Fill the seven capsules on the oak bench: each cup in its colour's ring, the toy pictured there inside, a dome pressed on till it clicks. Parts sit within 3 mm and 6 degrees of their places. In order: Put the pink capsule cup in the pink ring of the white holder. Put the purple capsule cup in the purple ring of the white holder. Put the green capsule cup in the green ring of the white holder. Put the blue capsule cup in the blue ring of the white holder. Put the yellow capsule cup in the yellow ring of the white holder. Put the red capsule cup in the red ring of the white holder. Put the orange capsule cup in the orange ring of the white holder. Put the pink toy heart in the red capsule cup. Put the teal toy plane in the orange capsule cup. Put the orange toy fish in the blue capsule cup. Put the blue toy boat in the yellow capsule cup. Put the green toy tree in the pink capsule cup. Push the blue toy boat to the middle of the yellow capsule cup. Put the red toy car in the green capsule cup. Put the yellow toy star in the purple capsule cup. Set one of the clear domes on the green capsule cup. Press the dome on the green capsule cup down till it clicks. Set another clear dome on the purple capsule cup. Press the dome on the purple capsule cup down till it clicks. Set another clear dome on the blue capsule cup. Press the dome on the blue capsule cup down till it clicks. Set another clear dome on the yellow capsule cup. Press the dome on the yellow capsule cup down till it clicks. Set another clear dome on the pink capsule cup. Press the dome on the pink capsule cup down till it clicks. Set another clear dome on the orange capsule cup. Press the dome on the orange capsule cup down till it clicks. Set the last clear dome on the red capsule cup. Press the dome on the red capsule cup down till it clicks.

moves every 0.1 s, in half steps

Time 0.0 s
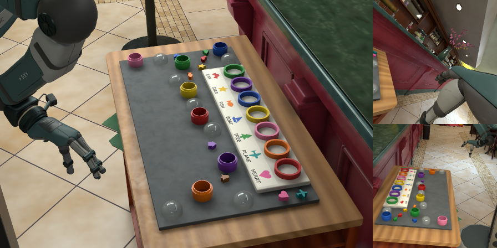C536 R442695478539588474568453444096t515488623i521606624m504606625e450599467

hold
B500500503
B500500510
B500500520
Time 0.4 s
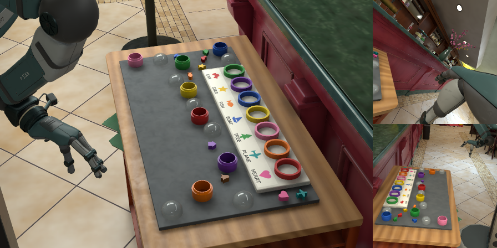C536 R443695479539588475569453445096t515488623i521606624m504606625e451599468

B500500530
B500500540
B500500548
B500500556
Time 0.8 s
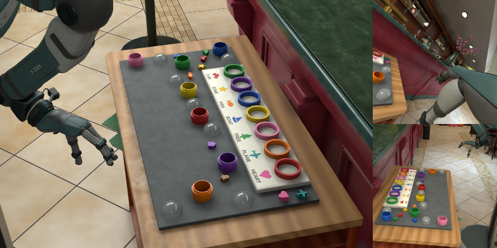C536 R447695489542588480575453454096t515488623i521606624m504606625e456599477

R501500503 B500500563
B500500570
B500500575
R500500500500500500500 B500500580
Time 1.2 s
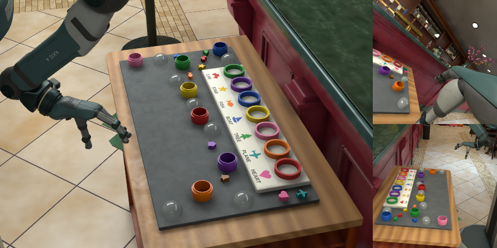C536 R452695506546588489583453470096t515488623i521606624m504606625e462599496

B500500582
B500500584
B500500585
B500500584
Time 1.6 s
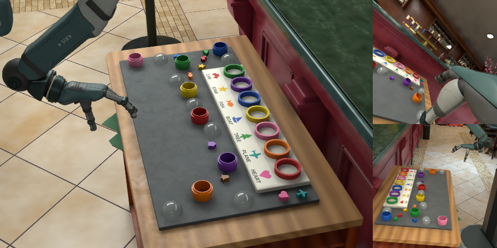C536 R453695527547588501588453492096t515488623i521606624m504606625e465599519

B500500582
B500500578
B500500574
B500500569
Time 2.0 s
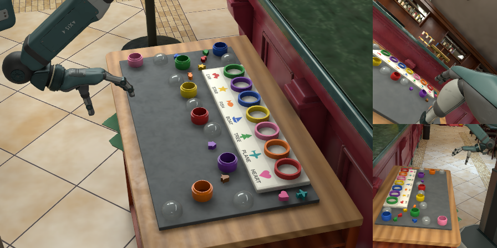C536 R449695546546588511588453512096t515488623i521606624m504606625e463599541

B500500563
B500500554
B500500546
B500500537
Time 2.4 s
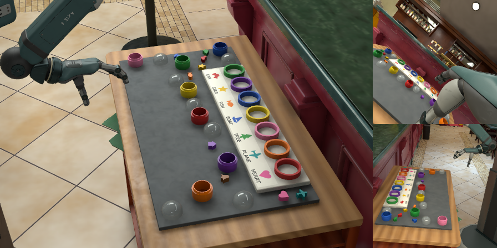C536 R444695558543588518585453525096t515488623i521606624m504606625e458599556

B500500528
R501500498 B500500518
hold
B508500501
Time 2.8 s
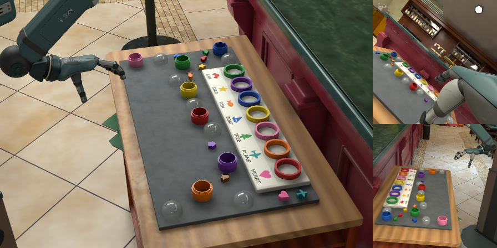C536 R442695561543588520584453528096t515488623i521606624m504606625e455599562

R500500500500500500500 B523500499
B539500499
B549500499
B551500499
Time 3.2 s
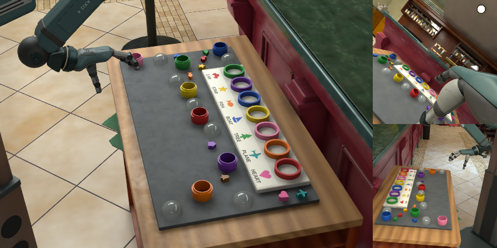C536 R452695574543588519584453528096t515488623i521606624m504606625e464599572

B545500500
B532500500
R498498496
hold
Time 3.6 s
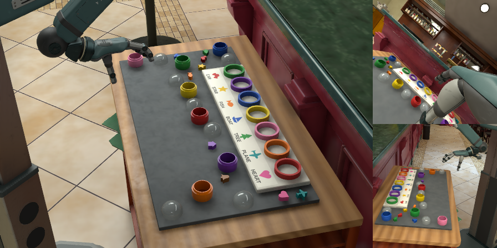C536 R459695583542589519584454528096t515488623i521606624m504606625e472599584

hold
hold
hold
hold
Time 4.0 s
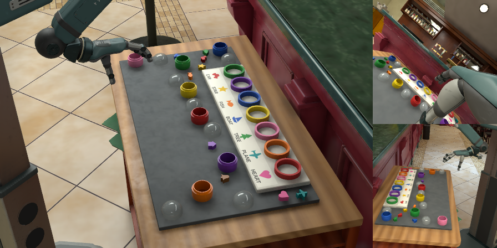C536 R458695583543588519584453528096t515488623i521606624m504606625e472599583

hold
hold
R499494516499494502500t500511501i500489501m500488500
R498490537498486503500
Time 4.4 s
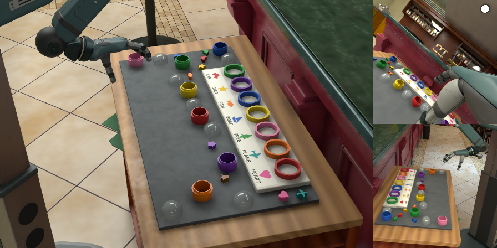C536 R458694585541589520583454531090t515494624i521599626m504600625e471598584

R496480562495476508500t500514501i500487500m500488500
R494474584492470512500t500512500i500489500m500488500
R493468600491466514500t500502500i500499500m500499500
R492468606490466512500t500511500i500493500m500496500
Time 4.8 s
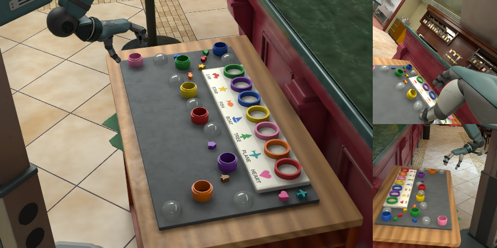C536 R457689602529593523578463551070t515505625i521589626m504590625e464581599

R491466608490468512500t500504500i500496500m500495500
R490466610490470512500m500495500
R490466610489472510500m500499500
R490466610489474510500t501515498i500490499m500496499
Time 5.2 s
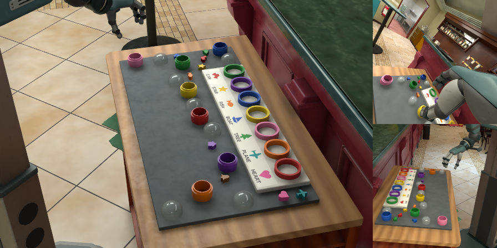C536 R455683625517596520567473569060t515510625i521584626m504586625e450558611

R489468607486476510500t500500499i500499500m500499500
R490468610486478510500t500512499i500492500m500494500
R490468610486480510500t499493500i500504500m500500501
R488466608487480509500t500495501
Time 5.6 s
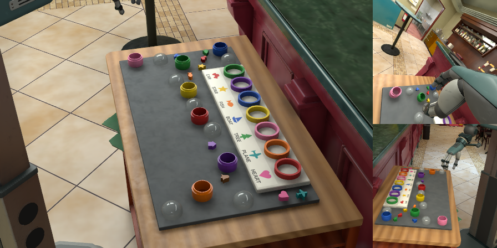C536 R453676647508599513557485581050t515516624i521580625m504582626e435541613

R488466608486482508500m500502500
R489468607486484508500t500497500
R490472598487486506500
R490476586490488505500
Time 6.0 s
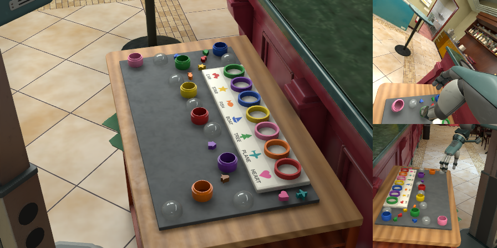C536 R451670668502600503548496588057t515511624i521583625m504583626e427535613

R491482563492492505500
R494488539495496504500
R497494519497498501500
hold
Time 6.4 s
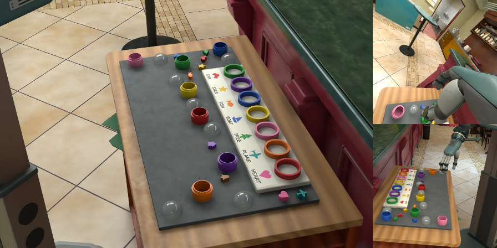C536 R450667675500600500545500589057t515511624i521583625m504583625e424535615

hold
R498500499500500500500
hold
R500504500
R501514498e500514500
R501524498e500524500
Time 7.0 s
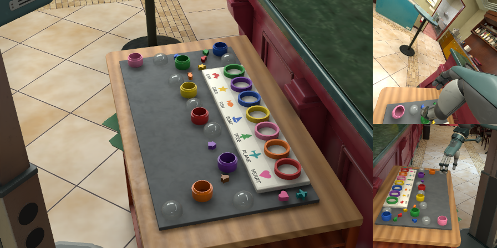C536 R450669675500600500545500589057t515511624i521583625m504583625e424536615

R500532500e499532497
R500538500e500538500
R500548500e501546503
R500552500e502550504
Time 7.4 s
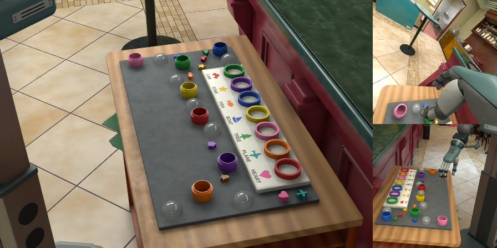C536 R450677675500600500545500589057t515511624i521583625m504583625e424544615

R500550500e501548503
R500542500e500544500
R500544500e500544500
R500546500e500546500
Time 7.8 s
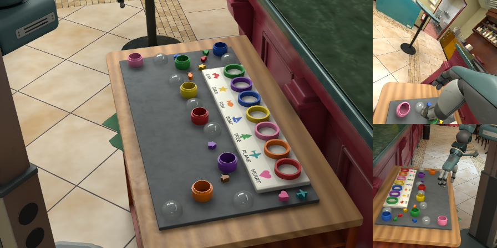C536 R450687675500600500545500589057t515511624i521583625m504583625e424554615

R500546500e500546500
R500544500e500544500
R500540500e500542500
R500540500e500540500
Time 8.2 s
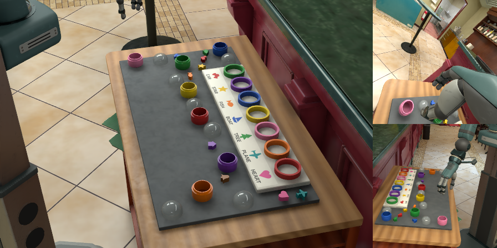C536 R450697675500600500545500589057t515511624i521583625m504583625e424564616

R500540500e500540500
R500540500e500540500
R501538498e499540497
R501544498e500544500
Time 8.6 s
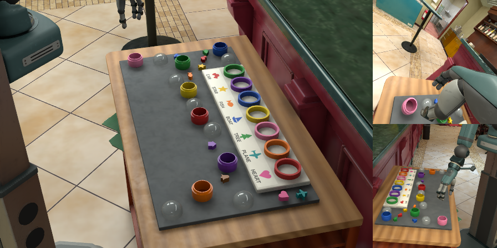C536 R450705675500600500545500589057t515511624i521583625m504583625e424572615

R500544500e500544500
R500542500e500544500
R500542500e500542500
R500542500e500542500
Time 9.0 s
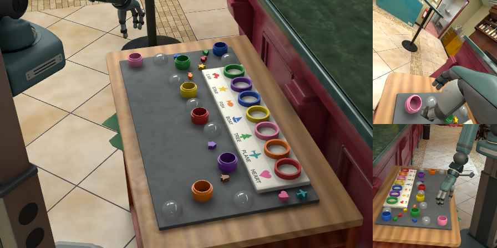C536 R450714675500600500545500589057t515511624i521583625m504583625e424581615

R500540500e500542500
R500542500e500542500
R500540500e500542500
R500540500e500542500
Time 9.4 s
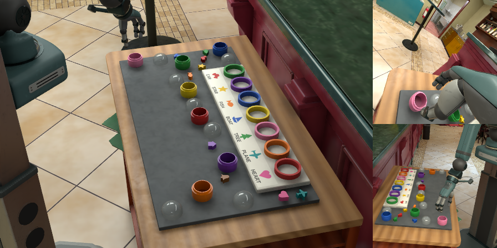C536 R450723675500600500545500589057t515511624i521583625m504583625e424590615

R500540500e500542500
R500540500e500540500
R500534500e499536497
R500524500e497528493
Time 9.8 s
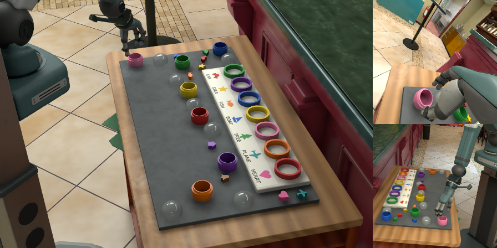C536 R450731675500600500545500589057t515511624i521583625m504583625e424598615

R501516498e499518494
hold
hold
R499504502
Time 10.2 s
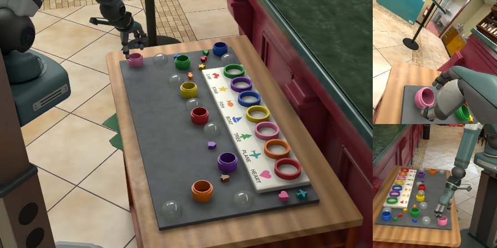C536 R450733675500600500545500589057t515511624i521583625m504583625e424600614

R500512507
R501522510
R502530508
R501532506t500502500i500499500
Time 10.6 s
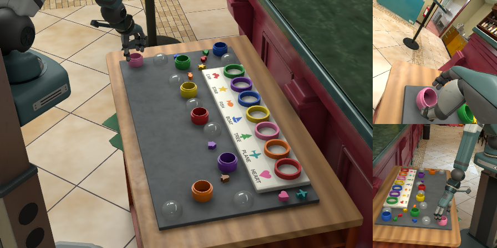C536 R450737677500600500545500589057t515511624i521583625m504583625e425604617

R499524502t500506500i500496500m500498500
R500516500t500501500i500499500m500499500
Rm500498500
Ri500501500
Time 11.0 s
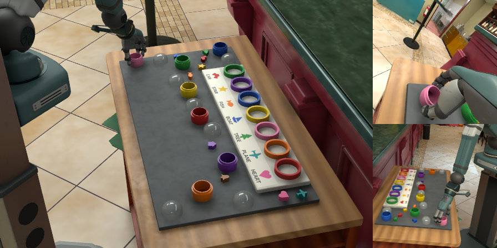C536 R450740677500600500545500589054t515513624i521581625m504582626e426607618

Rt500499500
Rt500505500i500495500m500495500
Rm500495500
Rt500505500i500495500m500495500
Rt500502500i500499500m500499499
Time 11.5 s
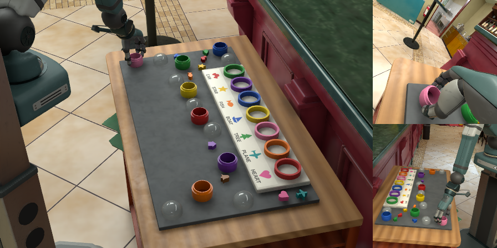C536 R450740677500600500545500589049t515514624i521578625m504578626e426607618

Rt500508500i500496500m500498499
Rt501513498i500493499m500497499
R500494500t501514498m500496499
R500480500t501514498i500491499m500494499
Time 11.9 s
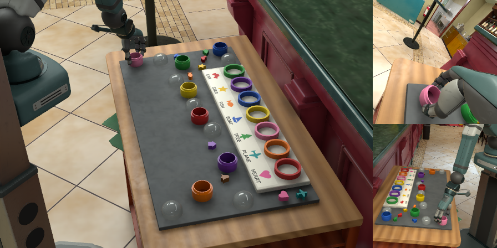C536 R450740677500600500545500589047t515516624i521578625m504578625e425606618

R500462500
R500450500
R515452484500504500500
R545464455500512500500
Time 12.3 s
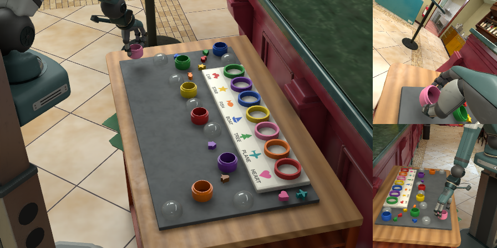C536 R452730674500600500547500588047t515516624i522578625m504578625e424599614

R569478432500520500500
R579492420500524500500
R584498416500526500500
R585500414498526499500
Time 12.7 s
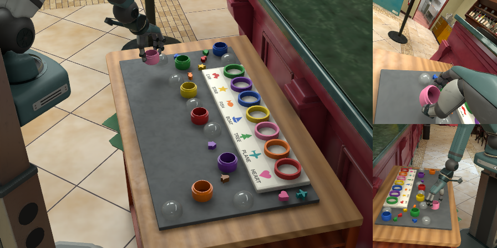C536 R468728658500600501561500579047t515516624i522578625m504578625e431595606

R588500414498526499500
R588500414498526499500
R588500414500526500500
R586500413500526500500
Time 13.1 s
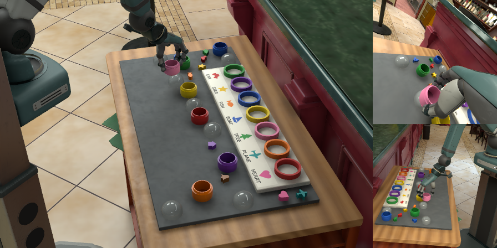C536 R486728641500600501575500566047t515516624i522578625m504578625e440595597

R586500413500526500500
R586500413498526499500
R586500413498526499500
R587500411498526499500
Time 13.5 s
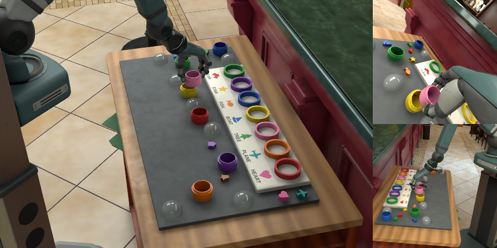C536 R503728623500600500586500551047t515516624i522578625m504578625e448595588

R586500410500524500500
R585500412500524500500
R586500413500524500500
R585500412498522499500
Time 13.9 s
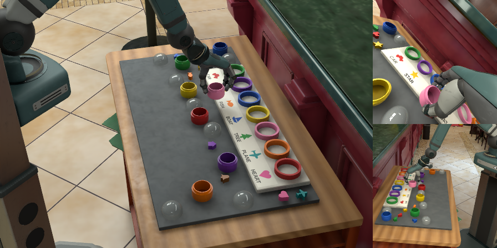C536 R520728606499600500594500535047t515516624i522578625m504578625e455598578

R585500412498522499500
R585500412498520499500
R584500413499520497500
R584500413501520498500
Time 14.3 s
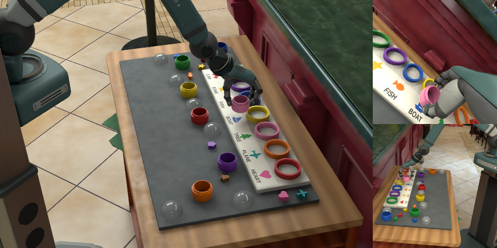C536 R537728588500600500598500521047t515516624i522578625m504578625e461602569

R580502416500518500500
R574504421500516500500
R559510438498512499500
R538516458499508497500
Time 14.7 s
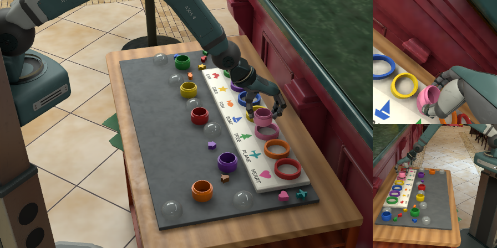C536 R551730574499600500599501510047t515516624i522578625m504578625e467609561

R519516477
hold
hold
hold
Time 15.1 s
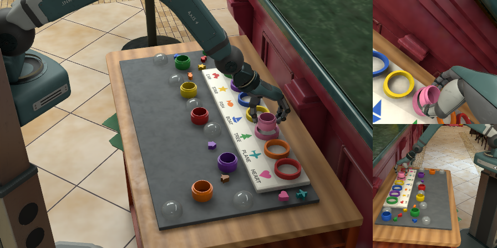C536 R553732572500600500600500509047t515516624i522578625m504578625e468611560

R500500500
R501506498
R502518497
R502526497
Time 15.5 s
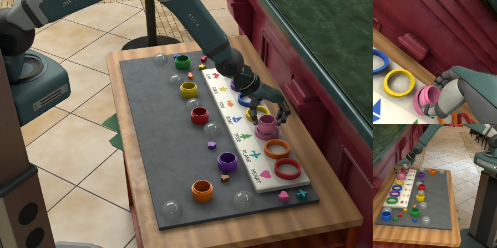C536 R553734571500600500600500509047t515516624i522578625m504578625e469612560

R501524498
R500516500t500507500i499495500m500497500
Rt500501500i500499500m500499500
Rt500498500i500502500m500502500
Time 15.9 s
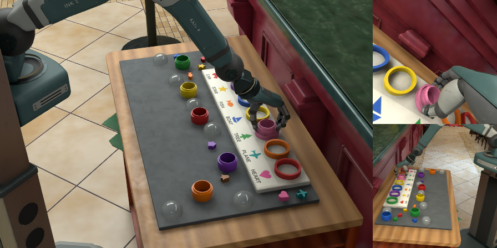C536 R553737571500600500600500509049t515515625i521578626m504578626e470615560

Rt500497500i500504500m500504500
hold
Ri500502500m500503500
hold
Rm500502500
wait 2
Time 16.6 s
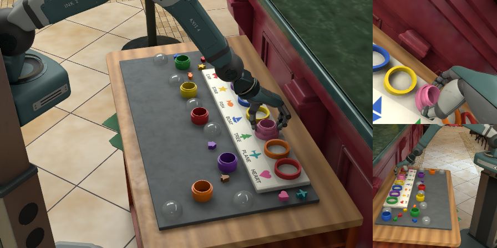C536 R553737571500600500600500509055t515512625i521582626m504582625e470615560

R500476500t500498500i500502500m500503500
R496456495502502501500
R473456471500506500500m500501500
R448472443500510500500
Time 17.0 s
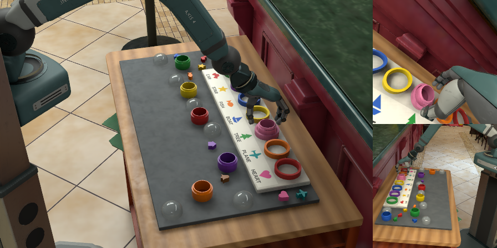C536 R549730568501600500600499507059t515510625i521583626m504584625e467609559

R431486425500512500500m500499500
R426496419499514502500
R423500416499516502500
R427502418499518502500
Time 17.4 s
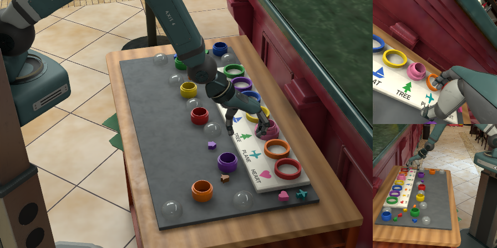C536 R534728551501600500600499496059t515510625i521583626m504584625e462600551

R432506424500516500500
R442512435499514502500
R461520456499510502500
R480522475
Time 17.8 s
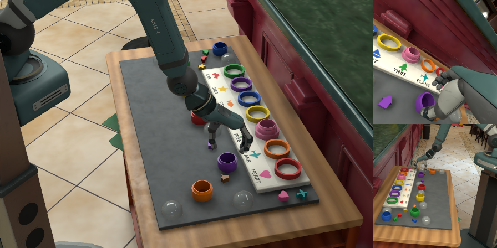C536 R524731540500600500599500487059t515510625i521583626m504584625e460598545

R493516488
hold
hold
hold
R502510497
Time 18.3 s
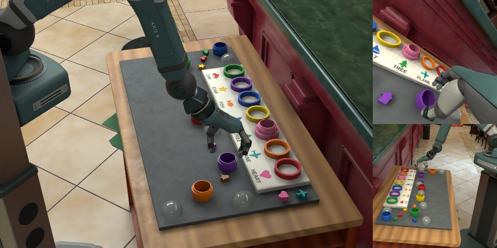C536 R523733539500600500599500487059t515510625i521583626m504584625e460599544

R503520495500502500500
R504528498
R503530499
R500524500t500505500i500497500m500498500
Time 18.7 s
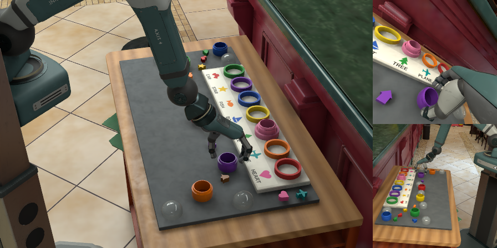C536 R524738539500600500599500486059t515510625i521583626m504584625e463603543

R498514499t500500499i499500500m501500500
R500506500t500505500i500497500m500498500
Rt500499500i500499500
hold
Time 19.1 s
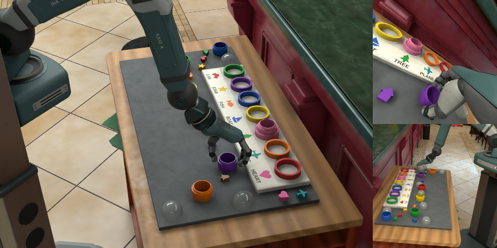C536 R524740539500600500599500486054t515513624i521581626m504582625e464605543

Rt500504500i500495500m500495500
Rm500495500
Ri500495500m500495500
Rt500502500i500499500m500500499
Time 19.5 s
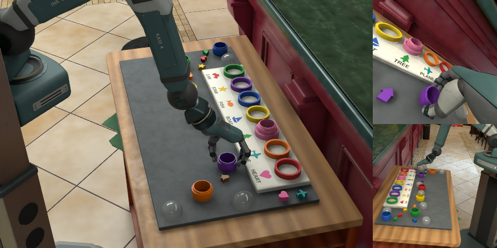C536 R524740539500600500599500486048t515514625i521578626m504578625e464605543

Rt500508499i500496499m500499499
Rt501513498i500493498m500497499
R500498500t501513498i500492499
R500486500t501513498i500491499m500495500
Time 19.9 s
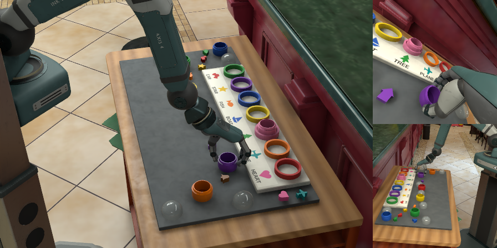C536 R524740539500600500599500486047t515516624i521578625m504578625e464605543

R500470500
R500456500
R500450507500498500500i499491499
R506458542500492500500
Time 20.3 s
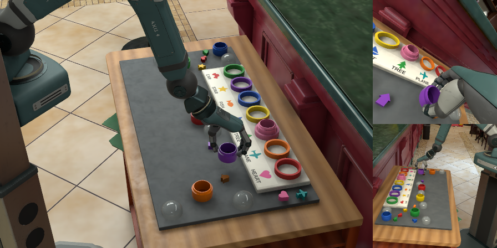C536 R524731540501600500599499487046t515516624i521577625m504578625e460599544

R513472580500484500500
R517486603500478500500
R518496613499476502500
R518500618500476500500
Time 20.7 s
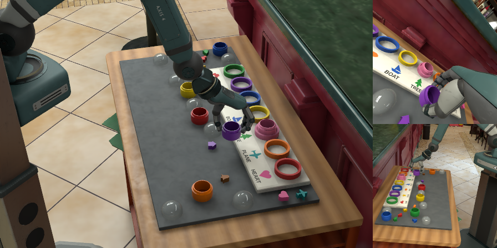C536 R527728561500600500600500503046t515516624i521577625m504578625e459597554

R518500618500476500500
R519498619500476500500
R518500618500478500500
R516500619502478501500
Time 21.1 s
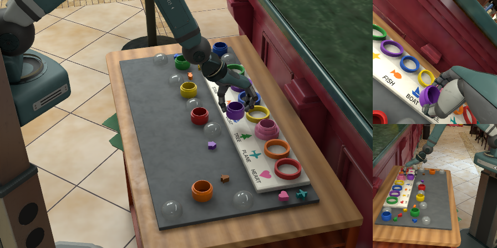C536 R531728584500600500598501520046t515516624i521577625m504578625e460599565

R516500619501480498500
R516500619501480498500
R518500618501480498500
R518500618500482500500
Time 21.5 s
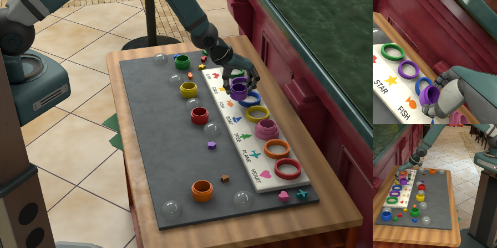C536 R536728609500600500594500534046t515516624i521577625m504578625e461604576

R517500615500482500500
R514502608500484500500
R513506596501486498500
R509512567501492498500
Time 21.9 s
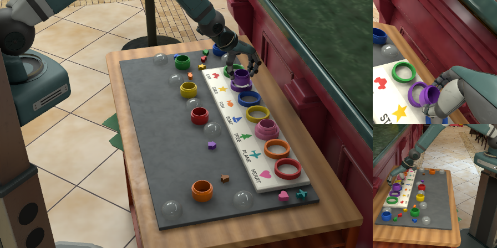C536 R539729629500600500589500545046t515516624i521577625m504578625e461611586

R506516539501496498500
R501510517500498500500
R498504506
hold
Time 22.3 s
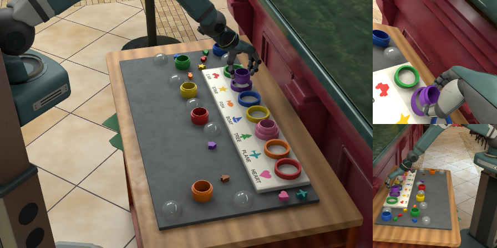C536 R539731633500600500589500546046t515516624i521577625m504578625e462615588

hold
R500512500
R500524500
R500528500
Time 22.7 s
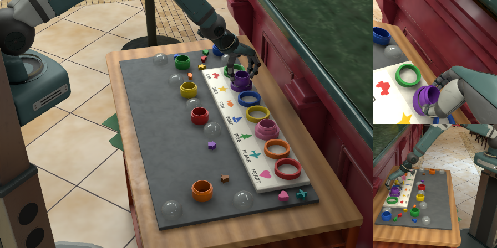C536 R539734633500600500589500546046t515516624i521577625m504578625e462616589

R500522500t500510499i500493499
R498512499t500503500i500498500m500499500
Rt500499500i500501500m500501500
Rt500497500i500503500m500504500
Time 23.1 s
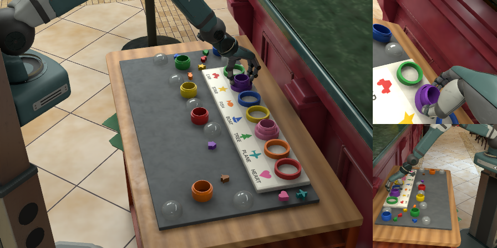C536 R539736633500600500589500546049t515515624i521578626m504579626e463618589

Rt500497500i500504500m500504500
hold
R500500500
hold
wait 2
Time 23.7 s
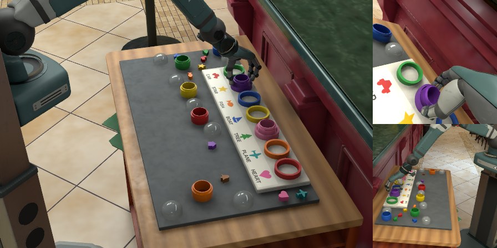C536 R539737633500600500589500546055t515512624i521582626m504582626e463618589

R500476500t500498500i500502500m500501500
R495456504
R472456522500494500500
R444472543500488500500
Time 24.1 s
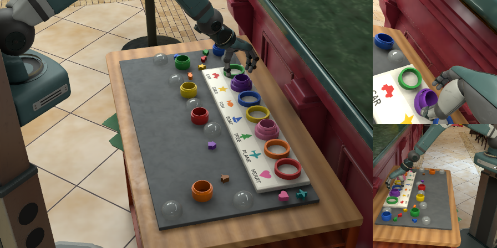C536 R536729636500600500588500548058t515511624i521583626m504583625e461613589

R427486558500484500500
R420496563500484500500
R418500566500482500500
R418500566500482500500
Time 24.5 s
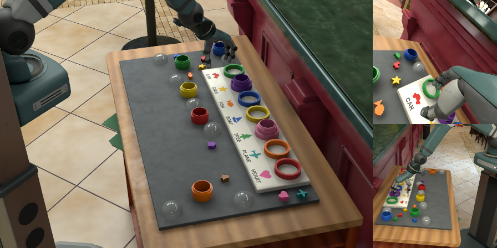C536 R520728649501600500581500559058t515511624i521584626m504583625e454608595

R418498566500482500500
R416500565500482500500
R417500568499482502500
R419502564499482502500
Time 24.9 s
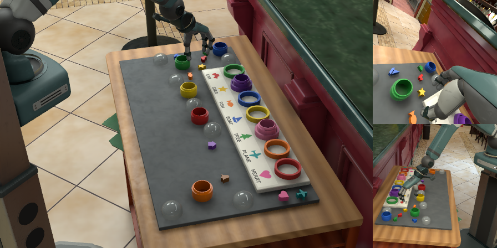C536 R503728662500600500572500569058t515511624i521584626m504583625e447606602

R427508558500484500500
R438514548502486501500
R459520531502492501500
R479520518
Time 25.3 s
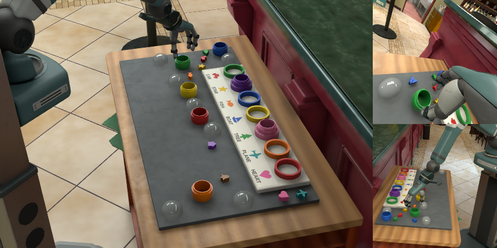C536 R492731670500600500567500575058t515511624i521584626m504583625e442607608

R490514508500498500500
hold
hold
hold
R500510500
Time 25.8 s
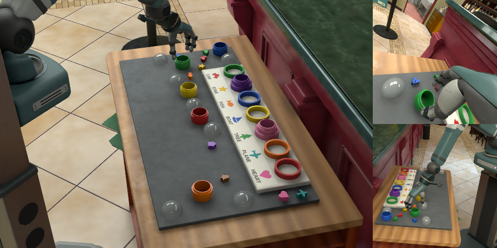C536 R492733671500600500566500575058t515511624i521584626m504583625e442608609

R500522500
R500530500
R501530498t500501500m500499500
R501524498t500505500i500497500m500498500
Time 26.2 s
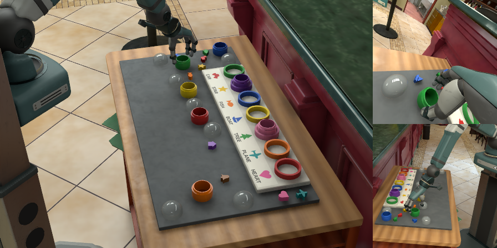C536 R492738671500600500566500575058t515511624i521584626m504583625e443612610

R500516500t500501500i499500500m501500500
R500508500t500505500i500496500m500498500
R500502500t500499500i500499500m500499500
hold
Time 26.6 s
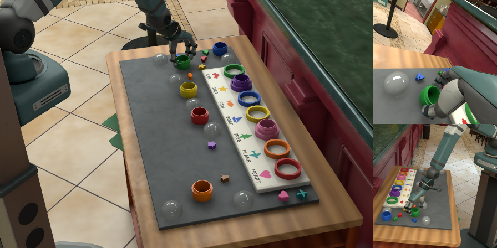C536 R492740671500600500566500575052t515514624i521581626m504581626e444614611

Rt500504500i500495500m500495500
hold
Ri500495500m500495500
Ri500498500m500499500
Rt500509499i500496499m500498499
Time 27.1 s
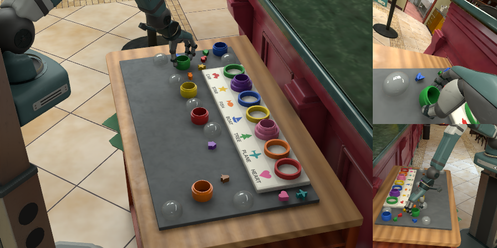C536 R492740671500600500566500575049t515514625i521578626m504578626e444614611

Rt501514498i500493499m500497499
R500498500
R500486500t501514498i499491499m500494499
R500470500i499490499
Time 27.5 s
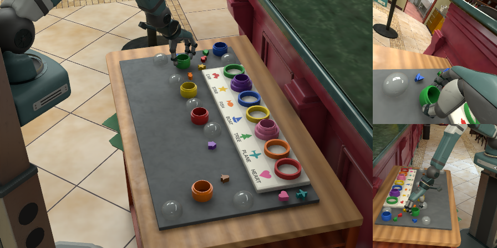C536 R492738671500600500566500575047t515516624i521578625m504578625e443613610

R500454500
R505450496500502500500
R538458484500508500500
R575472472500514500500
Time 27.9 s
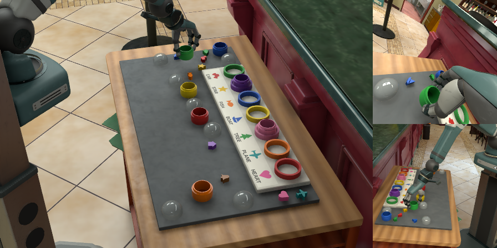C536 R497729669500600500569500573047t515516624i521577626m503578625e442607607

R597486462499518502500
R605496458499518502500
R607500454500518500500
R607500454501518498500
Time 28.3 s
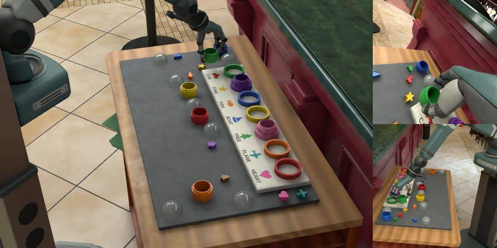C536 R518728660500600500578500563047t515516624i521577626m503578625e450610602

R601504457501516498500
R587508463500512500500
R561512475498508499500
R536514485
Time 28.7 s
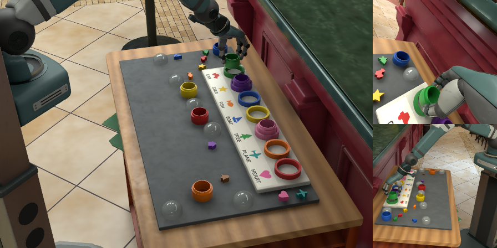C536 R533730654500600500582501557047t515516624i521577626m503578625e458618598

R515510491501502498500
R505504496
hold
hold
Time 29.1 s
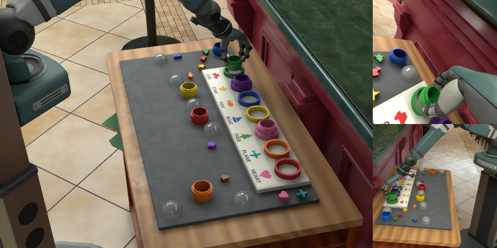C536 R535731653500600500583500556047t515516624i521577626m503578625e459619597

R500512500
R502526501
R502530501
R500522500t500511499i500493499m501496499
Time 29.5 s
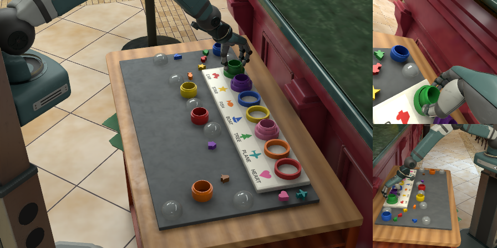C536 R535736654500600500583500556047t515516624i521577626m503578625e460622598

R498512499t500504500i500498500m500499500
Rt500499500i500501500m500501500
Rt500497500i500503500m500503500
Rt500496500i500504500m500504500
hold
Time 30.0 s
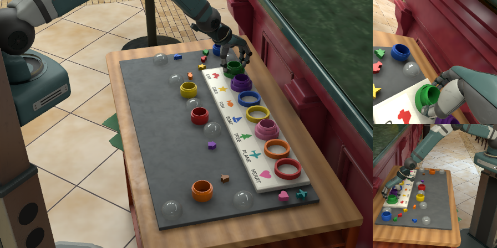C536 R535737653500600500583500556052t515513625i521580626m504580625e460623598

Rm500503500
hold
Rm500502500
Rm500501500
Rm500499500
Rt500501500
hold
R500496500t500499500i500501500m501501500
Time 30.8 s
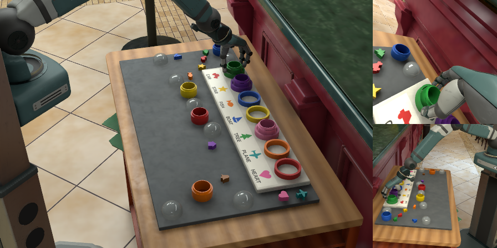C536 R535737653500600500583500556056t515511625i522582626m504582625e460623598

R500476500
R498456506
R492456535500494500500
R482472569500488500500
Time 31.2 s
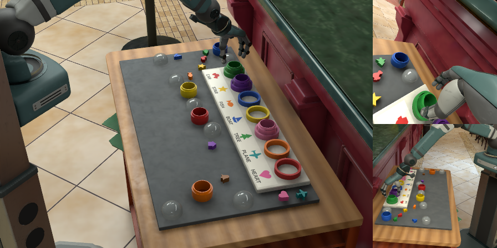C536 R534729658500600500581500558058t515510625i522583626m504583625e458620598

R476488594499486502500
R473496602500486500500
R472500603500486500500
R472502600500486500500
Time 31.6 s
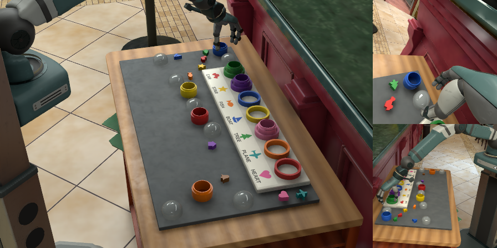C536 R529728679500600500575500566058t515510625i522583626m504583625e455626607

R475508591500488500500
R478514576501490498500
R485518550501494498500
R491518525501496498500
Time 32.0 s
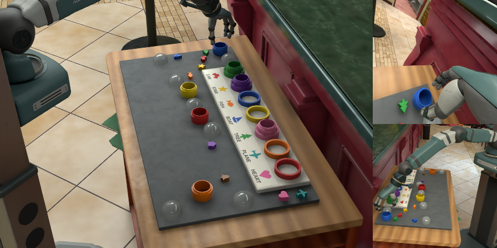C536 R525731692500600500570500571058t515510625i522583626m504583625e452638613

R496512510
R500504504
hold
hold
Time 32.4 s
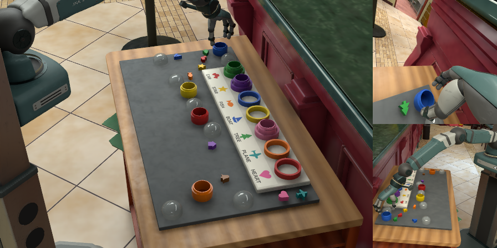C536 R525732693500600500570500572058t515510625i522583626m504583625e452640613

R498512499
R498522499
R500530500
R502530501t500501500
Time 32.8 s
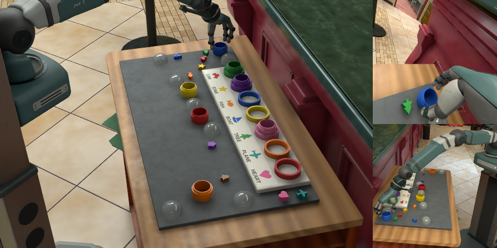C536 R525737693500600500570500572058t515510625i522583626m504583625e452643614

R500526500t500505500i499497500m500498500
R500516500t500500499i499500500m499500500
Rt500505500i500497500m500498500
Rt500499500i500500499m500499500
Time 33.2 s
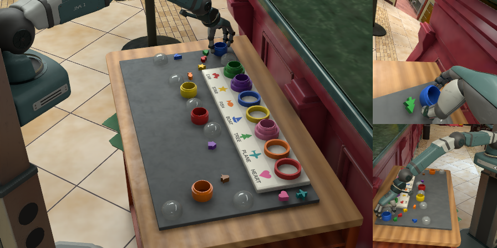C536 R525740693500600500570500572053t515514624i521581626m504582625e453646614

Rt500505500i500495500m500495500
Rt500504500i500495500m500495500
Rm500495500
Ri500499500m500500499
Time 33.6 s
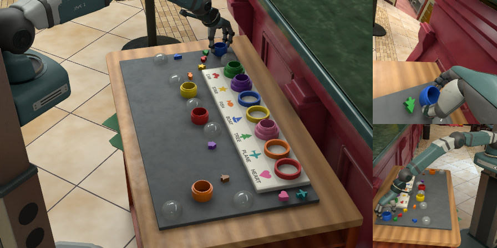C536 R525740693500600500570500572049t515514625i521578626m504578626e453646614

Rt501509499i500496499m500499499
Rt501514498i500493499m500497499
R500498500
R500486500t500514498i500491499m500494499
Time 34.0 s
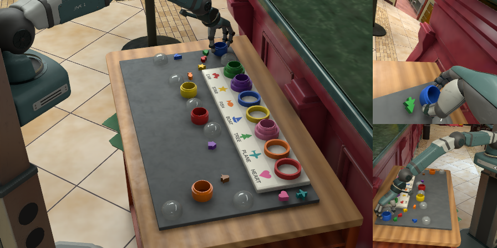C536 R525740693500600500570500572047t515516624i521578625m504579625e453646614

R500470500i499490499
R500454500
R500446496t501513498
R507444471499504502500
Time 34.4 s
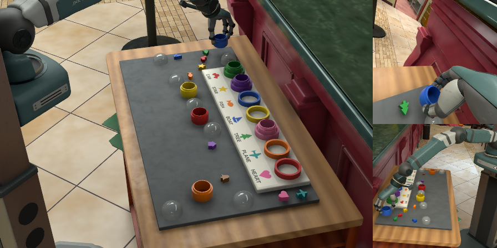C536 R525730692500600500570500571047t515516624i521578625m504578625e452639613

R513448442499508502500
R522464417500512500500
R523484404500514500500
R526498396499514502500
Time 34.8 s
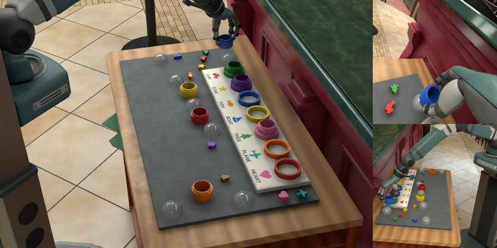C536 R529724675500600501576499565047t515516624i521578625m504578625e454624607

R527500394499514502500
R527500394500516500500
R527500394500516500500
R527500394499516502500
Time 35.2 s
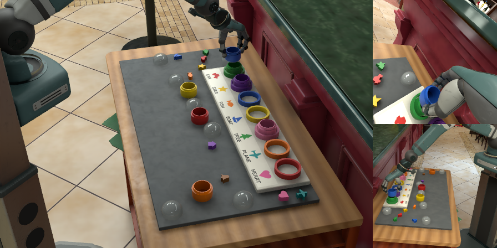C536 R534724653500600501583500556047t515516624i521578625m504578625e457615597

R527500394499516502500
R527502394500516500500
R527500394500518500500
R528502392500518500500
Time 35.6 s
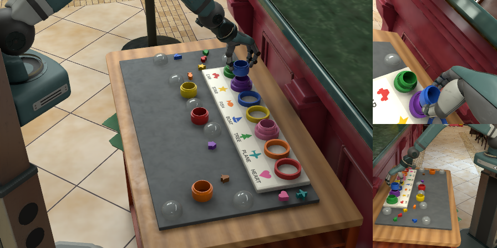C536 R539724631500600501590500545047t515516624i521578625m504578625e459610588

R528504397500518500500
R523516408499516502500
R519526425499512502500
R514530452
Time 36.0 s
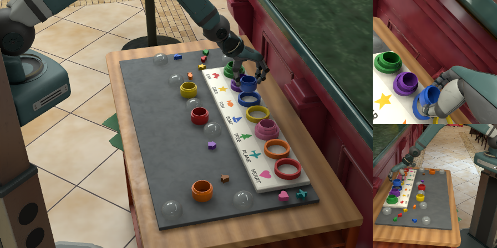C536 R543728614500600500594500535047t515516624i521578625m504578625e463609580

R506528475498502499500
R503516492
hold
hold
hold
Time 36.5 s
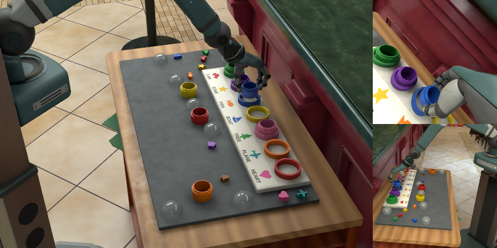C536 R544731612500600500594500535047t515516624i521578625m504578625e464612579

R500512500
R500524500
R500528500
R500522500t500510499i500493499m501497500
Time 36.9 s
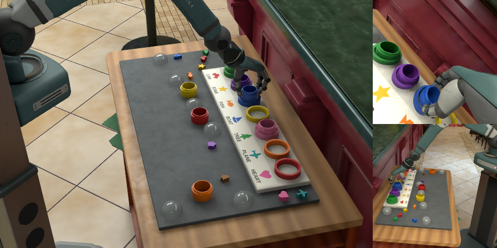C536 R544735612500600500594500535047t515516624i521578625m504578625e466614580

R498514499t500503500i500498500m500499500
Rt500499500i500501500m500501500
R500500500t500497500i500503500m500503500
Rt500497500i500504500m500504500
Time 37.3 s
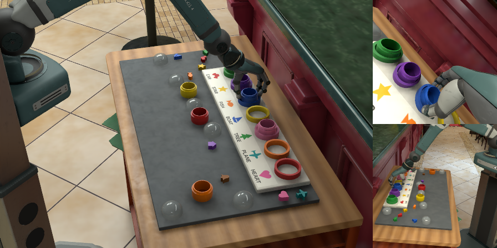C536 R544737612500600500594500535051t515514624i521580626m504580625e466616580

hold
hold
hold
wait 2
R500476500t500498500i500501500m500501500
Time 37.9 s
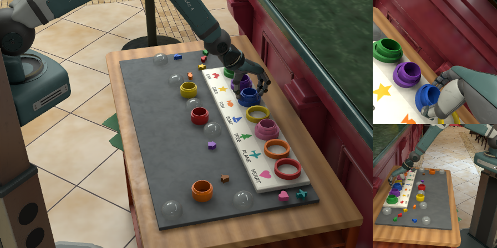C536 R544737612500600500594500535055t515512625i521582626m504582625e466616580

R494456501
R465454511500498500500
R434470522500492500500
R412486530500490500500
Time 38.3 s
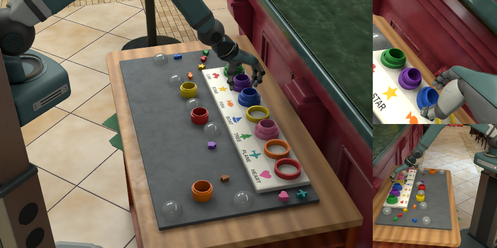C536 R537729614500600500593500537058t515511625i521583626m504583625e461607580

R406496533500488500500
R403500533500486500500
R401500532499486502500
R401500532499486502500
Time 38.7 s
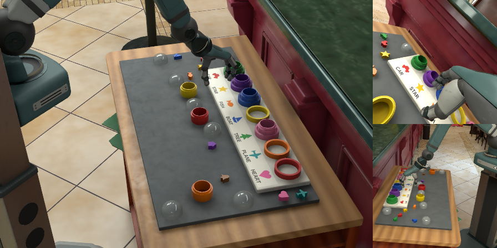C536 R517728621501600500589499546058t515511625i521583626m504583625e454600584

R403502533499484502500
R414510531500486500500
R429516526502488501500
R454520516
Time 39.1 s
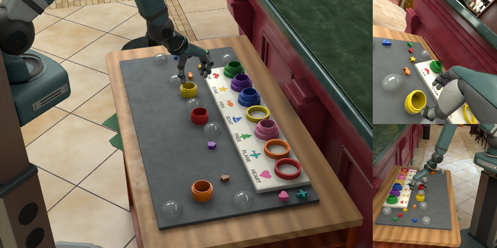C536 R500730627501600500584499554058t515511625i521583626m504583625e448597589

R477520509499496502500
R491512506
R498504503
hold
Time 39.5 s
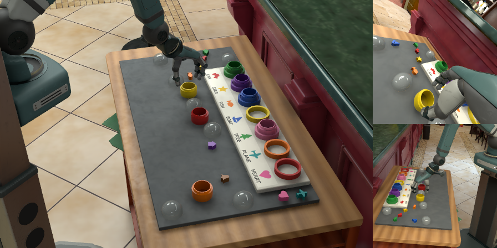C536 R497733628500600500583500556058t515511625i521583626m504583625e449598591

hold
R500510500
R500522500
R500530500
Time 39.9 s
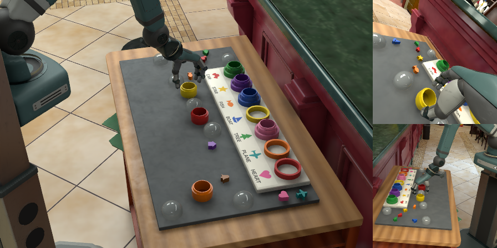C536 R497736628500600500583500556058t515511625i521583626m504583625e450600591

R500532500t500501500
R500526500t500505500i500497500m500498500
R500516500t500501500i500500499m501500500
Rt500505500i500497500m500498500
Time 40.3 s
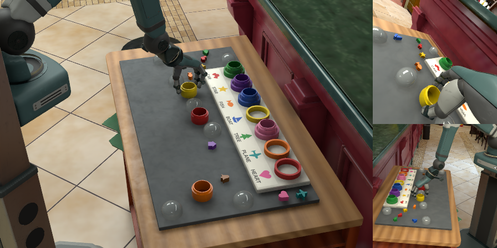C536 R497740628500600500583500556054t515513625i521582625m504583625e452604593

Rt500499500i499500500m500499500
R500500500t500504500i500495500m500495500
Rt500504500i500495500m500495500
Ri500495500m500495500
Rt500502500i500499500m500500499
Rt500508499i500497500m500499500
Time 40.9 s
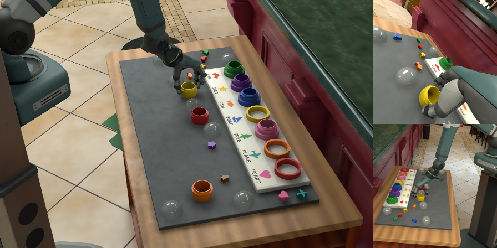C536 R497740628500600500583500556049t515515625i521578625m504578625e452604593

Rt501513498i500493499m500497499
R500498500t501513498i500492499
R500486500t501513498i500490499m500494499
R500470500t501513498
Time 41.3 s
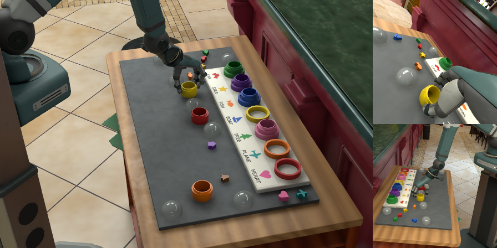C536 R497739628500600500583500556047t515517624i521578625m504579625e452603593

R500454500
R502446497
R525442483500506500500
R550448466500512500500
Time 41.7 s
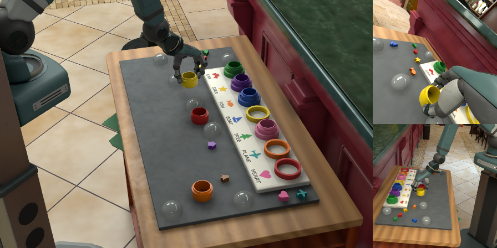C536 R499729627500600500584500555046t515517624i522577626m504578625e447595588

R574466450500518500500
R585488440500520500500
R593498436500522500500
R593500436500520500500
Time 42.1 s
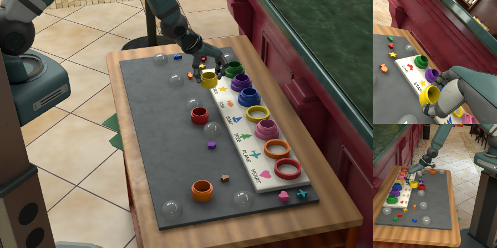C536 R515724615500600500591500543046t515517624i522577626m504578625e452595581

R592500433500518500500
R592502433500518500500
R592500433500518500500
R590504434500516500500
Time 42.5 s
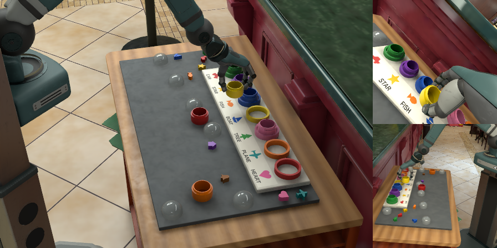C536 R534725602499600500595501530046t515517624i522577626m504578625e459601574

R580514442499514497500
R566526452499510497500
R541530469500506500500
R519528486
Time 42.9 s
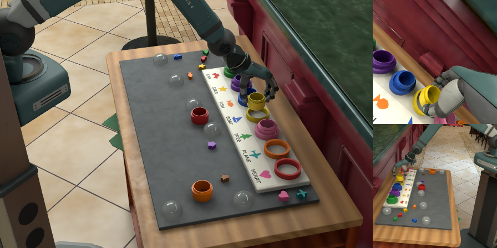C536 R548729593499600500597501522046t515517624i522577626m504578625e465609570

R506516494501502498500
hold
hold
hold
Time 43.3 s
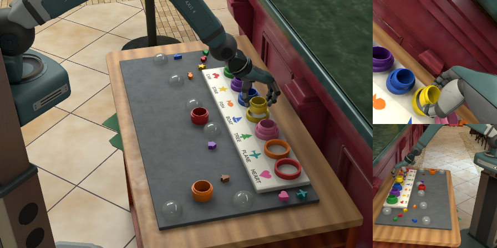C536 R548731592500600500598500521046t515517624i522577626m504578625e467611570

R500512500
R500524500
R500528500
R498522499t501510499i499493499m500496499
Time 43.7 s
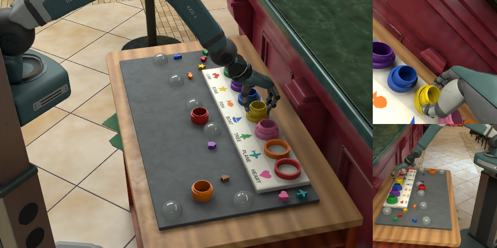C536 R549736592500600500598500521046t515517624i522577626m504578625e468613570

R500512500t500503500i500498500m500499500
Rt500499500i500501500m500501500
R500500500t500497500i500503500m500503500
Rt500497500i500504500m500504500
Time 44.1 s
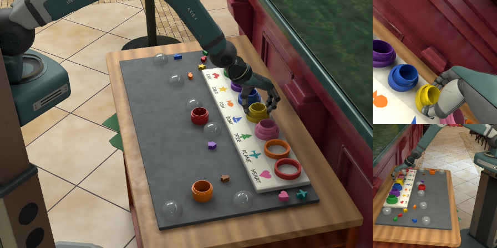C536 R548737592500600500598500521051t515514625i521580626m504580625e468614570

hold
Rt500498500m500501500
hold
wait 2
R500478500t500498500i500502500m500501500
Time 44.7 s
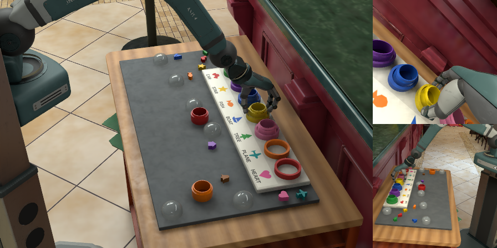C536 R548736592500600500598500521055t515512625i521582626m504582625e468614570

R494456498500498500500
R461456499t500499500
R423470501500496500500
R399486502500494500500
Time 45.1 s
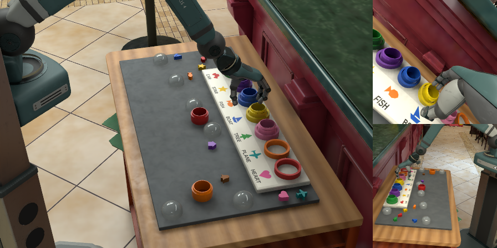C536 R538728592500600500597499523058t515510625i522584626m504583625e463605570

R392496502500494500500
R390500501499494502500
R390502501499494502500
R400508500499494502500
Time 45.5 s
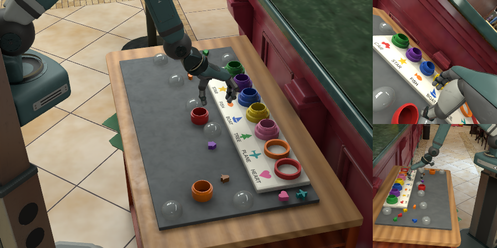C536 R515729592501600500596499528058t515510625i522584626m504583625e456596571

R416514501499494502500
R446520503
R470522502
R489514502
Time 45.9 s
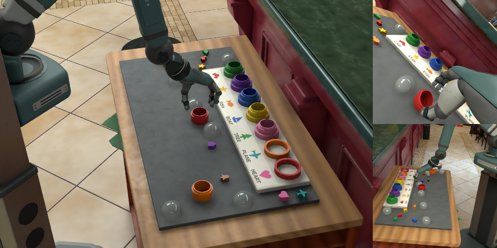C536 R505732592500600500595500530058t515510625i522584626m504583625e455595572

R497506501500500500500
hold
R500500500
hold
R502510501
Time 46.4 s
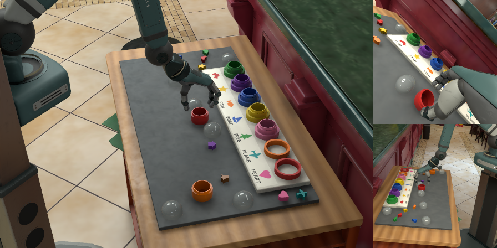C536 R505733592500600500595500530058t515510625i522584626m504583625e455596573

R502522501
R500530500
R500530500
R500524500t500505500i499497500m500498500
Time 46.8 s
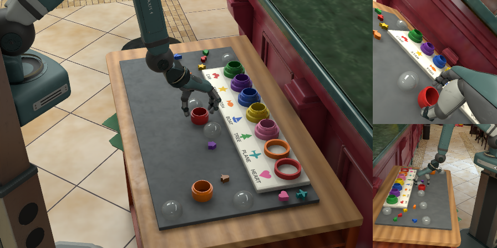C536 R505739592500600500595500530058t515510625i522584626m504583625e458600574

R500516500t500502500i500498500
R500508500t500505500i500497500
Rt500499500i500499500
hold
Rt500504500i500495500m500495500
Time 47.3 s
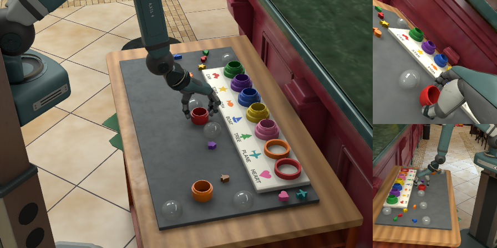C536 R505740592500600500595500530053t515513625i521581626m504581625e460602574

Rt500504500
Rt500504500i500495500m500495500
Ri500499499m500500499
Rt501509499i500496499m500499499
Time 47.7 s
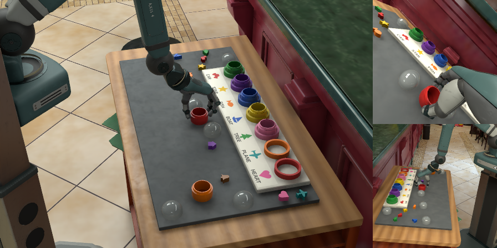C536 R505740592500600500595500530049t515514625i521577626m504578625e460602574

Rt501514498i500493499m500497499
R500492500
R500478500t500514498i499491499m500494499
R500462500i499490499
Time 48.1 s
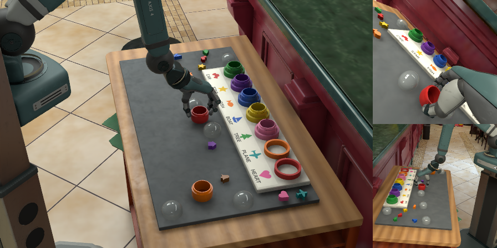C536 R505738592500600500595500530047t515516624i521578625m504578625e459600574

R497452501
R515452484500504500500t501513498
R543464454500514500500
R566480430500520500500
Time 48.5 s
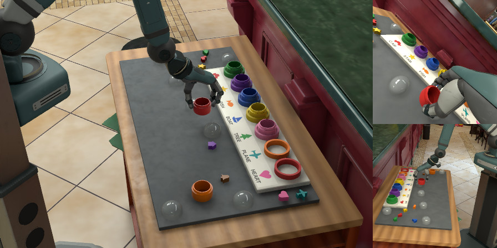C536 R509729588500600500597500526046t515516624i521577626m504578625e454594570

R578492419500522500500
R581498414499522502500
R580500411500522500500
R581500409498520499500
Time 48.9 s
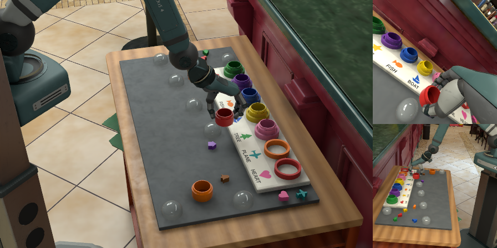C536 R525728572499600500599500510046t515516624i521577626m504578625e459596560

R580500408498518499500
R580498411498518499500
R580500411500518500500
R579500410500516500500
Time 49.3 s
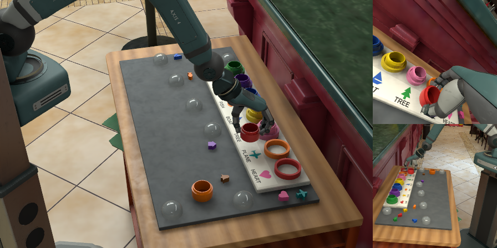C536 R542728553499600500600501497046t515516624i521577626m504578625e464603551

R579500410499516497500
R575500415499514497500
R570504424498512499500
R555510440498508499500
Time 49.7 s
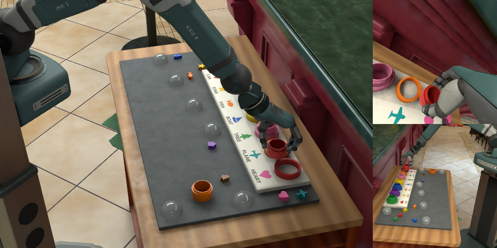C536 R557729536499600500599501487046t515516624i521577626m504578625e468612543

R536516459498506499500
R516514479
R505506492
hold
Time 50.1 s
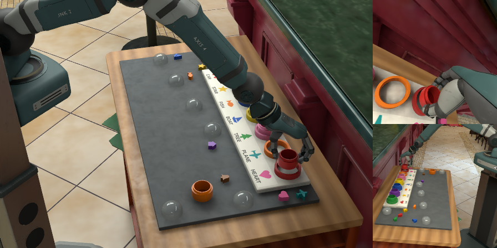C536 R562731530499600500599501485046t515516624i521577626m504578625e471617541

hold
hold
R500512500
R500524500
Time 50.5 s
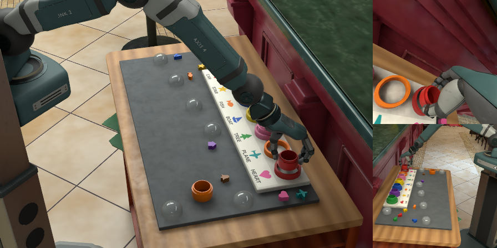C536 R562733530500600500599500485046t515516624i521577626m504578625e471618541

R500528500
R500522500t500510499i500493499m501496500
Rt500503500i500498500m500499500
R500504500t500499500i500501500m500501500
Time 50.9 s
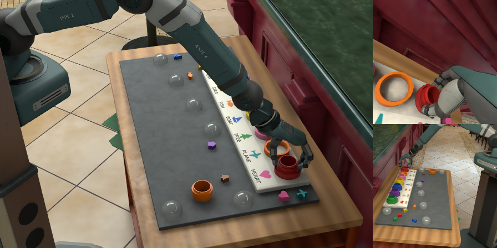C536 R562736530500600500599500485048t515515625i521577626m504578625e472621541

Rt500497500i500503500m500503500
Rt500497500i500504500m500504500
hold
Rt500498500m500501500
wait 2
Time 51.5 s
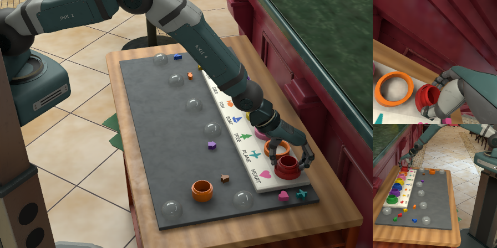C536 R562737530500600500599500485055t515511625i521581626m504582625e472621541

hold
R500476500t500499500i500502500m500501500
R492456497500502500500
R459454486501504498500
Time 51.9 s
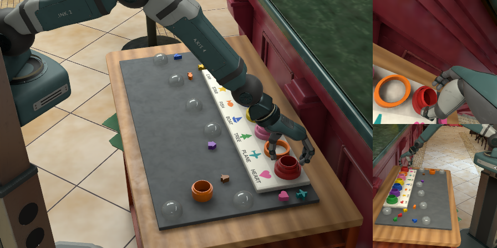C536 R561731530500600500599500484057t515511625i522583626m504583625e471618541

R422472474500506500500
R398486466500508500500
R392496462500510500500
R390500461502512501500
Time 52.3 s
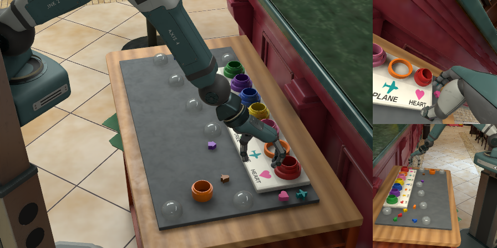C536 R540728523501600500597499478057t515511625i522583626m504583625e463605538

R390500461501512503500
R387500461501514503500
R388502460499514502500
R399506462499514502500
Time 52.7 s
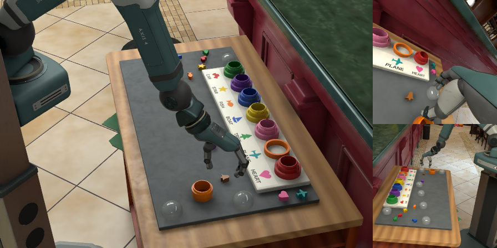C536 R517729516501600500595499468058t515511625i522583626m504583625e456596533

R412512468499512502500
R438520477499510502500
R466524486
R488516492
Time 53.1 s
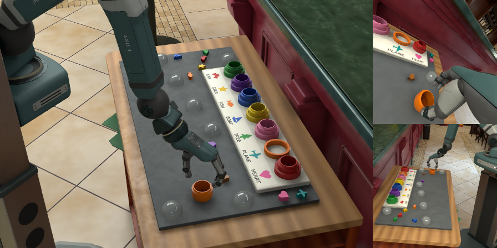C536 R506733512500600500593500463058t515511625i522583626m504583625e454595529

hold
R498500499
hold
R500502500
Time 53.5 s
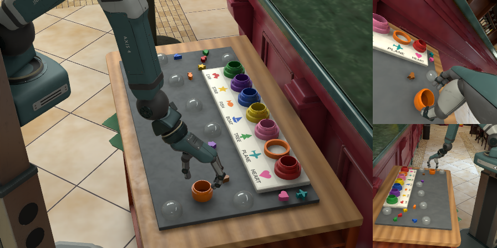C536 R506733512500600500593500463058t515511625i522583626m504583625e454596529

R500510500
R500520500
R500528500
R502530501t500501500
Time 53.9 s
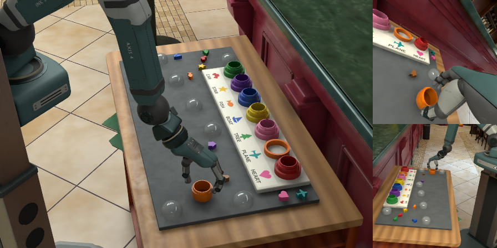C536 R506737512500600500593500463058t515511625i522583626m504583625e456599528

R500526500t501505500i500497500m500498500
R500516500t501500500i499500500m501500500
Rt500505500i500497500m500498500
R500502500t500499500i500499500m500499500
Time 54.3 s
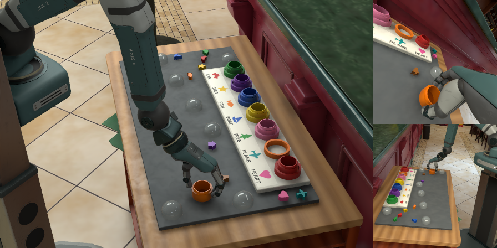C536 R506740512500600500593500463053t515514625i521581626m504582625e458602527

Rt500504500i500495500m500495500
Rt500504500i500495500m500495500
Ri500495500m500495500
Ri500498500m500500499
Rt500509498i500496499m500499499
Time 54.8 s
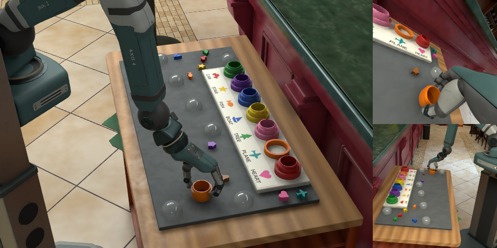C536 R506740511500600500593500463049t515514625i521578626m504578625e458602527

Rt501514498i500493499m500498499
R500498500i499492499m500496500
R500486500t501513498i499490498m500494499
R500470500
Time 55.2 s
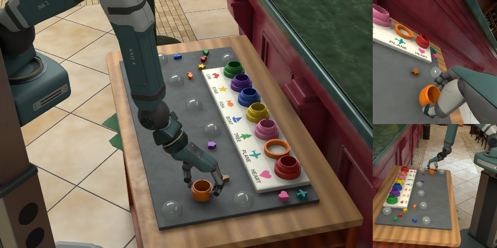C536 R506739511500600500593500463047t515517624i521578625m504578625e458601527

R500454500i500490499
R504448505
R530458524500494500500
R559472545500486500500
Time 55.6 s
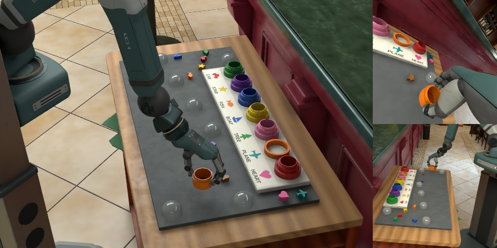C536 R508730513500600500594500465047t515516624i521578625m504577625e453594530

R578488559500482500500
R584496565500482500500
R585500568500482500500
R586498569500482500500
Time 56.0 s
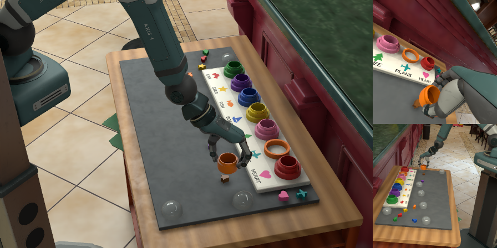C536 R525728525500600500597500477047t515516624i521578626m504577625e458597538

R585500571500484500500
R584500570501484498500
R585500568501486498500
R583500567501486498500
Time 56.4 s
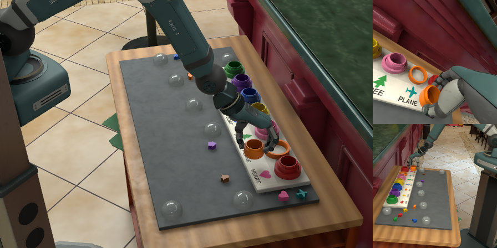C536 R543728539500600500599500489047t515516624i521578626m504577625e464604545

R575504562500488500500
R564508552500490500500
R543512537501494498500
R525514521
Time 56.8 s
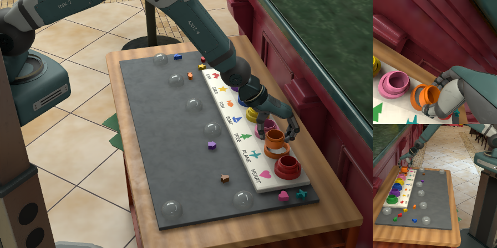C536 R556730550499600500600501496047t515516624i521578626m504577625e469612550

R510510511
R502504504
hold
hold
R500512500
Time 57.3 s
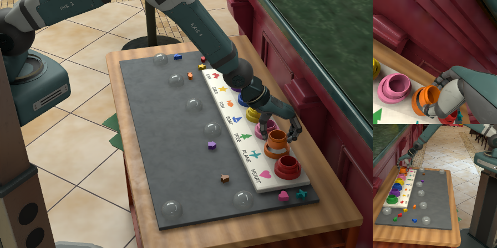C536 R558731551500600500600500496047t515516624i521578626m504577625e470613550

R501524498
R499526497
R498522499t500510499i499493499m501497500
Rt500503500i500498500m500499500
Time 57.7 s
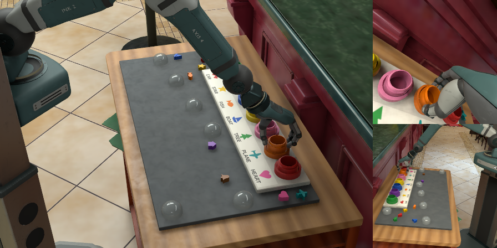C536 R558736551500600500600500496047t515516624i521578625m504578625e471617550

Rt500499500i500501500m500501500
R500500500t500497500i500503500m500503500
Rt500497500i500503500m500503500
hold
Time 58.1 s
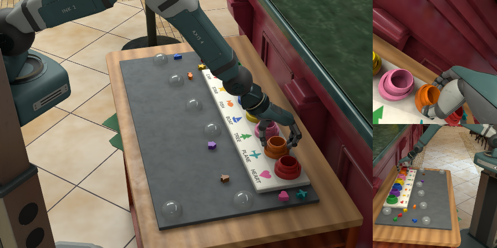C536 R558736551500600500600500496052t515513624i521581626m504580625e471617550

hold
Ri500501500m500501500
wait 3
R500478500t500498500i500501500m500502500
R499456497t500494500i500506500m500506500
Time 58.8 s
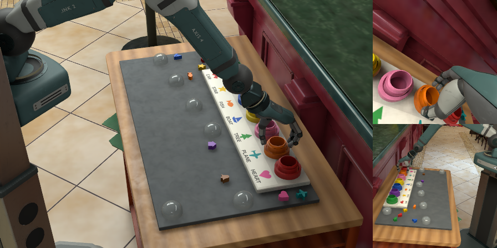C536 R558734551500600500600500496057t515511625i521583626m504583625e471616550

R500446481500502500500t500483500i500517500m500518500
R501452461500506500500t500478499i500522499m500523500
R502472449500508500500
R500492448500508500500
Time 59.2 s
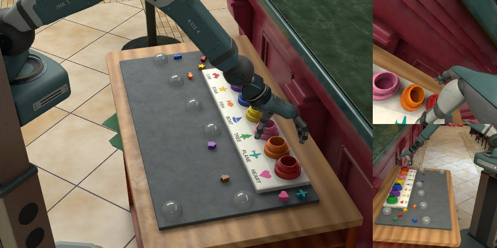C536 R558726543500600500600500491096t515489623i521605624m504606625e468610547

R501502461500506500500
R500506474500504500500
R500504488
hold
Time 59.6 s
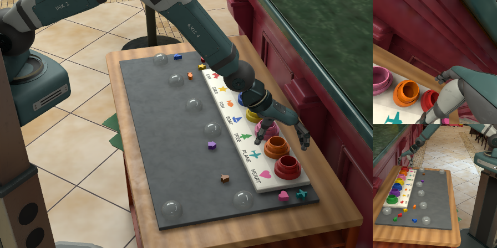C536 R558727538500600500599500489096t515488623i521605624m504607625e468611545

hold
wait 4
Ri499500500m500496500
Ri497500500m500476497
Ri495500500m501449480
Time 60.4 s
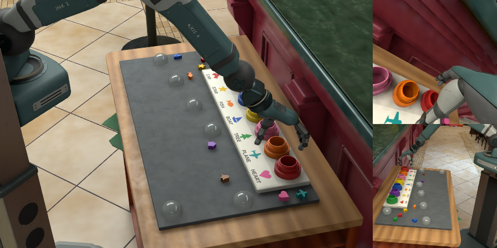C536 R558727538500600500599500489095t515488623i519606624m504590624e468611545

Ri495500500m502445456
Rm502466457
Rm501488474
hold
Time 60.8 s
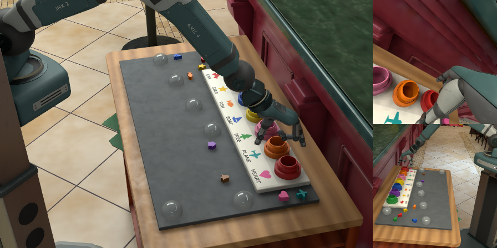C536 R558727538500600500599500489072t515488623i515605624m506544579e468611545

Rm500499495
hold
hold
R498486499501500498500
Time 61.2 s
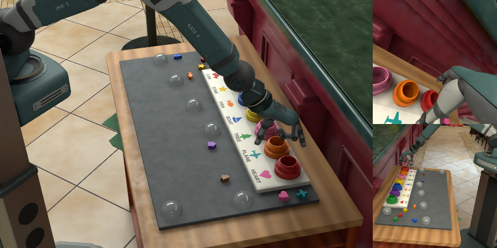C536 R558726538500600500599500489072t515488623i515605624m506544575e468611545

R498472496498498496500t500510502i500490502
R496470476489490498500t500516501i500483501
R495480452478480500500i500485501
R494490435474476500500t500510500i500489500
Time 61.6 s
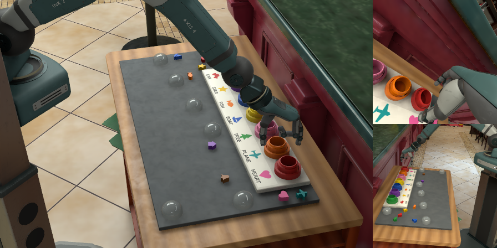C536 R557721531502599490600498498048t515503624i515589625m506544575e466607543

R495500430472476499500t500512500i500487500
R492514431472478499500t500514500i500488500
R492528438473478497500i500488500
R492542452473478494500t500510500i500489500
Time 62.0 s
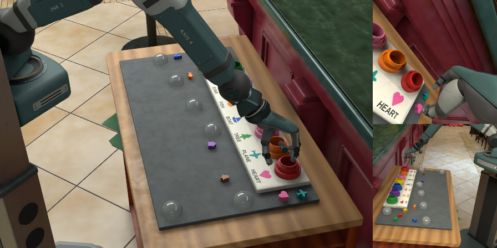C536 R556725517507596471599498515027t515517624i515574626m506544575e466609538

R495550471473476494500t500509500i500495500
R495544485473474494500t500501500i500499500
R496530495474476493500t500502499i500494499m500500499
R497514501484484495500t500503500i499497500
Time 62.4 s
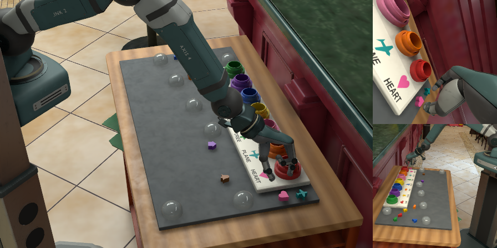C536 R555732514517588456595498532019t515522624i516568625m506543574e468614536

Rt501505499i500496499
Rt500503500i500501500
Rt500503499i500496499
R499502497t500499500i500501500m500500501
R499516490500502500500t500503500i500497500m500500499
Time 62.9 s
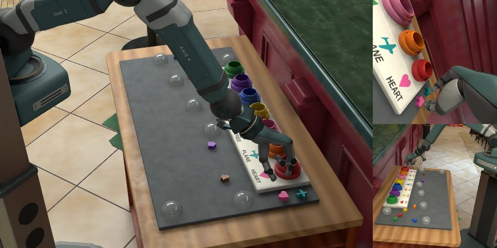C536 R555733514517588455594498533014t515526624i515566625m506543574e469615536

R499532483t501507499i501494499m500500497
R502542478500504500500t500506499
R505544477501504498500t499497501i499504501m500500502
R505536482t499494501m500500502
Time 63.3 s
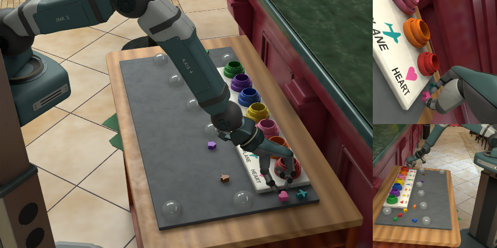C536 R556741510516588455595498531007t515531623i516563624m506543572e471621534

R503522488500502500500m500500502
R502510494m500500501
R501504498
hold
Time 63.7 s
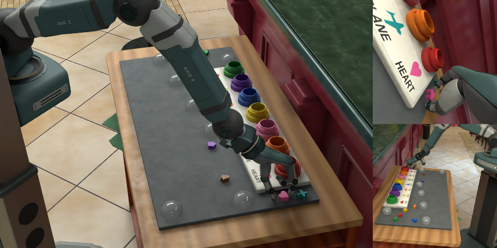C536 R556744508516588455595498530015t515525624i515568626m506543574e472625533

Rt500505501i500494500
hold
Rt500505500i500493500
Rt500502499i500497499
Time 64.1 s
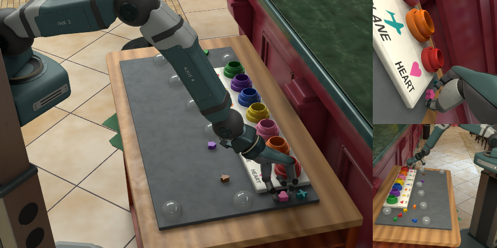C536 R556744508516588455595498530010t515529625i515564626m506543574e472625533

Rt501506498i501494498m500500499
Rm500500497
R500496500
R500484500m500500497
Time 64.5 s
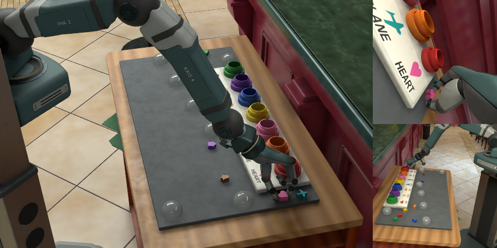C536 R556744508516588455595498530009t515529624i515563625m506543572e472624533

R500468500m500500497
R500452500
R501442503m500500497
R505442522500496500500
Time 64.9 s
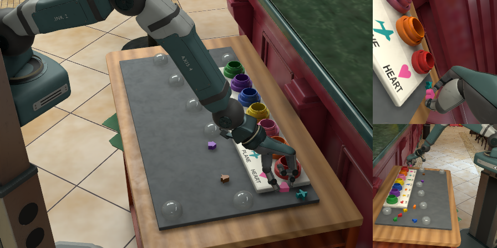C536 R556735508516588455595498530009t515529624i515563626m506544569e469617533

R510448547500492500500
R514466568500488500500
R516486579500486500500
R517504575500486500500
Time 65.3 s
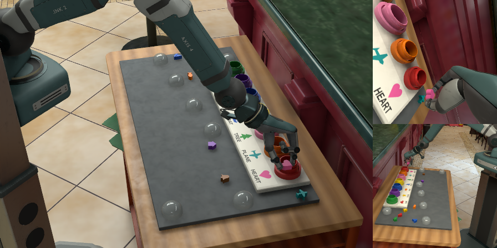C536 R559727521520588456593498537009t515529624i515563626m506544567e468612540

R514512561500490500500
R509516539500494500500
R505514522
R502510508500498500500
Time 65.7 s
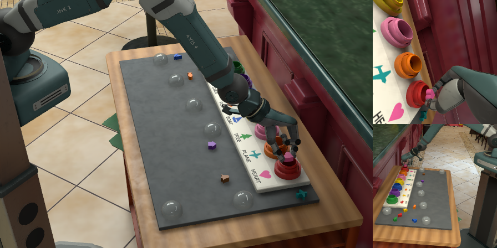C536 R561730530522588457591498542009t515529624i515563626m506544567e470614544

R501504503
hold
hold
R503500499511512505500
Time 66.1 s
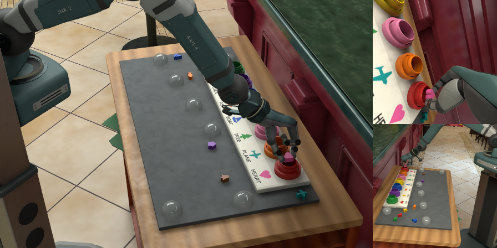C536 R561731530522588458591498542009t515529624i515563626m506544567e470615544

R505500496521522508500
R505500496522524507500
R504500498517520506500
R503500499514516504500
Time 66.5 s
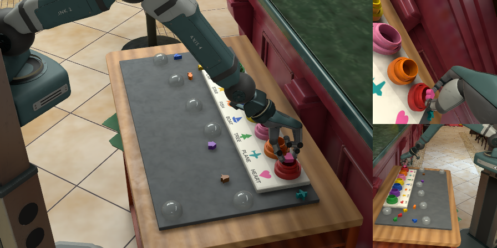C536 R562731530511594469596498527009t515529624i515563626m506544567e470616543

R501500498512514503500t500504499i500496499
R501500498508510503500t500501500i500499500
R500500500t500499500i500501500
Rt500497500i500503500
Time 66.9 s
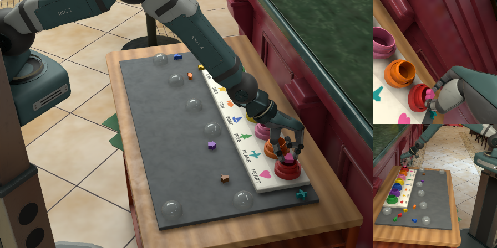C536 R562731530508596473598498521011t515528625i515564626m506544567e470616542

Rt500495500i500505500
Rt500495500i500506500m500500502
Rt500497500m500499503
Rm500499504
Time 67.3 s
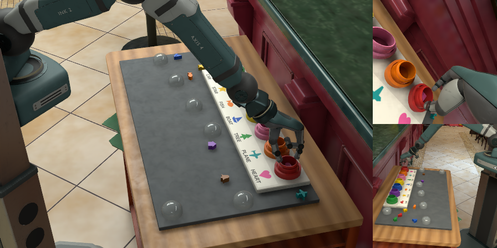C536 R562731530508596473598498522018t515523624i515570626m506543570e470616542

Rm500499503
Rm500500502
Rm500501502
hold
Rm500501502
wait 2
R500486500
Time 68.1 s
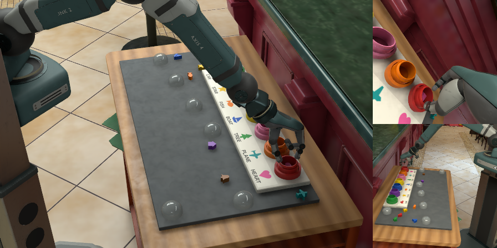C536 R562731530508596473598498522019t515523624i515571626m506543574e470616542

R500472496500502500500t501501500i500499500
R506470480506510502500
R511478460512520503500t500501500
R517488447515528502500
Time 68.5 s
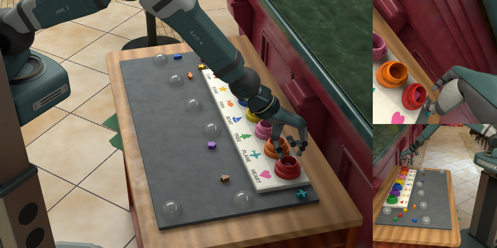C536 R563726526505597476599498515018t515524624i515570626m506543574e469614541

R518496442516528501500
R516502441516528501500
R516508441516528501500
R513520449515528498500
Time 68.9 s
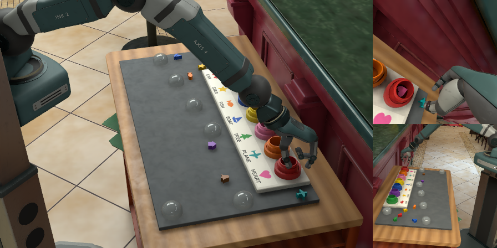C536 R566726514501599487600499493018t515524624i515570626m506543574e470619535

R511530460515526498500
R506530475515524498500
R501524487514522497500
R499514494509514496500
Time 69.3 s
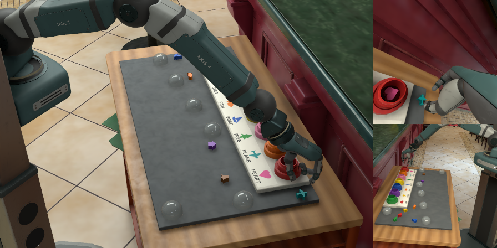C536 R568732509501600498597499476018t515524624i515570626m506543574e472625532

hold
R500500500
hold
R500500500
R500514500
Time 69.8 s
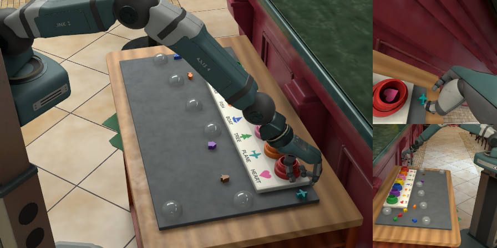C536 R568733509502600500596498473018t515524624i515570626m506543574e472626531

R501530498
R503542499
R501544498
R500536500
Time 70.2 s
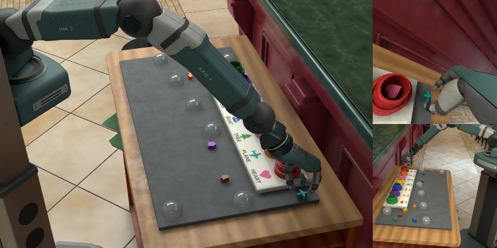C536 R568740509501600500596499473018t515524624i515570626m506543574e473632531

R500522500
hold
hold
Rt500505500i500494500
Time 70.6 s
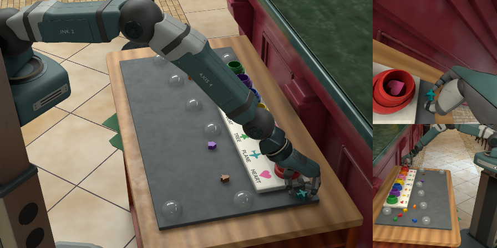C536 R568743509502600500596498473018t515524624i515570626m506543574e474634531

hold
Rt500505500i500494500
Rt500505500i500493500
Ri500493500
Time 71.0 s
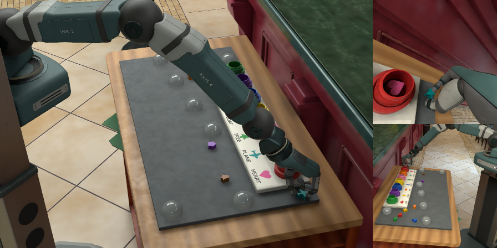C536 R568743509502600500596498473010t515529625i515564626m506543574e474634531

Rt500502499i500496498
Rm500500498
R500488500m500500497
R500472500
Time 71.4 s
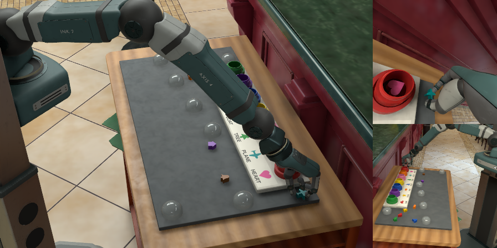C536 R568743509502600500596498473010t515528624i515562625m506544573e474633531

R500454500i500498500m500500498
R497448505
R491442530500496500500
R483446560500490500500
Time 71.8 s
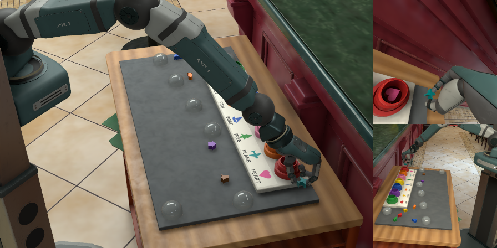C536 R567732511502600500597498474010t515529624i515563625m506544571e471624532

R477464585500486500500
R473486599500484500500
R470500607500484500500
R469502608502484501500
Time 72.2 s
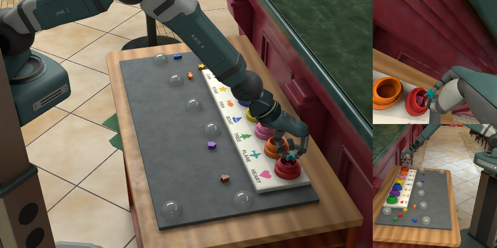C536 R562728530502600499599497485010t515529624i515563626m506544571e469614541

R472504600502484501500
R476506587500486500500
R485512561500490500500
R491516537501494503500
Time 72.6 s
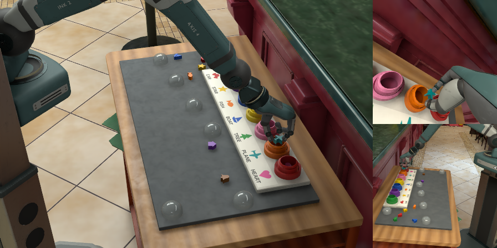C536 R557729547503600500600497495010t515529624i515563626m506544571e469611549

R496512517
hold
hold
hold
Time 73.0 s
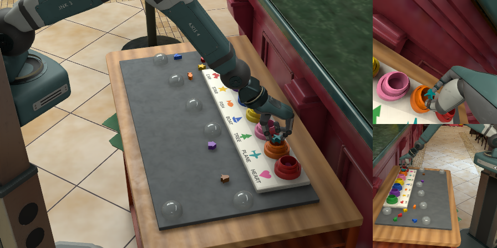C536 R557731549501600500600499496010t515529624i515563626m506544571e469612550

R500500500506506499500
R500500500511514498500
R499500497513516499500
R499502497513518499500
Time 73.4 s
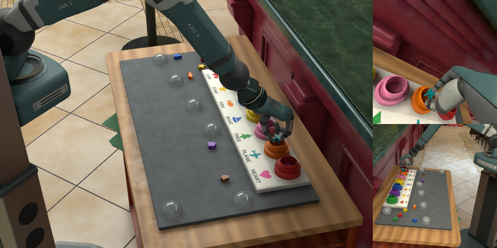C536 R557731550503600506599498486010t515529624i515563626m506544571e469612549

R499502497518524497500
R499502497522528495500
R498502496523530493500
R498502496522528495500m500500499
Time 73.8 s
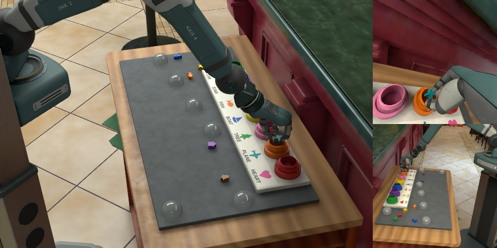C536 R557731550509597521594498466010t515529624i515563626m506544571e469612549

R499502497515518495500t500501500i500499500
Rt500499500i500501500m500500501
Rt500497500i500503500m500500501
Rt500495500i500505500
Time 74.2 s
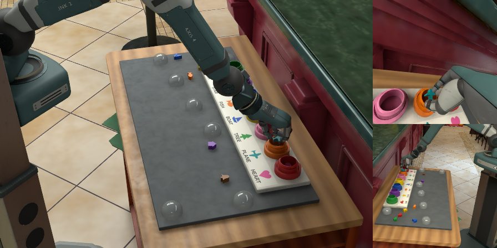C536 R557731550512596524592498461013t515527624i515564626m507544571e469612548

Rt500494500i500508500m500500501
Rt500497500i500506500m500500502
hold
Rm500500502
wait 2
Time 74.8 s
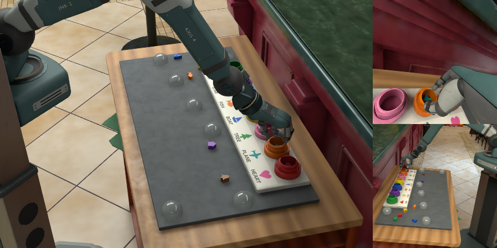C536 R557731550512596524592498461020t515523624i515571626m507544574e469612548

R498484499499500497500
R495472504t501505500i500494500
R480470532499494497500
R465478563499488497500t500505500i500494500
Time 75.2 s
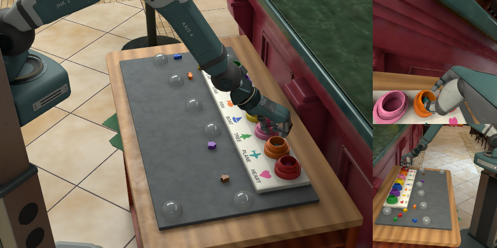C536 R555727552513596524593497463015t515526624i515567626m507544574e467608549

R451488585500484500500t500502500i500497499
R444496595499482502500t500502500i500496499m500500498
R443500601500480500500t500501500m499500500
R443500604500480500500t500501500m500500499
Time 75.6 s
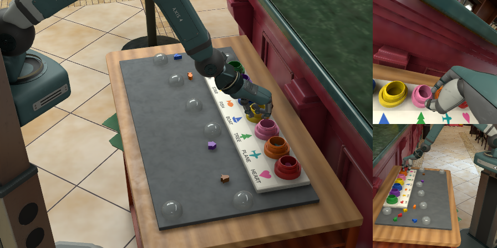C536 R544725570511596525597496475010t515529624i516563625m506544573e463602558

R441500604500480500500i500502501m500500501
R441500604499478502500m500500501
R441500604499478502500
R443500604500478500500
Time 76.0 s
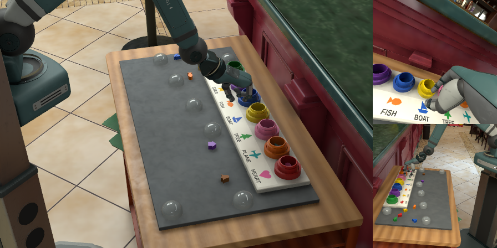C536 R532726591506596526599496490010t515529624i516565626m506544574e459599568

R443498604500478500500
R441500604500476500500
R441500604500476500500
R441500604500476500500
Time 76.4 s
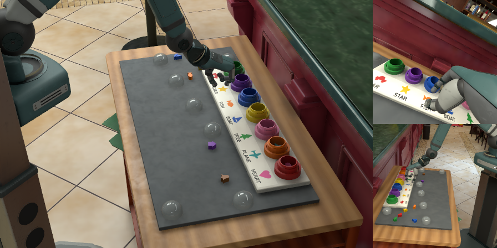C536 R521725612502597526600496507010t515529624i516565626m506544574e455598578

R441500604501476503500
R441500604499476502500
R441500604500476500500
R442502603500476500500
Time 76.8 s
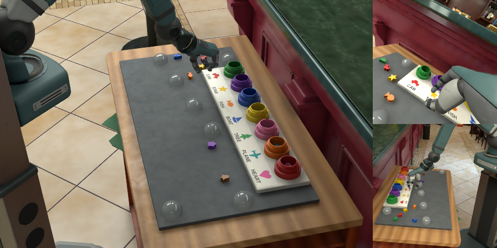C536 R509725633497597525597496525010t515529624i516565626m506544574e450598588

R446516592500480500500
R454528575500482500500
R472534548
R485530524500494500500
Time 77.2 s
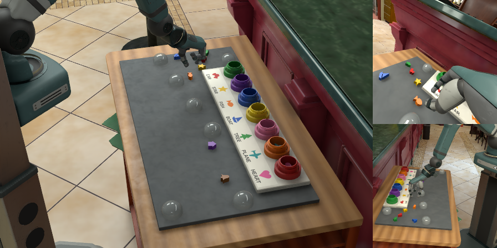C536 R500730648494597524593497536010t515529624i516565626m506544574e448602597

R494518510
hold
hold
hold
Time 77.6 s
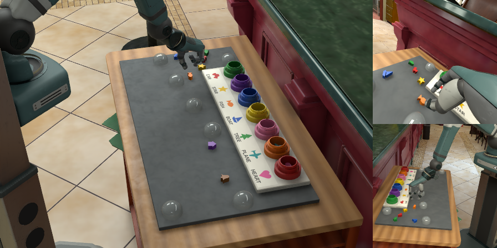C536 R499733649494597524593497537010t515529624i516565626m506544574e448604599

R501516503
R501532506
R497544508
R496544510501498498500
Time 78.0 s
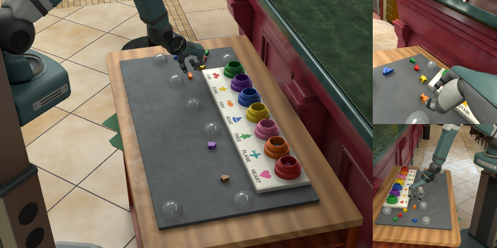C536 R499738651493597524593497538010t515529624i516565626m506544574e450609601

R495536508
R498522506
R499510502
hold
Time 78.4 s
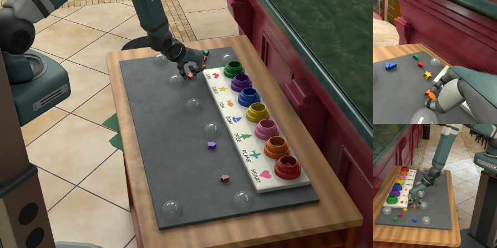C536 R499744652494597525592496539010t515529624i516565626m506544574e451613603

R500500500
Rt500505500i500494500
hold
Ri500493500
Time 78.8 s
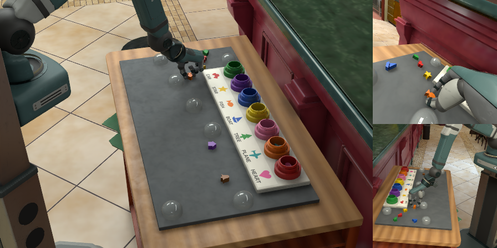C536 R499744652494597525592496539005t515533624i516560626m506544574e451613603

Rt500504500i501493500
Rt500503499i501495498
Rt500505498i501495497m500500497
R500498500
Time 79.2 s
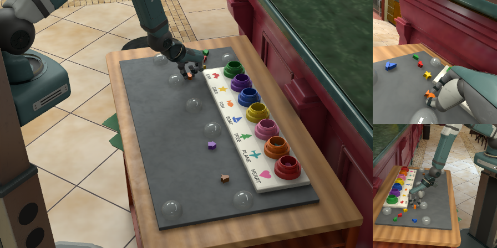C536 R499744652494597525592496539003t515533624i516558625m506544572e451613603

R500484500m500500497
R500468500i500496499m500500497
R500452500
R502444497t501504499m500500497
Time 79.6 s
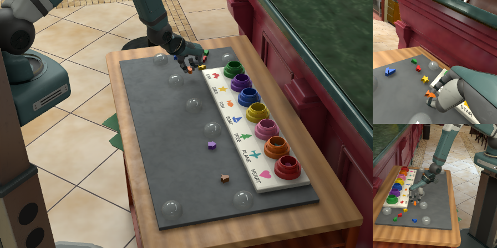C536 R499736652494597525592496538003t515533624i516558625m506544569e449609601

R521442482500506500500
R542446463500512500500
R561466444499516502500
R572486435499518502500
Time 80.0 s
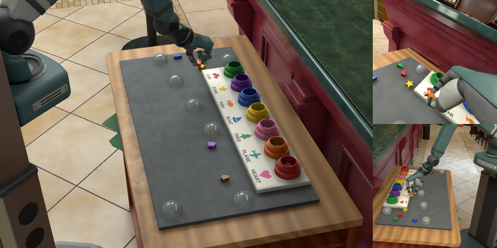C536 R508727643496597525595496530003t515533624i516558625m506544568e449601594

R579498432500520500500
R581500428500520500500
R581500426500520500500
R579500427500518500500
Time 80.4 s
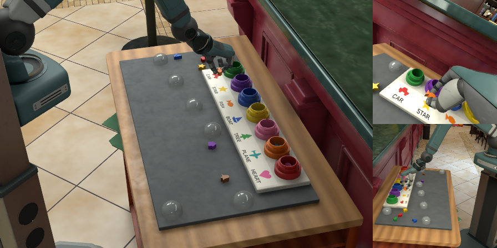C536 R524727629499597526599497516003t515533624i516558625m506544568e455603587

R579500427500518500500
R578500429501518498500
R571506434499516497500
R560512443498512499500
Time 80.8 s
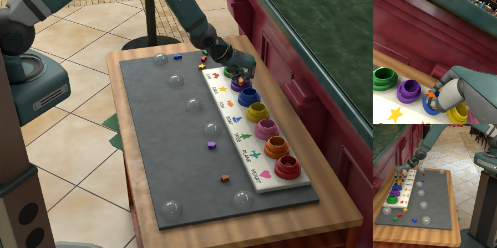C536 R540728615502597526600496505003t515533624i516558625m506544568e461607580

R541516462500508500500
R523516479
R509510489500502500500
R503504495
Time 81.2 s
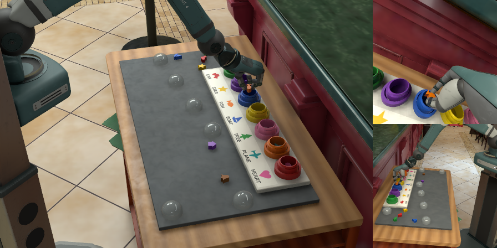C536 R544730611503597526600497501003t515533624i516558625m506544568e464611577

hold
hold
R501502498508510498500t502503499i500497499
R502504497514518500500t501502500i500498500
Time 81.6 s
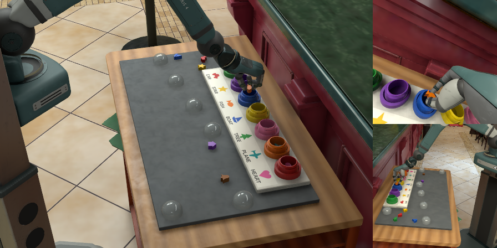C536 R544731611505596529600496497003t516533624i516558625m506544568e464611577

R502504497512514500500t500501500i500499500
Rt499499500i500501500
Rt500497500i500503500
Rt500495500i500505500
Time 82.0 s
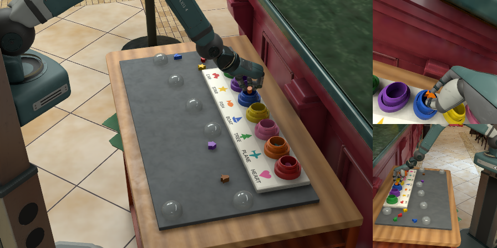C536 R544731611506594532600497493007t515531624i516560626m506544568e465611577

Rt500494500i499507500m500500502
Rt500497500m500500505
Rm500500505
Rm500499503
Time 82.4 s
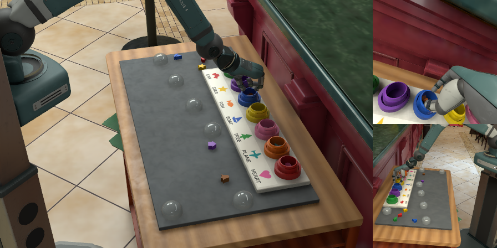C536 R544731611506594532600497493014t515527624i515567626m506544572e465611577

Rm500500502
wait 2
R500492500t500489500i500511500m500500501
R500484500t500477500i500523500
R498480499t500467500i500532499
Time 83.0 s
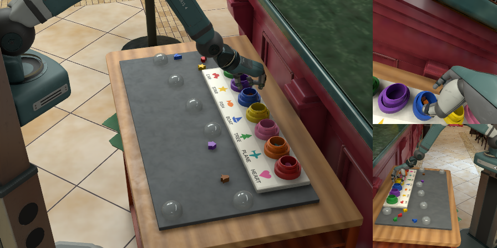C536 R544729611506594532600497493037t515512625i515583626m507543574e464610577

R498482499t501473499i501525498
R496488500497496501500t500482498i500517498
R493494500492492502500
R492498502491490504500
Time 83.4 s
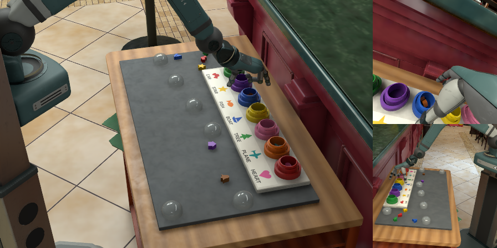C536 R543727611504596529600497496071t515488623i515605623m507543574e463608576

R492498502491490504500i500501500
R490498501491490504500
R491498499491490504500
R491498499491488504500
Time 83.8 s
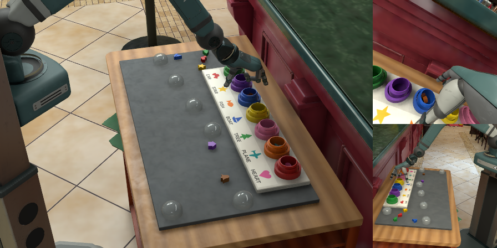C536 R541727610499597523600500504072t515488623i515606624m506543574e462607577

R490498501491488504500
R490498501491488504500
R491498499492490502500
R491498499492490502500
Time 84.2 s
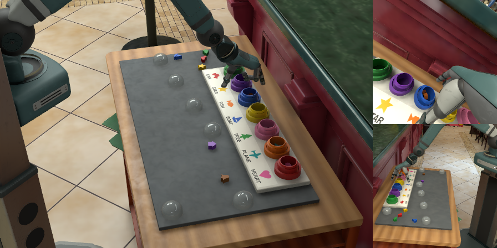C536 R539727610496599516599502512072t515488623i515606624m506543574e461606577

R491500499491488504500
R491498499491488504500
R491498499491490504500
R490500501491490504500
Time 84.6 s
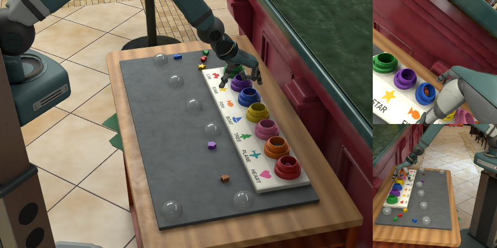C536 R537726610493599509598506519072t515488623i515606624m506543574e461605577

R490500501491488504500
R491498499491488504500
R491498499492490505500
R491498499492490505500
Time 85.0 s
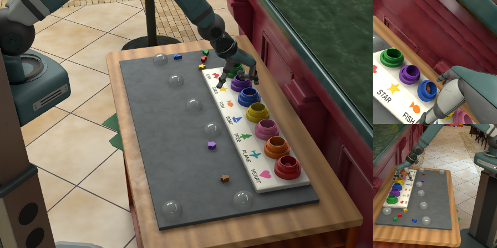C536 R535726609489599502596510527072t515488623i515606624m507543574e460604577

R491498499492488502500
R491498499492488502500
R491504499492490505500
R496526500495494504500
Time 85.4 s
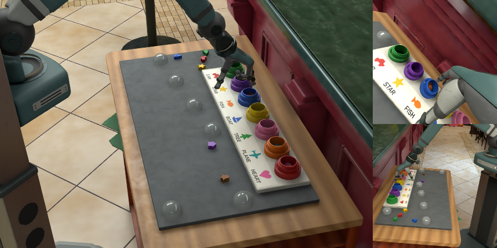C536 R533727609487599496593514534072t515488623i515606624m506543574e460604578

R498548499
R500546500
R500528500
R500514500
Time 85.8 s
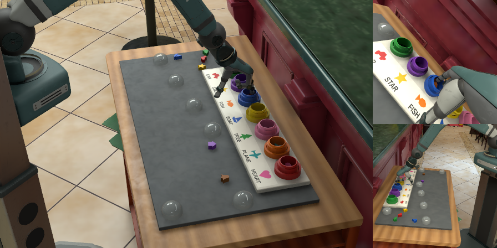C536 R533735609487599495593514534072t515488623i515606624m506543574e463609579

R498508499
R497504498
R494502498
R490500501500498500500
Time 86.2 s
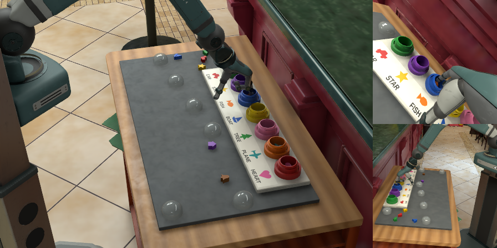C536 R532735609487599495593514534072t515488623i515606624m506543574e463610579

R490500501
hold
R500500500
R507500497500502500500
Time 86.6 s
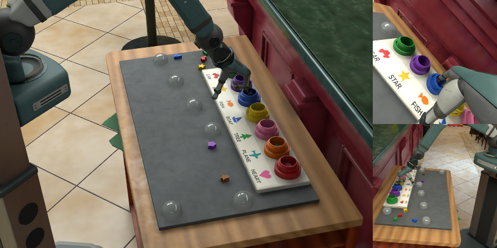C536 R531735609487599495593514535072t515488623i515606624m506543574e463609579

R509502494
R511504490
R511506490500502500500
R507508493
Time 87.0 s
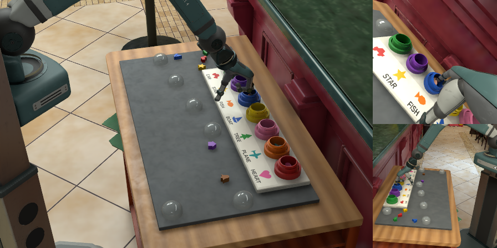C536 R534736607487599495593514533072t515488623i515606623m506543574e464610578

R503508495
R502506497
hold
R498494499
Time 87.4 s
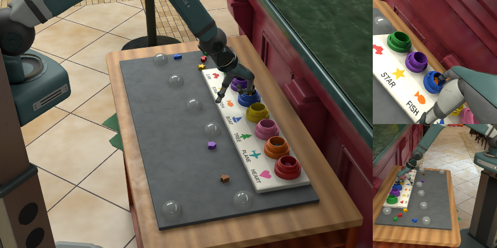C536 R534737606487599495593514533072t515488623i515606624m506543574e465611578

R498484499
R498470499
R502458501
R511454502501502498500
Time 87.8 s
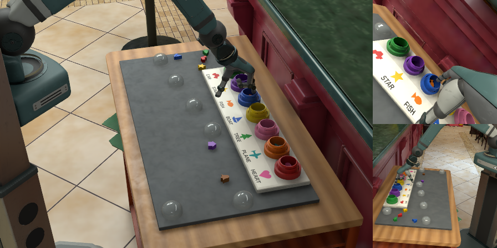C536 R534730606487599495593514533072t515488623i515606624m506543574e462607577

R524454503502502497500
R549468505504502490500
R571484507504502486500
R587494508505504484500
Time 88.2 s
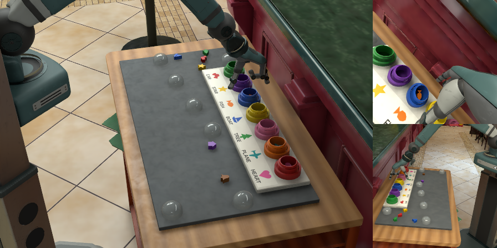C536 R546725608494600498595506532072t515488623i515606624m506543574e463607576

R592496509505504484500
R583494508505504484500
R569494506504502486500
R543496504
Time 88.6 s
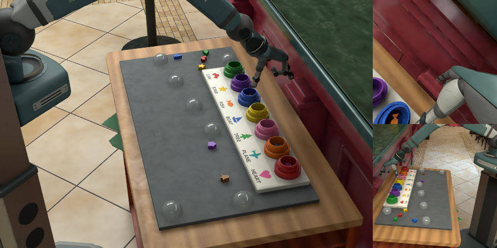C536 R562724609504600501595496530072t515488623i515606624m506543574e468616576

hold
R500500500501500498500
hold
R500500500
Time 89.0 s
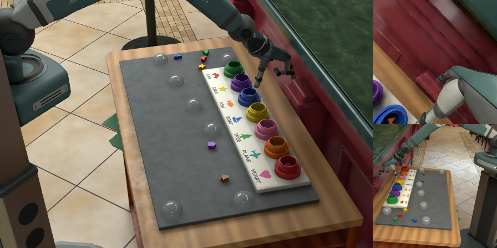C536 R563724609505600501595495529072t515488623i515606624m506543574e468618576

hold
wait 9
R500498500
R500486500
R494472498t500510502i500490502
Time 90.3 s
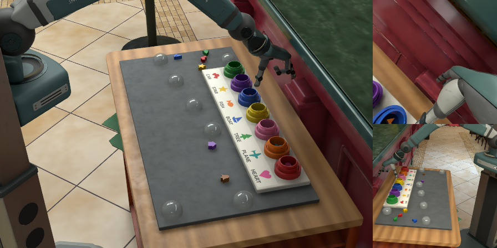C536 R563722609505600501595495529071t515488623i515605624m506543574e468617576

R463470498t500517502i500482502
R429478495500496500500t500515501i500484501
R403494495t500510500i500488500
R397510494500496500500t500508499i500489500
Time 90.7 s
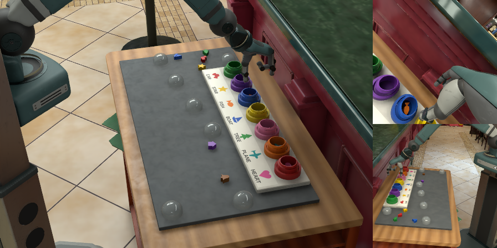C536 R548719608505600502595495531044t515506625i515586625m506543574e462606576

R415538496500496500500t500511500i500488500
R442556498499496502500t500511500i500494500
R468556501t500509500i500495500
R487538501t500499500i500498500m500500499
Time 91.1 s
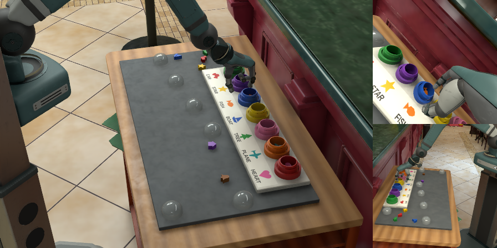C536 R537729608505600502594495533028t515517625i515576625m506543574e461605577

R497520501t500501500i500498500m499500500
Ri500498500
R500500500m500500499
Rt500502500i500498500m501500500
Rt500502500i500500499m500500501
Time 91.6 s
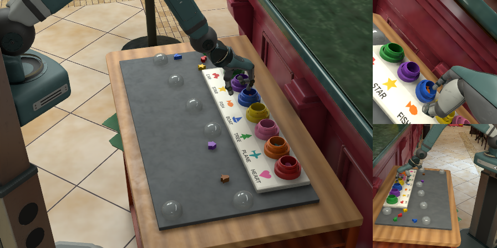C536 R537730608504600502594495533026t515518625i515574625m506543573e462606577

Ri500501500m500500501
Ri500501500
R500502500
R500518500
R500534500
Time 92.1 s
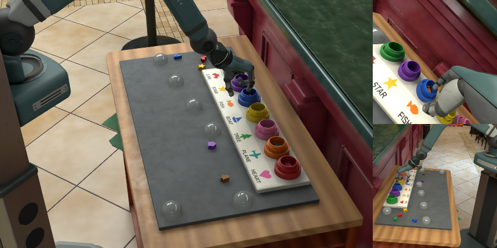C536 R537732608504600502594495533025t515519625i515575625m506543574e462607578

R500536500
R502526501
R502514501
hold
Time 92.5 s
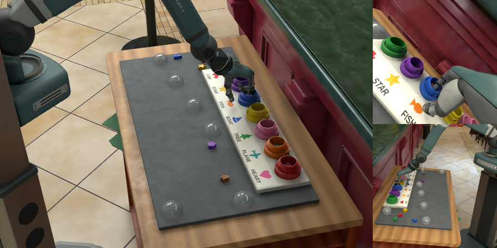C536 R537737608505600502594495533025t515519625i515574625m506543574e464611578

R502504504
R502502504
R501490503
R500474500
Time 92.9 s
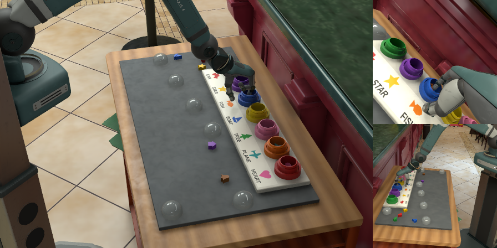C536 R537735609505600502594495534025t515519625i515574625m506543574e464611578

R500456500
R500448500
R500462500
hold
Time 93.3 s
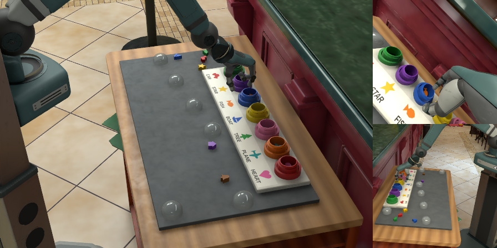C536 R537727609505600502594495534025t515519625i515574625m506543574e461605577

hold
hold
R500486500499500502500
R498472506498498503500t500506500i500496500
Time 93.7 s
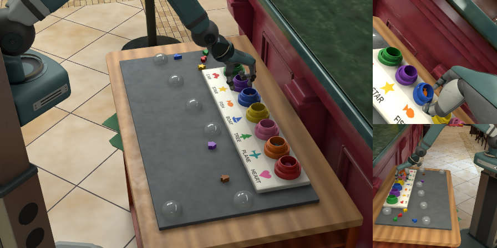C536 R537725609504600501594496534025t515519625i515574625m506543574e460604577

R480470532500494504500
R459478561502490504500t500506500i500496500
R443488582503488502500t500501500i500499500
R437494592503484502500t500501500i500499500m500500499
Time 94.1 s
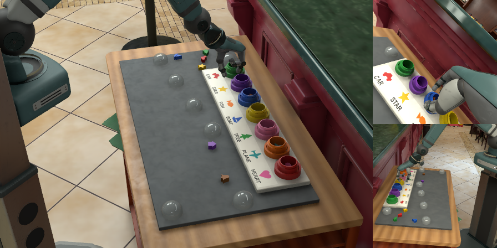C536 R529721622501600503591498541018t515524625i515570625m506543574e455600581

R433500597503484502500t500501500i500497500m500501500
R434500600503484502500t500502500i500499500m500500499
R431500601503482502500t500501500i500498500m500500501
R431500601503482502500
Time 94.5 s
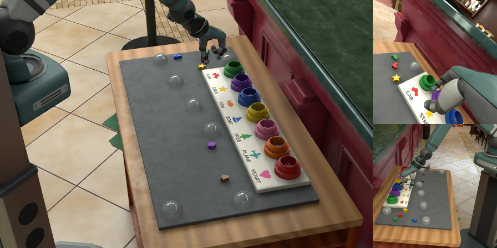C536 R515721642500600505585498552015t515526625i516569625m506543574e450599590

R431500601503484502500
R431500601505484503500
R431500601503484502500
R429502600503484502500
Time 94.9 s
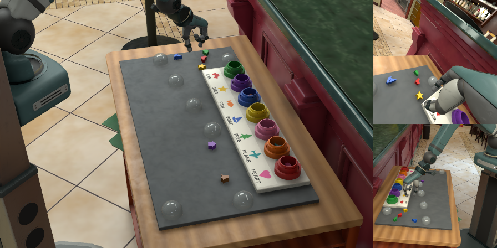C536 R502721663497600507579498562015t515526625i516568625m506543574e444600599

R431504598503484502500
R434510596503484502500
R444530581503488502500
R457550560502494504500
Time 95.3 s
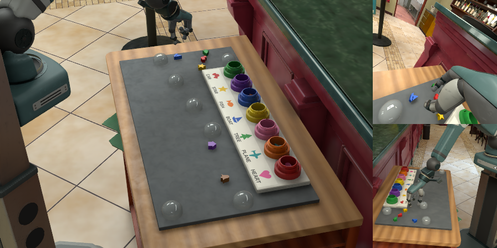C536 R489726680495599509572498569015t515526625i516568625m506543574e439605609

R476552534502498504500
R489540514503502502500
R496522502
hold
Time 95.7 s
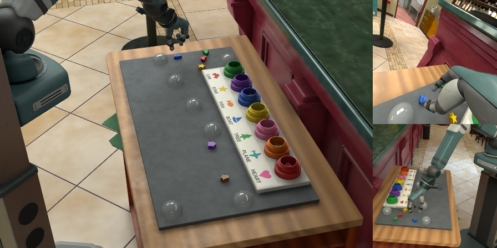C536 R487733684493599510573498569015t515526625i516568625m506543574e439612613

R500500500
hold
R500502500
R500516500
R501530503
R500540504
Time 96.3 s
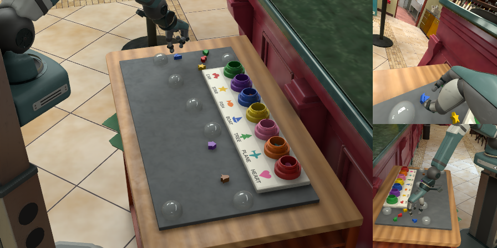C536 R487736684493599510573498569015t515526625i516568625m506543574e440614614

R498544503
R498536503
R499522502
R498510499
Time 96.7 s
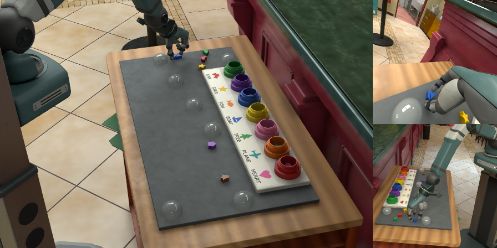C536 R487743685493599510573498569015t515526625i516568625m506543574e441620616

hold
R500500500500500500500
Rt500506500i500495500
hold
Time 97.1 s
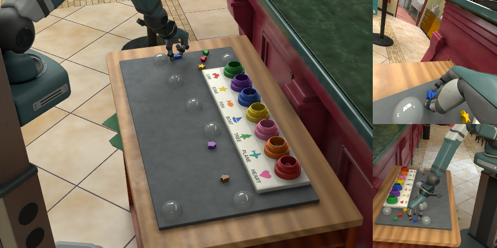C536 R487744685493599510573498569011t515528625i516566625m506543574e441620616

Rt500506500i500495500
Rt500506500i500495500
Rt500503499i500497499m500500499
Rm500500498
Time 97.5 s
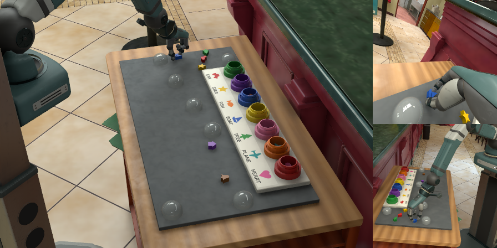C536 R487744685493599510573498569007t515531625i515563626m506544574e441620616

R500498500m500500497
R500484500t500503499m500500497
R500468500
R500454500
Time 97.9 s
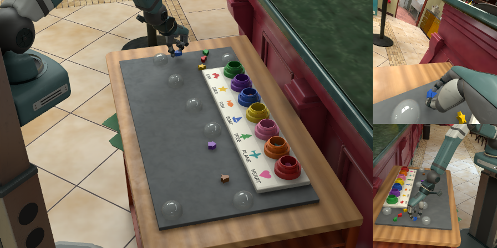C536 R487739684493599510573498569007t515531625i515563625m506544571e441618616

R503444495
R516440475500506500500
R533446448500510500500
R549466427500516500500
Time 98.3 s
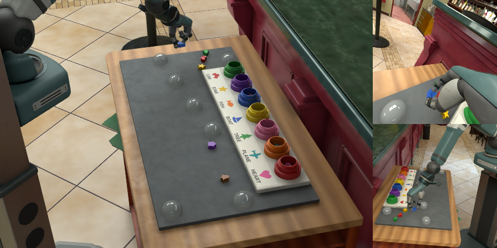C536 R491728677494599511576498565007t515531625i515563625m506544571e440608610

R557486413500518500500
R561498408499520502500
R562500407500520500500
R563502405500520500500
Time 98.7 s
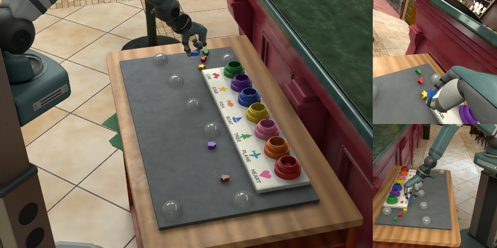C536 R503727659495599512585498553007t515531625i515563625m506544571e445604601

R565500406500520500500
R565500406500520500500
R563500405500520500500
R563500405500520500500
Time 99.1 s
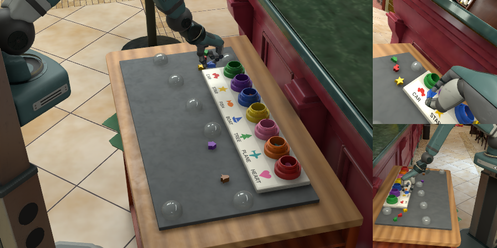C536 R516727640497599513592498540007t515531625i515563625m506544571e451603593

R563500405500522500500
R564500403500522500500
R564500403497520501500
R563500405497520501500
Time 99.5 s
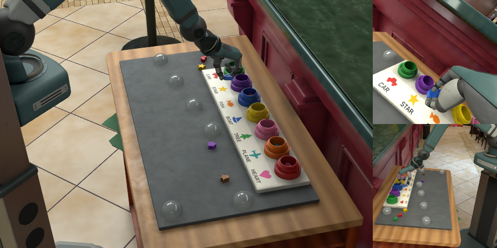C536 R529727620498599513597498526007t515531624i515563625m506544571e457603583

R563500405500520500500
R563500405501520498500
R561500404500520500500
R556504412500518500500
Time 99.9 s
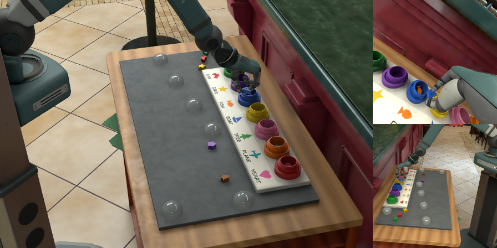C536 R541727601500599513599498511007t515531624i515563625m506544571e462605574

R548510424498514499500
R533516448498510499500
R519518470
R507512485
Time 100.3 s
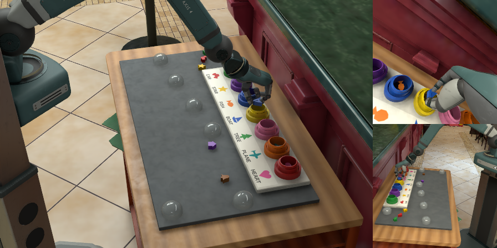C536 R548730592501599513600498505007t515531624i515563625m506544571e466609569

hold
hold
R500500500
R500500500503502499500
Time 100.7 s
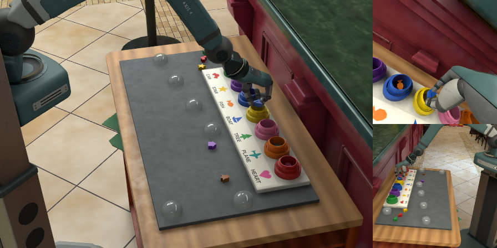C536 R548730592501599512600498505007t515531624i515563625m506544571e466609569

R501502498509512501500
R499502497516522501500
R499504497522526500500
R499504497520524498500t500502500m500500499
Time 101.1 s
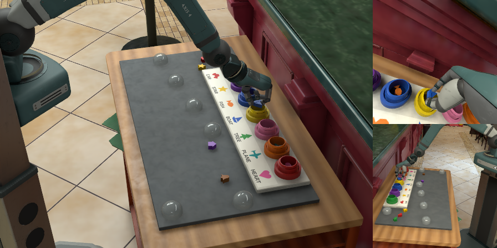C536 R548731592504597524599498490007t515531625i515563625m506544571e466610568

R499502497513516499500t500501500i500499500
Rt500499500i500501500m500500501
Rt500497500i500504500m500500501
Rt500495500i500505500
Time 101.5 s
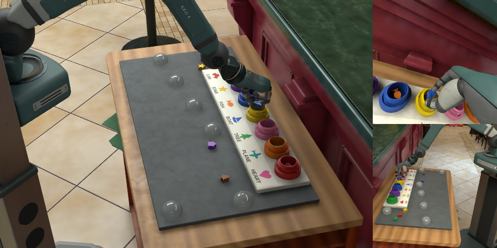C536 R548731591506596527599498485011t515529625i516566625m507544571e466610568

Rt500495500
Ri500502500m500500501
Rm500500502
hold
Rm500500502
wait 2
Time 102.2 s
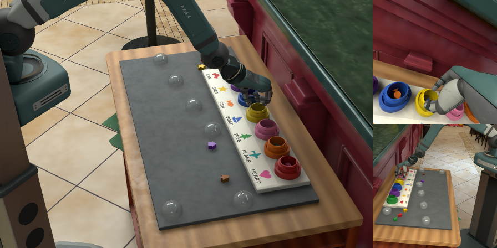C536 R548731591506596527599498485016t515525625i516569625m507544574e466610568

R500486500
R500472500
R498460499
R498458499
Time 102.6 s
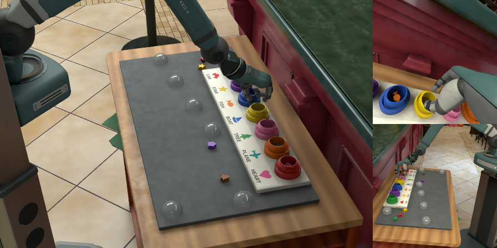C536 R548726591506596527599498485016t515525625i516569625m507544574e464606567

R499472502
hold
hold
R500500500
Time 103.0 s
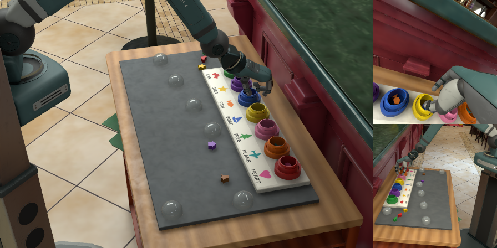C536 R548723591506596527599498485016t515525625i516569625m507544574e463604567

R500498500
R500486500
R497472505501500498500t500502500
R487470532502496497500t500501500i500499500
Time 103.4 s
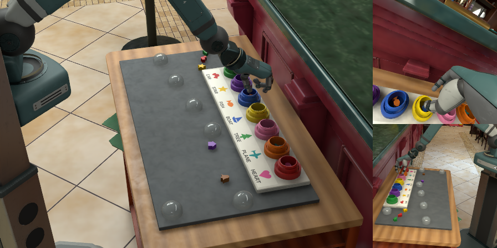C536 R547719592507596528599497486016t515526625i516569625m507544574e462602567

R476478563501490498500
R470490588502486501500
R467498600502484501500
R464500605503482499500
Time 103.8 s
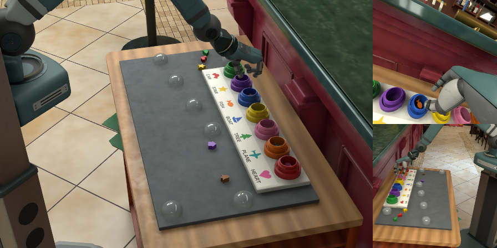C536 R541717610504595530600497496015t515526625i516568625m507544574e458600574

R463498607503482499500
R463500607503482499500
R463500607503484499500
R463500607503484502500
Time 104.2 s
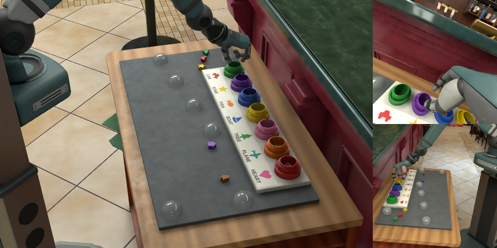C536 R534717632500595532600497509015t515526625i516568625m507544574e455601583

R463500607502484501500
R463500607503484499500
R461500606503484499500
R461500606502484501500
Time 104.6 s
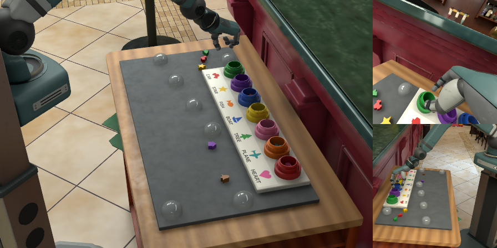C536 R526717654496594533598497520015t515526625i516568625m507544574e452604593

R463498607502484501500
R461500606504486500500
R462502604504486500500
R463516600502486501500
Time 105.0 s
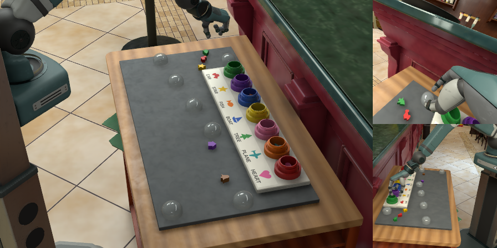C536 R519717676492594534595497531015t515526625i516568625m507544574e449609602

R468532591503488499500
R478556564504494500500
R486568536
R493560515
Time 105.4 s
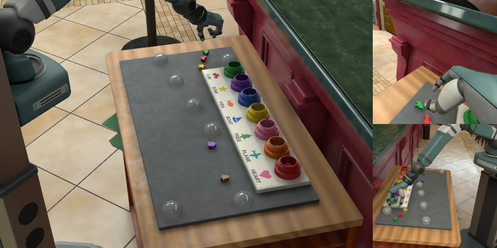C536 R515729687489593535594498535015t515526625i516568625m507544574e449620610

R498540503503502499500
R500518500
R501506498
R501500498500500500500
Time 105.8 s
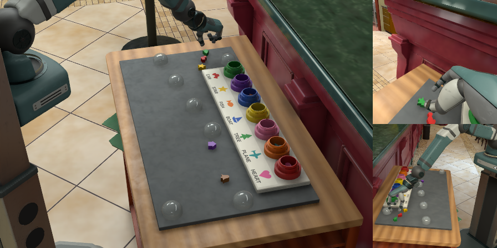C536 R515733688490593536594497534015t515526625i516568625m507544574e450624611

hold
R500502500
R497516505
R496530510500498500500
R494542513
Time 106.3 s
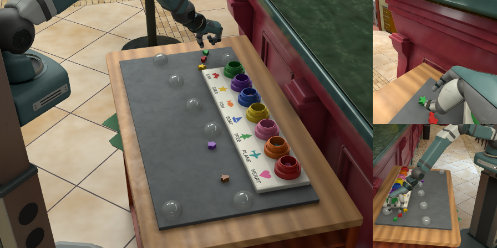C536 R514736689489593536594497535015t515526625i516568625m507544574e450627612

R493546515500498500500
R494536513500498500500
R496522510
R498510503
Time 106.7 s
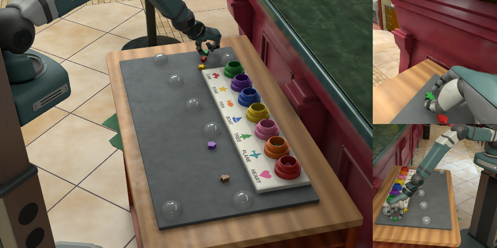C536 R513743691489593535593498536015t515526625i516568625m507544574e451634614

hold
R500500500
Rt500506500i500496500
hold
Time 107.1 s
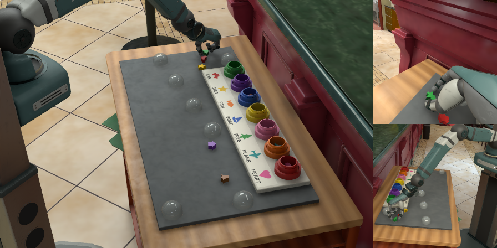C536 R513744691489593535593497536011t515529625i516566625m507544574e451635614

Rt500506500i500496500
Rt500505500i500495500
Rt500501500i500499500
Rt500505499i500495499m500500499
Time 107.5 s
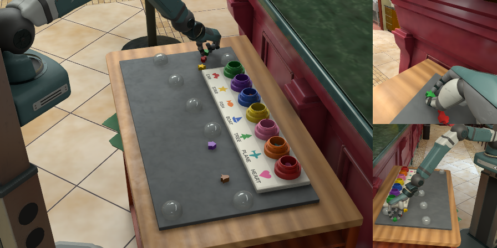C536 R513744691489593535593497536006t515533625i516563626m507544574e451635614

R500498500t500505499m500500497
R500484500
R500468500t500505499i500496499m500500497
R500452500m500500497
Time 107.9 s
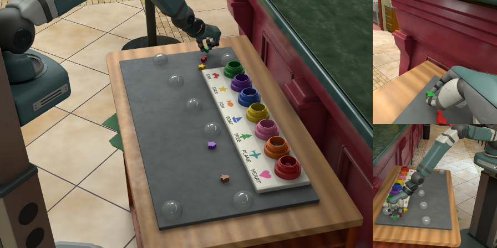C536 R513739691489593536593497536004t515534625i515562625m507544571e450632613

R502442494i501495499m500500497
R510440469500504500500
R520444439500508500500
R529466414499514502500m500500499
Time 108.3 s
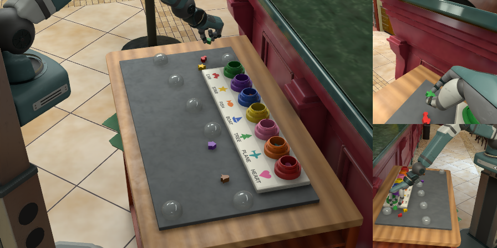C536 R516728683491593536595497532004t515534625i516562625m507544568e450620609

R534486398499516502500
R537500393500516500500
R536500390500518500500
R536500390500518500500
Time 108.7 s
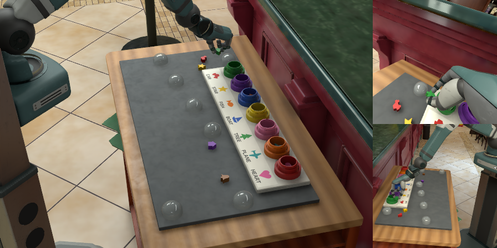C536 R523727661495593537598497520004t515534625i516562625m507544568e453613600

R536500390500518500500
R538502389499518502500
R539500390499520502500
R539500390500520500500
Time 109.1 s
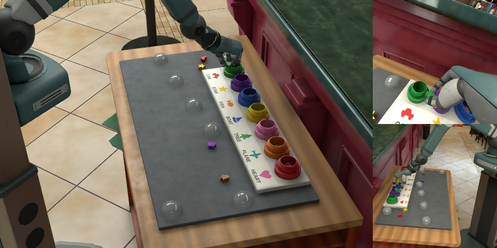C536 R530727638500593537600498506004t515534625i516562625m507544568e457609590

R538500389500520500500
R538500389498520499500
R536500390498520499500
R536500390500520500500
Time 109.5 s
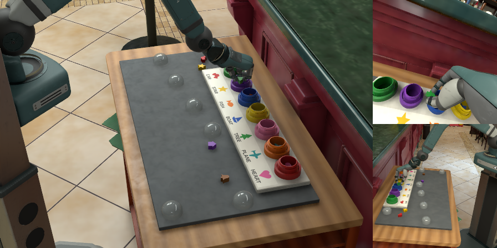C536 R538727616506593537600497491004t515534625i516562625m507544568e461607580

R538500389500520500500
R538500389500520500500
R536500388500520500500
R536500388500520500500
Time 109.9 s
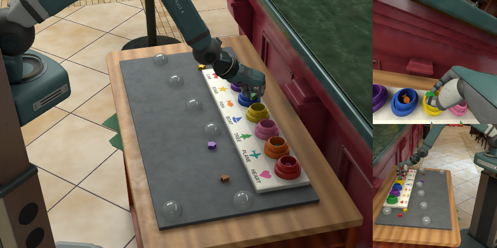C536 R545727593511593536597497476004t515534625i516562625m507544568e464606569

R536500390500520500500
R534504398500518500500
R528510411500516500500
R519516436500512500500
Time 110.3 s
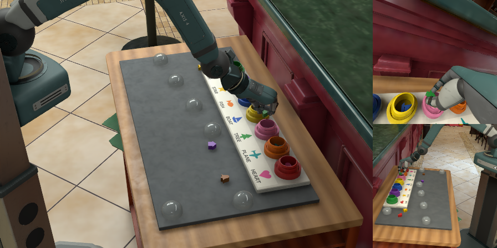C536 R552729574515593534593498464004t515534625i516562625m507544568e467608560

R513518461
R506512483t501505499
hold
R499500497500500500500
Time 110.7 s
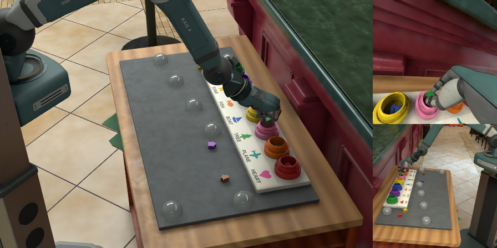C536 R553731571516593533593497463004t515534625i516562626m507544568e468610558

hold
R498500499500502500500
R497500498509510496500
R495502497516518494500
R493506496520520491500
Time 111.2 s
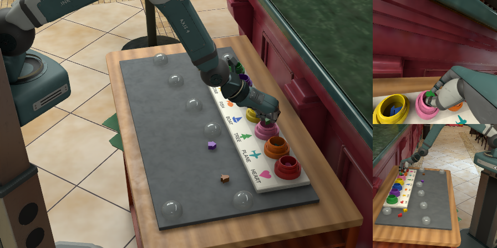C536 R552731570520590538590498457004t515534625i516562626m507544568e468611557

R496506495518518490500t501504499i500497499
R497504498512512493500t500501500i500499500
R500500500t500499500i500501500
Rt500497500i500503500
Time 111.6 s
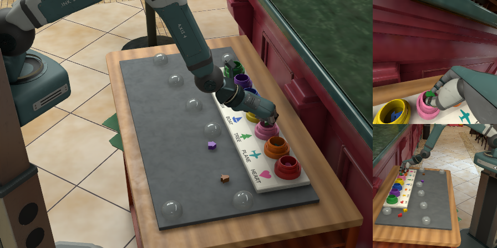C536 R552731570528585544586498449005t515534625i515563626m507544568e469612557

Rt500495500i500505500
Rt500492500i500506500m500500502
Rt500494500i500502500m500501503
Rt500497500m499501504
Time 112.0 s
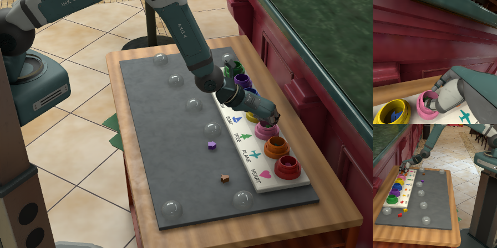C536 R552731570528586543586498449015t515527625i516568626m507544569e469612557

Rt500500499m499500502
Rm500500502
Rm500500502
hold
hold
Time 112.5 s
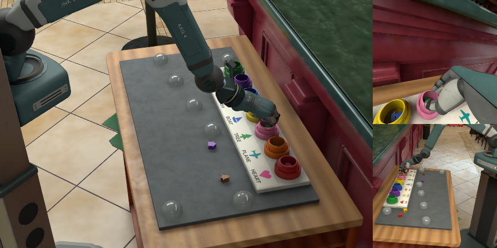C536 R552731570528586543586498449014t515527624i516567626m506544573e469612557

R495500504492494505500t500497500i500503500m500499501
R493498507486486508500
R492496509483482508500t500497500m500499501
R492496509481480507500i499501500
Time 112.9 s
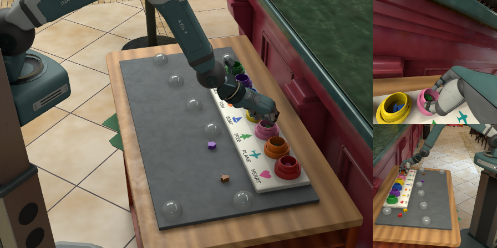C536 R551731571520591537591498458018t515524624i516570626m506543574e468610558

R492496509481478507500
R492498509481478507500
R491498511481478507500
R491500511482478505500
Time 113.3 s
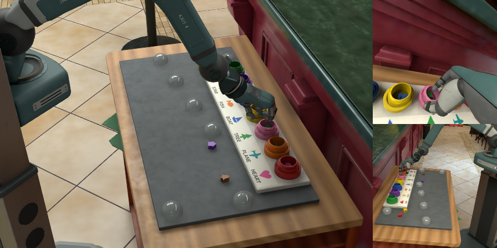C536 R548731573510596527596497473018t515523624i515570626m506543574e467609559

R495512508489484502500
R496526507
R498530503
R497524501500500500500
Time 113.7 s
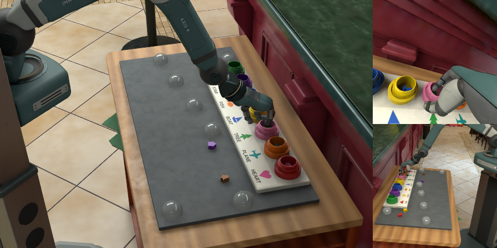C536 R548736573508597524597497478018t515523624i515570626m506543574e468611560

R498512496
R496506495
R494504494500502500500
R494500494
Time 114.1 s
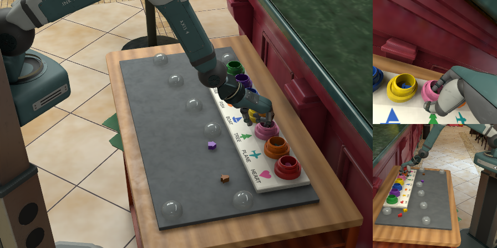C536 R547736572509597524597497477018t515523624i515570626m506543574e469612559

R496490495
R498474499
R500454500
R500446500
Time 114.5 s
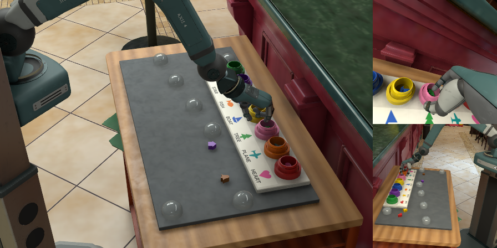C536 R547730572509597524597497477018t515523624i515570626m506543574e467608559

R500464500
R500486500
hold
hold
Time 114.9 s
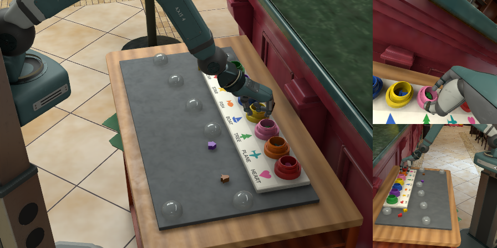C536 R547727572509597524597497477018t515523624i515570626m506543574e464604559

R499486502
R497472505
R493470526500496500500
R485480550500490500500
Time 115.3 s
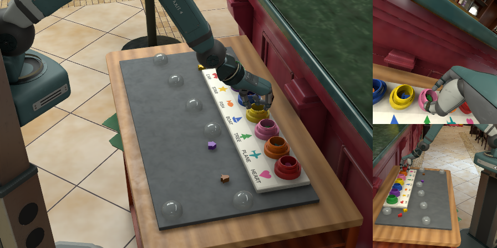C536 R546722575508597524598497479018t515523624i515570626m506543574e462601559

R480496568500486500500
R477512573500486500500
R482530558500490500500
R490540539500494500500
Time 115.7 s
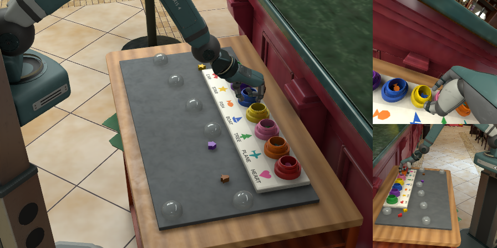C536 R542726588506597525599497488018t515523624i515570626m506543574e462602566

R497536519500496500500
R497528508
R496530502
R499536502
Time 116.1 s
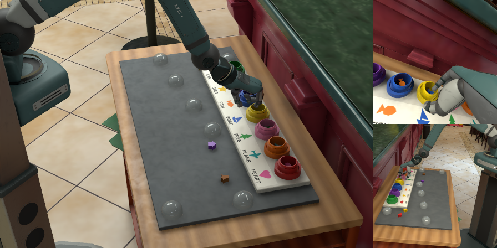C536 R541732590506597525599497489018t515523624i515570626m506543574e465607567

R502534501
R502526501
R501514503
R503504507
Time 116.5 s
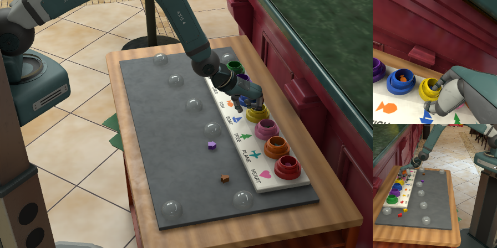C536 R542736590506597525599497489018t515523624i515570625m506543574e467611568

R505504510500498500500
R507502512
R504490509i500501500
R501474506
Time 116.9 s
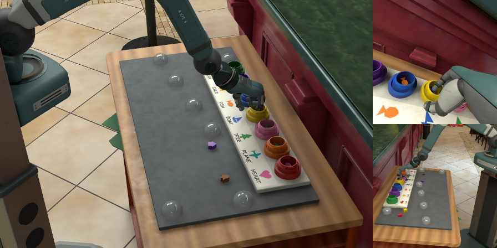C536 R543735592506597525599497490018t515523624i515570626m506543574e467611569

R501454503
R500446500
R500462500
hold
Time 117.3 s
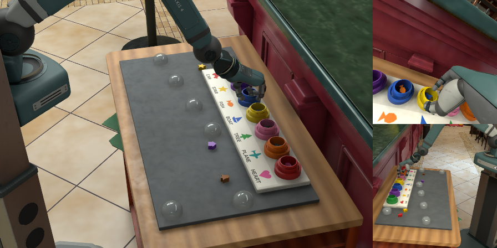C536 R543727592506597525599497490019t515523624i515571625m506543574e463605568

hold
hold
R500484500499500502500
R498472506500498504500t500501500i500498500
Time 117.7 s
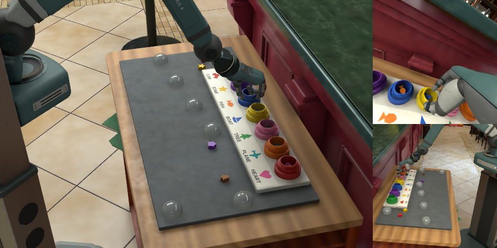C536 R543725592505597525599497490019t515523624i515571625m506543574e463604568

R489470533496490502500i500499500
R478478564494482501500
R468488588493474500500
R464494601493472500500
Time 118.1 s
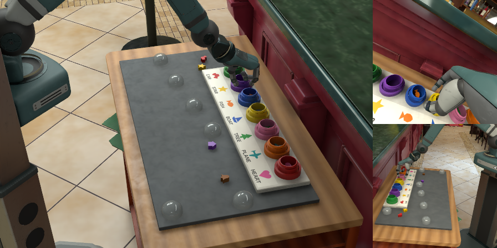C536 R538721606501598521600498504017t515524624i515570626m506543574e459600573

R461500606493470500500
R460500607493472500500
R460500607494472498500
R460500607494472498500
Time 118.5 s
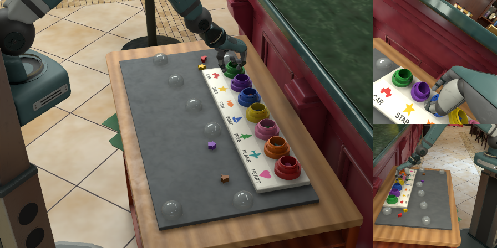C536 R530721627497599516597499525017t515524624i515570626m506543574e456601582

R460500607494472498500
R459500609495472497500
R457498608495472497500
R458500606495472497500
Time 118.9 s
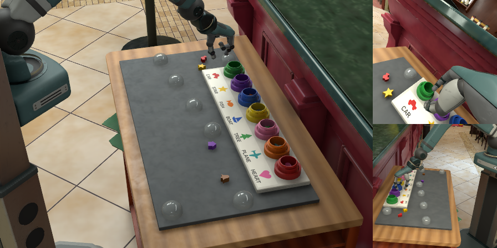C536 R522721649496599511589499545017t515524624i515570626m506543574e452603592

R458500606495472497500
R458500606495472497500
R458504606495472497500
R462514601496474495500
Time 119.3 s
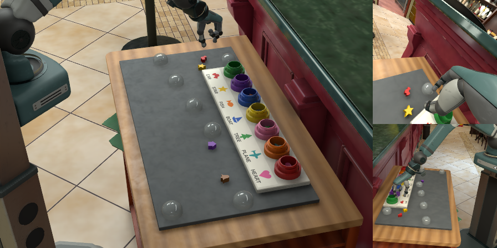C536 R514722670497600505579499562017t515524624i515570626m506543574e448608602

R467534581496478495500
R475552558496482495500
R485550531496486495500
R494538513496490495500
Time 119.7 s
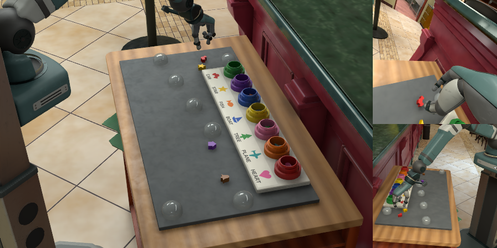C536 R510731680500600502570499571017t515524624i515570626m506543574e448618610

R498518503
hold
hold
R500514500
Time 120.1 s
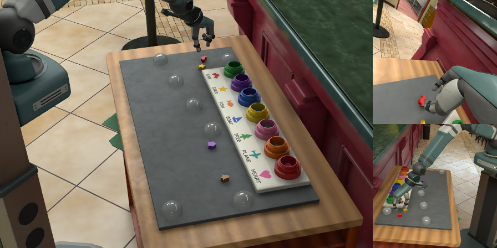C536 R510733681501600501569498572017t515524624i515570626m506543574e448620610

R501530498
R503544499
R500546500
R500536500
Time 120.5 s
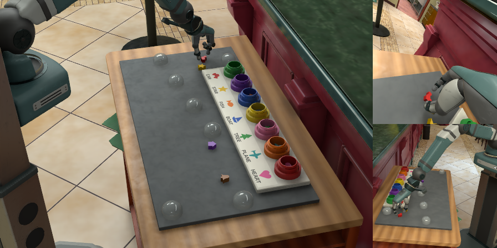C536 R510742681501600501569499572017t515524624i515570626m506543574e450626612

R500522500
hold
hold
R500500500
Rt500504500i500495500
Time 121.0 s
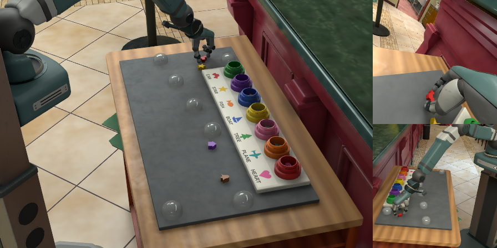C536 R510743681501600501569498572017t515524624i515570626m506543574e450628612

hold
Rt500504500i500494500
Rt500504500i500494500
Ri500494500
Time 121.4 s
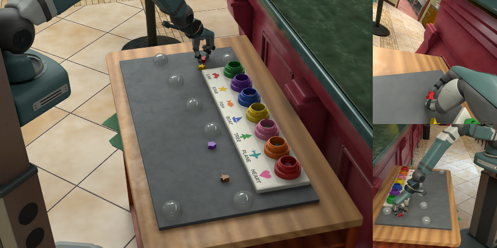C536 R510743681501600501569498572010t515528624i515564626m506543574e450628612

Rt500501500i500497499
Rt500504499i501495498m500500498
Rm500500497
R500492500t501507499i501495499m500500497
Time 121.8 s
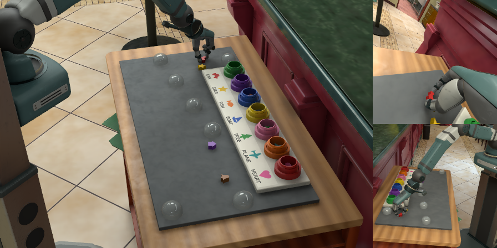C536 R510743681501600501569498572010t515528624i516562625m506543573e450628612

R500478500t500506499m500500497
R500462500
R498452499m500500497
R509444489500502500500
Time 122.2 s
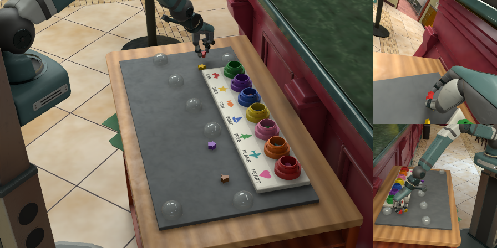C536 R510737681501600501569498572009t515529625i516562626m506543569e449623611

R528444471500506500500
R547456452500510500500
R560476436500514500500
R567492429500516500500
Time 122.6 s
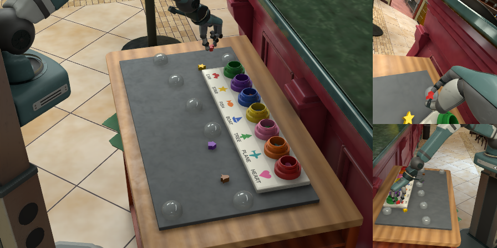C536 R519728672502600501574498567009t515529625i516562626m506543568e451616605

R569500425500518500500
R567504429500516500500
R559508438500514500500
R544510452500510500500
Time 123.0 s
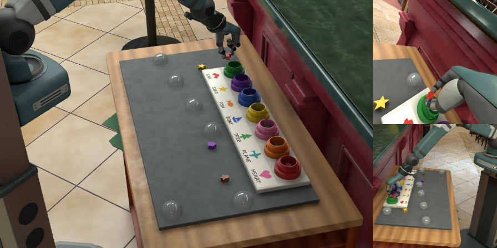C536 R532728658501600502581498558009t515529625i516562626m506543568e457617599

R527514469
R512512484498502499500
hold
hold
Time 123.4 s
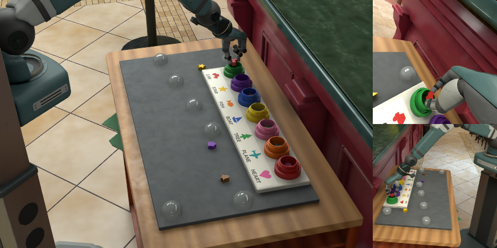C536 R535731653502600501583498556009t515529625i516562626m506543568e459619597

hold
R499500502495492497500
R498502503492486495500t501505499m500501499
R498502503489482491500
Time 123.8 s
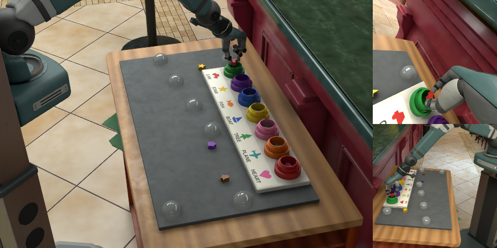C536 R535731654504600498580498560009t515529625i516562626m506544568e459619598

R498502503489482491500
R498500503489482491500
R498500503489482491500
R496502502490482489500
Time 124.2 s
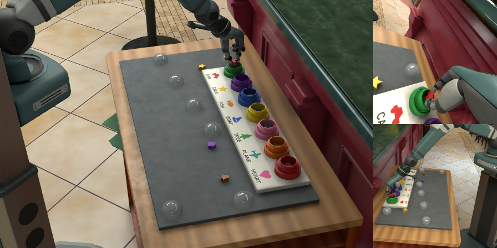C536 R535731654511599492571498570010t515529625i516562626m506544567e458619598

R497502501492484490500t501504499i500496499
R499500502494490494500t500501500i500499500
Rt500499500i500501500
Rt500497500i500503500
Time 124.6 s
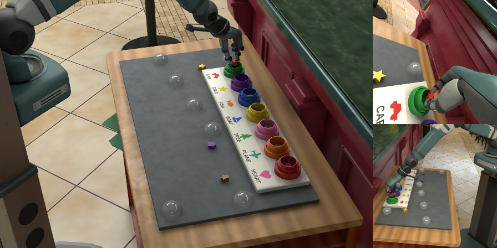C536 R535731654516598489565498576011t515528625i515563626m506544567e458619599

Rt500495500i500505500
Rt500494500i500507500m500499503
Rt500498500i500505500m500499505
Ri500502500
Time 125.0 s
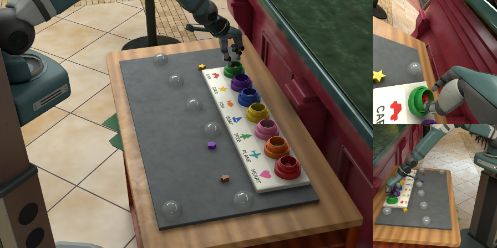C536 R535731654516598489565498576019t515523625i516570626m506543570e458619599

Rm500499503
Rm500500502
Rm500500502
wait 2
R500492500t500489500i500510500
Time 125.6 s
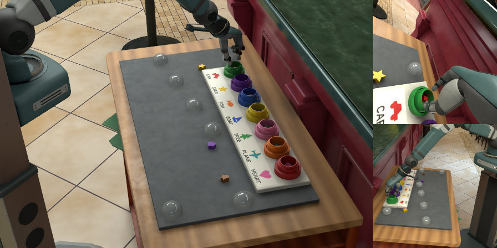C536 R535731654516598489565498576018t515524625i516570626m506543574e458619599

R500484500t500478500i500522500
R498480499t500470499i500529499
R500482500t500475498i500523498
R505488503503502499500t500484498i500515497
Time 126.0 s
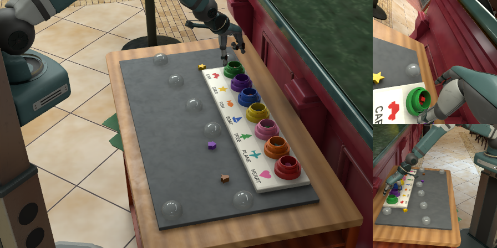C536 R535728654516598489565498576061t515495624i515599625m506543574e457617598

R510496506504506500500
R510500506506508502500i500503499
R510498506506508502500
R513496506506506502500
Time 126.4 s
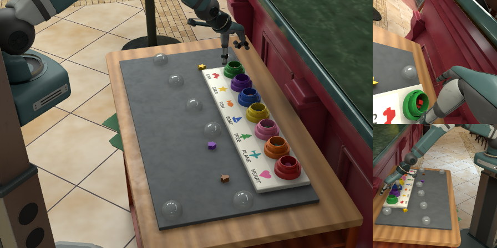C536 R537727655515599492569496573071t515488623i515606624m506543574e458618598

R513498506506506502500
R512500508507506500500
R512500508507508500500
R510498506506508502500
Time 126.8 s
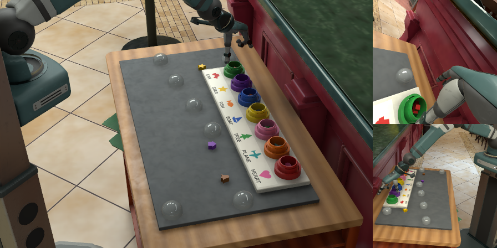C536 R539727657514599496572493569071t515488623i515606624m506543574e458620598

R511498505506506502500
R512498508506506502500
R512498508506506502500
R510500506506506502500
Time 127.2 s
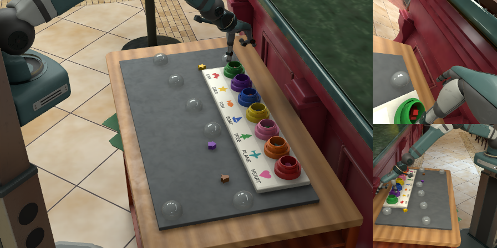C536 R542726659513599499575491565071t515488623i515606624m506543574e459621598

R511500505507508500500
R511500505507508500500
R512498508506506502500
R512498508506506502500
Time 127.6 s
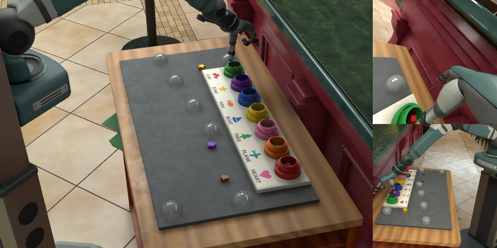C536 R544726660512599503579489561071t515488623i515606624m506543574e460623599

R512498508506506502500
R511498505507506500500
R511502505507506500500
R507524504504504500500
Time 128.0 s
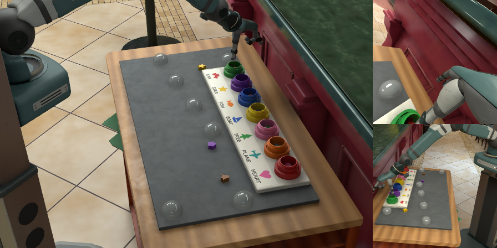C536 R546726661512599507581486556071t515488623i515606624m506543574e460625599

R502544501
R500542500
R500526500
R500512500
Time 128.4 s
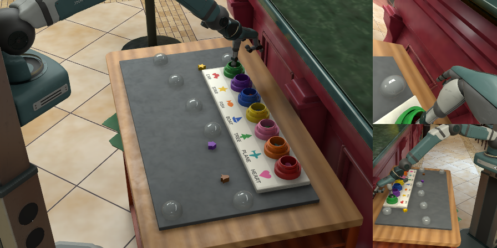C536 R547734662511599508582486556071t515488623i515606624m506543574e462631600

R500506500
R501504498
R503504495500502500500
R505502492
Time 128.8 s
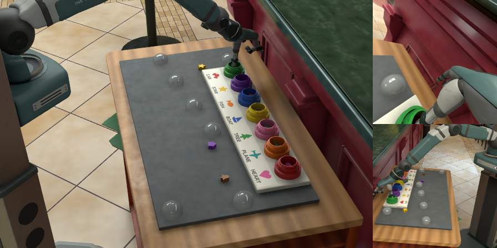C536 R547734661512599508582486555072t515488623i515606624m506543574e462632599

R508502491
R505502496
R499502502
R491502504
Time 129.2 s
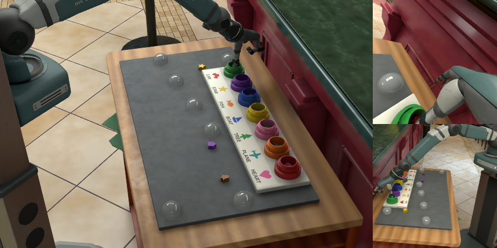C536 R548734660511599508582486555072t515488623i515606624m506543574e462632599

R485504505500498500500
R482506505
R484508506500498500500
R487508506
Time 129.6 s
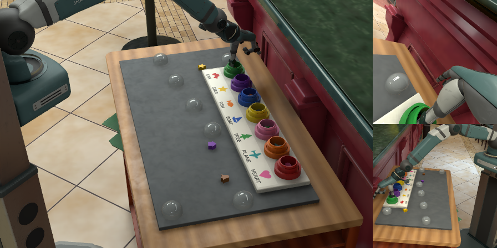C536 R545735661511599508582487556072t515488623i515606624m506543574e461631600

R492506505501498498500
R499496502
R501484498500500500500
R501470498
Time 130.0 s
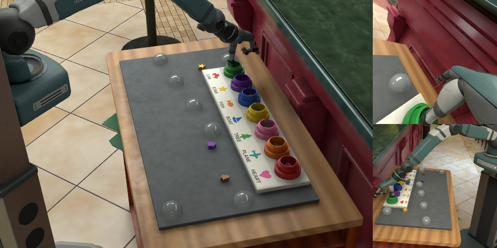C536 R544735662512599508581486556071t515488623i515606624m506543574e461630600

R501462498
R508458495499502502500
R522458488497504505500
R548468473491508514500
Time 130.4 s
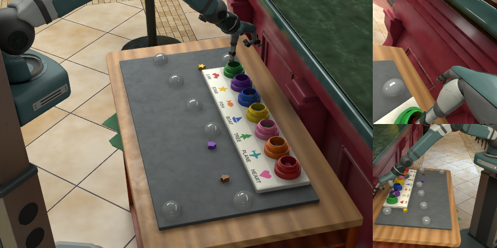C536 R546727661510599507582488555071t515488623i515606624m506543574e460625598

R564478463488510519500
R546490472491506514500
R519496488
hold
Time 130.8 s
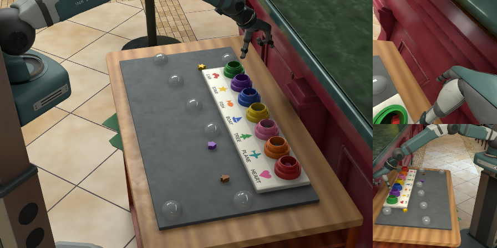C536 R554724655501600501585499552071t515488623i515606624m506543574e464631596

hold
hold
hold
R500500500500500500500
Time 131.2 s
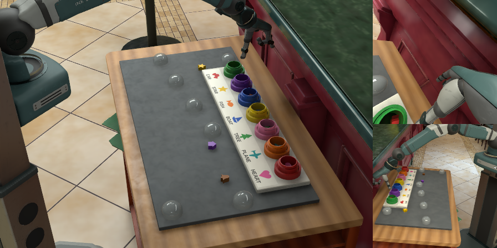C536 R554724655502600501585498552071t515488623i515606624m506543574e464631596

hold
hold
hold
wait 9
R485504509504498493500
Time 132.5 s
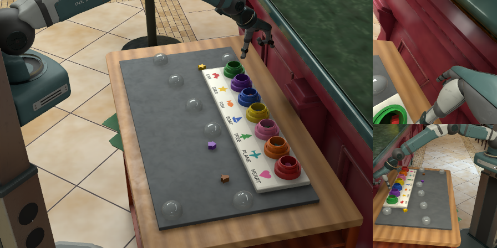C536 R554724655501600501585498552071t515488623i515606624m506543574e464631596

R471508519508496488500
R462508526509494486500
R466512523509494486500
R479532515
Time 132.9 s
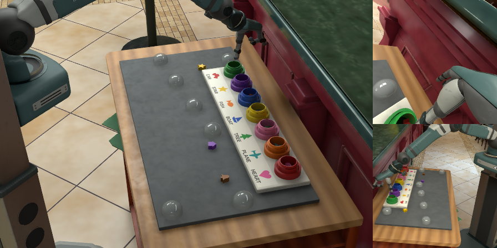C536 R548726660510599507583488555071t515488623i515606624m506543574e461626598

R493548507
R501544503
R500528500
R498514499
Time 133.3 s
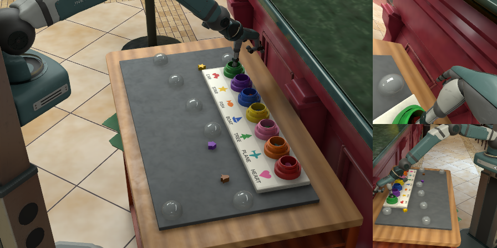C536 R548734661511599508582487555071t515488623i515606624m506543574e462631599

R498508499
hold
hold
R493504503
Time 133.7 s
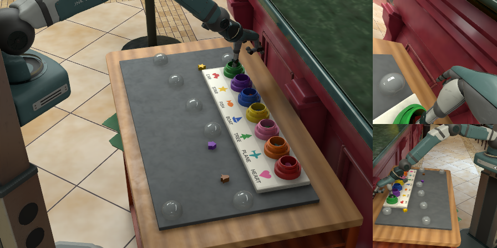C536 R547734661511599508582487555072t515488623i515606624m506543574e462632599

R487506506501498498500
R483508508
R483508508500498500500
R487510506500498500500
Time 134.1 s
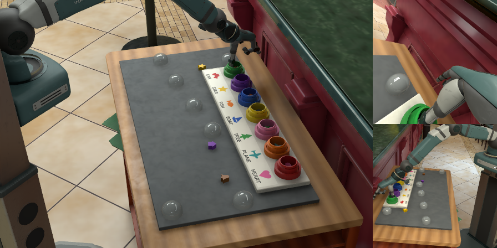C536 R544736662511599508582486556072t515487623i515606624m506543574e461631600

R493508503
R497498501
R500484500
R501470498t501499500
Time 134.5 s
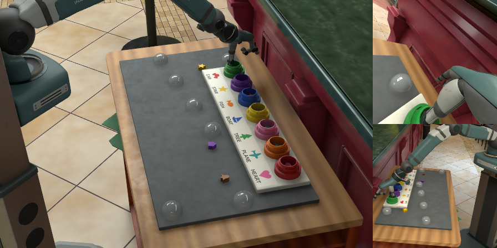C536 R544735662511599508581486556071t515488623i515606624m506543574e461630600

R501460498
R509456494499502502500
R522456488497504505500
R546466472491508514500
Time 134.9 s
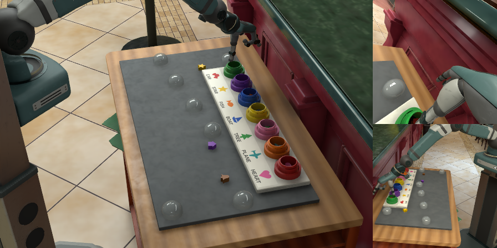C536 R545727661510599507582488555072t515488623i515606624m506543574e460625599

R562478461488510519500
R545490470491506514500
R519498486
hold
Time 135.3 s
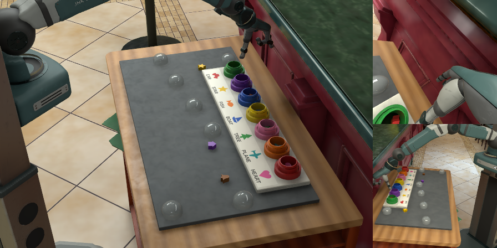C536 R554724655501600501585498552072t515488623i515606624m506543574e464630596

R500500500500500500500
R501500498
hold
hold
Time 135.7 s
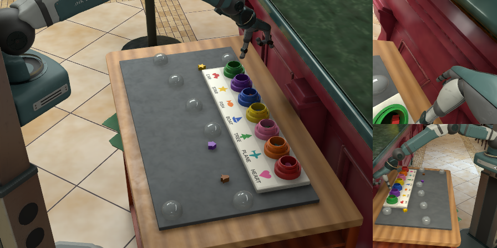C536 R554724655501600501585498552072t515488623i515606624m506543574e464630596

hold
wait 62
R498500499
R488500497499500502500
R470502491498498503500
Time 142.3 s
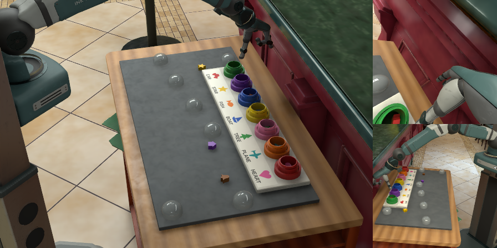C536 R553724655501600501585499552072t515488623i515606624m506543574e463629596

R445504479497498505500
R423504472497498505500
R409504468497496505500
R404508465496496507500
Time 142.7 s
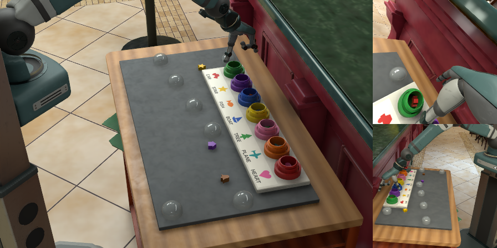C536 R538725650498600499584502554072t515488623i515606624m506543574e459616595

R416518468496496507500
R432528476
R461532487498498503500
R484530495
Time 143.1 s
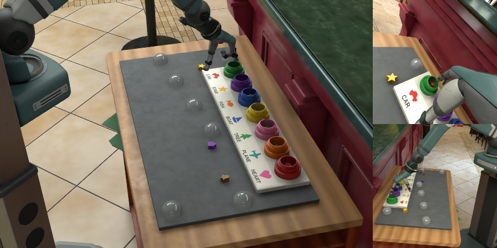C536 R524730644495600497583506555072t515488623i515606624m506543574e456610594

R497526501
R501522503499500502500
R500518500
R501512498
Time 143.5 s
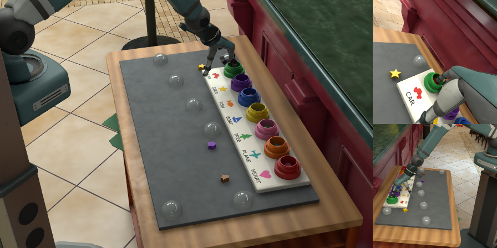C536 R524735644494600496583507555072t515488623i515606624m506543574e457613596

R503506499
R503502499
R497500501
R491500504
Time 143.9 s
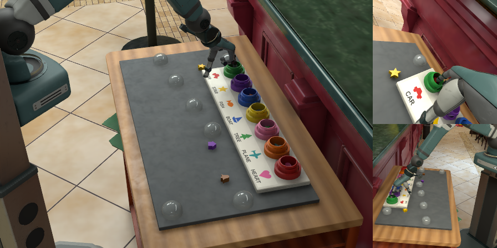C536 R524735644494600496583507555072t515488623i515606623m506543574e457614596

R488502504500498500500
R488502504
R491502504500498500500
R491502504
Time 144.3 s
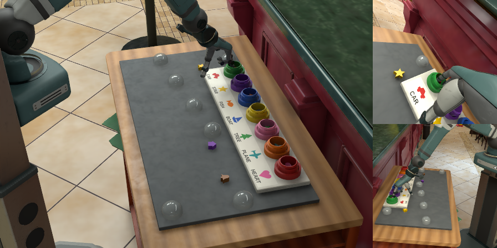C536 R521735645495600496582507556072t515488623i515606623m506543574e456613596

R492504505i500499500
R493504503
hold
hold
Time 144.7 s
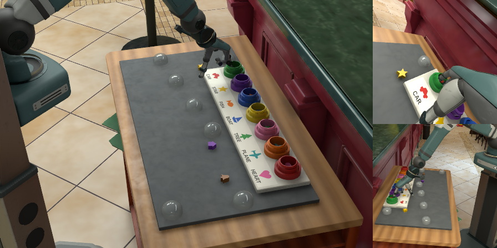C536 R520736646494600496582507557072t516488623i515605623m506543574e456613597

hold
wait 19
R501496503508512503500
R503490507515524507500
R504490505519530507500
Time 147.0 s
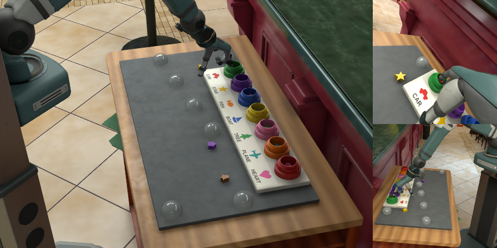C536 R520735647492600502586506550072t516488623i515605623m506543574e456613596

R504492505520530506500
R505498503521528504500
R507500504521528504500
R504504505521526504500
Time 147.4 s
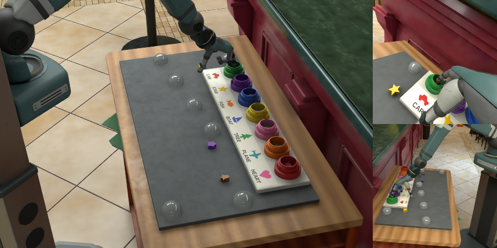C536 R521734648491598519595503531072t516488623i515605623m506543574e456613596

R501506506519524503500
R501510503513514501500
R500510500
R503506499
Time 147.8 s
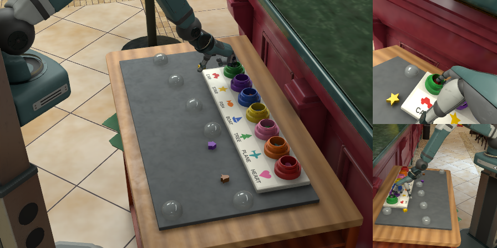C536 R522736649492595529598502521072t516488623i515605623m506543574e457614596

R503502499500500500500
R497500501
R491500504
R488500504500498500500
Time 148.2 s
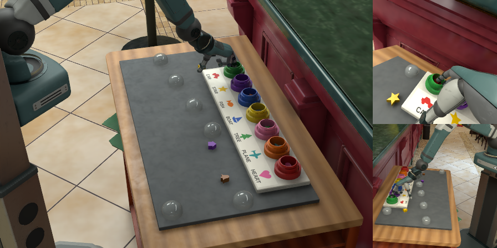C536 R521736650492595529598502521072t516488623i515605623m506543574e457614597

R488502504
hold
hold
Ri500498500
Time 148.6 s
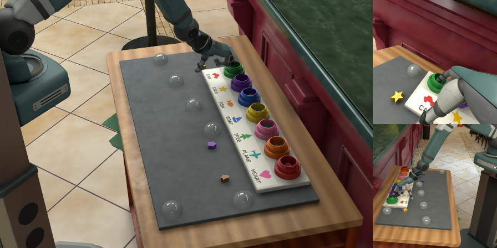C536 R520736650492595529598501522072t516488623i515606623m506543574e456614597

Ri501497501
Ri501495501
Ri500494502
Ri500493502
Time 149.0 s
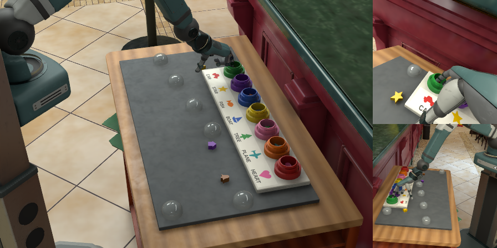C536 R520736650492595529598501522070t515488623i516602624m506543574e456614597

Ri500493502
Ri499493502
Ri499493502
Ri499494501
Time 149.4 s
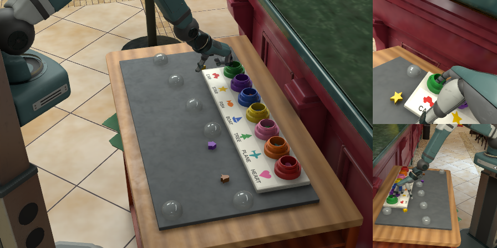C536 R520736650493595529598501522068t515488623i516598626m506543574e456614597

Ri499494501
hold
hold
hold
hold
Ri499497500
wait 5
Ri499496501
hold
hold
Ri499495501
hold
Ri499496500
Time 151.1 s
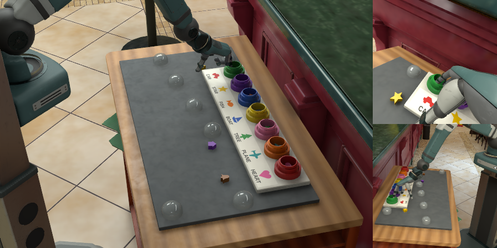C536 R520736650493595530598500522067t515488623i516596626m506543574e456613597

hold
Ri499497500
hold
hold
hold
Ri499496501
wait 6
Ri499497500
hold
Ri499498500
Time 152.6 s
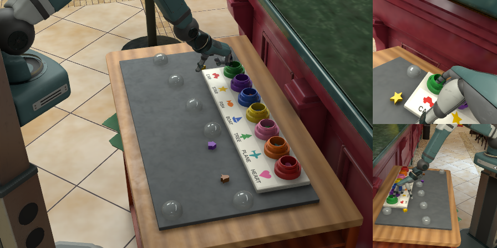C536 R520736650493595530598500522067t515488623i515596626m506543574e456613597

hold
hold
Ri499497501
hold
hold
Ri499497500
Ri499498500
hold
Ri499499500
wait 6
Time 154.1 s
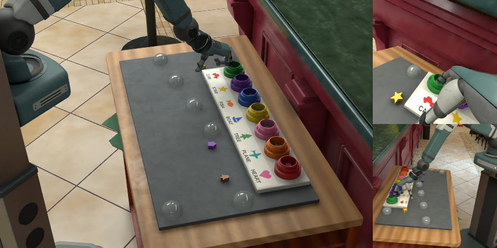C536 R520736650493595530598500522067t515488623i515596626m506543574e456613597

R497480501500500500500
R502456501502500497500
R522438507496494495500i500505499
R544440509489488495500i501509498
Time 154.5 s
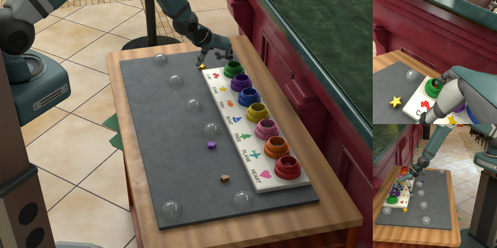C536 R521728650495596529597498523067t515488623i514596626m506543574e454609595

R571460515483486496500i501509498
R587482515483486496500
R594496517483484494500
R592498516484484492500i500501500
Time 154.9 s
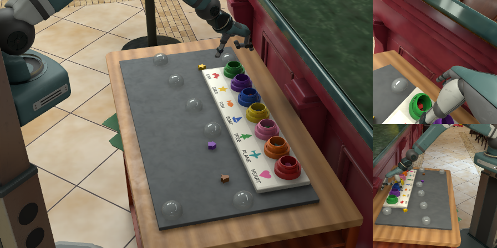C536 R538723653495598517594499534072t515488623i515605624m506543574e458615595

R581500514484482492500
R566502511485482490500
R547504508485480490500
R527506506486480491500
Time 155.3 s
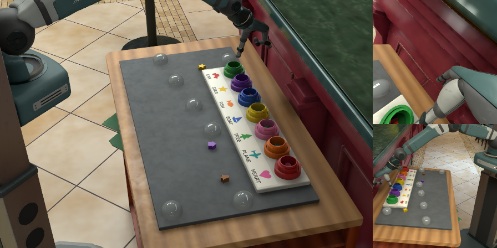C536 R552723655499600504588499547072t516488623i515605624m506543574e463628596

R512504503493486493500
hold
hold
hold
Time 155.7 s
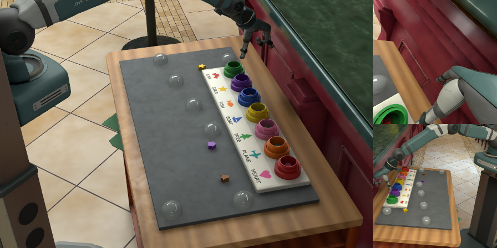C536 R554724655502600501585498552072t516488623i515605624m506543574e464630596

R489500495499500502500
R471502489497500505500
R446502480497498505500
R426504472497498505500
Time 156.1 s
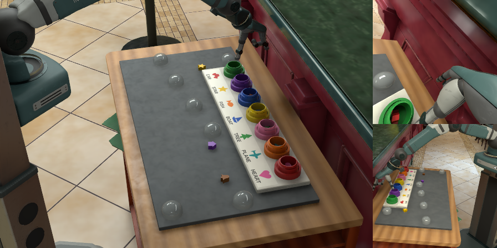C536 R548724653499600499585501553072t516488623i515605624m506543574e462625596

R410506466497498505500
R405508466496496507500
R419518470496496507500
R437528476497498505500
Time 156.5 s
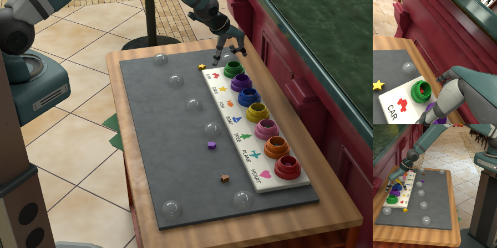C536 R530726646496600497584505554072t516488623i515605624m506543574e457611594

R464532486
R486528496
R497530501499500502500
R502530501
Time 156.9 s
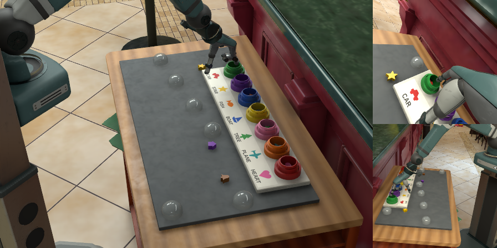C536 R525733644495600497583506555072t516488623i515605624m506543574e457613595

R500524500
R497516501
R494508501
R494500501500498500500
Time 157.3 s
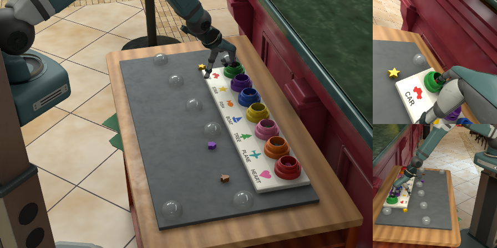C536 R525737645494600497583507555072t516488623i515605624m506543574e458615596

R493494500
R493492500
R492492502
R493494503
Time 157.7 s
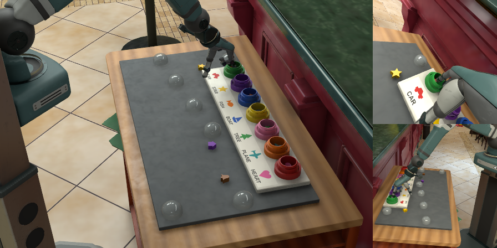C536 R523735645494600496583507555072t516488623i515605624m506543574e457614596

R492496502500498500500
R492498502
R492500502
R492502502
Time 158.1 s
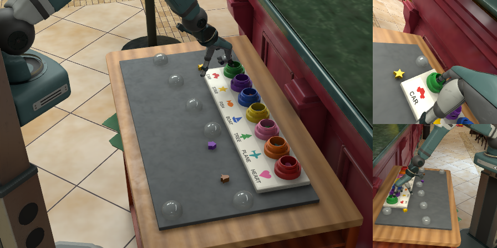C536 R521735645494600496583507556072t516488623i515605624m506543574e456613596

R493504500
R496506500
hold
hold
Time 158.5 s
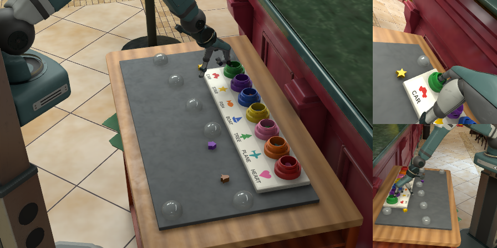C536 R520736645494600497582507556072t516488623i515605624m506543574e456613596

hold
R500502500
R503504499
R507504500
R510502499
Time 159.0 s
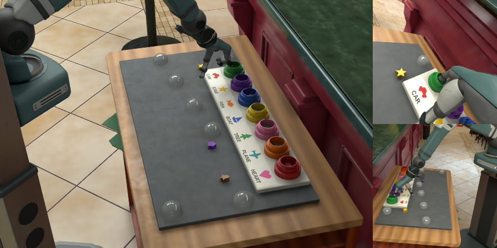C536 R521736645494600496583507556072t516488623i515605624m506543574e456613596

R511500498
R512498496
R508488498i500501499
R503472499
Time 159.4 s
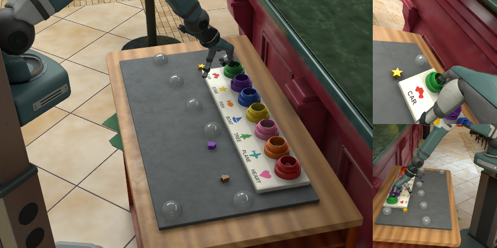C536 R523735645494600496583507556071t516488623i515605624m506543574e457614596

R500446500505500492500
R497432498511500486500
R497450498i500503499
R498482499502500497500
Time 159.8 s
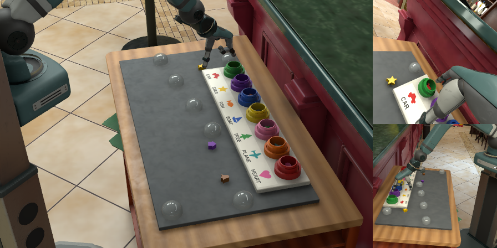C536 R523724645501600501583498556070t516488623i515602625m506543574e453605593

R502500501
Ri500503499
hold
hold
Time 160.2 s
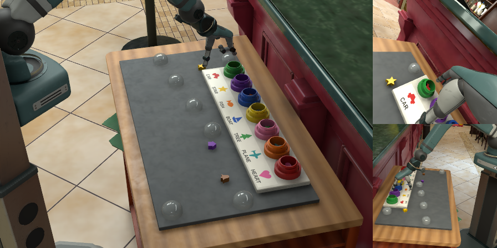C536 R523724645501600501583498556072t516488623i515605624m506543574e453605593

R500486500
R498472503t500510502i500494502
R483470523500496500500t500516502i500489502
R466478547500490500500t500515501i500488501
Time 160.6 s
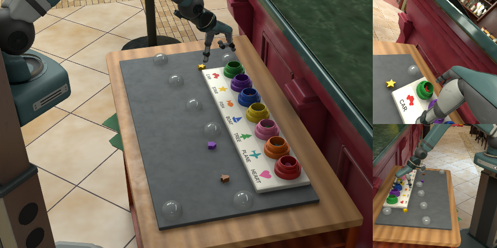C536 R522720646501600501582498557060t516496625i515600626m506543574e451602593

R452490564500486500500t500510500i500489500
R445500572500484500500t500509499i500490499
R446520570500484500500t499511500i499489500
R452540564500486500500t500512500i500488500
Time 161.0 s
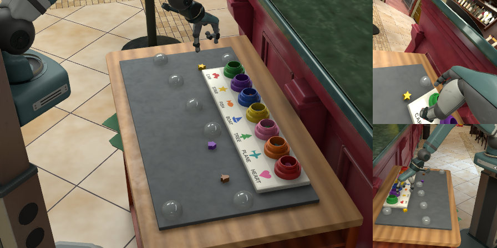C536 R512720660501600501576498565039t515510624i515585625m506543574e447603599

R468554543500490500500t500511500i500488500
R483556523t500509500i500488500
R492544509t500508500i500495500
R496530502t500502500i500495500
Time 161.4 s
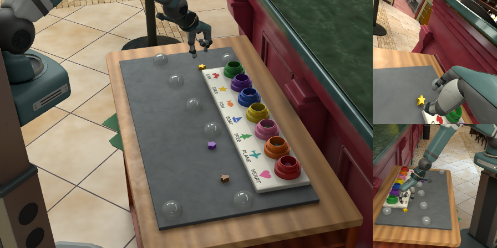C536 R507731666501600501572499569020t515522625i515571626m506543574e448610605

R499514502t500499500i500498500
Rt500506498i501491498m500500499
Rt500501500i500499500m500501500
Rt501508498i501493498m500500499
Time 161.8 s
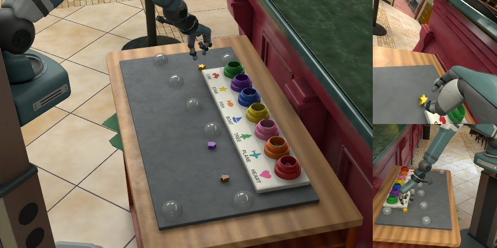C536 R507733666501600501573498569015t515525624i516567625m507543573e448612605

R500502500t500499501i499503501m500500501
R501514498
R504530498
R504542498t500499500
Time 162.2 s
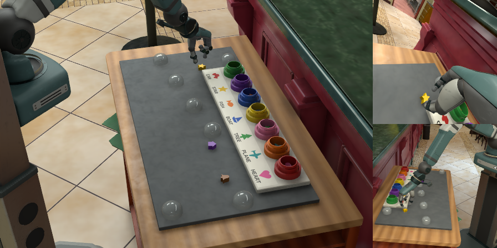C536 R508737666501600501573498569016t515525625i515569626m507543574e449614606

R501546498
R500534500
R498522499
R500510500
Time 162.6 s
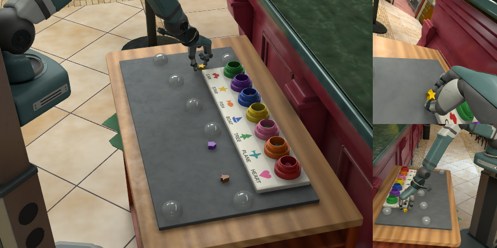C536 R507743666501600501573499569016t515525624i515569626m507543574e451619607

hold
hold
Rt500505500i500494500
hold
Rt500505500i501494500
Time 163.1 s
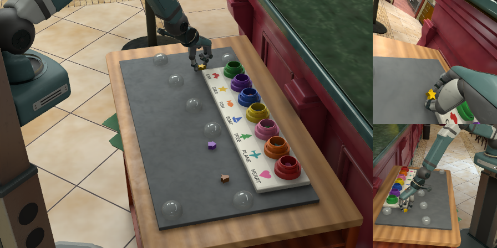C536 R508743666501600501573498569011t515528624i515565626m507543574e451620608

Rt500504500i501494500
Rt500503499i501496499
Rt500504499i500495498m500500497
R500498500t500507498i500493498
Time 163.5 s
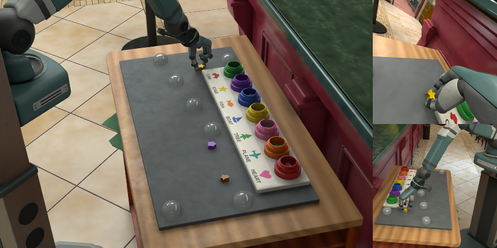C536 R508743666501600501573498569009t515529625i516563626m507543574e451620608

R500486500m500500497
R500470500m500500497
R500456500
R502448497t501506499i501493498m500500497
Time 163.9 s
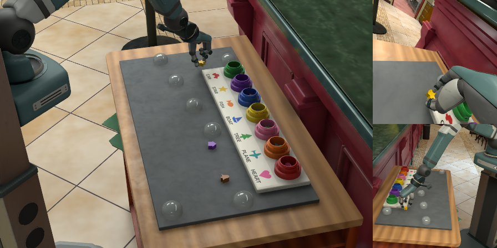C536 R508738666501600501573498569009t515529624i515562626m507543570e450616606

R517444480500506500500
R534448462500510500500
R552466445500514500500
R563486434500516500500
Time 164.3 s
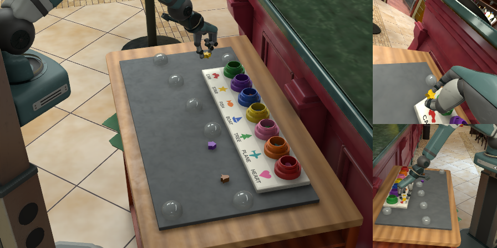C536 R514728659502600501577498564009t515529625i515562626m507544568e450609601

R568498427499518502500
R569500425499518502500
R569500425500516500500
R568500427499516497500
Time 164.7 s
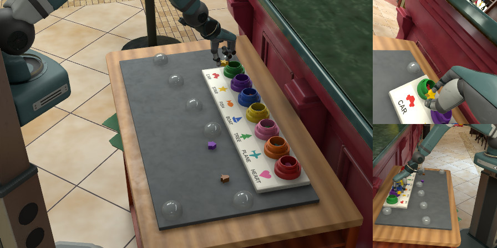C536 R528728644501600501584499554009t515529625i515562626m507543568e456609593

R561506434500514500500
R550508447500512500500
R534512462500508500500
R518514479
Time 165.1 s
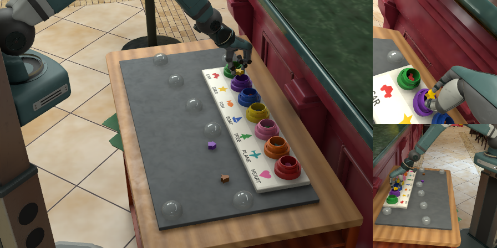C536 R538729633501600501589499546009t515529625i515562626m507543568e460612588

R506510490
hold
hold
R501500498500500500500
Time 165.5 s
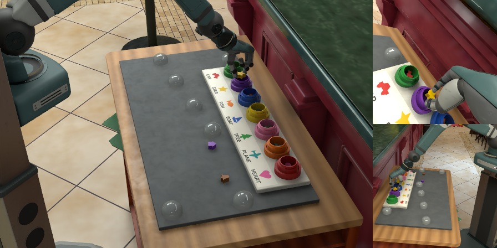C536 R539730632501600501589498546009t515529625i515562626m507543568e461613588

R501500498502502501500
R503502499506510502500
R504504500510516504500t501505499i501496499
R504504500507512504500t500502500i500499500
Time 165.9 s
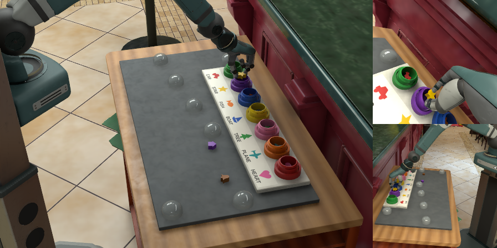C536 R539731632500600505592498539009t515529625i515562626m507543568e462614588

Rt500499500i500501500
Rt500497500i500503500
R498500499t500495500i500505500
Rt500493499i500509499m500500502
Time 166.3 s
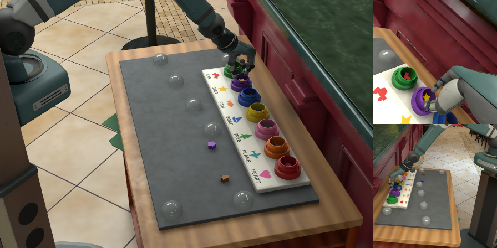C536 R539731632499600506592499539015t515525625i515566626m507543568e462614588

Rt500497500i500506500
hold
Rt500501500m499500505
Ri500499500
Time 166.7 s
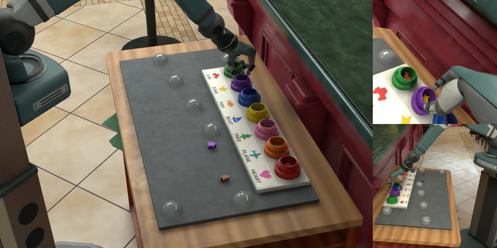C536 R539731632499600506592499539019t515523625i515571626m506543572e462614588

Rm500500502
Rm500500501
hold
R500498500
R500486500
R500472504t500494500i500505500
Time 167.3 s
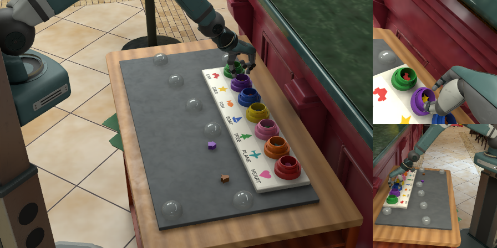C536 R539729632499600506592499539019t515523624i516571626m506543574e461613588

R495470523498494499500t500483500i500517500
R492478542497488498500t500472500i500528500
R491490551495484497500t500472499i500526499
R491498551495484497500t500480498i500518497
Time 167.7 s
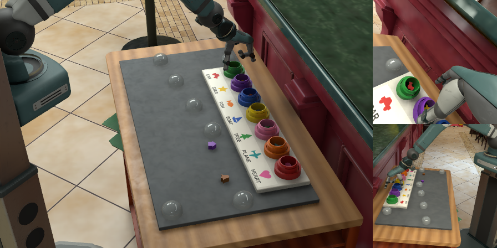C536 R538725640500600503588498547064t515493624i515601625m506543574e459612590

R492504538497488498500
R495506523497490498500
R498504511
hold
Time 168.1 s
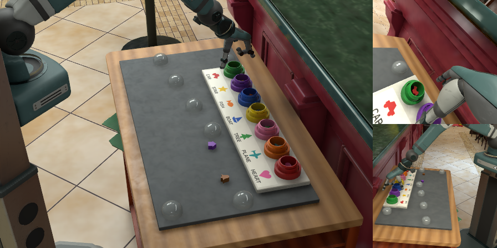C536 R537726644502600501586498552072t515488623i515606624m506543574e459614593

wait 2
Rm500500501
Ri502500500m500501512
Ri504500500m499512533
Ri505500500m498542546
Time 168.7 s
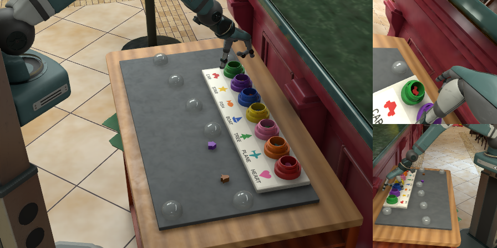C536 R537726644502600501586498552074t515488623i518605624m505548598e459614593

Rm499555537
Rm499545517
Rm500527502
Rm500512499
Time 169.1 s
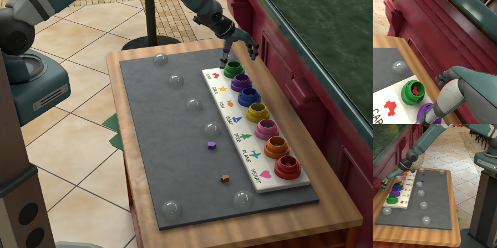C536 R537726644502600501586498552096t515488623i521605624m504602625e459614593

hold
R500492500499500502500
R500478500
R498470518499498502500t500511501i500483501m500487500
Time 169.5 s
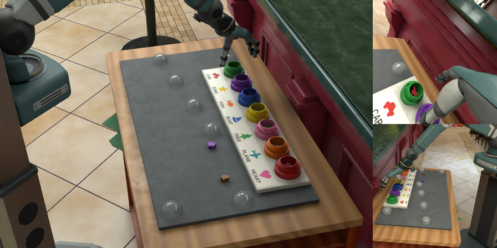C536 R537724645501600501586499552096t515488623i521605624m504605625e458613592

R492474547499492502500
R487484577499488502500t500514501i500486501m500487501
R482494595500486500500t500512500i501494500m500488500
R481502601500486500500t500502500m500499500
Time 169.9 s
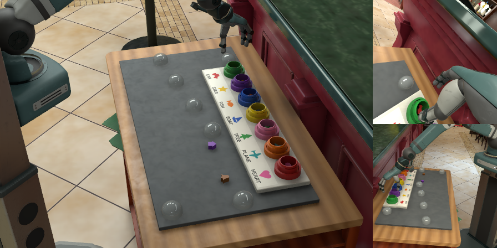C536 R535721661500600500581500559067t515505624i521587625m504587625e456615598

R481512601500486500500t500504500i500494500m500499500
R483530586500488500500t500501500i500499500m500499500
R486548562501492498500t500506500i500498500m500496500
R491552537501494498500t500504500m500496500
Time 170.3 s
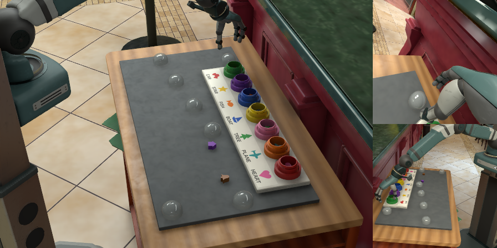C536 R532728677500600500576500565062t515508624i521584625m504586625e456627606

R496540517i500497500m500499500
R497524505t500504500i500497500m500499500
R499510502t500502500i500499500m500499500
Rt500501500i500502500m500498500
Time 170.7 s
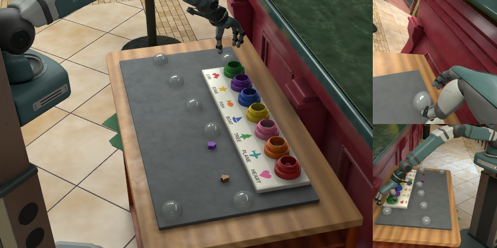C536 R531733678500600500575500566057t515511624i521581625m504585625e456632608

Rt500499500
hold
R498508499
R498524499
R500538500
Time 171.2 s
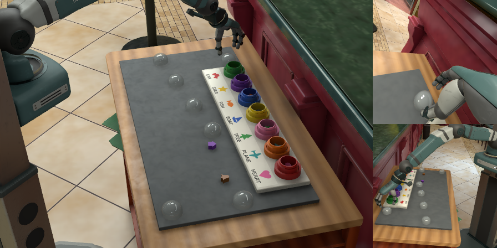C536 R531735678500600500575500566058t515510624i521583625m504584625e456634608

R500546500
R500544500t500503500i500498500m500499500
R500532500t500507500i500495500m500498500
R500516500t500502500i500498500m500499500
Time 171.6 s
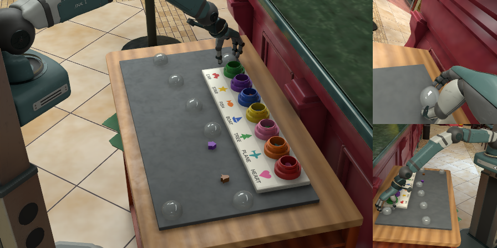C536 R531743678500600500575500566054t515513624i521581625m504583625e457641608

Rm500499500
Rt500498500
Rt500504500i500495500m500495500
Rm500495500
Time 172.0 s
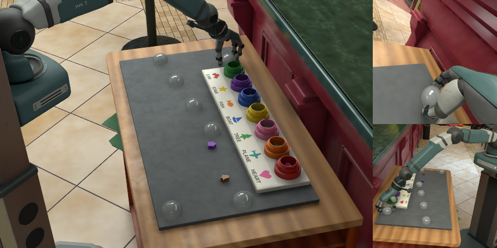C536 R531744678500600500575500566050t515514625i521579625m504580626e457641609

Ri500495500m500495500
Rt500502500i500499500m500500499
Rt500507499i500497500m500499499
Rt500511498i500495499m500498499
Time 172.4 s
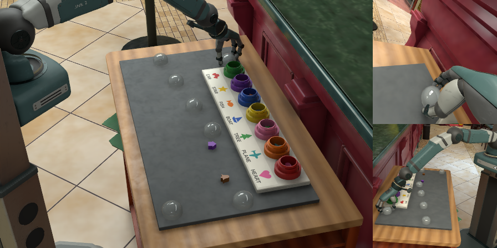C536 R531744678500600500575500566048t515516624i521578625m504579625e457641609

R500498500
R500486500t501511499i499493499m500495500
R501470498t501510499
R501456498
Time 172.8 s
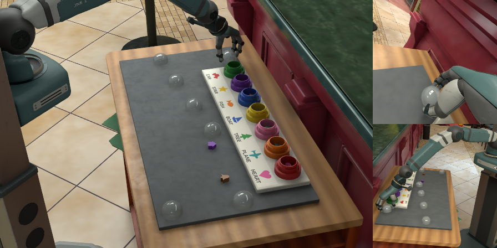C536 R531740678500600500575500566046t515517624i521577625m504578626e457639608

R500448496m500496499
R503444476499504502500
R507448452499508502500
R510466428500510500500
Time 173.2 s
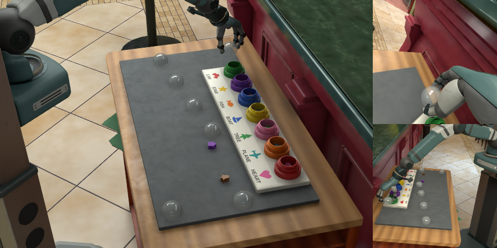C536 R532729671500600500578500563046t515517624i521577625m504578625e456627605

R513486416500512500500
R513498420500512500500
R512502432500510500500
R508506453
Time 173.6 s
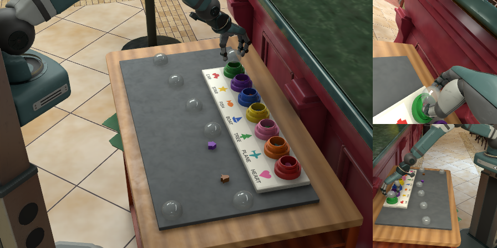C536 R534729656500600501582499557046t515517624i521577625m504578625e458619599

R504508472499504502500
R502506485499502502500
hold
hold
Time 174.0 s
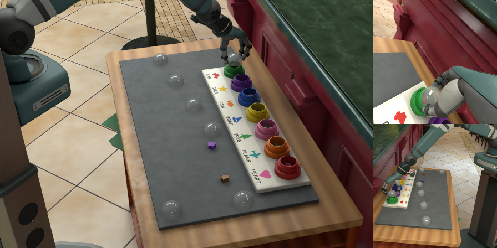C536 R535730653500600500583500556046t515517624i521577625m504578625e458618597

hold
R500506500
R499512502
R499518502
R500518500
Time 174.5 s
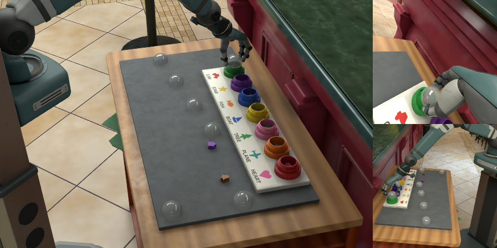C536 R535732654500600500583500556046t515517624i521577625m504578625e459620598

R500512500t499510498i500493499
hold
hold
Rt500508499i500495499m500497499
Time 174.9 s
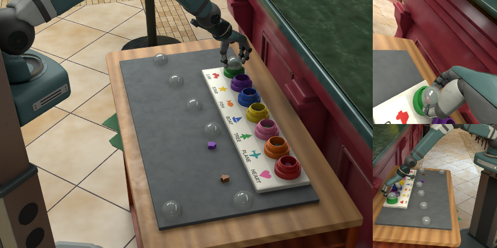C536 R535733654500600500583500556047t514516624i521577625m504578625e459621598

Rt500503500i500499500m500499500
Rt501499500i500501500m500501500
Rt501497500i500503500m500503500
Rt500495500i500505500m500505500
hold
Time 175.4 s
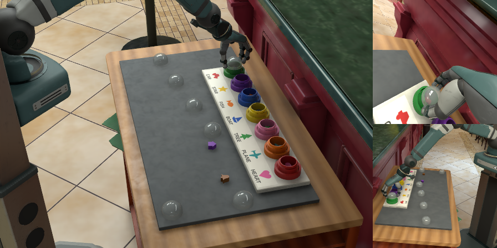C536 R535733653500600500583500556053t515513624i521580625m504581625e459621598

hold
Rt500499500
R500496500i500501500
R500478500
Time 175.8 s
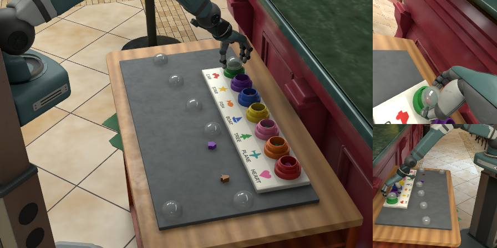C536 R535733654500600500583500556058t515510624i521583625m504584625e459621598

R503460502
R525456513
R545466526
R543484525
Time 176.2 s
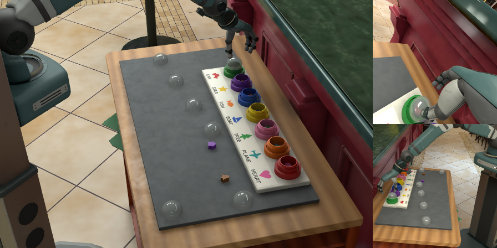C536 R541725657500600500583500556058t515510624i521583625m504584625e459620597

R526498514
R508508505
R502514501
R500518500
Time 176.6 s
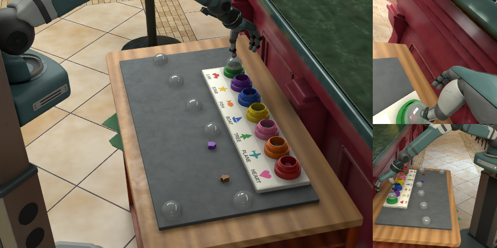C536 R543725658500600500583500556059t514509624i521583625m504584625e460624598

R500520500
Rt501502501
R498520499
hold
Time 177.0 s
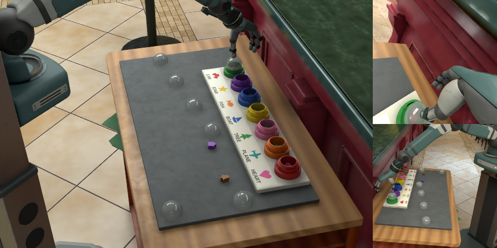C536 R543726658499600500583501556060t514508624i521583625m504584625e460625598

hold
R498524499t501504500
R498528499
R498528499t502504500
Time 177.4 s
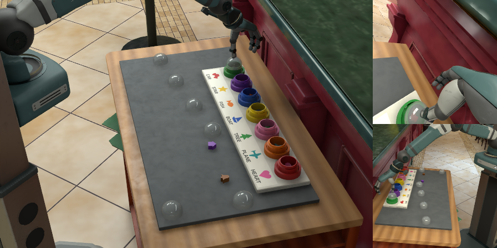C536 R543726658499600499583501556060t515509624i521583625m504584625e461625598

R498528499
Rt502505501
hold
R498524499
R498508499t502505501
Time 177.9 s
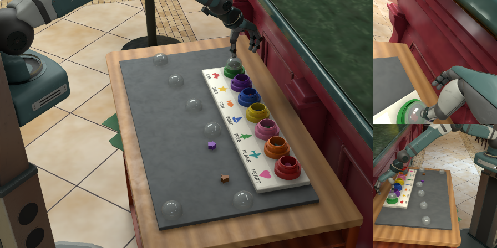C536 R543726658498600499583502556059t515509624i521583625m504584625e461625598

R493488500
R465478511503496495500t502504500
R429474522502490497500t501501500
R404484529501486498500t499497499
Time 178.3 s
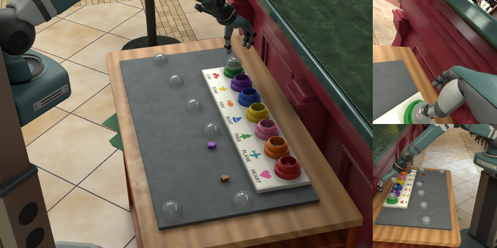C536 R536722660500600500581500558055t516514625i521583625m504584625e457618599

R394496532500486500500
R394500532500484500500
R393500534500484500500
R392500536500484500500
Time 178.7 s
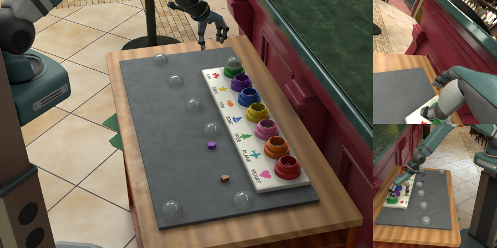C536 R514722667501600500574499567058t515511624i521583625m504584625e448608602

R392500536499484502500
R392500536499482502500
R393500534499482502500
R392504536500482500500
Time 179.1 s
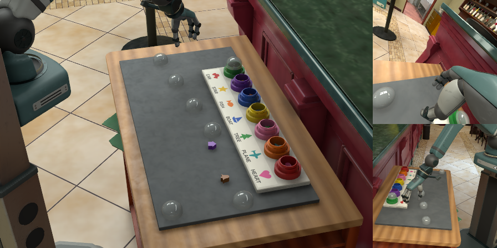C536 R492722674500600500565500576058t515510624i521583625m504584625e439602606

R396512533500482500500
R412532527500484500500
R435548520499488502500
R464550512
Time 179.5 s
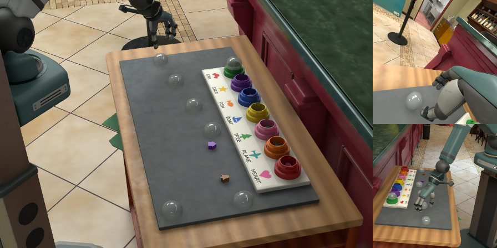C536 R474728680500600500556500583058t515510624i521583625m504584625e433603612

R484536506
R496518502
R497506501
hold
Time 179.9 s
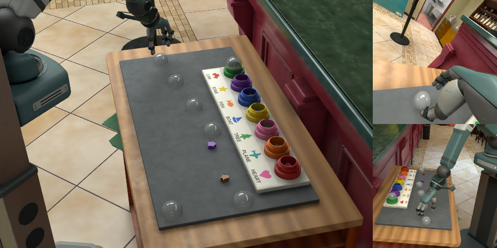C536 R472732680500600500555500583058t515510624i521583625m504584625e433606614

R500500500
hold
R500500500
R499500502501498498500
hold
R500500500500500500500
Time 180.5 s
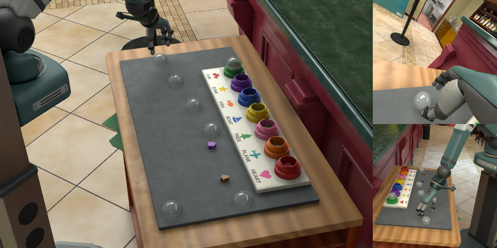C536 R472732681500600500554500584058t515510624i521583625m504584625e433606614

hold
R500500500
hold
R498500499
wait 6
R498500499
hold
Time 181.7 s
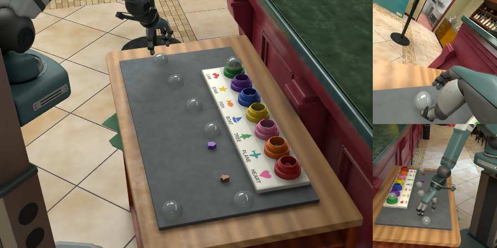C536 R472733680500600500555500584058t515510624i521583625m504584625e433606614

hold
hold
R502500501
hold
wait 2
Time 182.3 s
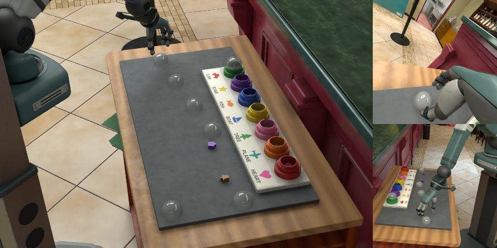C536 R472733680500600500555500584058t515510624i521583625m504584625e433606614

R500516500
R502532501
R502546501
R500548500t500502500i500499500
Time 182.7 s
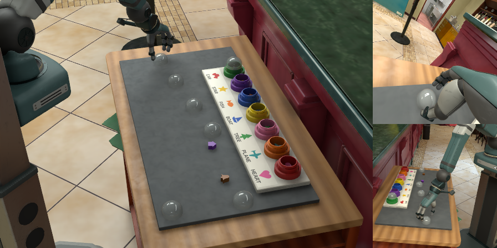C536 R472740681500600500555500584058t515510624i521583625m504584625e434610616

R499538497t500506500i500496500m500498500
R500524500t500501500i500499500m501500500
Rt500504500i500497500m500498500
R500504500t500498500i500501500
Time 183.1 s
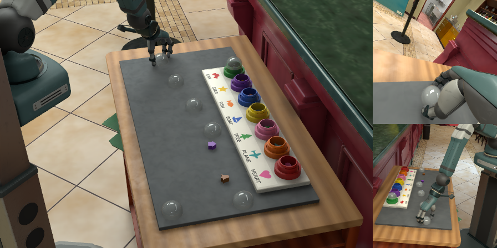C536 R472744681500600500555500584052t515514624i521580625m504582625e435615618

hold
Rt500504500i500495500m500495500
Ri500495500m500495500
Ri500495500m500495500
Rt500502500i500499500m500500499
Rt500507500i500497500m500499500
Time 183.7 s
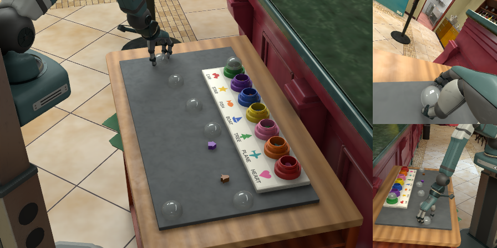C536 R472744681500600500555500584049t515514624i521578625m504578625e435615618

Rt500511499i500495500m500498500
R500492500m500497500
R500478500t500511499i499492499m500495499
R500464500i499491499m500494499
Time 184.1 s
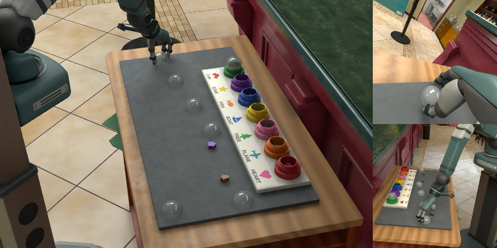C536 R472742681500600500555500584047t515517624i521578626m504579626e435613617

R498452499
R506436494500502500500t501511498
R517418487500504500500
R540422474500508500500
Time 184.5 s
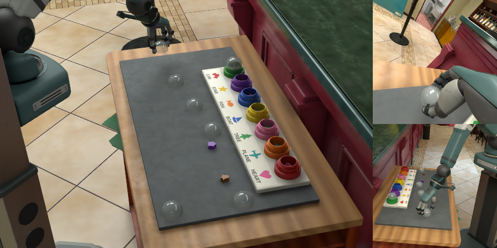C536 R473729680500600500556500583046t515516624i521577626m504577625e433604612

R567448455500514500500
R584476442499520502500
R593492436499522502500
R594498434500522500500
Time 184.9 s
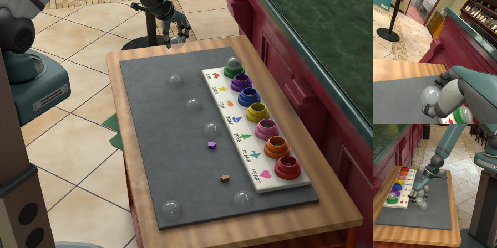C536 R489722669500600500566500575046t515516624i521577626m504577625e438599604

R595500432500520500500
R597500434500520500500
R597500434500520500500
R595500432500520500500
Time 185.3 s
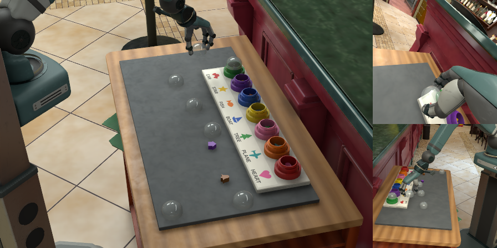C536 R508722655500600500577500564046t515517624i521577626m504577625e446601598

R594500430500520500500
R596500431501520498500
R595502432501518498500
R589510438498516499500
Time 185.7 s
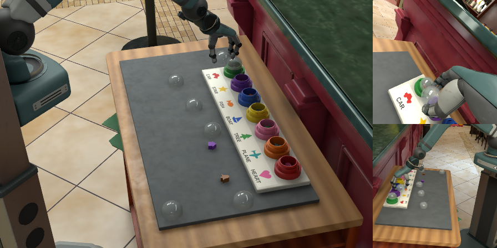C536 R527722642500600500585500553046t515517624i521577626m504577625e454605591

R575524446498514499500
R554534461501510498500
R528534478
R511526490500502500500
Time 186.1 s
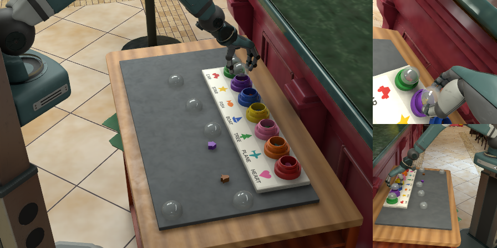C536 R539728633500600500589500546045t515517624i521577626m504577625e461612588

hold
hold
hold
Rt499511499i500493499m501496499
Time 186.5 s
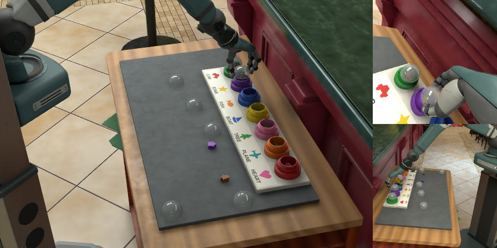C536 R539730633500600500589500546046t515517624i521577626m504577625e461613588

R500502500
R501508498
R501514498
R500518500
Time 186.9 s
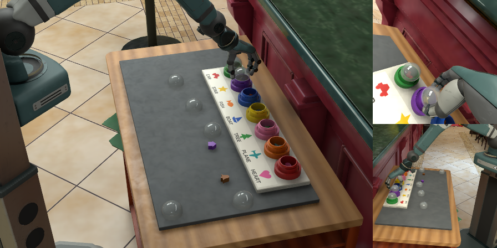C536 R539732633500600500589500546046t514516624i521576626m504577625e462614588

R500516500
hold
R498508499500500500500t502512498
hold
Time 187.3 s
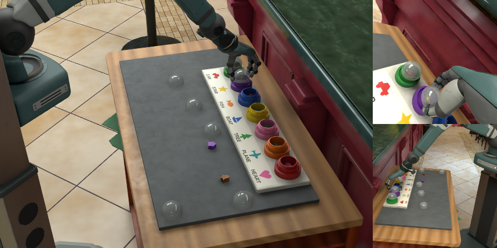C536 R539733633500600500589500546046t515516624i521577625m504577625e462616589

hold
hold
Rt500506500i500497500m500498500
Rt499500500i500499500m500499500
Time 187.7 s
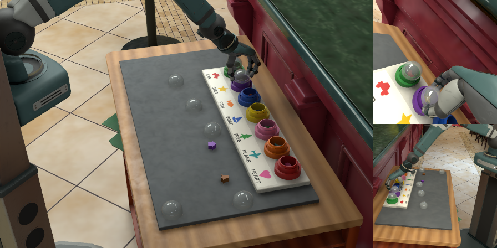C536 R539733633500600500589500546048t515515625i522577626m504578625e462616589

Rt500498500i500502500m500502500
Rt500496500i500504500m500504500
Rt500495500i500506500m500506500
Rt500496500m500504500
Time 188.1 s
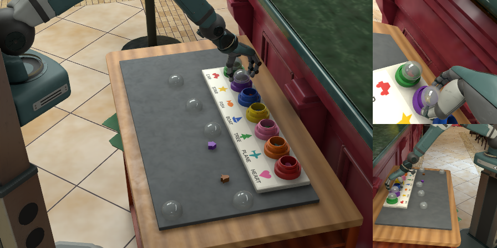C536 R539733633500600500589500546057t515511625i522582626m504583626e462616589

Rt500498500
hold
R502488501t500501500
R502468501
R515456507
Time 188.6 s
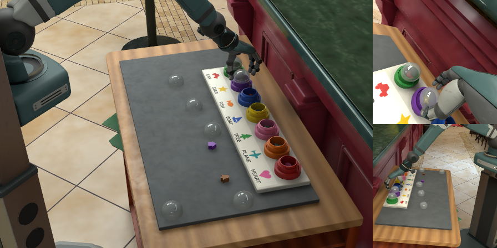C536 R540730633500600500589500546059t515510625i522584626m504584625e461614588

R539460517
R548474521
R535492515
R519506507
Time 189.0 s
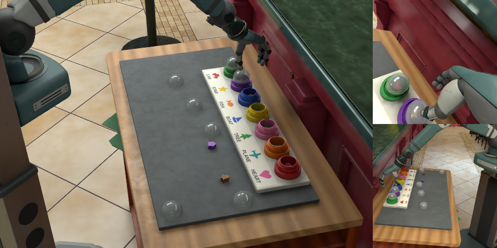C536 R547725636500600500589500546058t515510625i522584626m504584625e462616589

R506516502
R502522501
R498528499
R498532499
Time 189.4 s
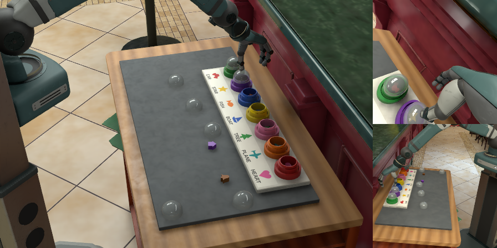C536 R548726637500600500589500546061t515508624i522584626m504584625e463618589

hold
Rt500503500
Rt501504501
Rt501505501
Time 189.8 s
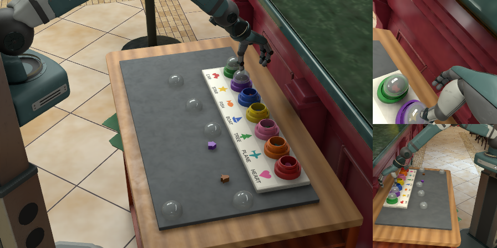C536 R548726637499600499589501546061t515508624i522584626m504584625e464619589

R497532498
R497536498
R497540498t501506501
Rt501505500
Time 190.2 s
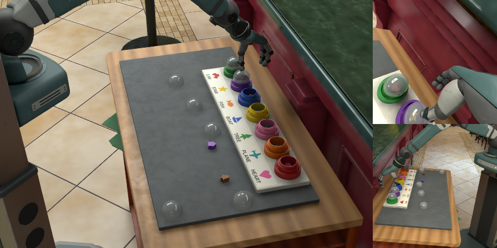C536 R548726637499600499589502546060t514509624i522584626m504584625e464619589

Rt502506500
hold
hold
R498512496t502506501
R492490497
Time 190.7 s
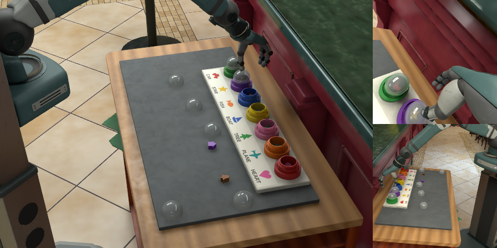C536 R548726637498600499589502546057t515512624i522584626m504584625e463619589

R462478504503496495500t502504501
R423472510503492495500
R397482513502490497500t500497500
R392494514501488498500t499496500
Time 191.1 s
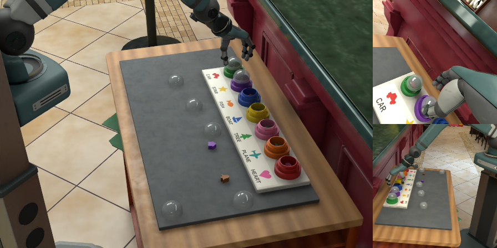C536 R532722639501600500586499550055t516513625i522584626m504584625e457608590

R392502514500488500500
R389502515499486502500
R388500516499486502500
R388500516499486502500
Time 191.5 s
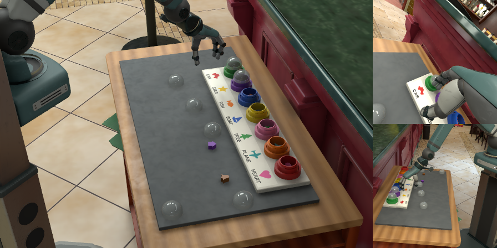C536 R509722642501600500581499559058t515511625i522584626m504584625e448598592

R389506517499484502500
R395512516499484502500
R413532514500486500500
R436550511500490500500
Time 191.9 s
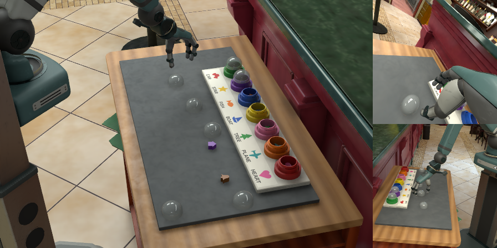C536 R489726644501600500574499567058t515511625i522584626m504584625e441594595

R464550508
R485536505
R494518501
hold
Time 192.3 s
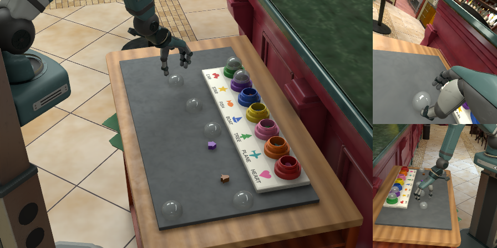C536 R486733645500600500573500568058t515511625i522584626m504584625e443599599

R499500502500500500500
hold
hold
hold
R500518500
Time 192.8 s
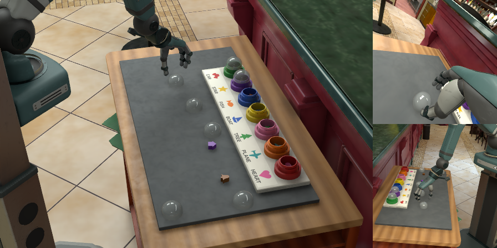C536 R486732645500600500573500568058t515511625i522584626m504584625e443599599

R498534499
R498546499
R500548500
R500540500t500504500i499497500m500498500
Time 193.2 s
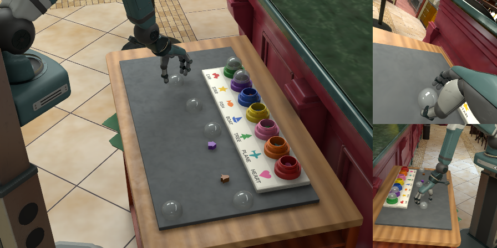C536 R486741645500600500573500568058t515511625i522584626m504584625e446605602

R500524500t500501500
R500510500t500503500
Rt500499500
hold
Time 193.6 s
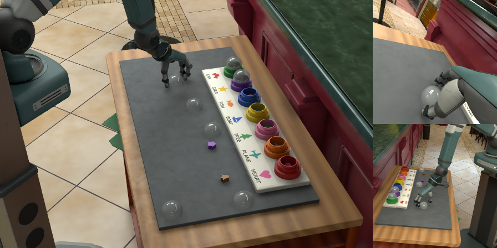C536 R486744645500600500573500568054t515513625i521581626m504582626e447608603

Rt500504500i500495500m500495500
hold
Ri500495500m500495500
Rt500501499i500499499m500500499
Rt500506499i500497499m500499499
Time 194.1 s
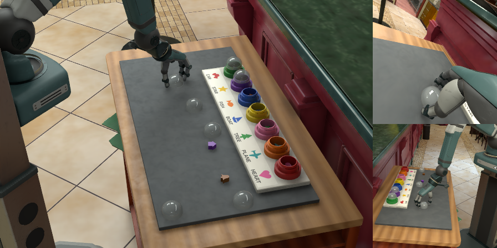C536 R486744645500600500573500568049t515513625i521577626m504578625e447608603

Rt500510498i500494499m500498499
R500492500t500510499m500497500
R500478500t501510499i500492500m500496500
R500464500t501510499i500492499m500495499
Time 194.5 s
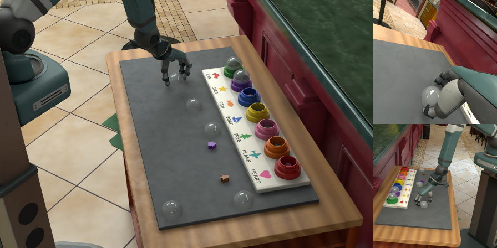C536 R486742645500600500573500568047t515516624i521577625m504578625e446606603

R500452500
R505436496t501511499m500496499
R516418489499504502500
R539424480499510502500
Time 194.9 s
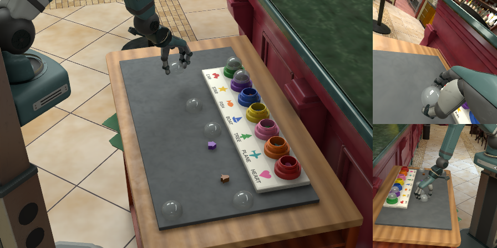C536 R487729644500600500574500567046t515515624i521576625m504577625e442596597

R565448465500514500500
R587474453500518500500
R595490447500520500500
R596498445500520500500
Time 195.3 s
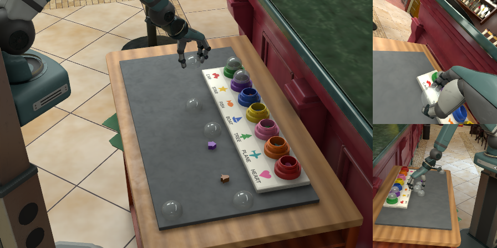C536 R503722636500600500582500558046t515515624i521576625m504577625e445594590

R596500445500520500500
R595502444500518500500
R596500445500518500500
R596500445501518498500
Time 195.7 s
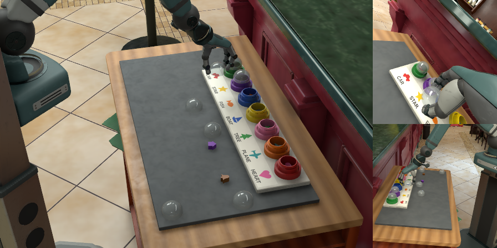C536 R523722625499600500589501546046t515515624i521576625m504577625e453598584

R598502444501516498500
R587512449498514499500
R573526456500512500500
R550534470
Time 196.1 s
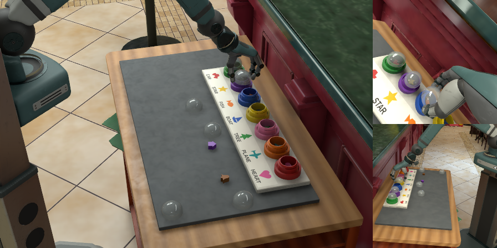C536 R540725615499600500593501536046t515515624i521576625m504577625e461606579

R525532483499504497500
R507522493
R502512497
hold
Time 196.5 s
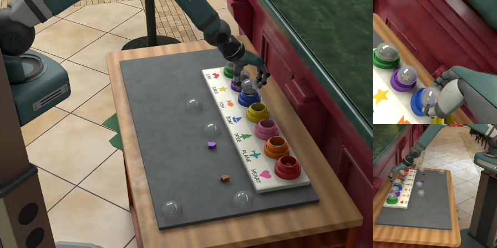C536 R544730612500600500594500535046t515515624i521576625m504577625e464611579

hold
hold
R500504500
R500510500
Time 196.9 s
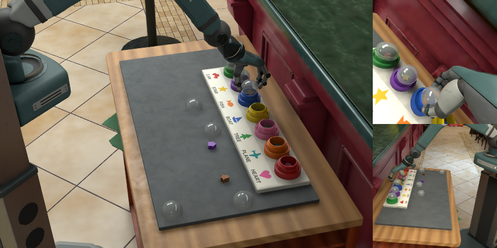C536 R544730612500600500594500535046t515515624i521576625m504577625e464611579

R500516500
R499518502500500500500
R499512502t502511499m500497500
R500504500
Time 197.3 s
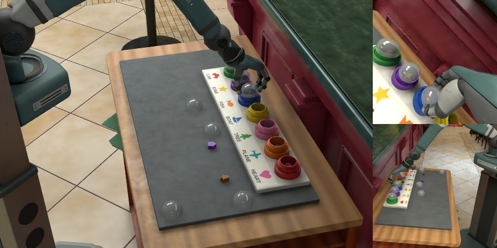C536 R544733613500600500594500535046t516515624i521576625m504577625e465613579

hold
hold
Rt501509499i499494499m500497499
Rt500503500i500498500m500499500
Rt500499500i500501500m500501500
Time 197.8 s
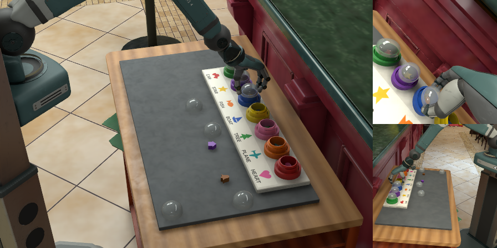C536 R544733612500600500594500535048t516514625i521577625m504577625e465613579

Rt500497500i500503500m500503500
Rt500496500i500505500m500505500
Rt500495500i500506500m500506500
Rt499498500i500504500m500504500
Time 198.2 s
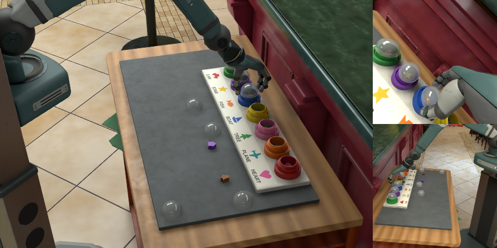C536 R544733612500600500594500535058t516510625i521582625m504583625e465613579

hold
R500498500
R500480500
R503460502
R526454507
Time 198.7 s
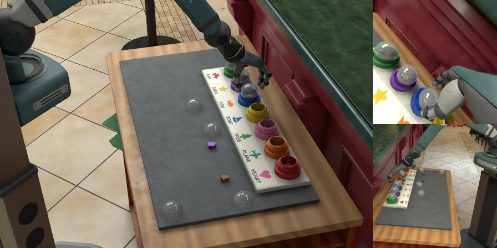C536 R544729613500600500594500535059t515510625i521583625m504584625e464610579

R548464514
R546484513
R530500509
R511514502
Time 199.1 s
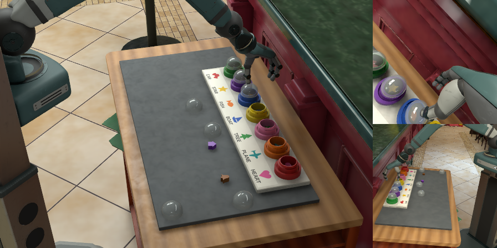C536 R552725615500600500594500535059t515510625i521583625m504584625e465613579

R503524499
R500530500t500501500
R498538499t500503500
R497538498
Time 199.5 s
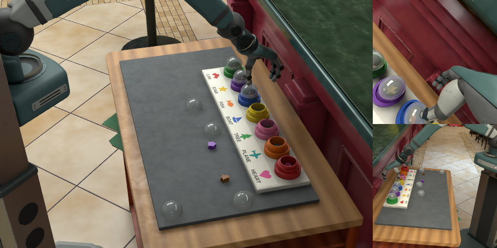C536 R553726615500600500594501534062t515507624i521583625m504584625e466615580

R497538498t500505500
hold
R497536498502500497500t500506501
Rt500507501
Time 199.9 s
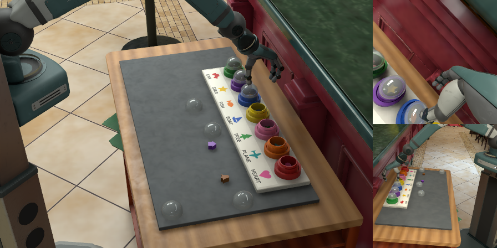C536 R553726615498600499594502534061t515507624i521583625m504584625e466616580

R496532500
R496510500t500507501
R491488499t500507501
R460476496502498494500t500506501
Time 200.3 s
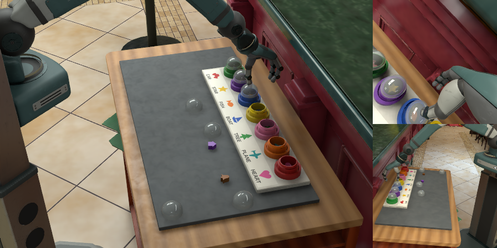C536 R552725615498600499594502534057t515512625i521583625m504584625e465614579

R421474490502496494500t500502500
R394482487502496497500t500497500
R390494487500494500500
R389502489499494502500t500496500
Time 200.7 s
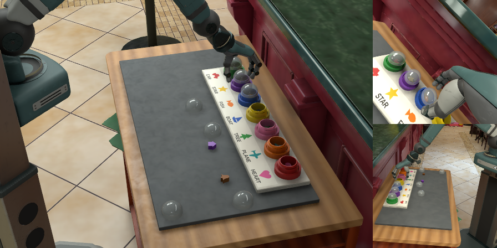C536 R534722613500600500593500537056t515512625i521583625m504584625e457600578

R387502487500494500500
R386504489500494500500
R390510490499492502500
R411532491
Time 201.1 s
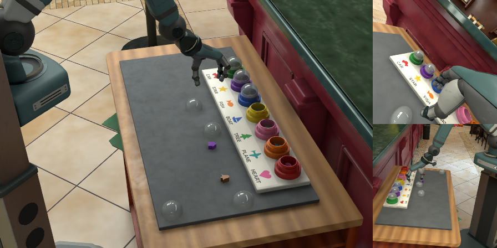C536 R510723610501600500591499541058t515510625i521583625m504584625e449592578

R435550494499496502500
R465550499
R486538500
R496520500
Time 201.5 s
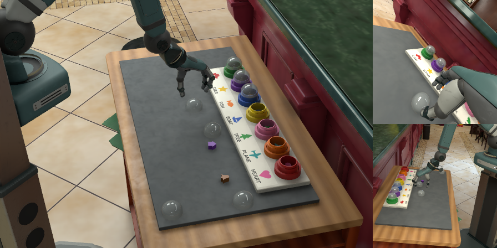C536 R501732609500600500590500543058t515510625i521583625m504584625e452596581

R500506500500500500500
hold
hold
R499516502
R499534502
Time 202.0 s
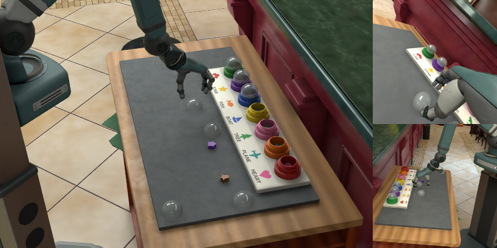C536 R501734609500600500590500543058t515510625i521583625m504584625e453597582

R499546502
R499548502
R498538499t500503500i500497500m500498500
R500524500t500502500i500498500
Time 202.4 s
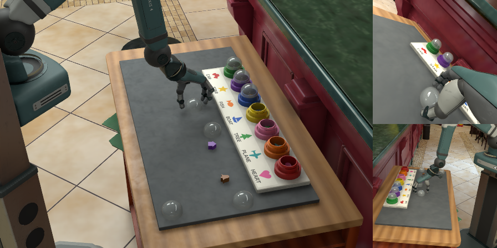C536 R501743610500600500590500543058t515511625i521583625m504584625e458605584

Rt500503500i500497500
R500504500t500499500i500499500
R500500500t500500499i500501500
Rt500504500i500495500m500495500
hold
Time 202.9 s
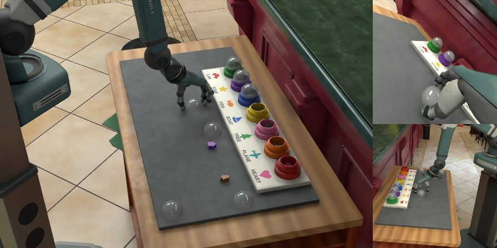C536 R501744610500600500590500543053t515513624i521580625m504581625e458606585

Rt500505500m500495500
Rt500502500i500499500m500500499
Rt500506499i500497499m500499499
Rt500510498i500495499m500498499
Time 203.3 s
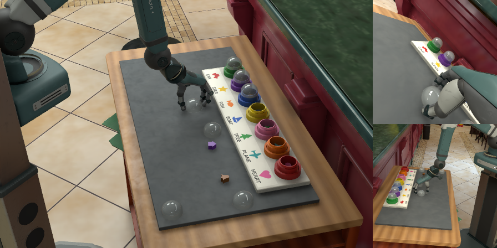C536 R501744610500600500590500543049t515514625i521578625m504579625e458606585

R500492500t501511499i500494500
R500478500i500493500m500496500
R500462500t501510499i500492499m500495500
R498452499
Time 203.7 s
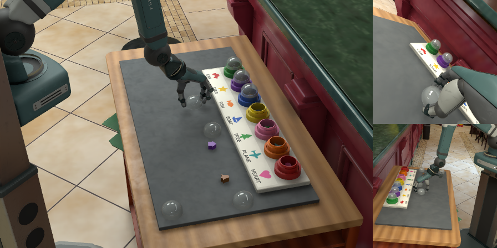C536 R501740610500600500590500543046t515516624i521577626m504578625e456602584

R506438499
R515424495499502502500
R536426488499506502500
R564446477500510500500
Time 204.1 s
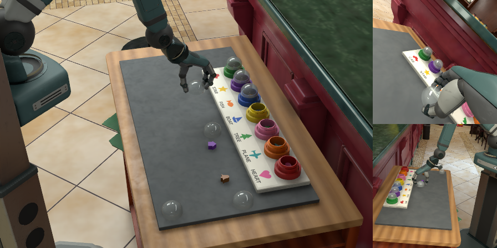C536 R504726608500600500591500542046t515516624i521576625m504577625e449592579

R586472469500514500500
R595490466500514500500
R596498464500514500500
R595500463500514500500
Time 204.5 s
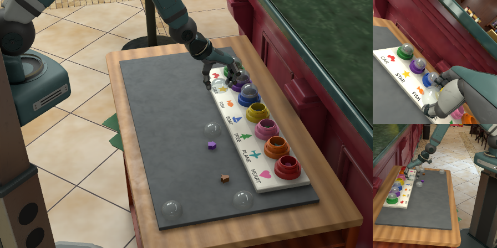C536 R523722602499600500595501532046t515516624i521576625m504577625e454594574

R597500462501512498500
R597504462499512497500
R585514467498510499500
R568528472500508500500
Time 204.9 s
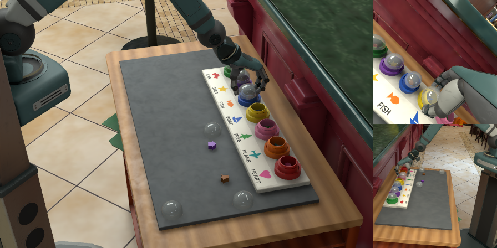C536 R542723595499600500597501524046t515516624i521576625m504577625e461602570

R545534481
R523532491
R508520495
hold
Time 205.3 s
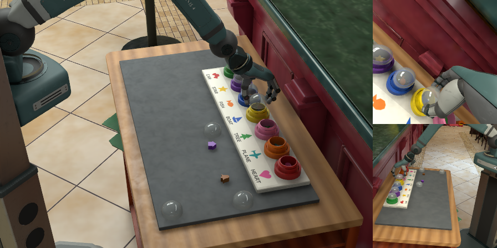C536 R548729592499600500597501522046t515516624i521576625m504577625e466609570

R499502497501500498500
hold
R500500500
R501504503
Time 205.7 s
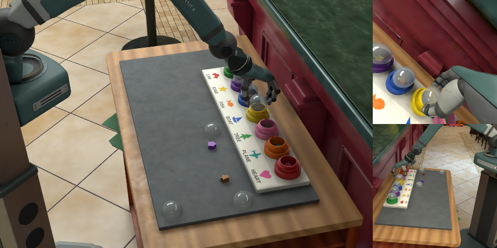C536 R548730592500600500598500522046t515516624i521576625m504577625e466609569

R501510503
R500514500
R500518500
R500514500
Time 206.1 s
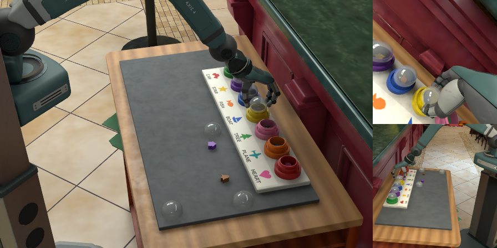C536 R549732592500600500598500522046t515516624i521576625m504577625e467611570

R500508500
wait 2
Rt501506500i500497500m500498500
Rt500501500i500499500m500499500
Rt500498500i500502500m500502500
Rt500496500i500504500m500504500
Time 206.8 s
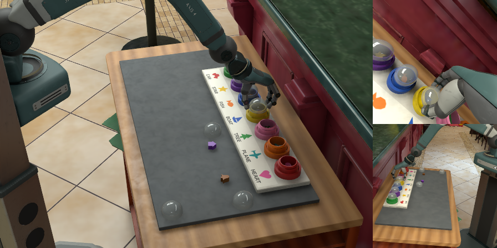C536 R549733592500600500598500522049t515514625i522578625m504578626e467612570

Rt500495500i500506500m500506500
hold
Rt500499500
hold
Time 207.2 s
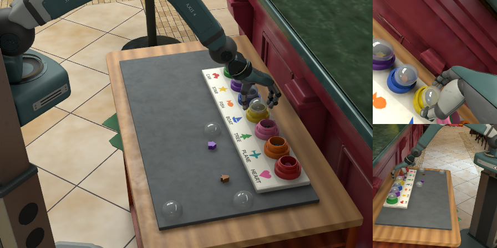C536 R549733592500600500598500522059t515510625i522583625m504584626e467612570

R500488500
R500468500
R515456502
R543458506
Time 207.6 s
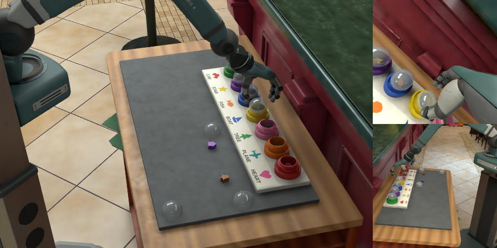C536 R551727592500600500598500522059t515510625i522583625m504584626e466609569

R552474507
R539492506
R519506503500500500500
R506520502
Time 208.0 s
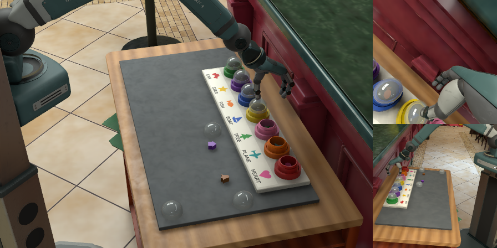C536 R558725593500600500598500522060t515509625i522583625m504584626e468612570

R500528500
R498536499
R498540499t500503500
Rt500504500
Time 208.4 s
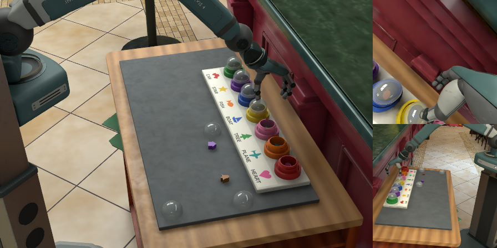C536 R558726593499600499598502522062t515507624i522583625m504584626e468614570

hold
R496538500t500505501
Rt500506501
R496524500
R496498500502500494500t500507501
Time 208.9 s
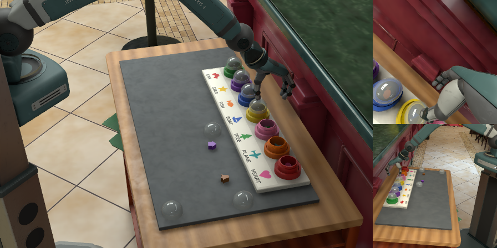C536 R558726593497600499598503522060t516509624i522583625m504584626e468614570

R478482493
R447474483502502494500t499505501
R418476472t500499500
R407488467501502498500t500497500
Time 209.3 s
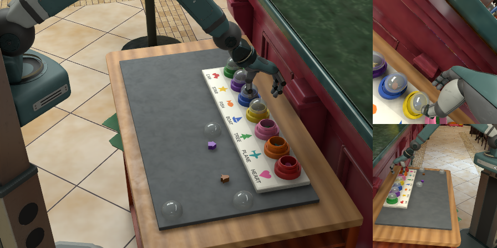C536 R548722590500600500598500521055t515514625i522583625m504584626e463604568

R404498465500502500500
R402502464500502500500t500497500
R404504465500504500500
R404510465
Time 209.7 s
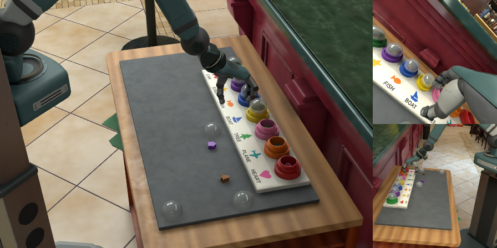C536 R528722583501600500598499519058t515511625i522583625m504584626e456594565

R419524470499502502500
R441544477499502502500
R466550486
R485540493
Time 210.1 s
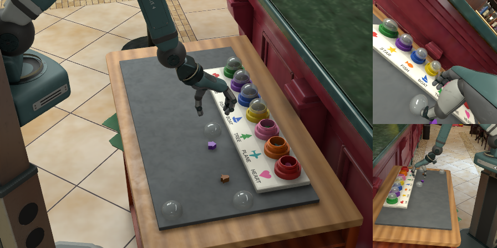C536 R515729578501600500599499517059t515510625i522583625m504584626e456595564

R494524498
R498510499
hold
hold
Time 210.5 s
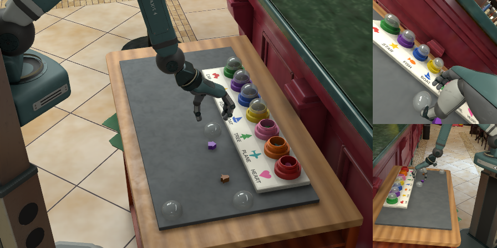C536 R514733578500600500599500517059t515510625i522583625m504584626e458597564

hold
R502516501
R501534503
R502546501
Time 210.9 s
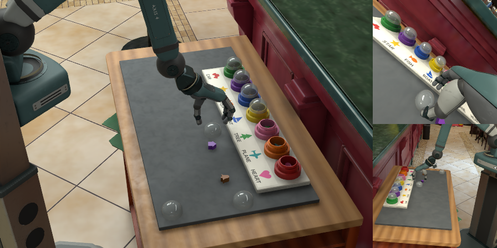C536 R515737578500600500599500517059t515510625i522583625m504584626e460599565

R500548500t500499500m500499500
R498538499t500503500i499497500m500498500
R500524500t500502500i500498500
R500510500t500503500i500497500
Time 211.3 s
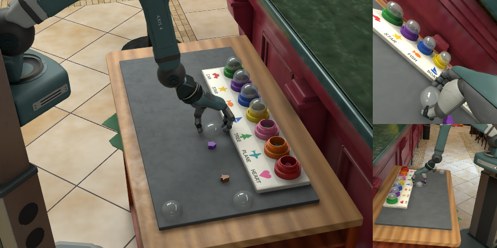C536 R515743578501600500598499517055t515512625i521582625m504581625e464606565

Rt500507499i500495500m500498500
Rt500500499i499500500m501500500
Rt500504500i500495500m500495500
Rt500499500i500499500
R499504502m500499500
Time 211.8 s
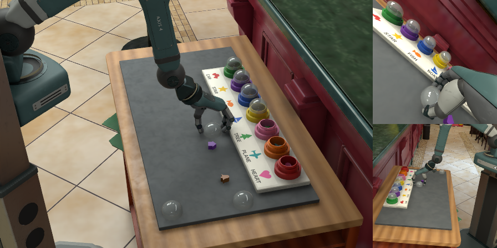C536 R515744578501600500598499517050t515514624i521578626m504578625e465606565

Rt500505500i500499500
Rt501510499i500495499m500499499
Rt501512499i500493499m500498500
R499500502t500510499m500497500
R499488502t500510499i500492499m500496500
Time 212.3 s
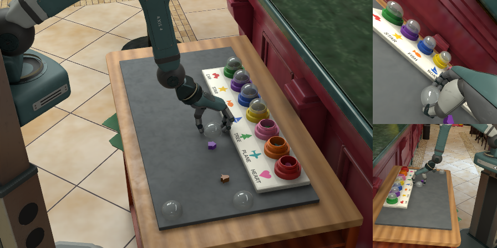C536 R515744578501600500599499517047t515516624i521578625m504578625e465606565

R499472502m500495499
R500456500
R503446499
R527444496500502500500
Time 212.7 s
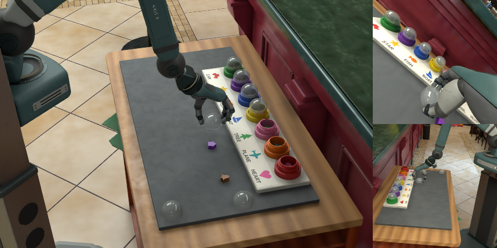C536 R515734578500600500599500517046t515516624i521577625m504577625e460599565

R555448492500504500500
R581466488501506503500
R598486484499506502500
R603498483500506500500
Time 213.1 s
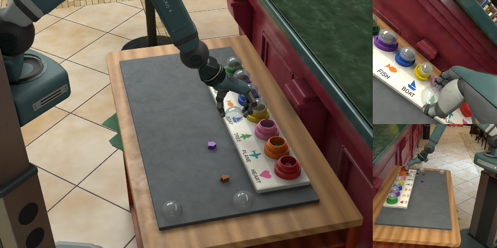C536 R533728575499600500599501513046t515516624i521577625m504577625e460599562

R601500483501506498500
R591500484501506498500
R575502486
R553506491
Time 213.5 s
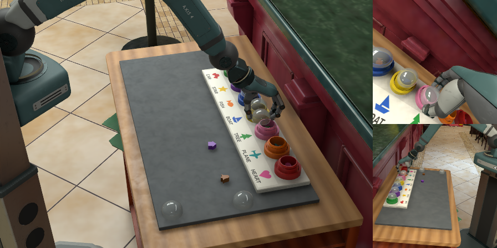C536 R550729572499600500600501510046t515516624i521577625m504577625e466607560

R532506494501502498500
R515504495
hold
hold
hold
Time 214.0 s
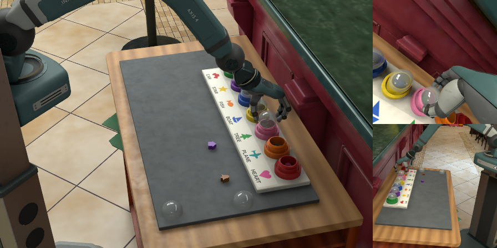C536 R553730571500600500600500509046t515516624i521577625m504577625e468610560

R500504500
R502510501t501511499m501497500
R502516501
R500516500
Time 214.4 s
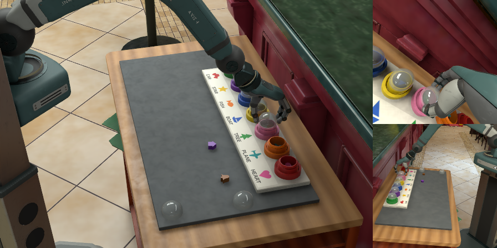C536 R553731571500600500600500509046t515516625i522577625m504577625e468611560

R498512499
hold
R500502500
hold
Rt501508499i499494500m500497500
Rt500503500i500498500m500499500
Rt500499500i500501500m500501500
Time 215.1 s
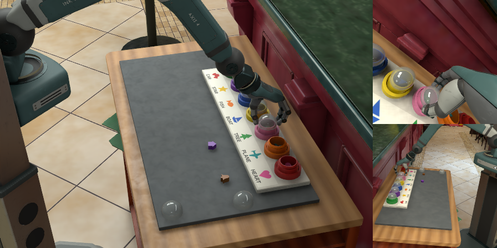C536 R553733571500600500600500509048t515515625i522578626m505578625e469612560

Rt500497500i500503500m500503500
Rt500495500i500505500m500505500
Rt500495500i500505500m500505500
Rt500497500i500503500m500503500
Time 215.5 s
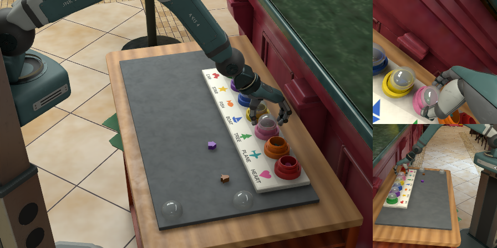C536 R553733571500600500600500509058t515510625i522583625m504583625e469612560

hold
R500496500
R500478500
R504460500
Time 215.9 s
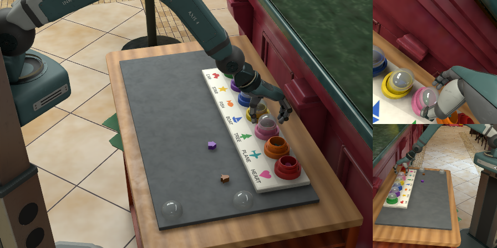C536 R553730571500600500600500509059t515510625i522584625m504584625e468611560

R528458501
R551468502
R548486502
R529500502500500500500
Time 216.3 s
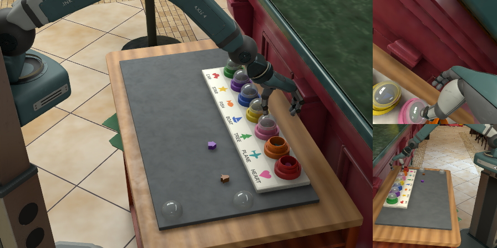C536 R562725572500600500600500509059t515510625i522584625m504584625e469612560

R512514500
R504524500
R500532500t500502500
R498540499
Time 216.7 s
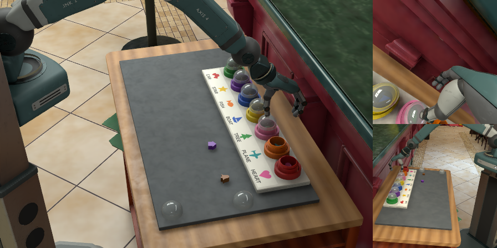C536 R563726572499600500600500509062t515506624i522584625m504584625e470615560

Rt501505500
R496538500t501506500
Rt500506500
Rt500507501
R494532501t500508501
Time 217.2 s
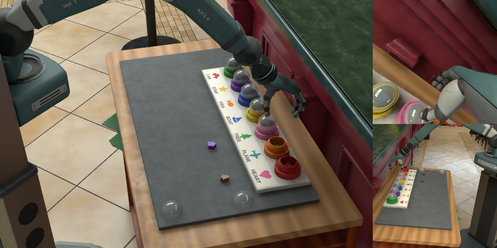C536 R563726572497600500600502508062t515507624i522584625m504584625e470615560

R496510500
R493488496t500508501
R472476473500504493500
R446474447500508496500t499503500
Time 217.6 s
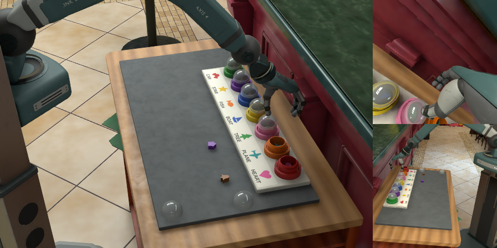C536 R561724570499600500600501508055t516514625i522584625m504584625e468611559

R428482431499512497500t500497500
R425494424499512497500t500496500
R425500424500514500500t500496500
R423500423500514500500
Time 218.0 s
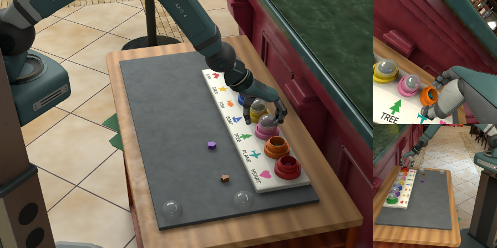C536 R545722555500600500600500499057t515512625i522584625m504584625e462600552

R425500421500516500500
R423500420499516502500
R425500421499518502500
R426500419499518502500
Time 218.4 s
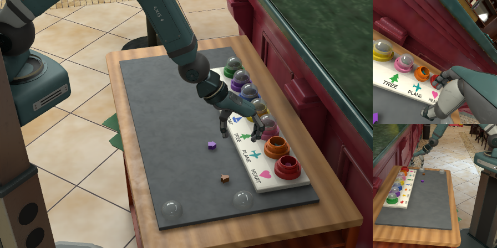C536 R529722539501600500599499487058t515511625i522584625m504584625e456593545

R424502418499518502500
R424502418499520502500
R423500420500522500500
R423500420500522500500
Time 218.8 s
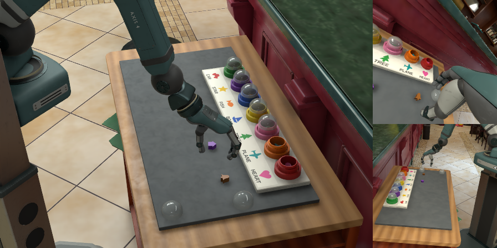C536 R513722523501600500596499473058t515511625i522584625m504584625e450589537

R425500421499522502500
R424502418499524502500
R424506418499524502500
R426512422499524502500
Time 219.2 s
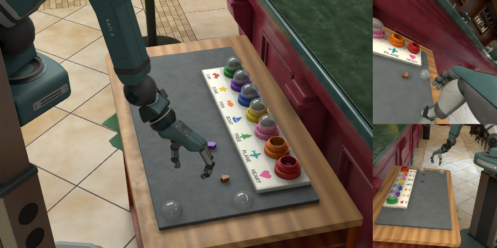C536 R498722508501600500590500457058t515511625i522584625m504584625e444586529

R438532437499520502500
R456548453500516500500
R475548472
R490534486
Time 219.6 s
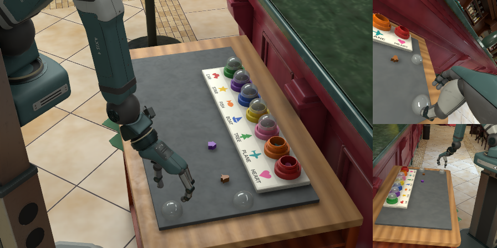C536 R488730498500600500585500447058t515511625i522584625m504584625e445592520

R496518495
R498506499500500500500
hold
hold
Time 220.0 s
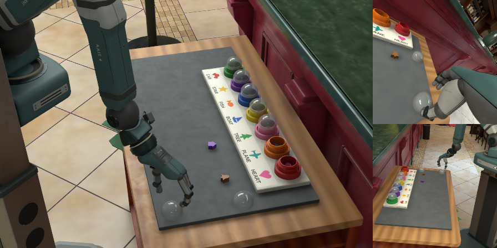C536 R488732498500600500585500447058t515511625i522584625m504584625e447594519

R498516499
R498534499
R500546500
R500548500
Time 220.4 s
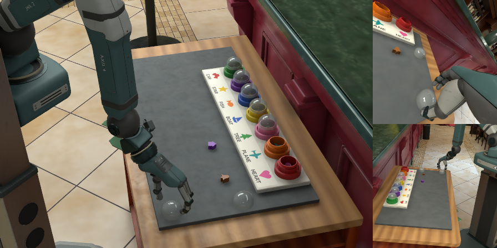C536 R488740497500600500585500447058t515511625i522584625m504584625e450598517

R499538502t500505500i499497500m500498500
R500524500t500500499i499500500m499500500
Rt500504500i500497500m500498500
Rt500499500i500499500m500499500
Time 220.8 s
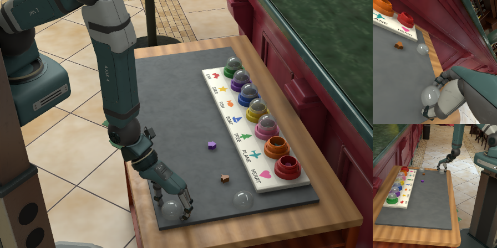C536 R487744498500600500585500447054t515513624i521582626m504582625e453604515

R500500500
Rt500504500i500495500m500495500
hold
Ri500495500m500495500
Rt500502500i500499500m500500499
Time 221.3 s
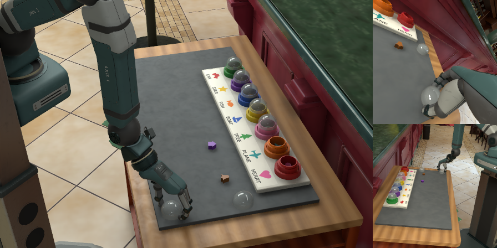C536 R487744498500600500585500447048t515515625i521578626m504578626e453604515

Rt500506499i500497499m500499499
Rt500510498i500495499m500498499
R500492500t501510498i500494499
R500478500t501510499i500493500m500495500
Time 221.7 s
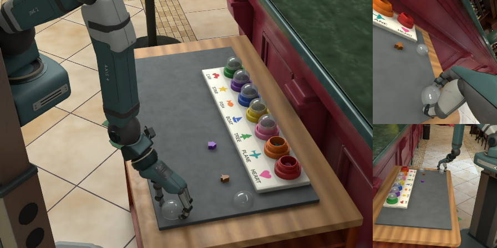C536 R488743498500600500585500447046t515517624i521577625m504579625e453603515

R498462499i500493499
R497452501
R512444510500496500500t500510499m500496499
R537444528502490501500
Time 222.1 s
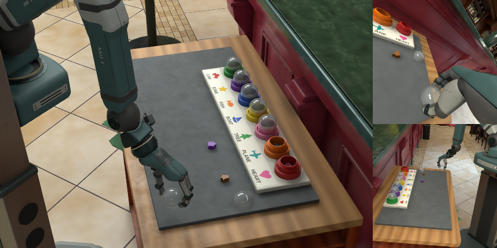C536 R489733499500600500586500448046t515516624i521576625m504577625e448595519

R559456545500484500500
R577476558500478500500
R586494566500476500500
R590500571500476500500
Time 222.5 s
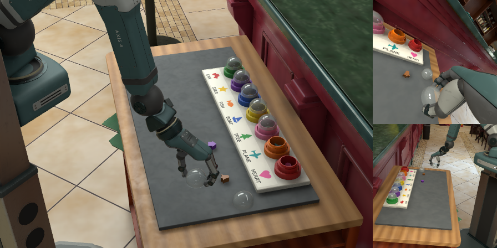C536 R505728510500600500593500462045t515516624i521576625m504577625e450592528

R587500572500478500500
R587500572500480500500
R588500570501482498500
R589500573501482498500
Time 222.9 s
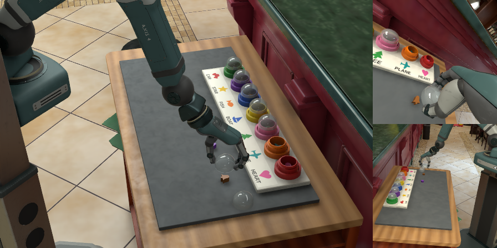C536 R523728524500600500597500476045t515516624i521576625m504577625e456596536

R589500573500482500500
R587500572500482500500
R586500569501484498500
R586498569501486498500
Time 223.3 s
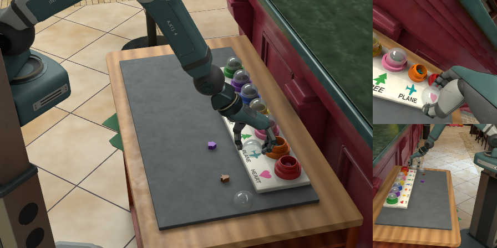C536 R542728538500600500599500488045t515516624i521576625m504577625e463602543

R583500567501486498500
R575502562501488498500
R557504548501492498500
R538506534501494498500
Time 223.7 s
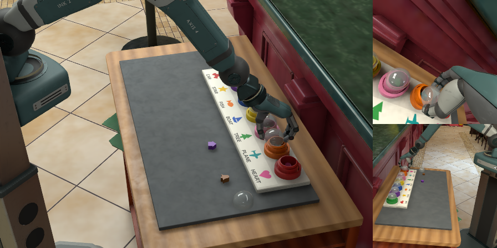C536 R556729549500600500600500495045t515516624i521576625m504577625e468610549

R520506517
hold
hold
R499500502
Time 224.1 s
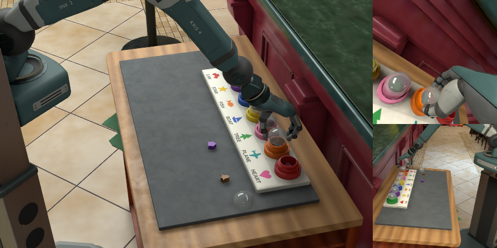C536 R558729551500600500600500496045t515516624i521576625m504577625e469612550

hold
R500504500
R500510500
R500516500
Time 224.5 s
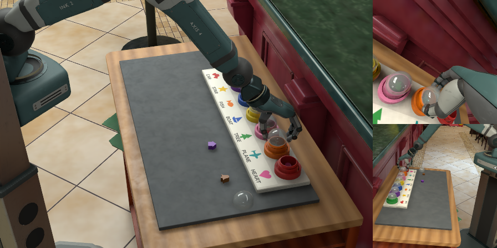C536 R558731551500600500600500496045t515516624i521576625m504577625e469613550

R500518500
R500514500
R500508500
Rt502511498i499494499
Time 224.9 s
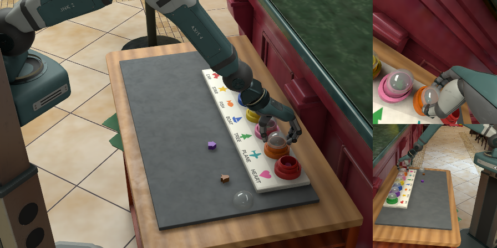C536 R558733551500600500600500496046t515516624i521576625m504577625e470615550

hold
hold
Rt500505500i500497500m500498500
Rt499500500i501500500m501500500
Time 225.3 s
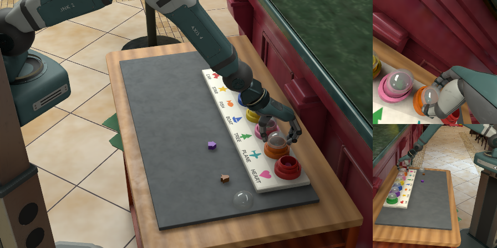C536 R558733551500600500600500496047t516515624i521577625m504578625e470615550

Rt499498500i500502500m500502500
Rt499496500i500504500m500504500
Rt500495500i500505500m500506500
Rt500496500m500504500
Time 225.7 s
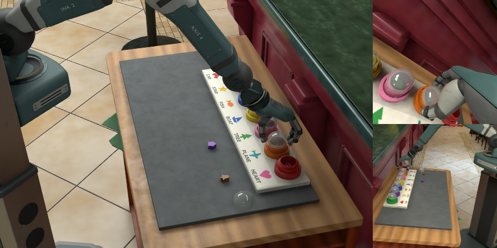C536 R558733551500600500600500496056t515511624i521582625m504583625e470615550

Rt500498500
hold
R500488500
R500468500
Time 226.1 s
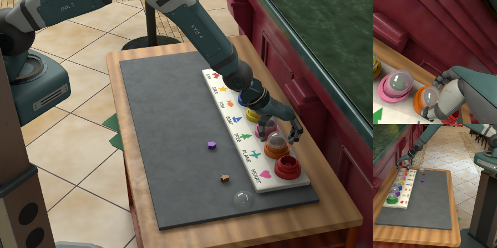C536 R558732551500600500600500496058t515510624i521583625m504584625e470614550

R515456498
R543458496
R553474496
R540492497
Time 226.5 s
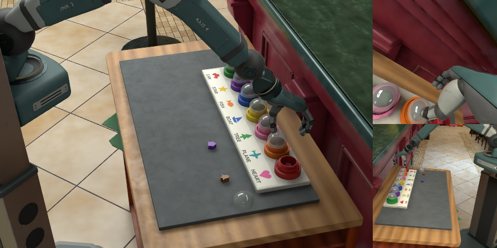C536 R566725550500600500600500496059t515510624i521583625m504584625e470614550

R520506498
R506520499
R500528500
R498536499t500502500
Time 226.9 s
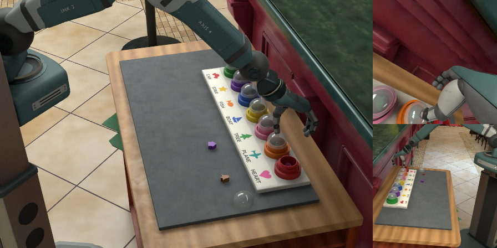C536 R567726550500600500600500496061t515507624i521583625m504584625e471617550

R497540501
Rt500504501
Rt500505501
hold
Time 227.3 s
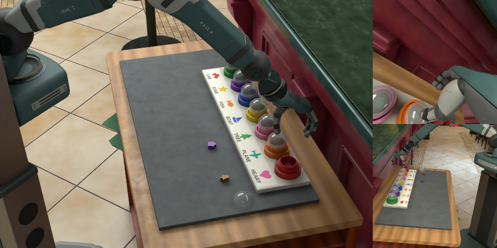C536 R567726550498600500600502496061t515508624i521583625m504584625e472618550

Rt501506501
R497524501
R497500501t501506502
R486482484499502494500
R466474457499508494500t500505501
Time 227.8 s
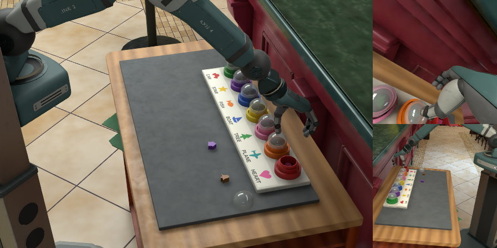C536 R566725549498600500600502496056t516512625i521583625m504584625e470615549

R446476432500512496500t500500499
R439488421499514497500t499497499
R438498418500514500500
R438500418500516500500
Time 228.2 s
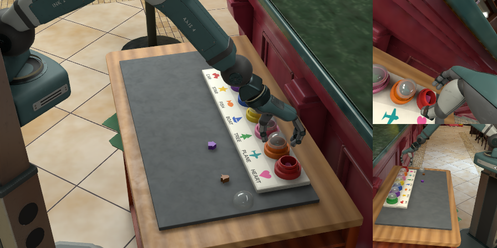C536 R554722534500600500599500486057t515512625i521583625m504584625e465606543

R437500417500516500500
R436500414500516500500t500499500
R438504415500518500500
R438510415500518500500
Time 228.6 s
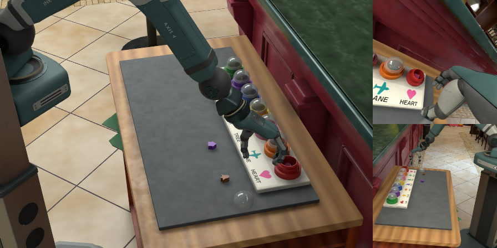C536 R541722517501600500597499474058t515511625i521583625m504584625e460600535

R445526427499516502500
R461542446499510502500
R477548466499506502500
R487540483
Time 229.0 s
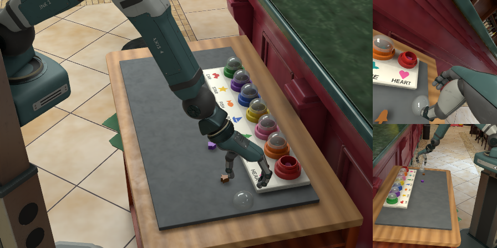C536 R532729506500600500594500466058t515510625i521583625m504584625e459603529

R495524492500502500500
R499510497
hold
hold
hold
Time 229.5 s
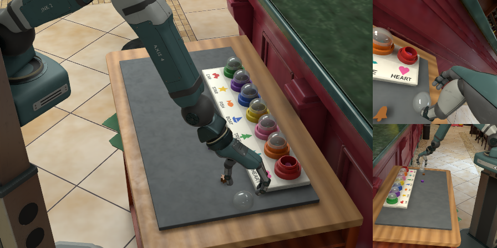C536 R532732505500600500594500465058t515510625i521583625m504584625e460605528

R499516502
R497534501
R498546499
R498548499t500501500i500499500
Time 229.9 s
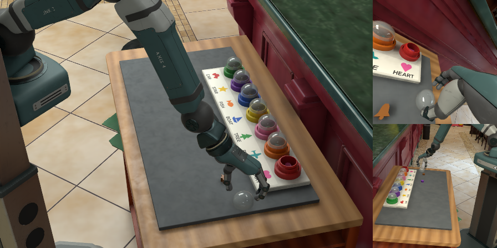C536 R532738505500600500594500465058t515510625i521583625m504584625e463609527

R500538500t500505500i500496500m500498500
R500524500t501500500i500499500m499500500
R499512502t500504500i500497500m500498500
Rt500499500i500501500
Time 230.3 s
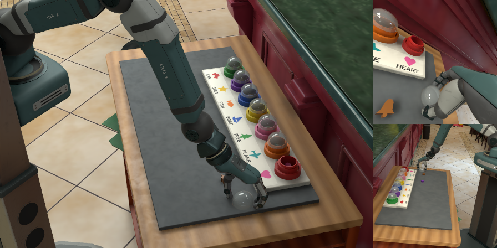C536 R532744505500600500594500465054t515513625i521581625m504583625e465613526

R500500500
Rt500504500i500495500m500495500
Ri500495500m500495500
Ri500495500m500495500
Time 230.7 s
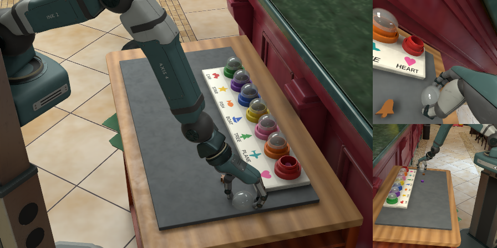C536 R532744505500600500594500465049t515514625i521578625m504579625e465614526

Rt500502500i500499500m500501500
Rt500506499i500497500m500500499
Rt501511498i499495499m500498499
R500498500i499494499
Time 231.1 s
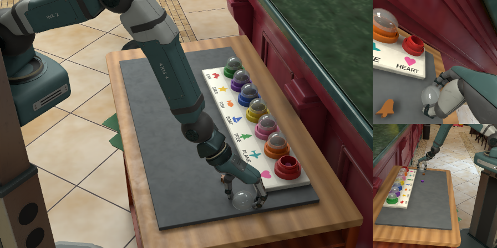C536 R532744505500600500594500465047t515516624i521578625m504579625e465614526

R500486500t501510499i499492499m500495500
R502468501t500509499i500492499
R509442508500498500500
R520426520500496500500t500510499m500497499
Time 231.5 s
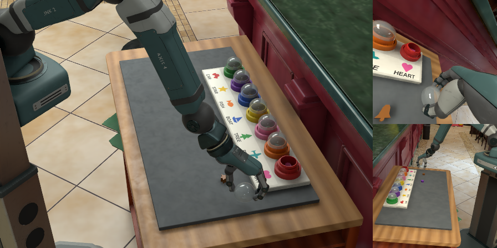C536 R533736506500600500594500466046t515516624i521577625m504578625e463609527

R548436540500490500500
R571462559500486500500
R587484572500482500500
R589496576500484500500
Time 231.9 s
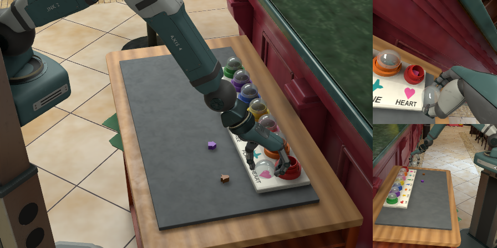C536 R548728518500600500597500476046t515516624i521577625m504578625e464607534

R583500571500484500500
R572502562500488500500
R554506546501492498500
R533508530501494498500
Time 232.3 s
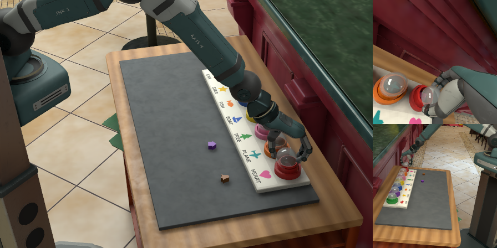C536 R561729529500600500599500484046t515516624i521577625m504578625e469615540

R514506516
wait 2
R500500500
hold
R500506500
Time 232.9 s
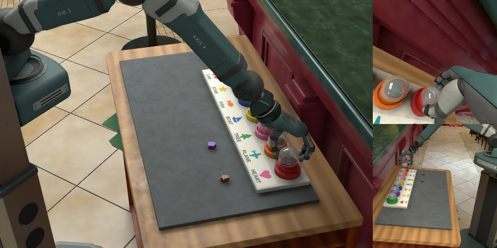C536 R562730530500600500599500485047t515516624i521577625m504578625e470616541

R500512500
R500518500
R500518500
hold
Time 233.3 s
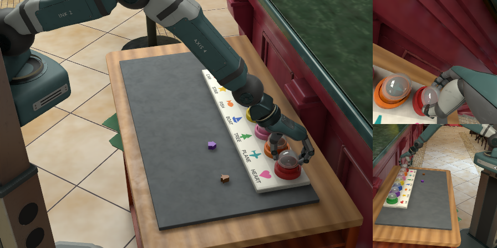C536 R562733530500600500599500485047t515516624i521577625m504578625e471619541

hold
R498502499500500500500
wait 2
R499500502
Rt500505500i500497500m500498500
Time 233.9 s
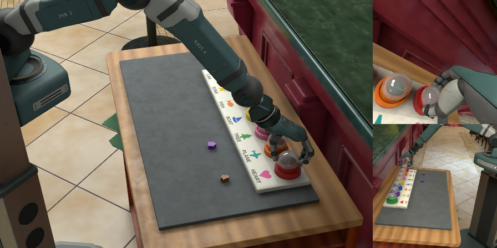C536 R562733530500600500599500485047t515516624i521577625m504578625e471619541

Rt501500500i500499500m500499500
Rt500498500i500502500m500502500
Rt500496500i500504500m500504500
Rt500496500i500505500m500505500
Rm500503500
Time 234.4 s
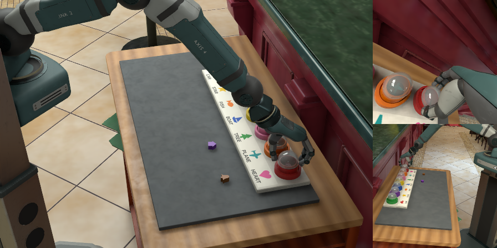C536 R562733531500600500599500485055t515512624i522581625m504582625e471619541

hold
hold
R500488500
R500468500
R515456495
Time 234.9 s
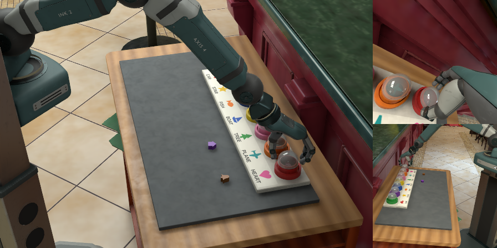C536 R562731531500600500599500485058t515510624i522583625m504583625e470617541

R542458489
R552474488
R540492492
R519506496
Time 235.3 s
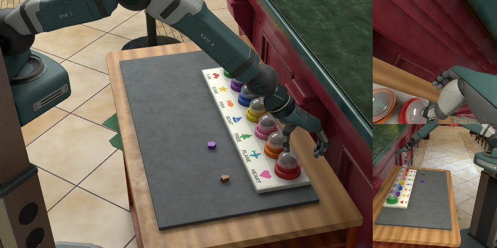C536 R571725529500600500599500485058t515510624i522583625m504583625e472620540

R506520499
R500528500
R497536501t500502500
R497540501
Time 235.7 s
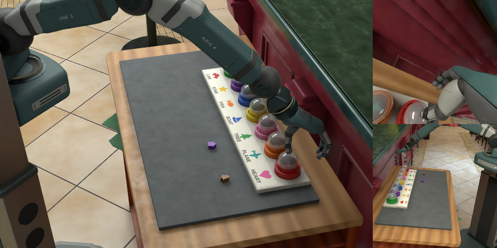C536 R572726528500600500599500484060t515508624i522583625m504583625e473622540

Rt500503500
Rt501504501
hold
Rt501504501
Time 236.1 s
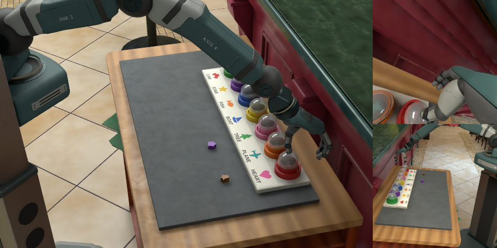C536 R572726528498600500599502484059t515508624i522583625m504583625e473623540

R497530501t501495501i499509500m500509500
R497518501t501493501
R493492500t501492501i500507500
R483458501t501492501
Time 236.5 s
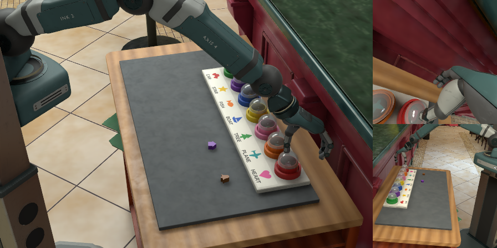C536 R571725528498600500599502485074t515503625i521592625m504591625e472622540

R463434505t501495500
R434438510t500500499
R418458514
R419476512
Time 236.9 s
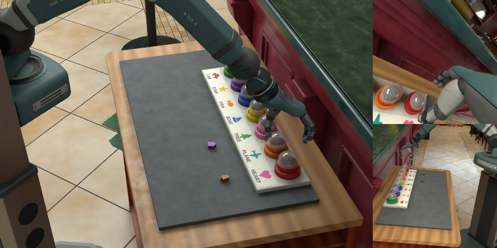C536 R558713531501600500599499485075t516501624i521592625m504592625e464605542

R434488510
R455494507
R476496504
R490498501
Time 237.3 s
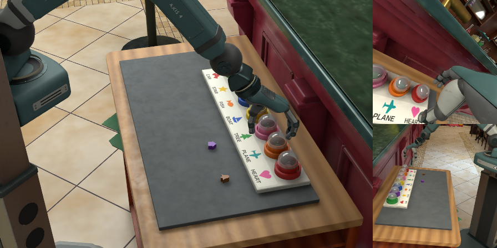C536 R549712532500600500599500485075t515501624i521592625m504592625e459597543

R497500501
hold
hold
hold
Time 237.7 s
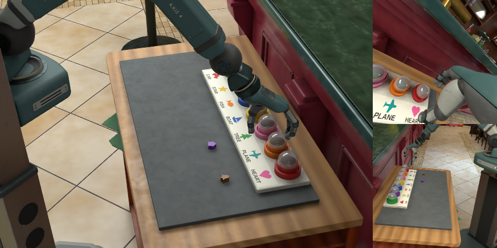C536 R549712532500600500599500485075t515501624i521592625m504592625e459597543

hold
hold
hold
hold
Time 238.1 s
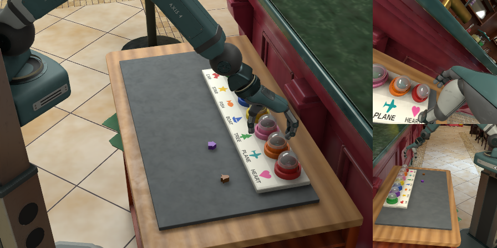C536 R549712532500600500599500485075t515501624i521592625m504592625e459597543

done
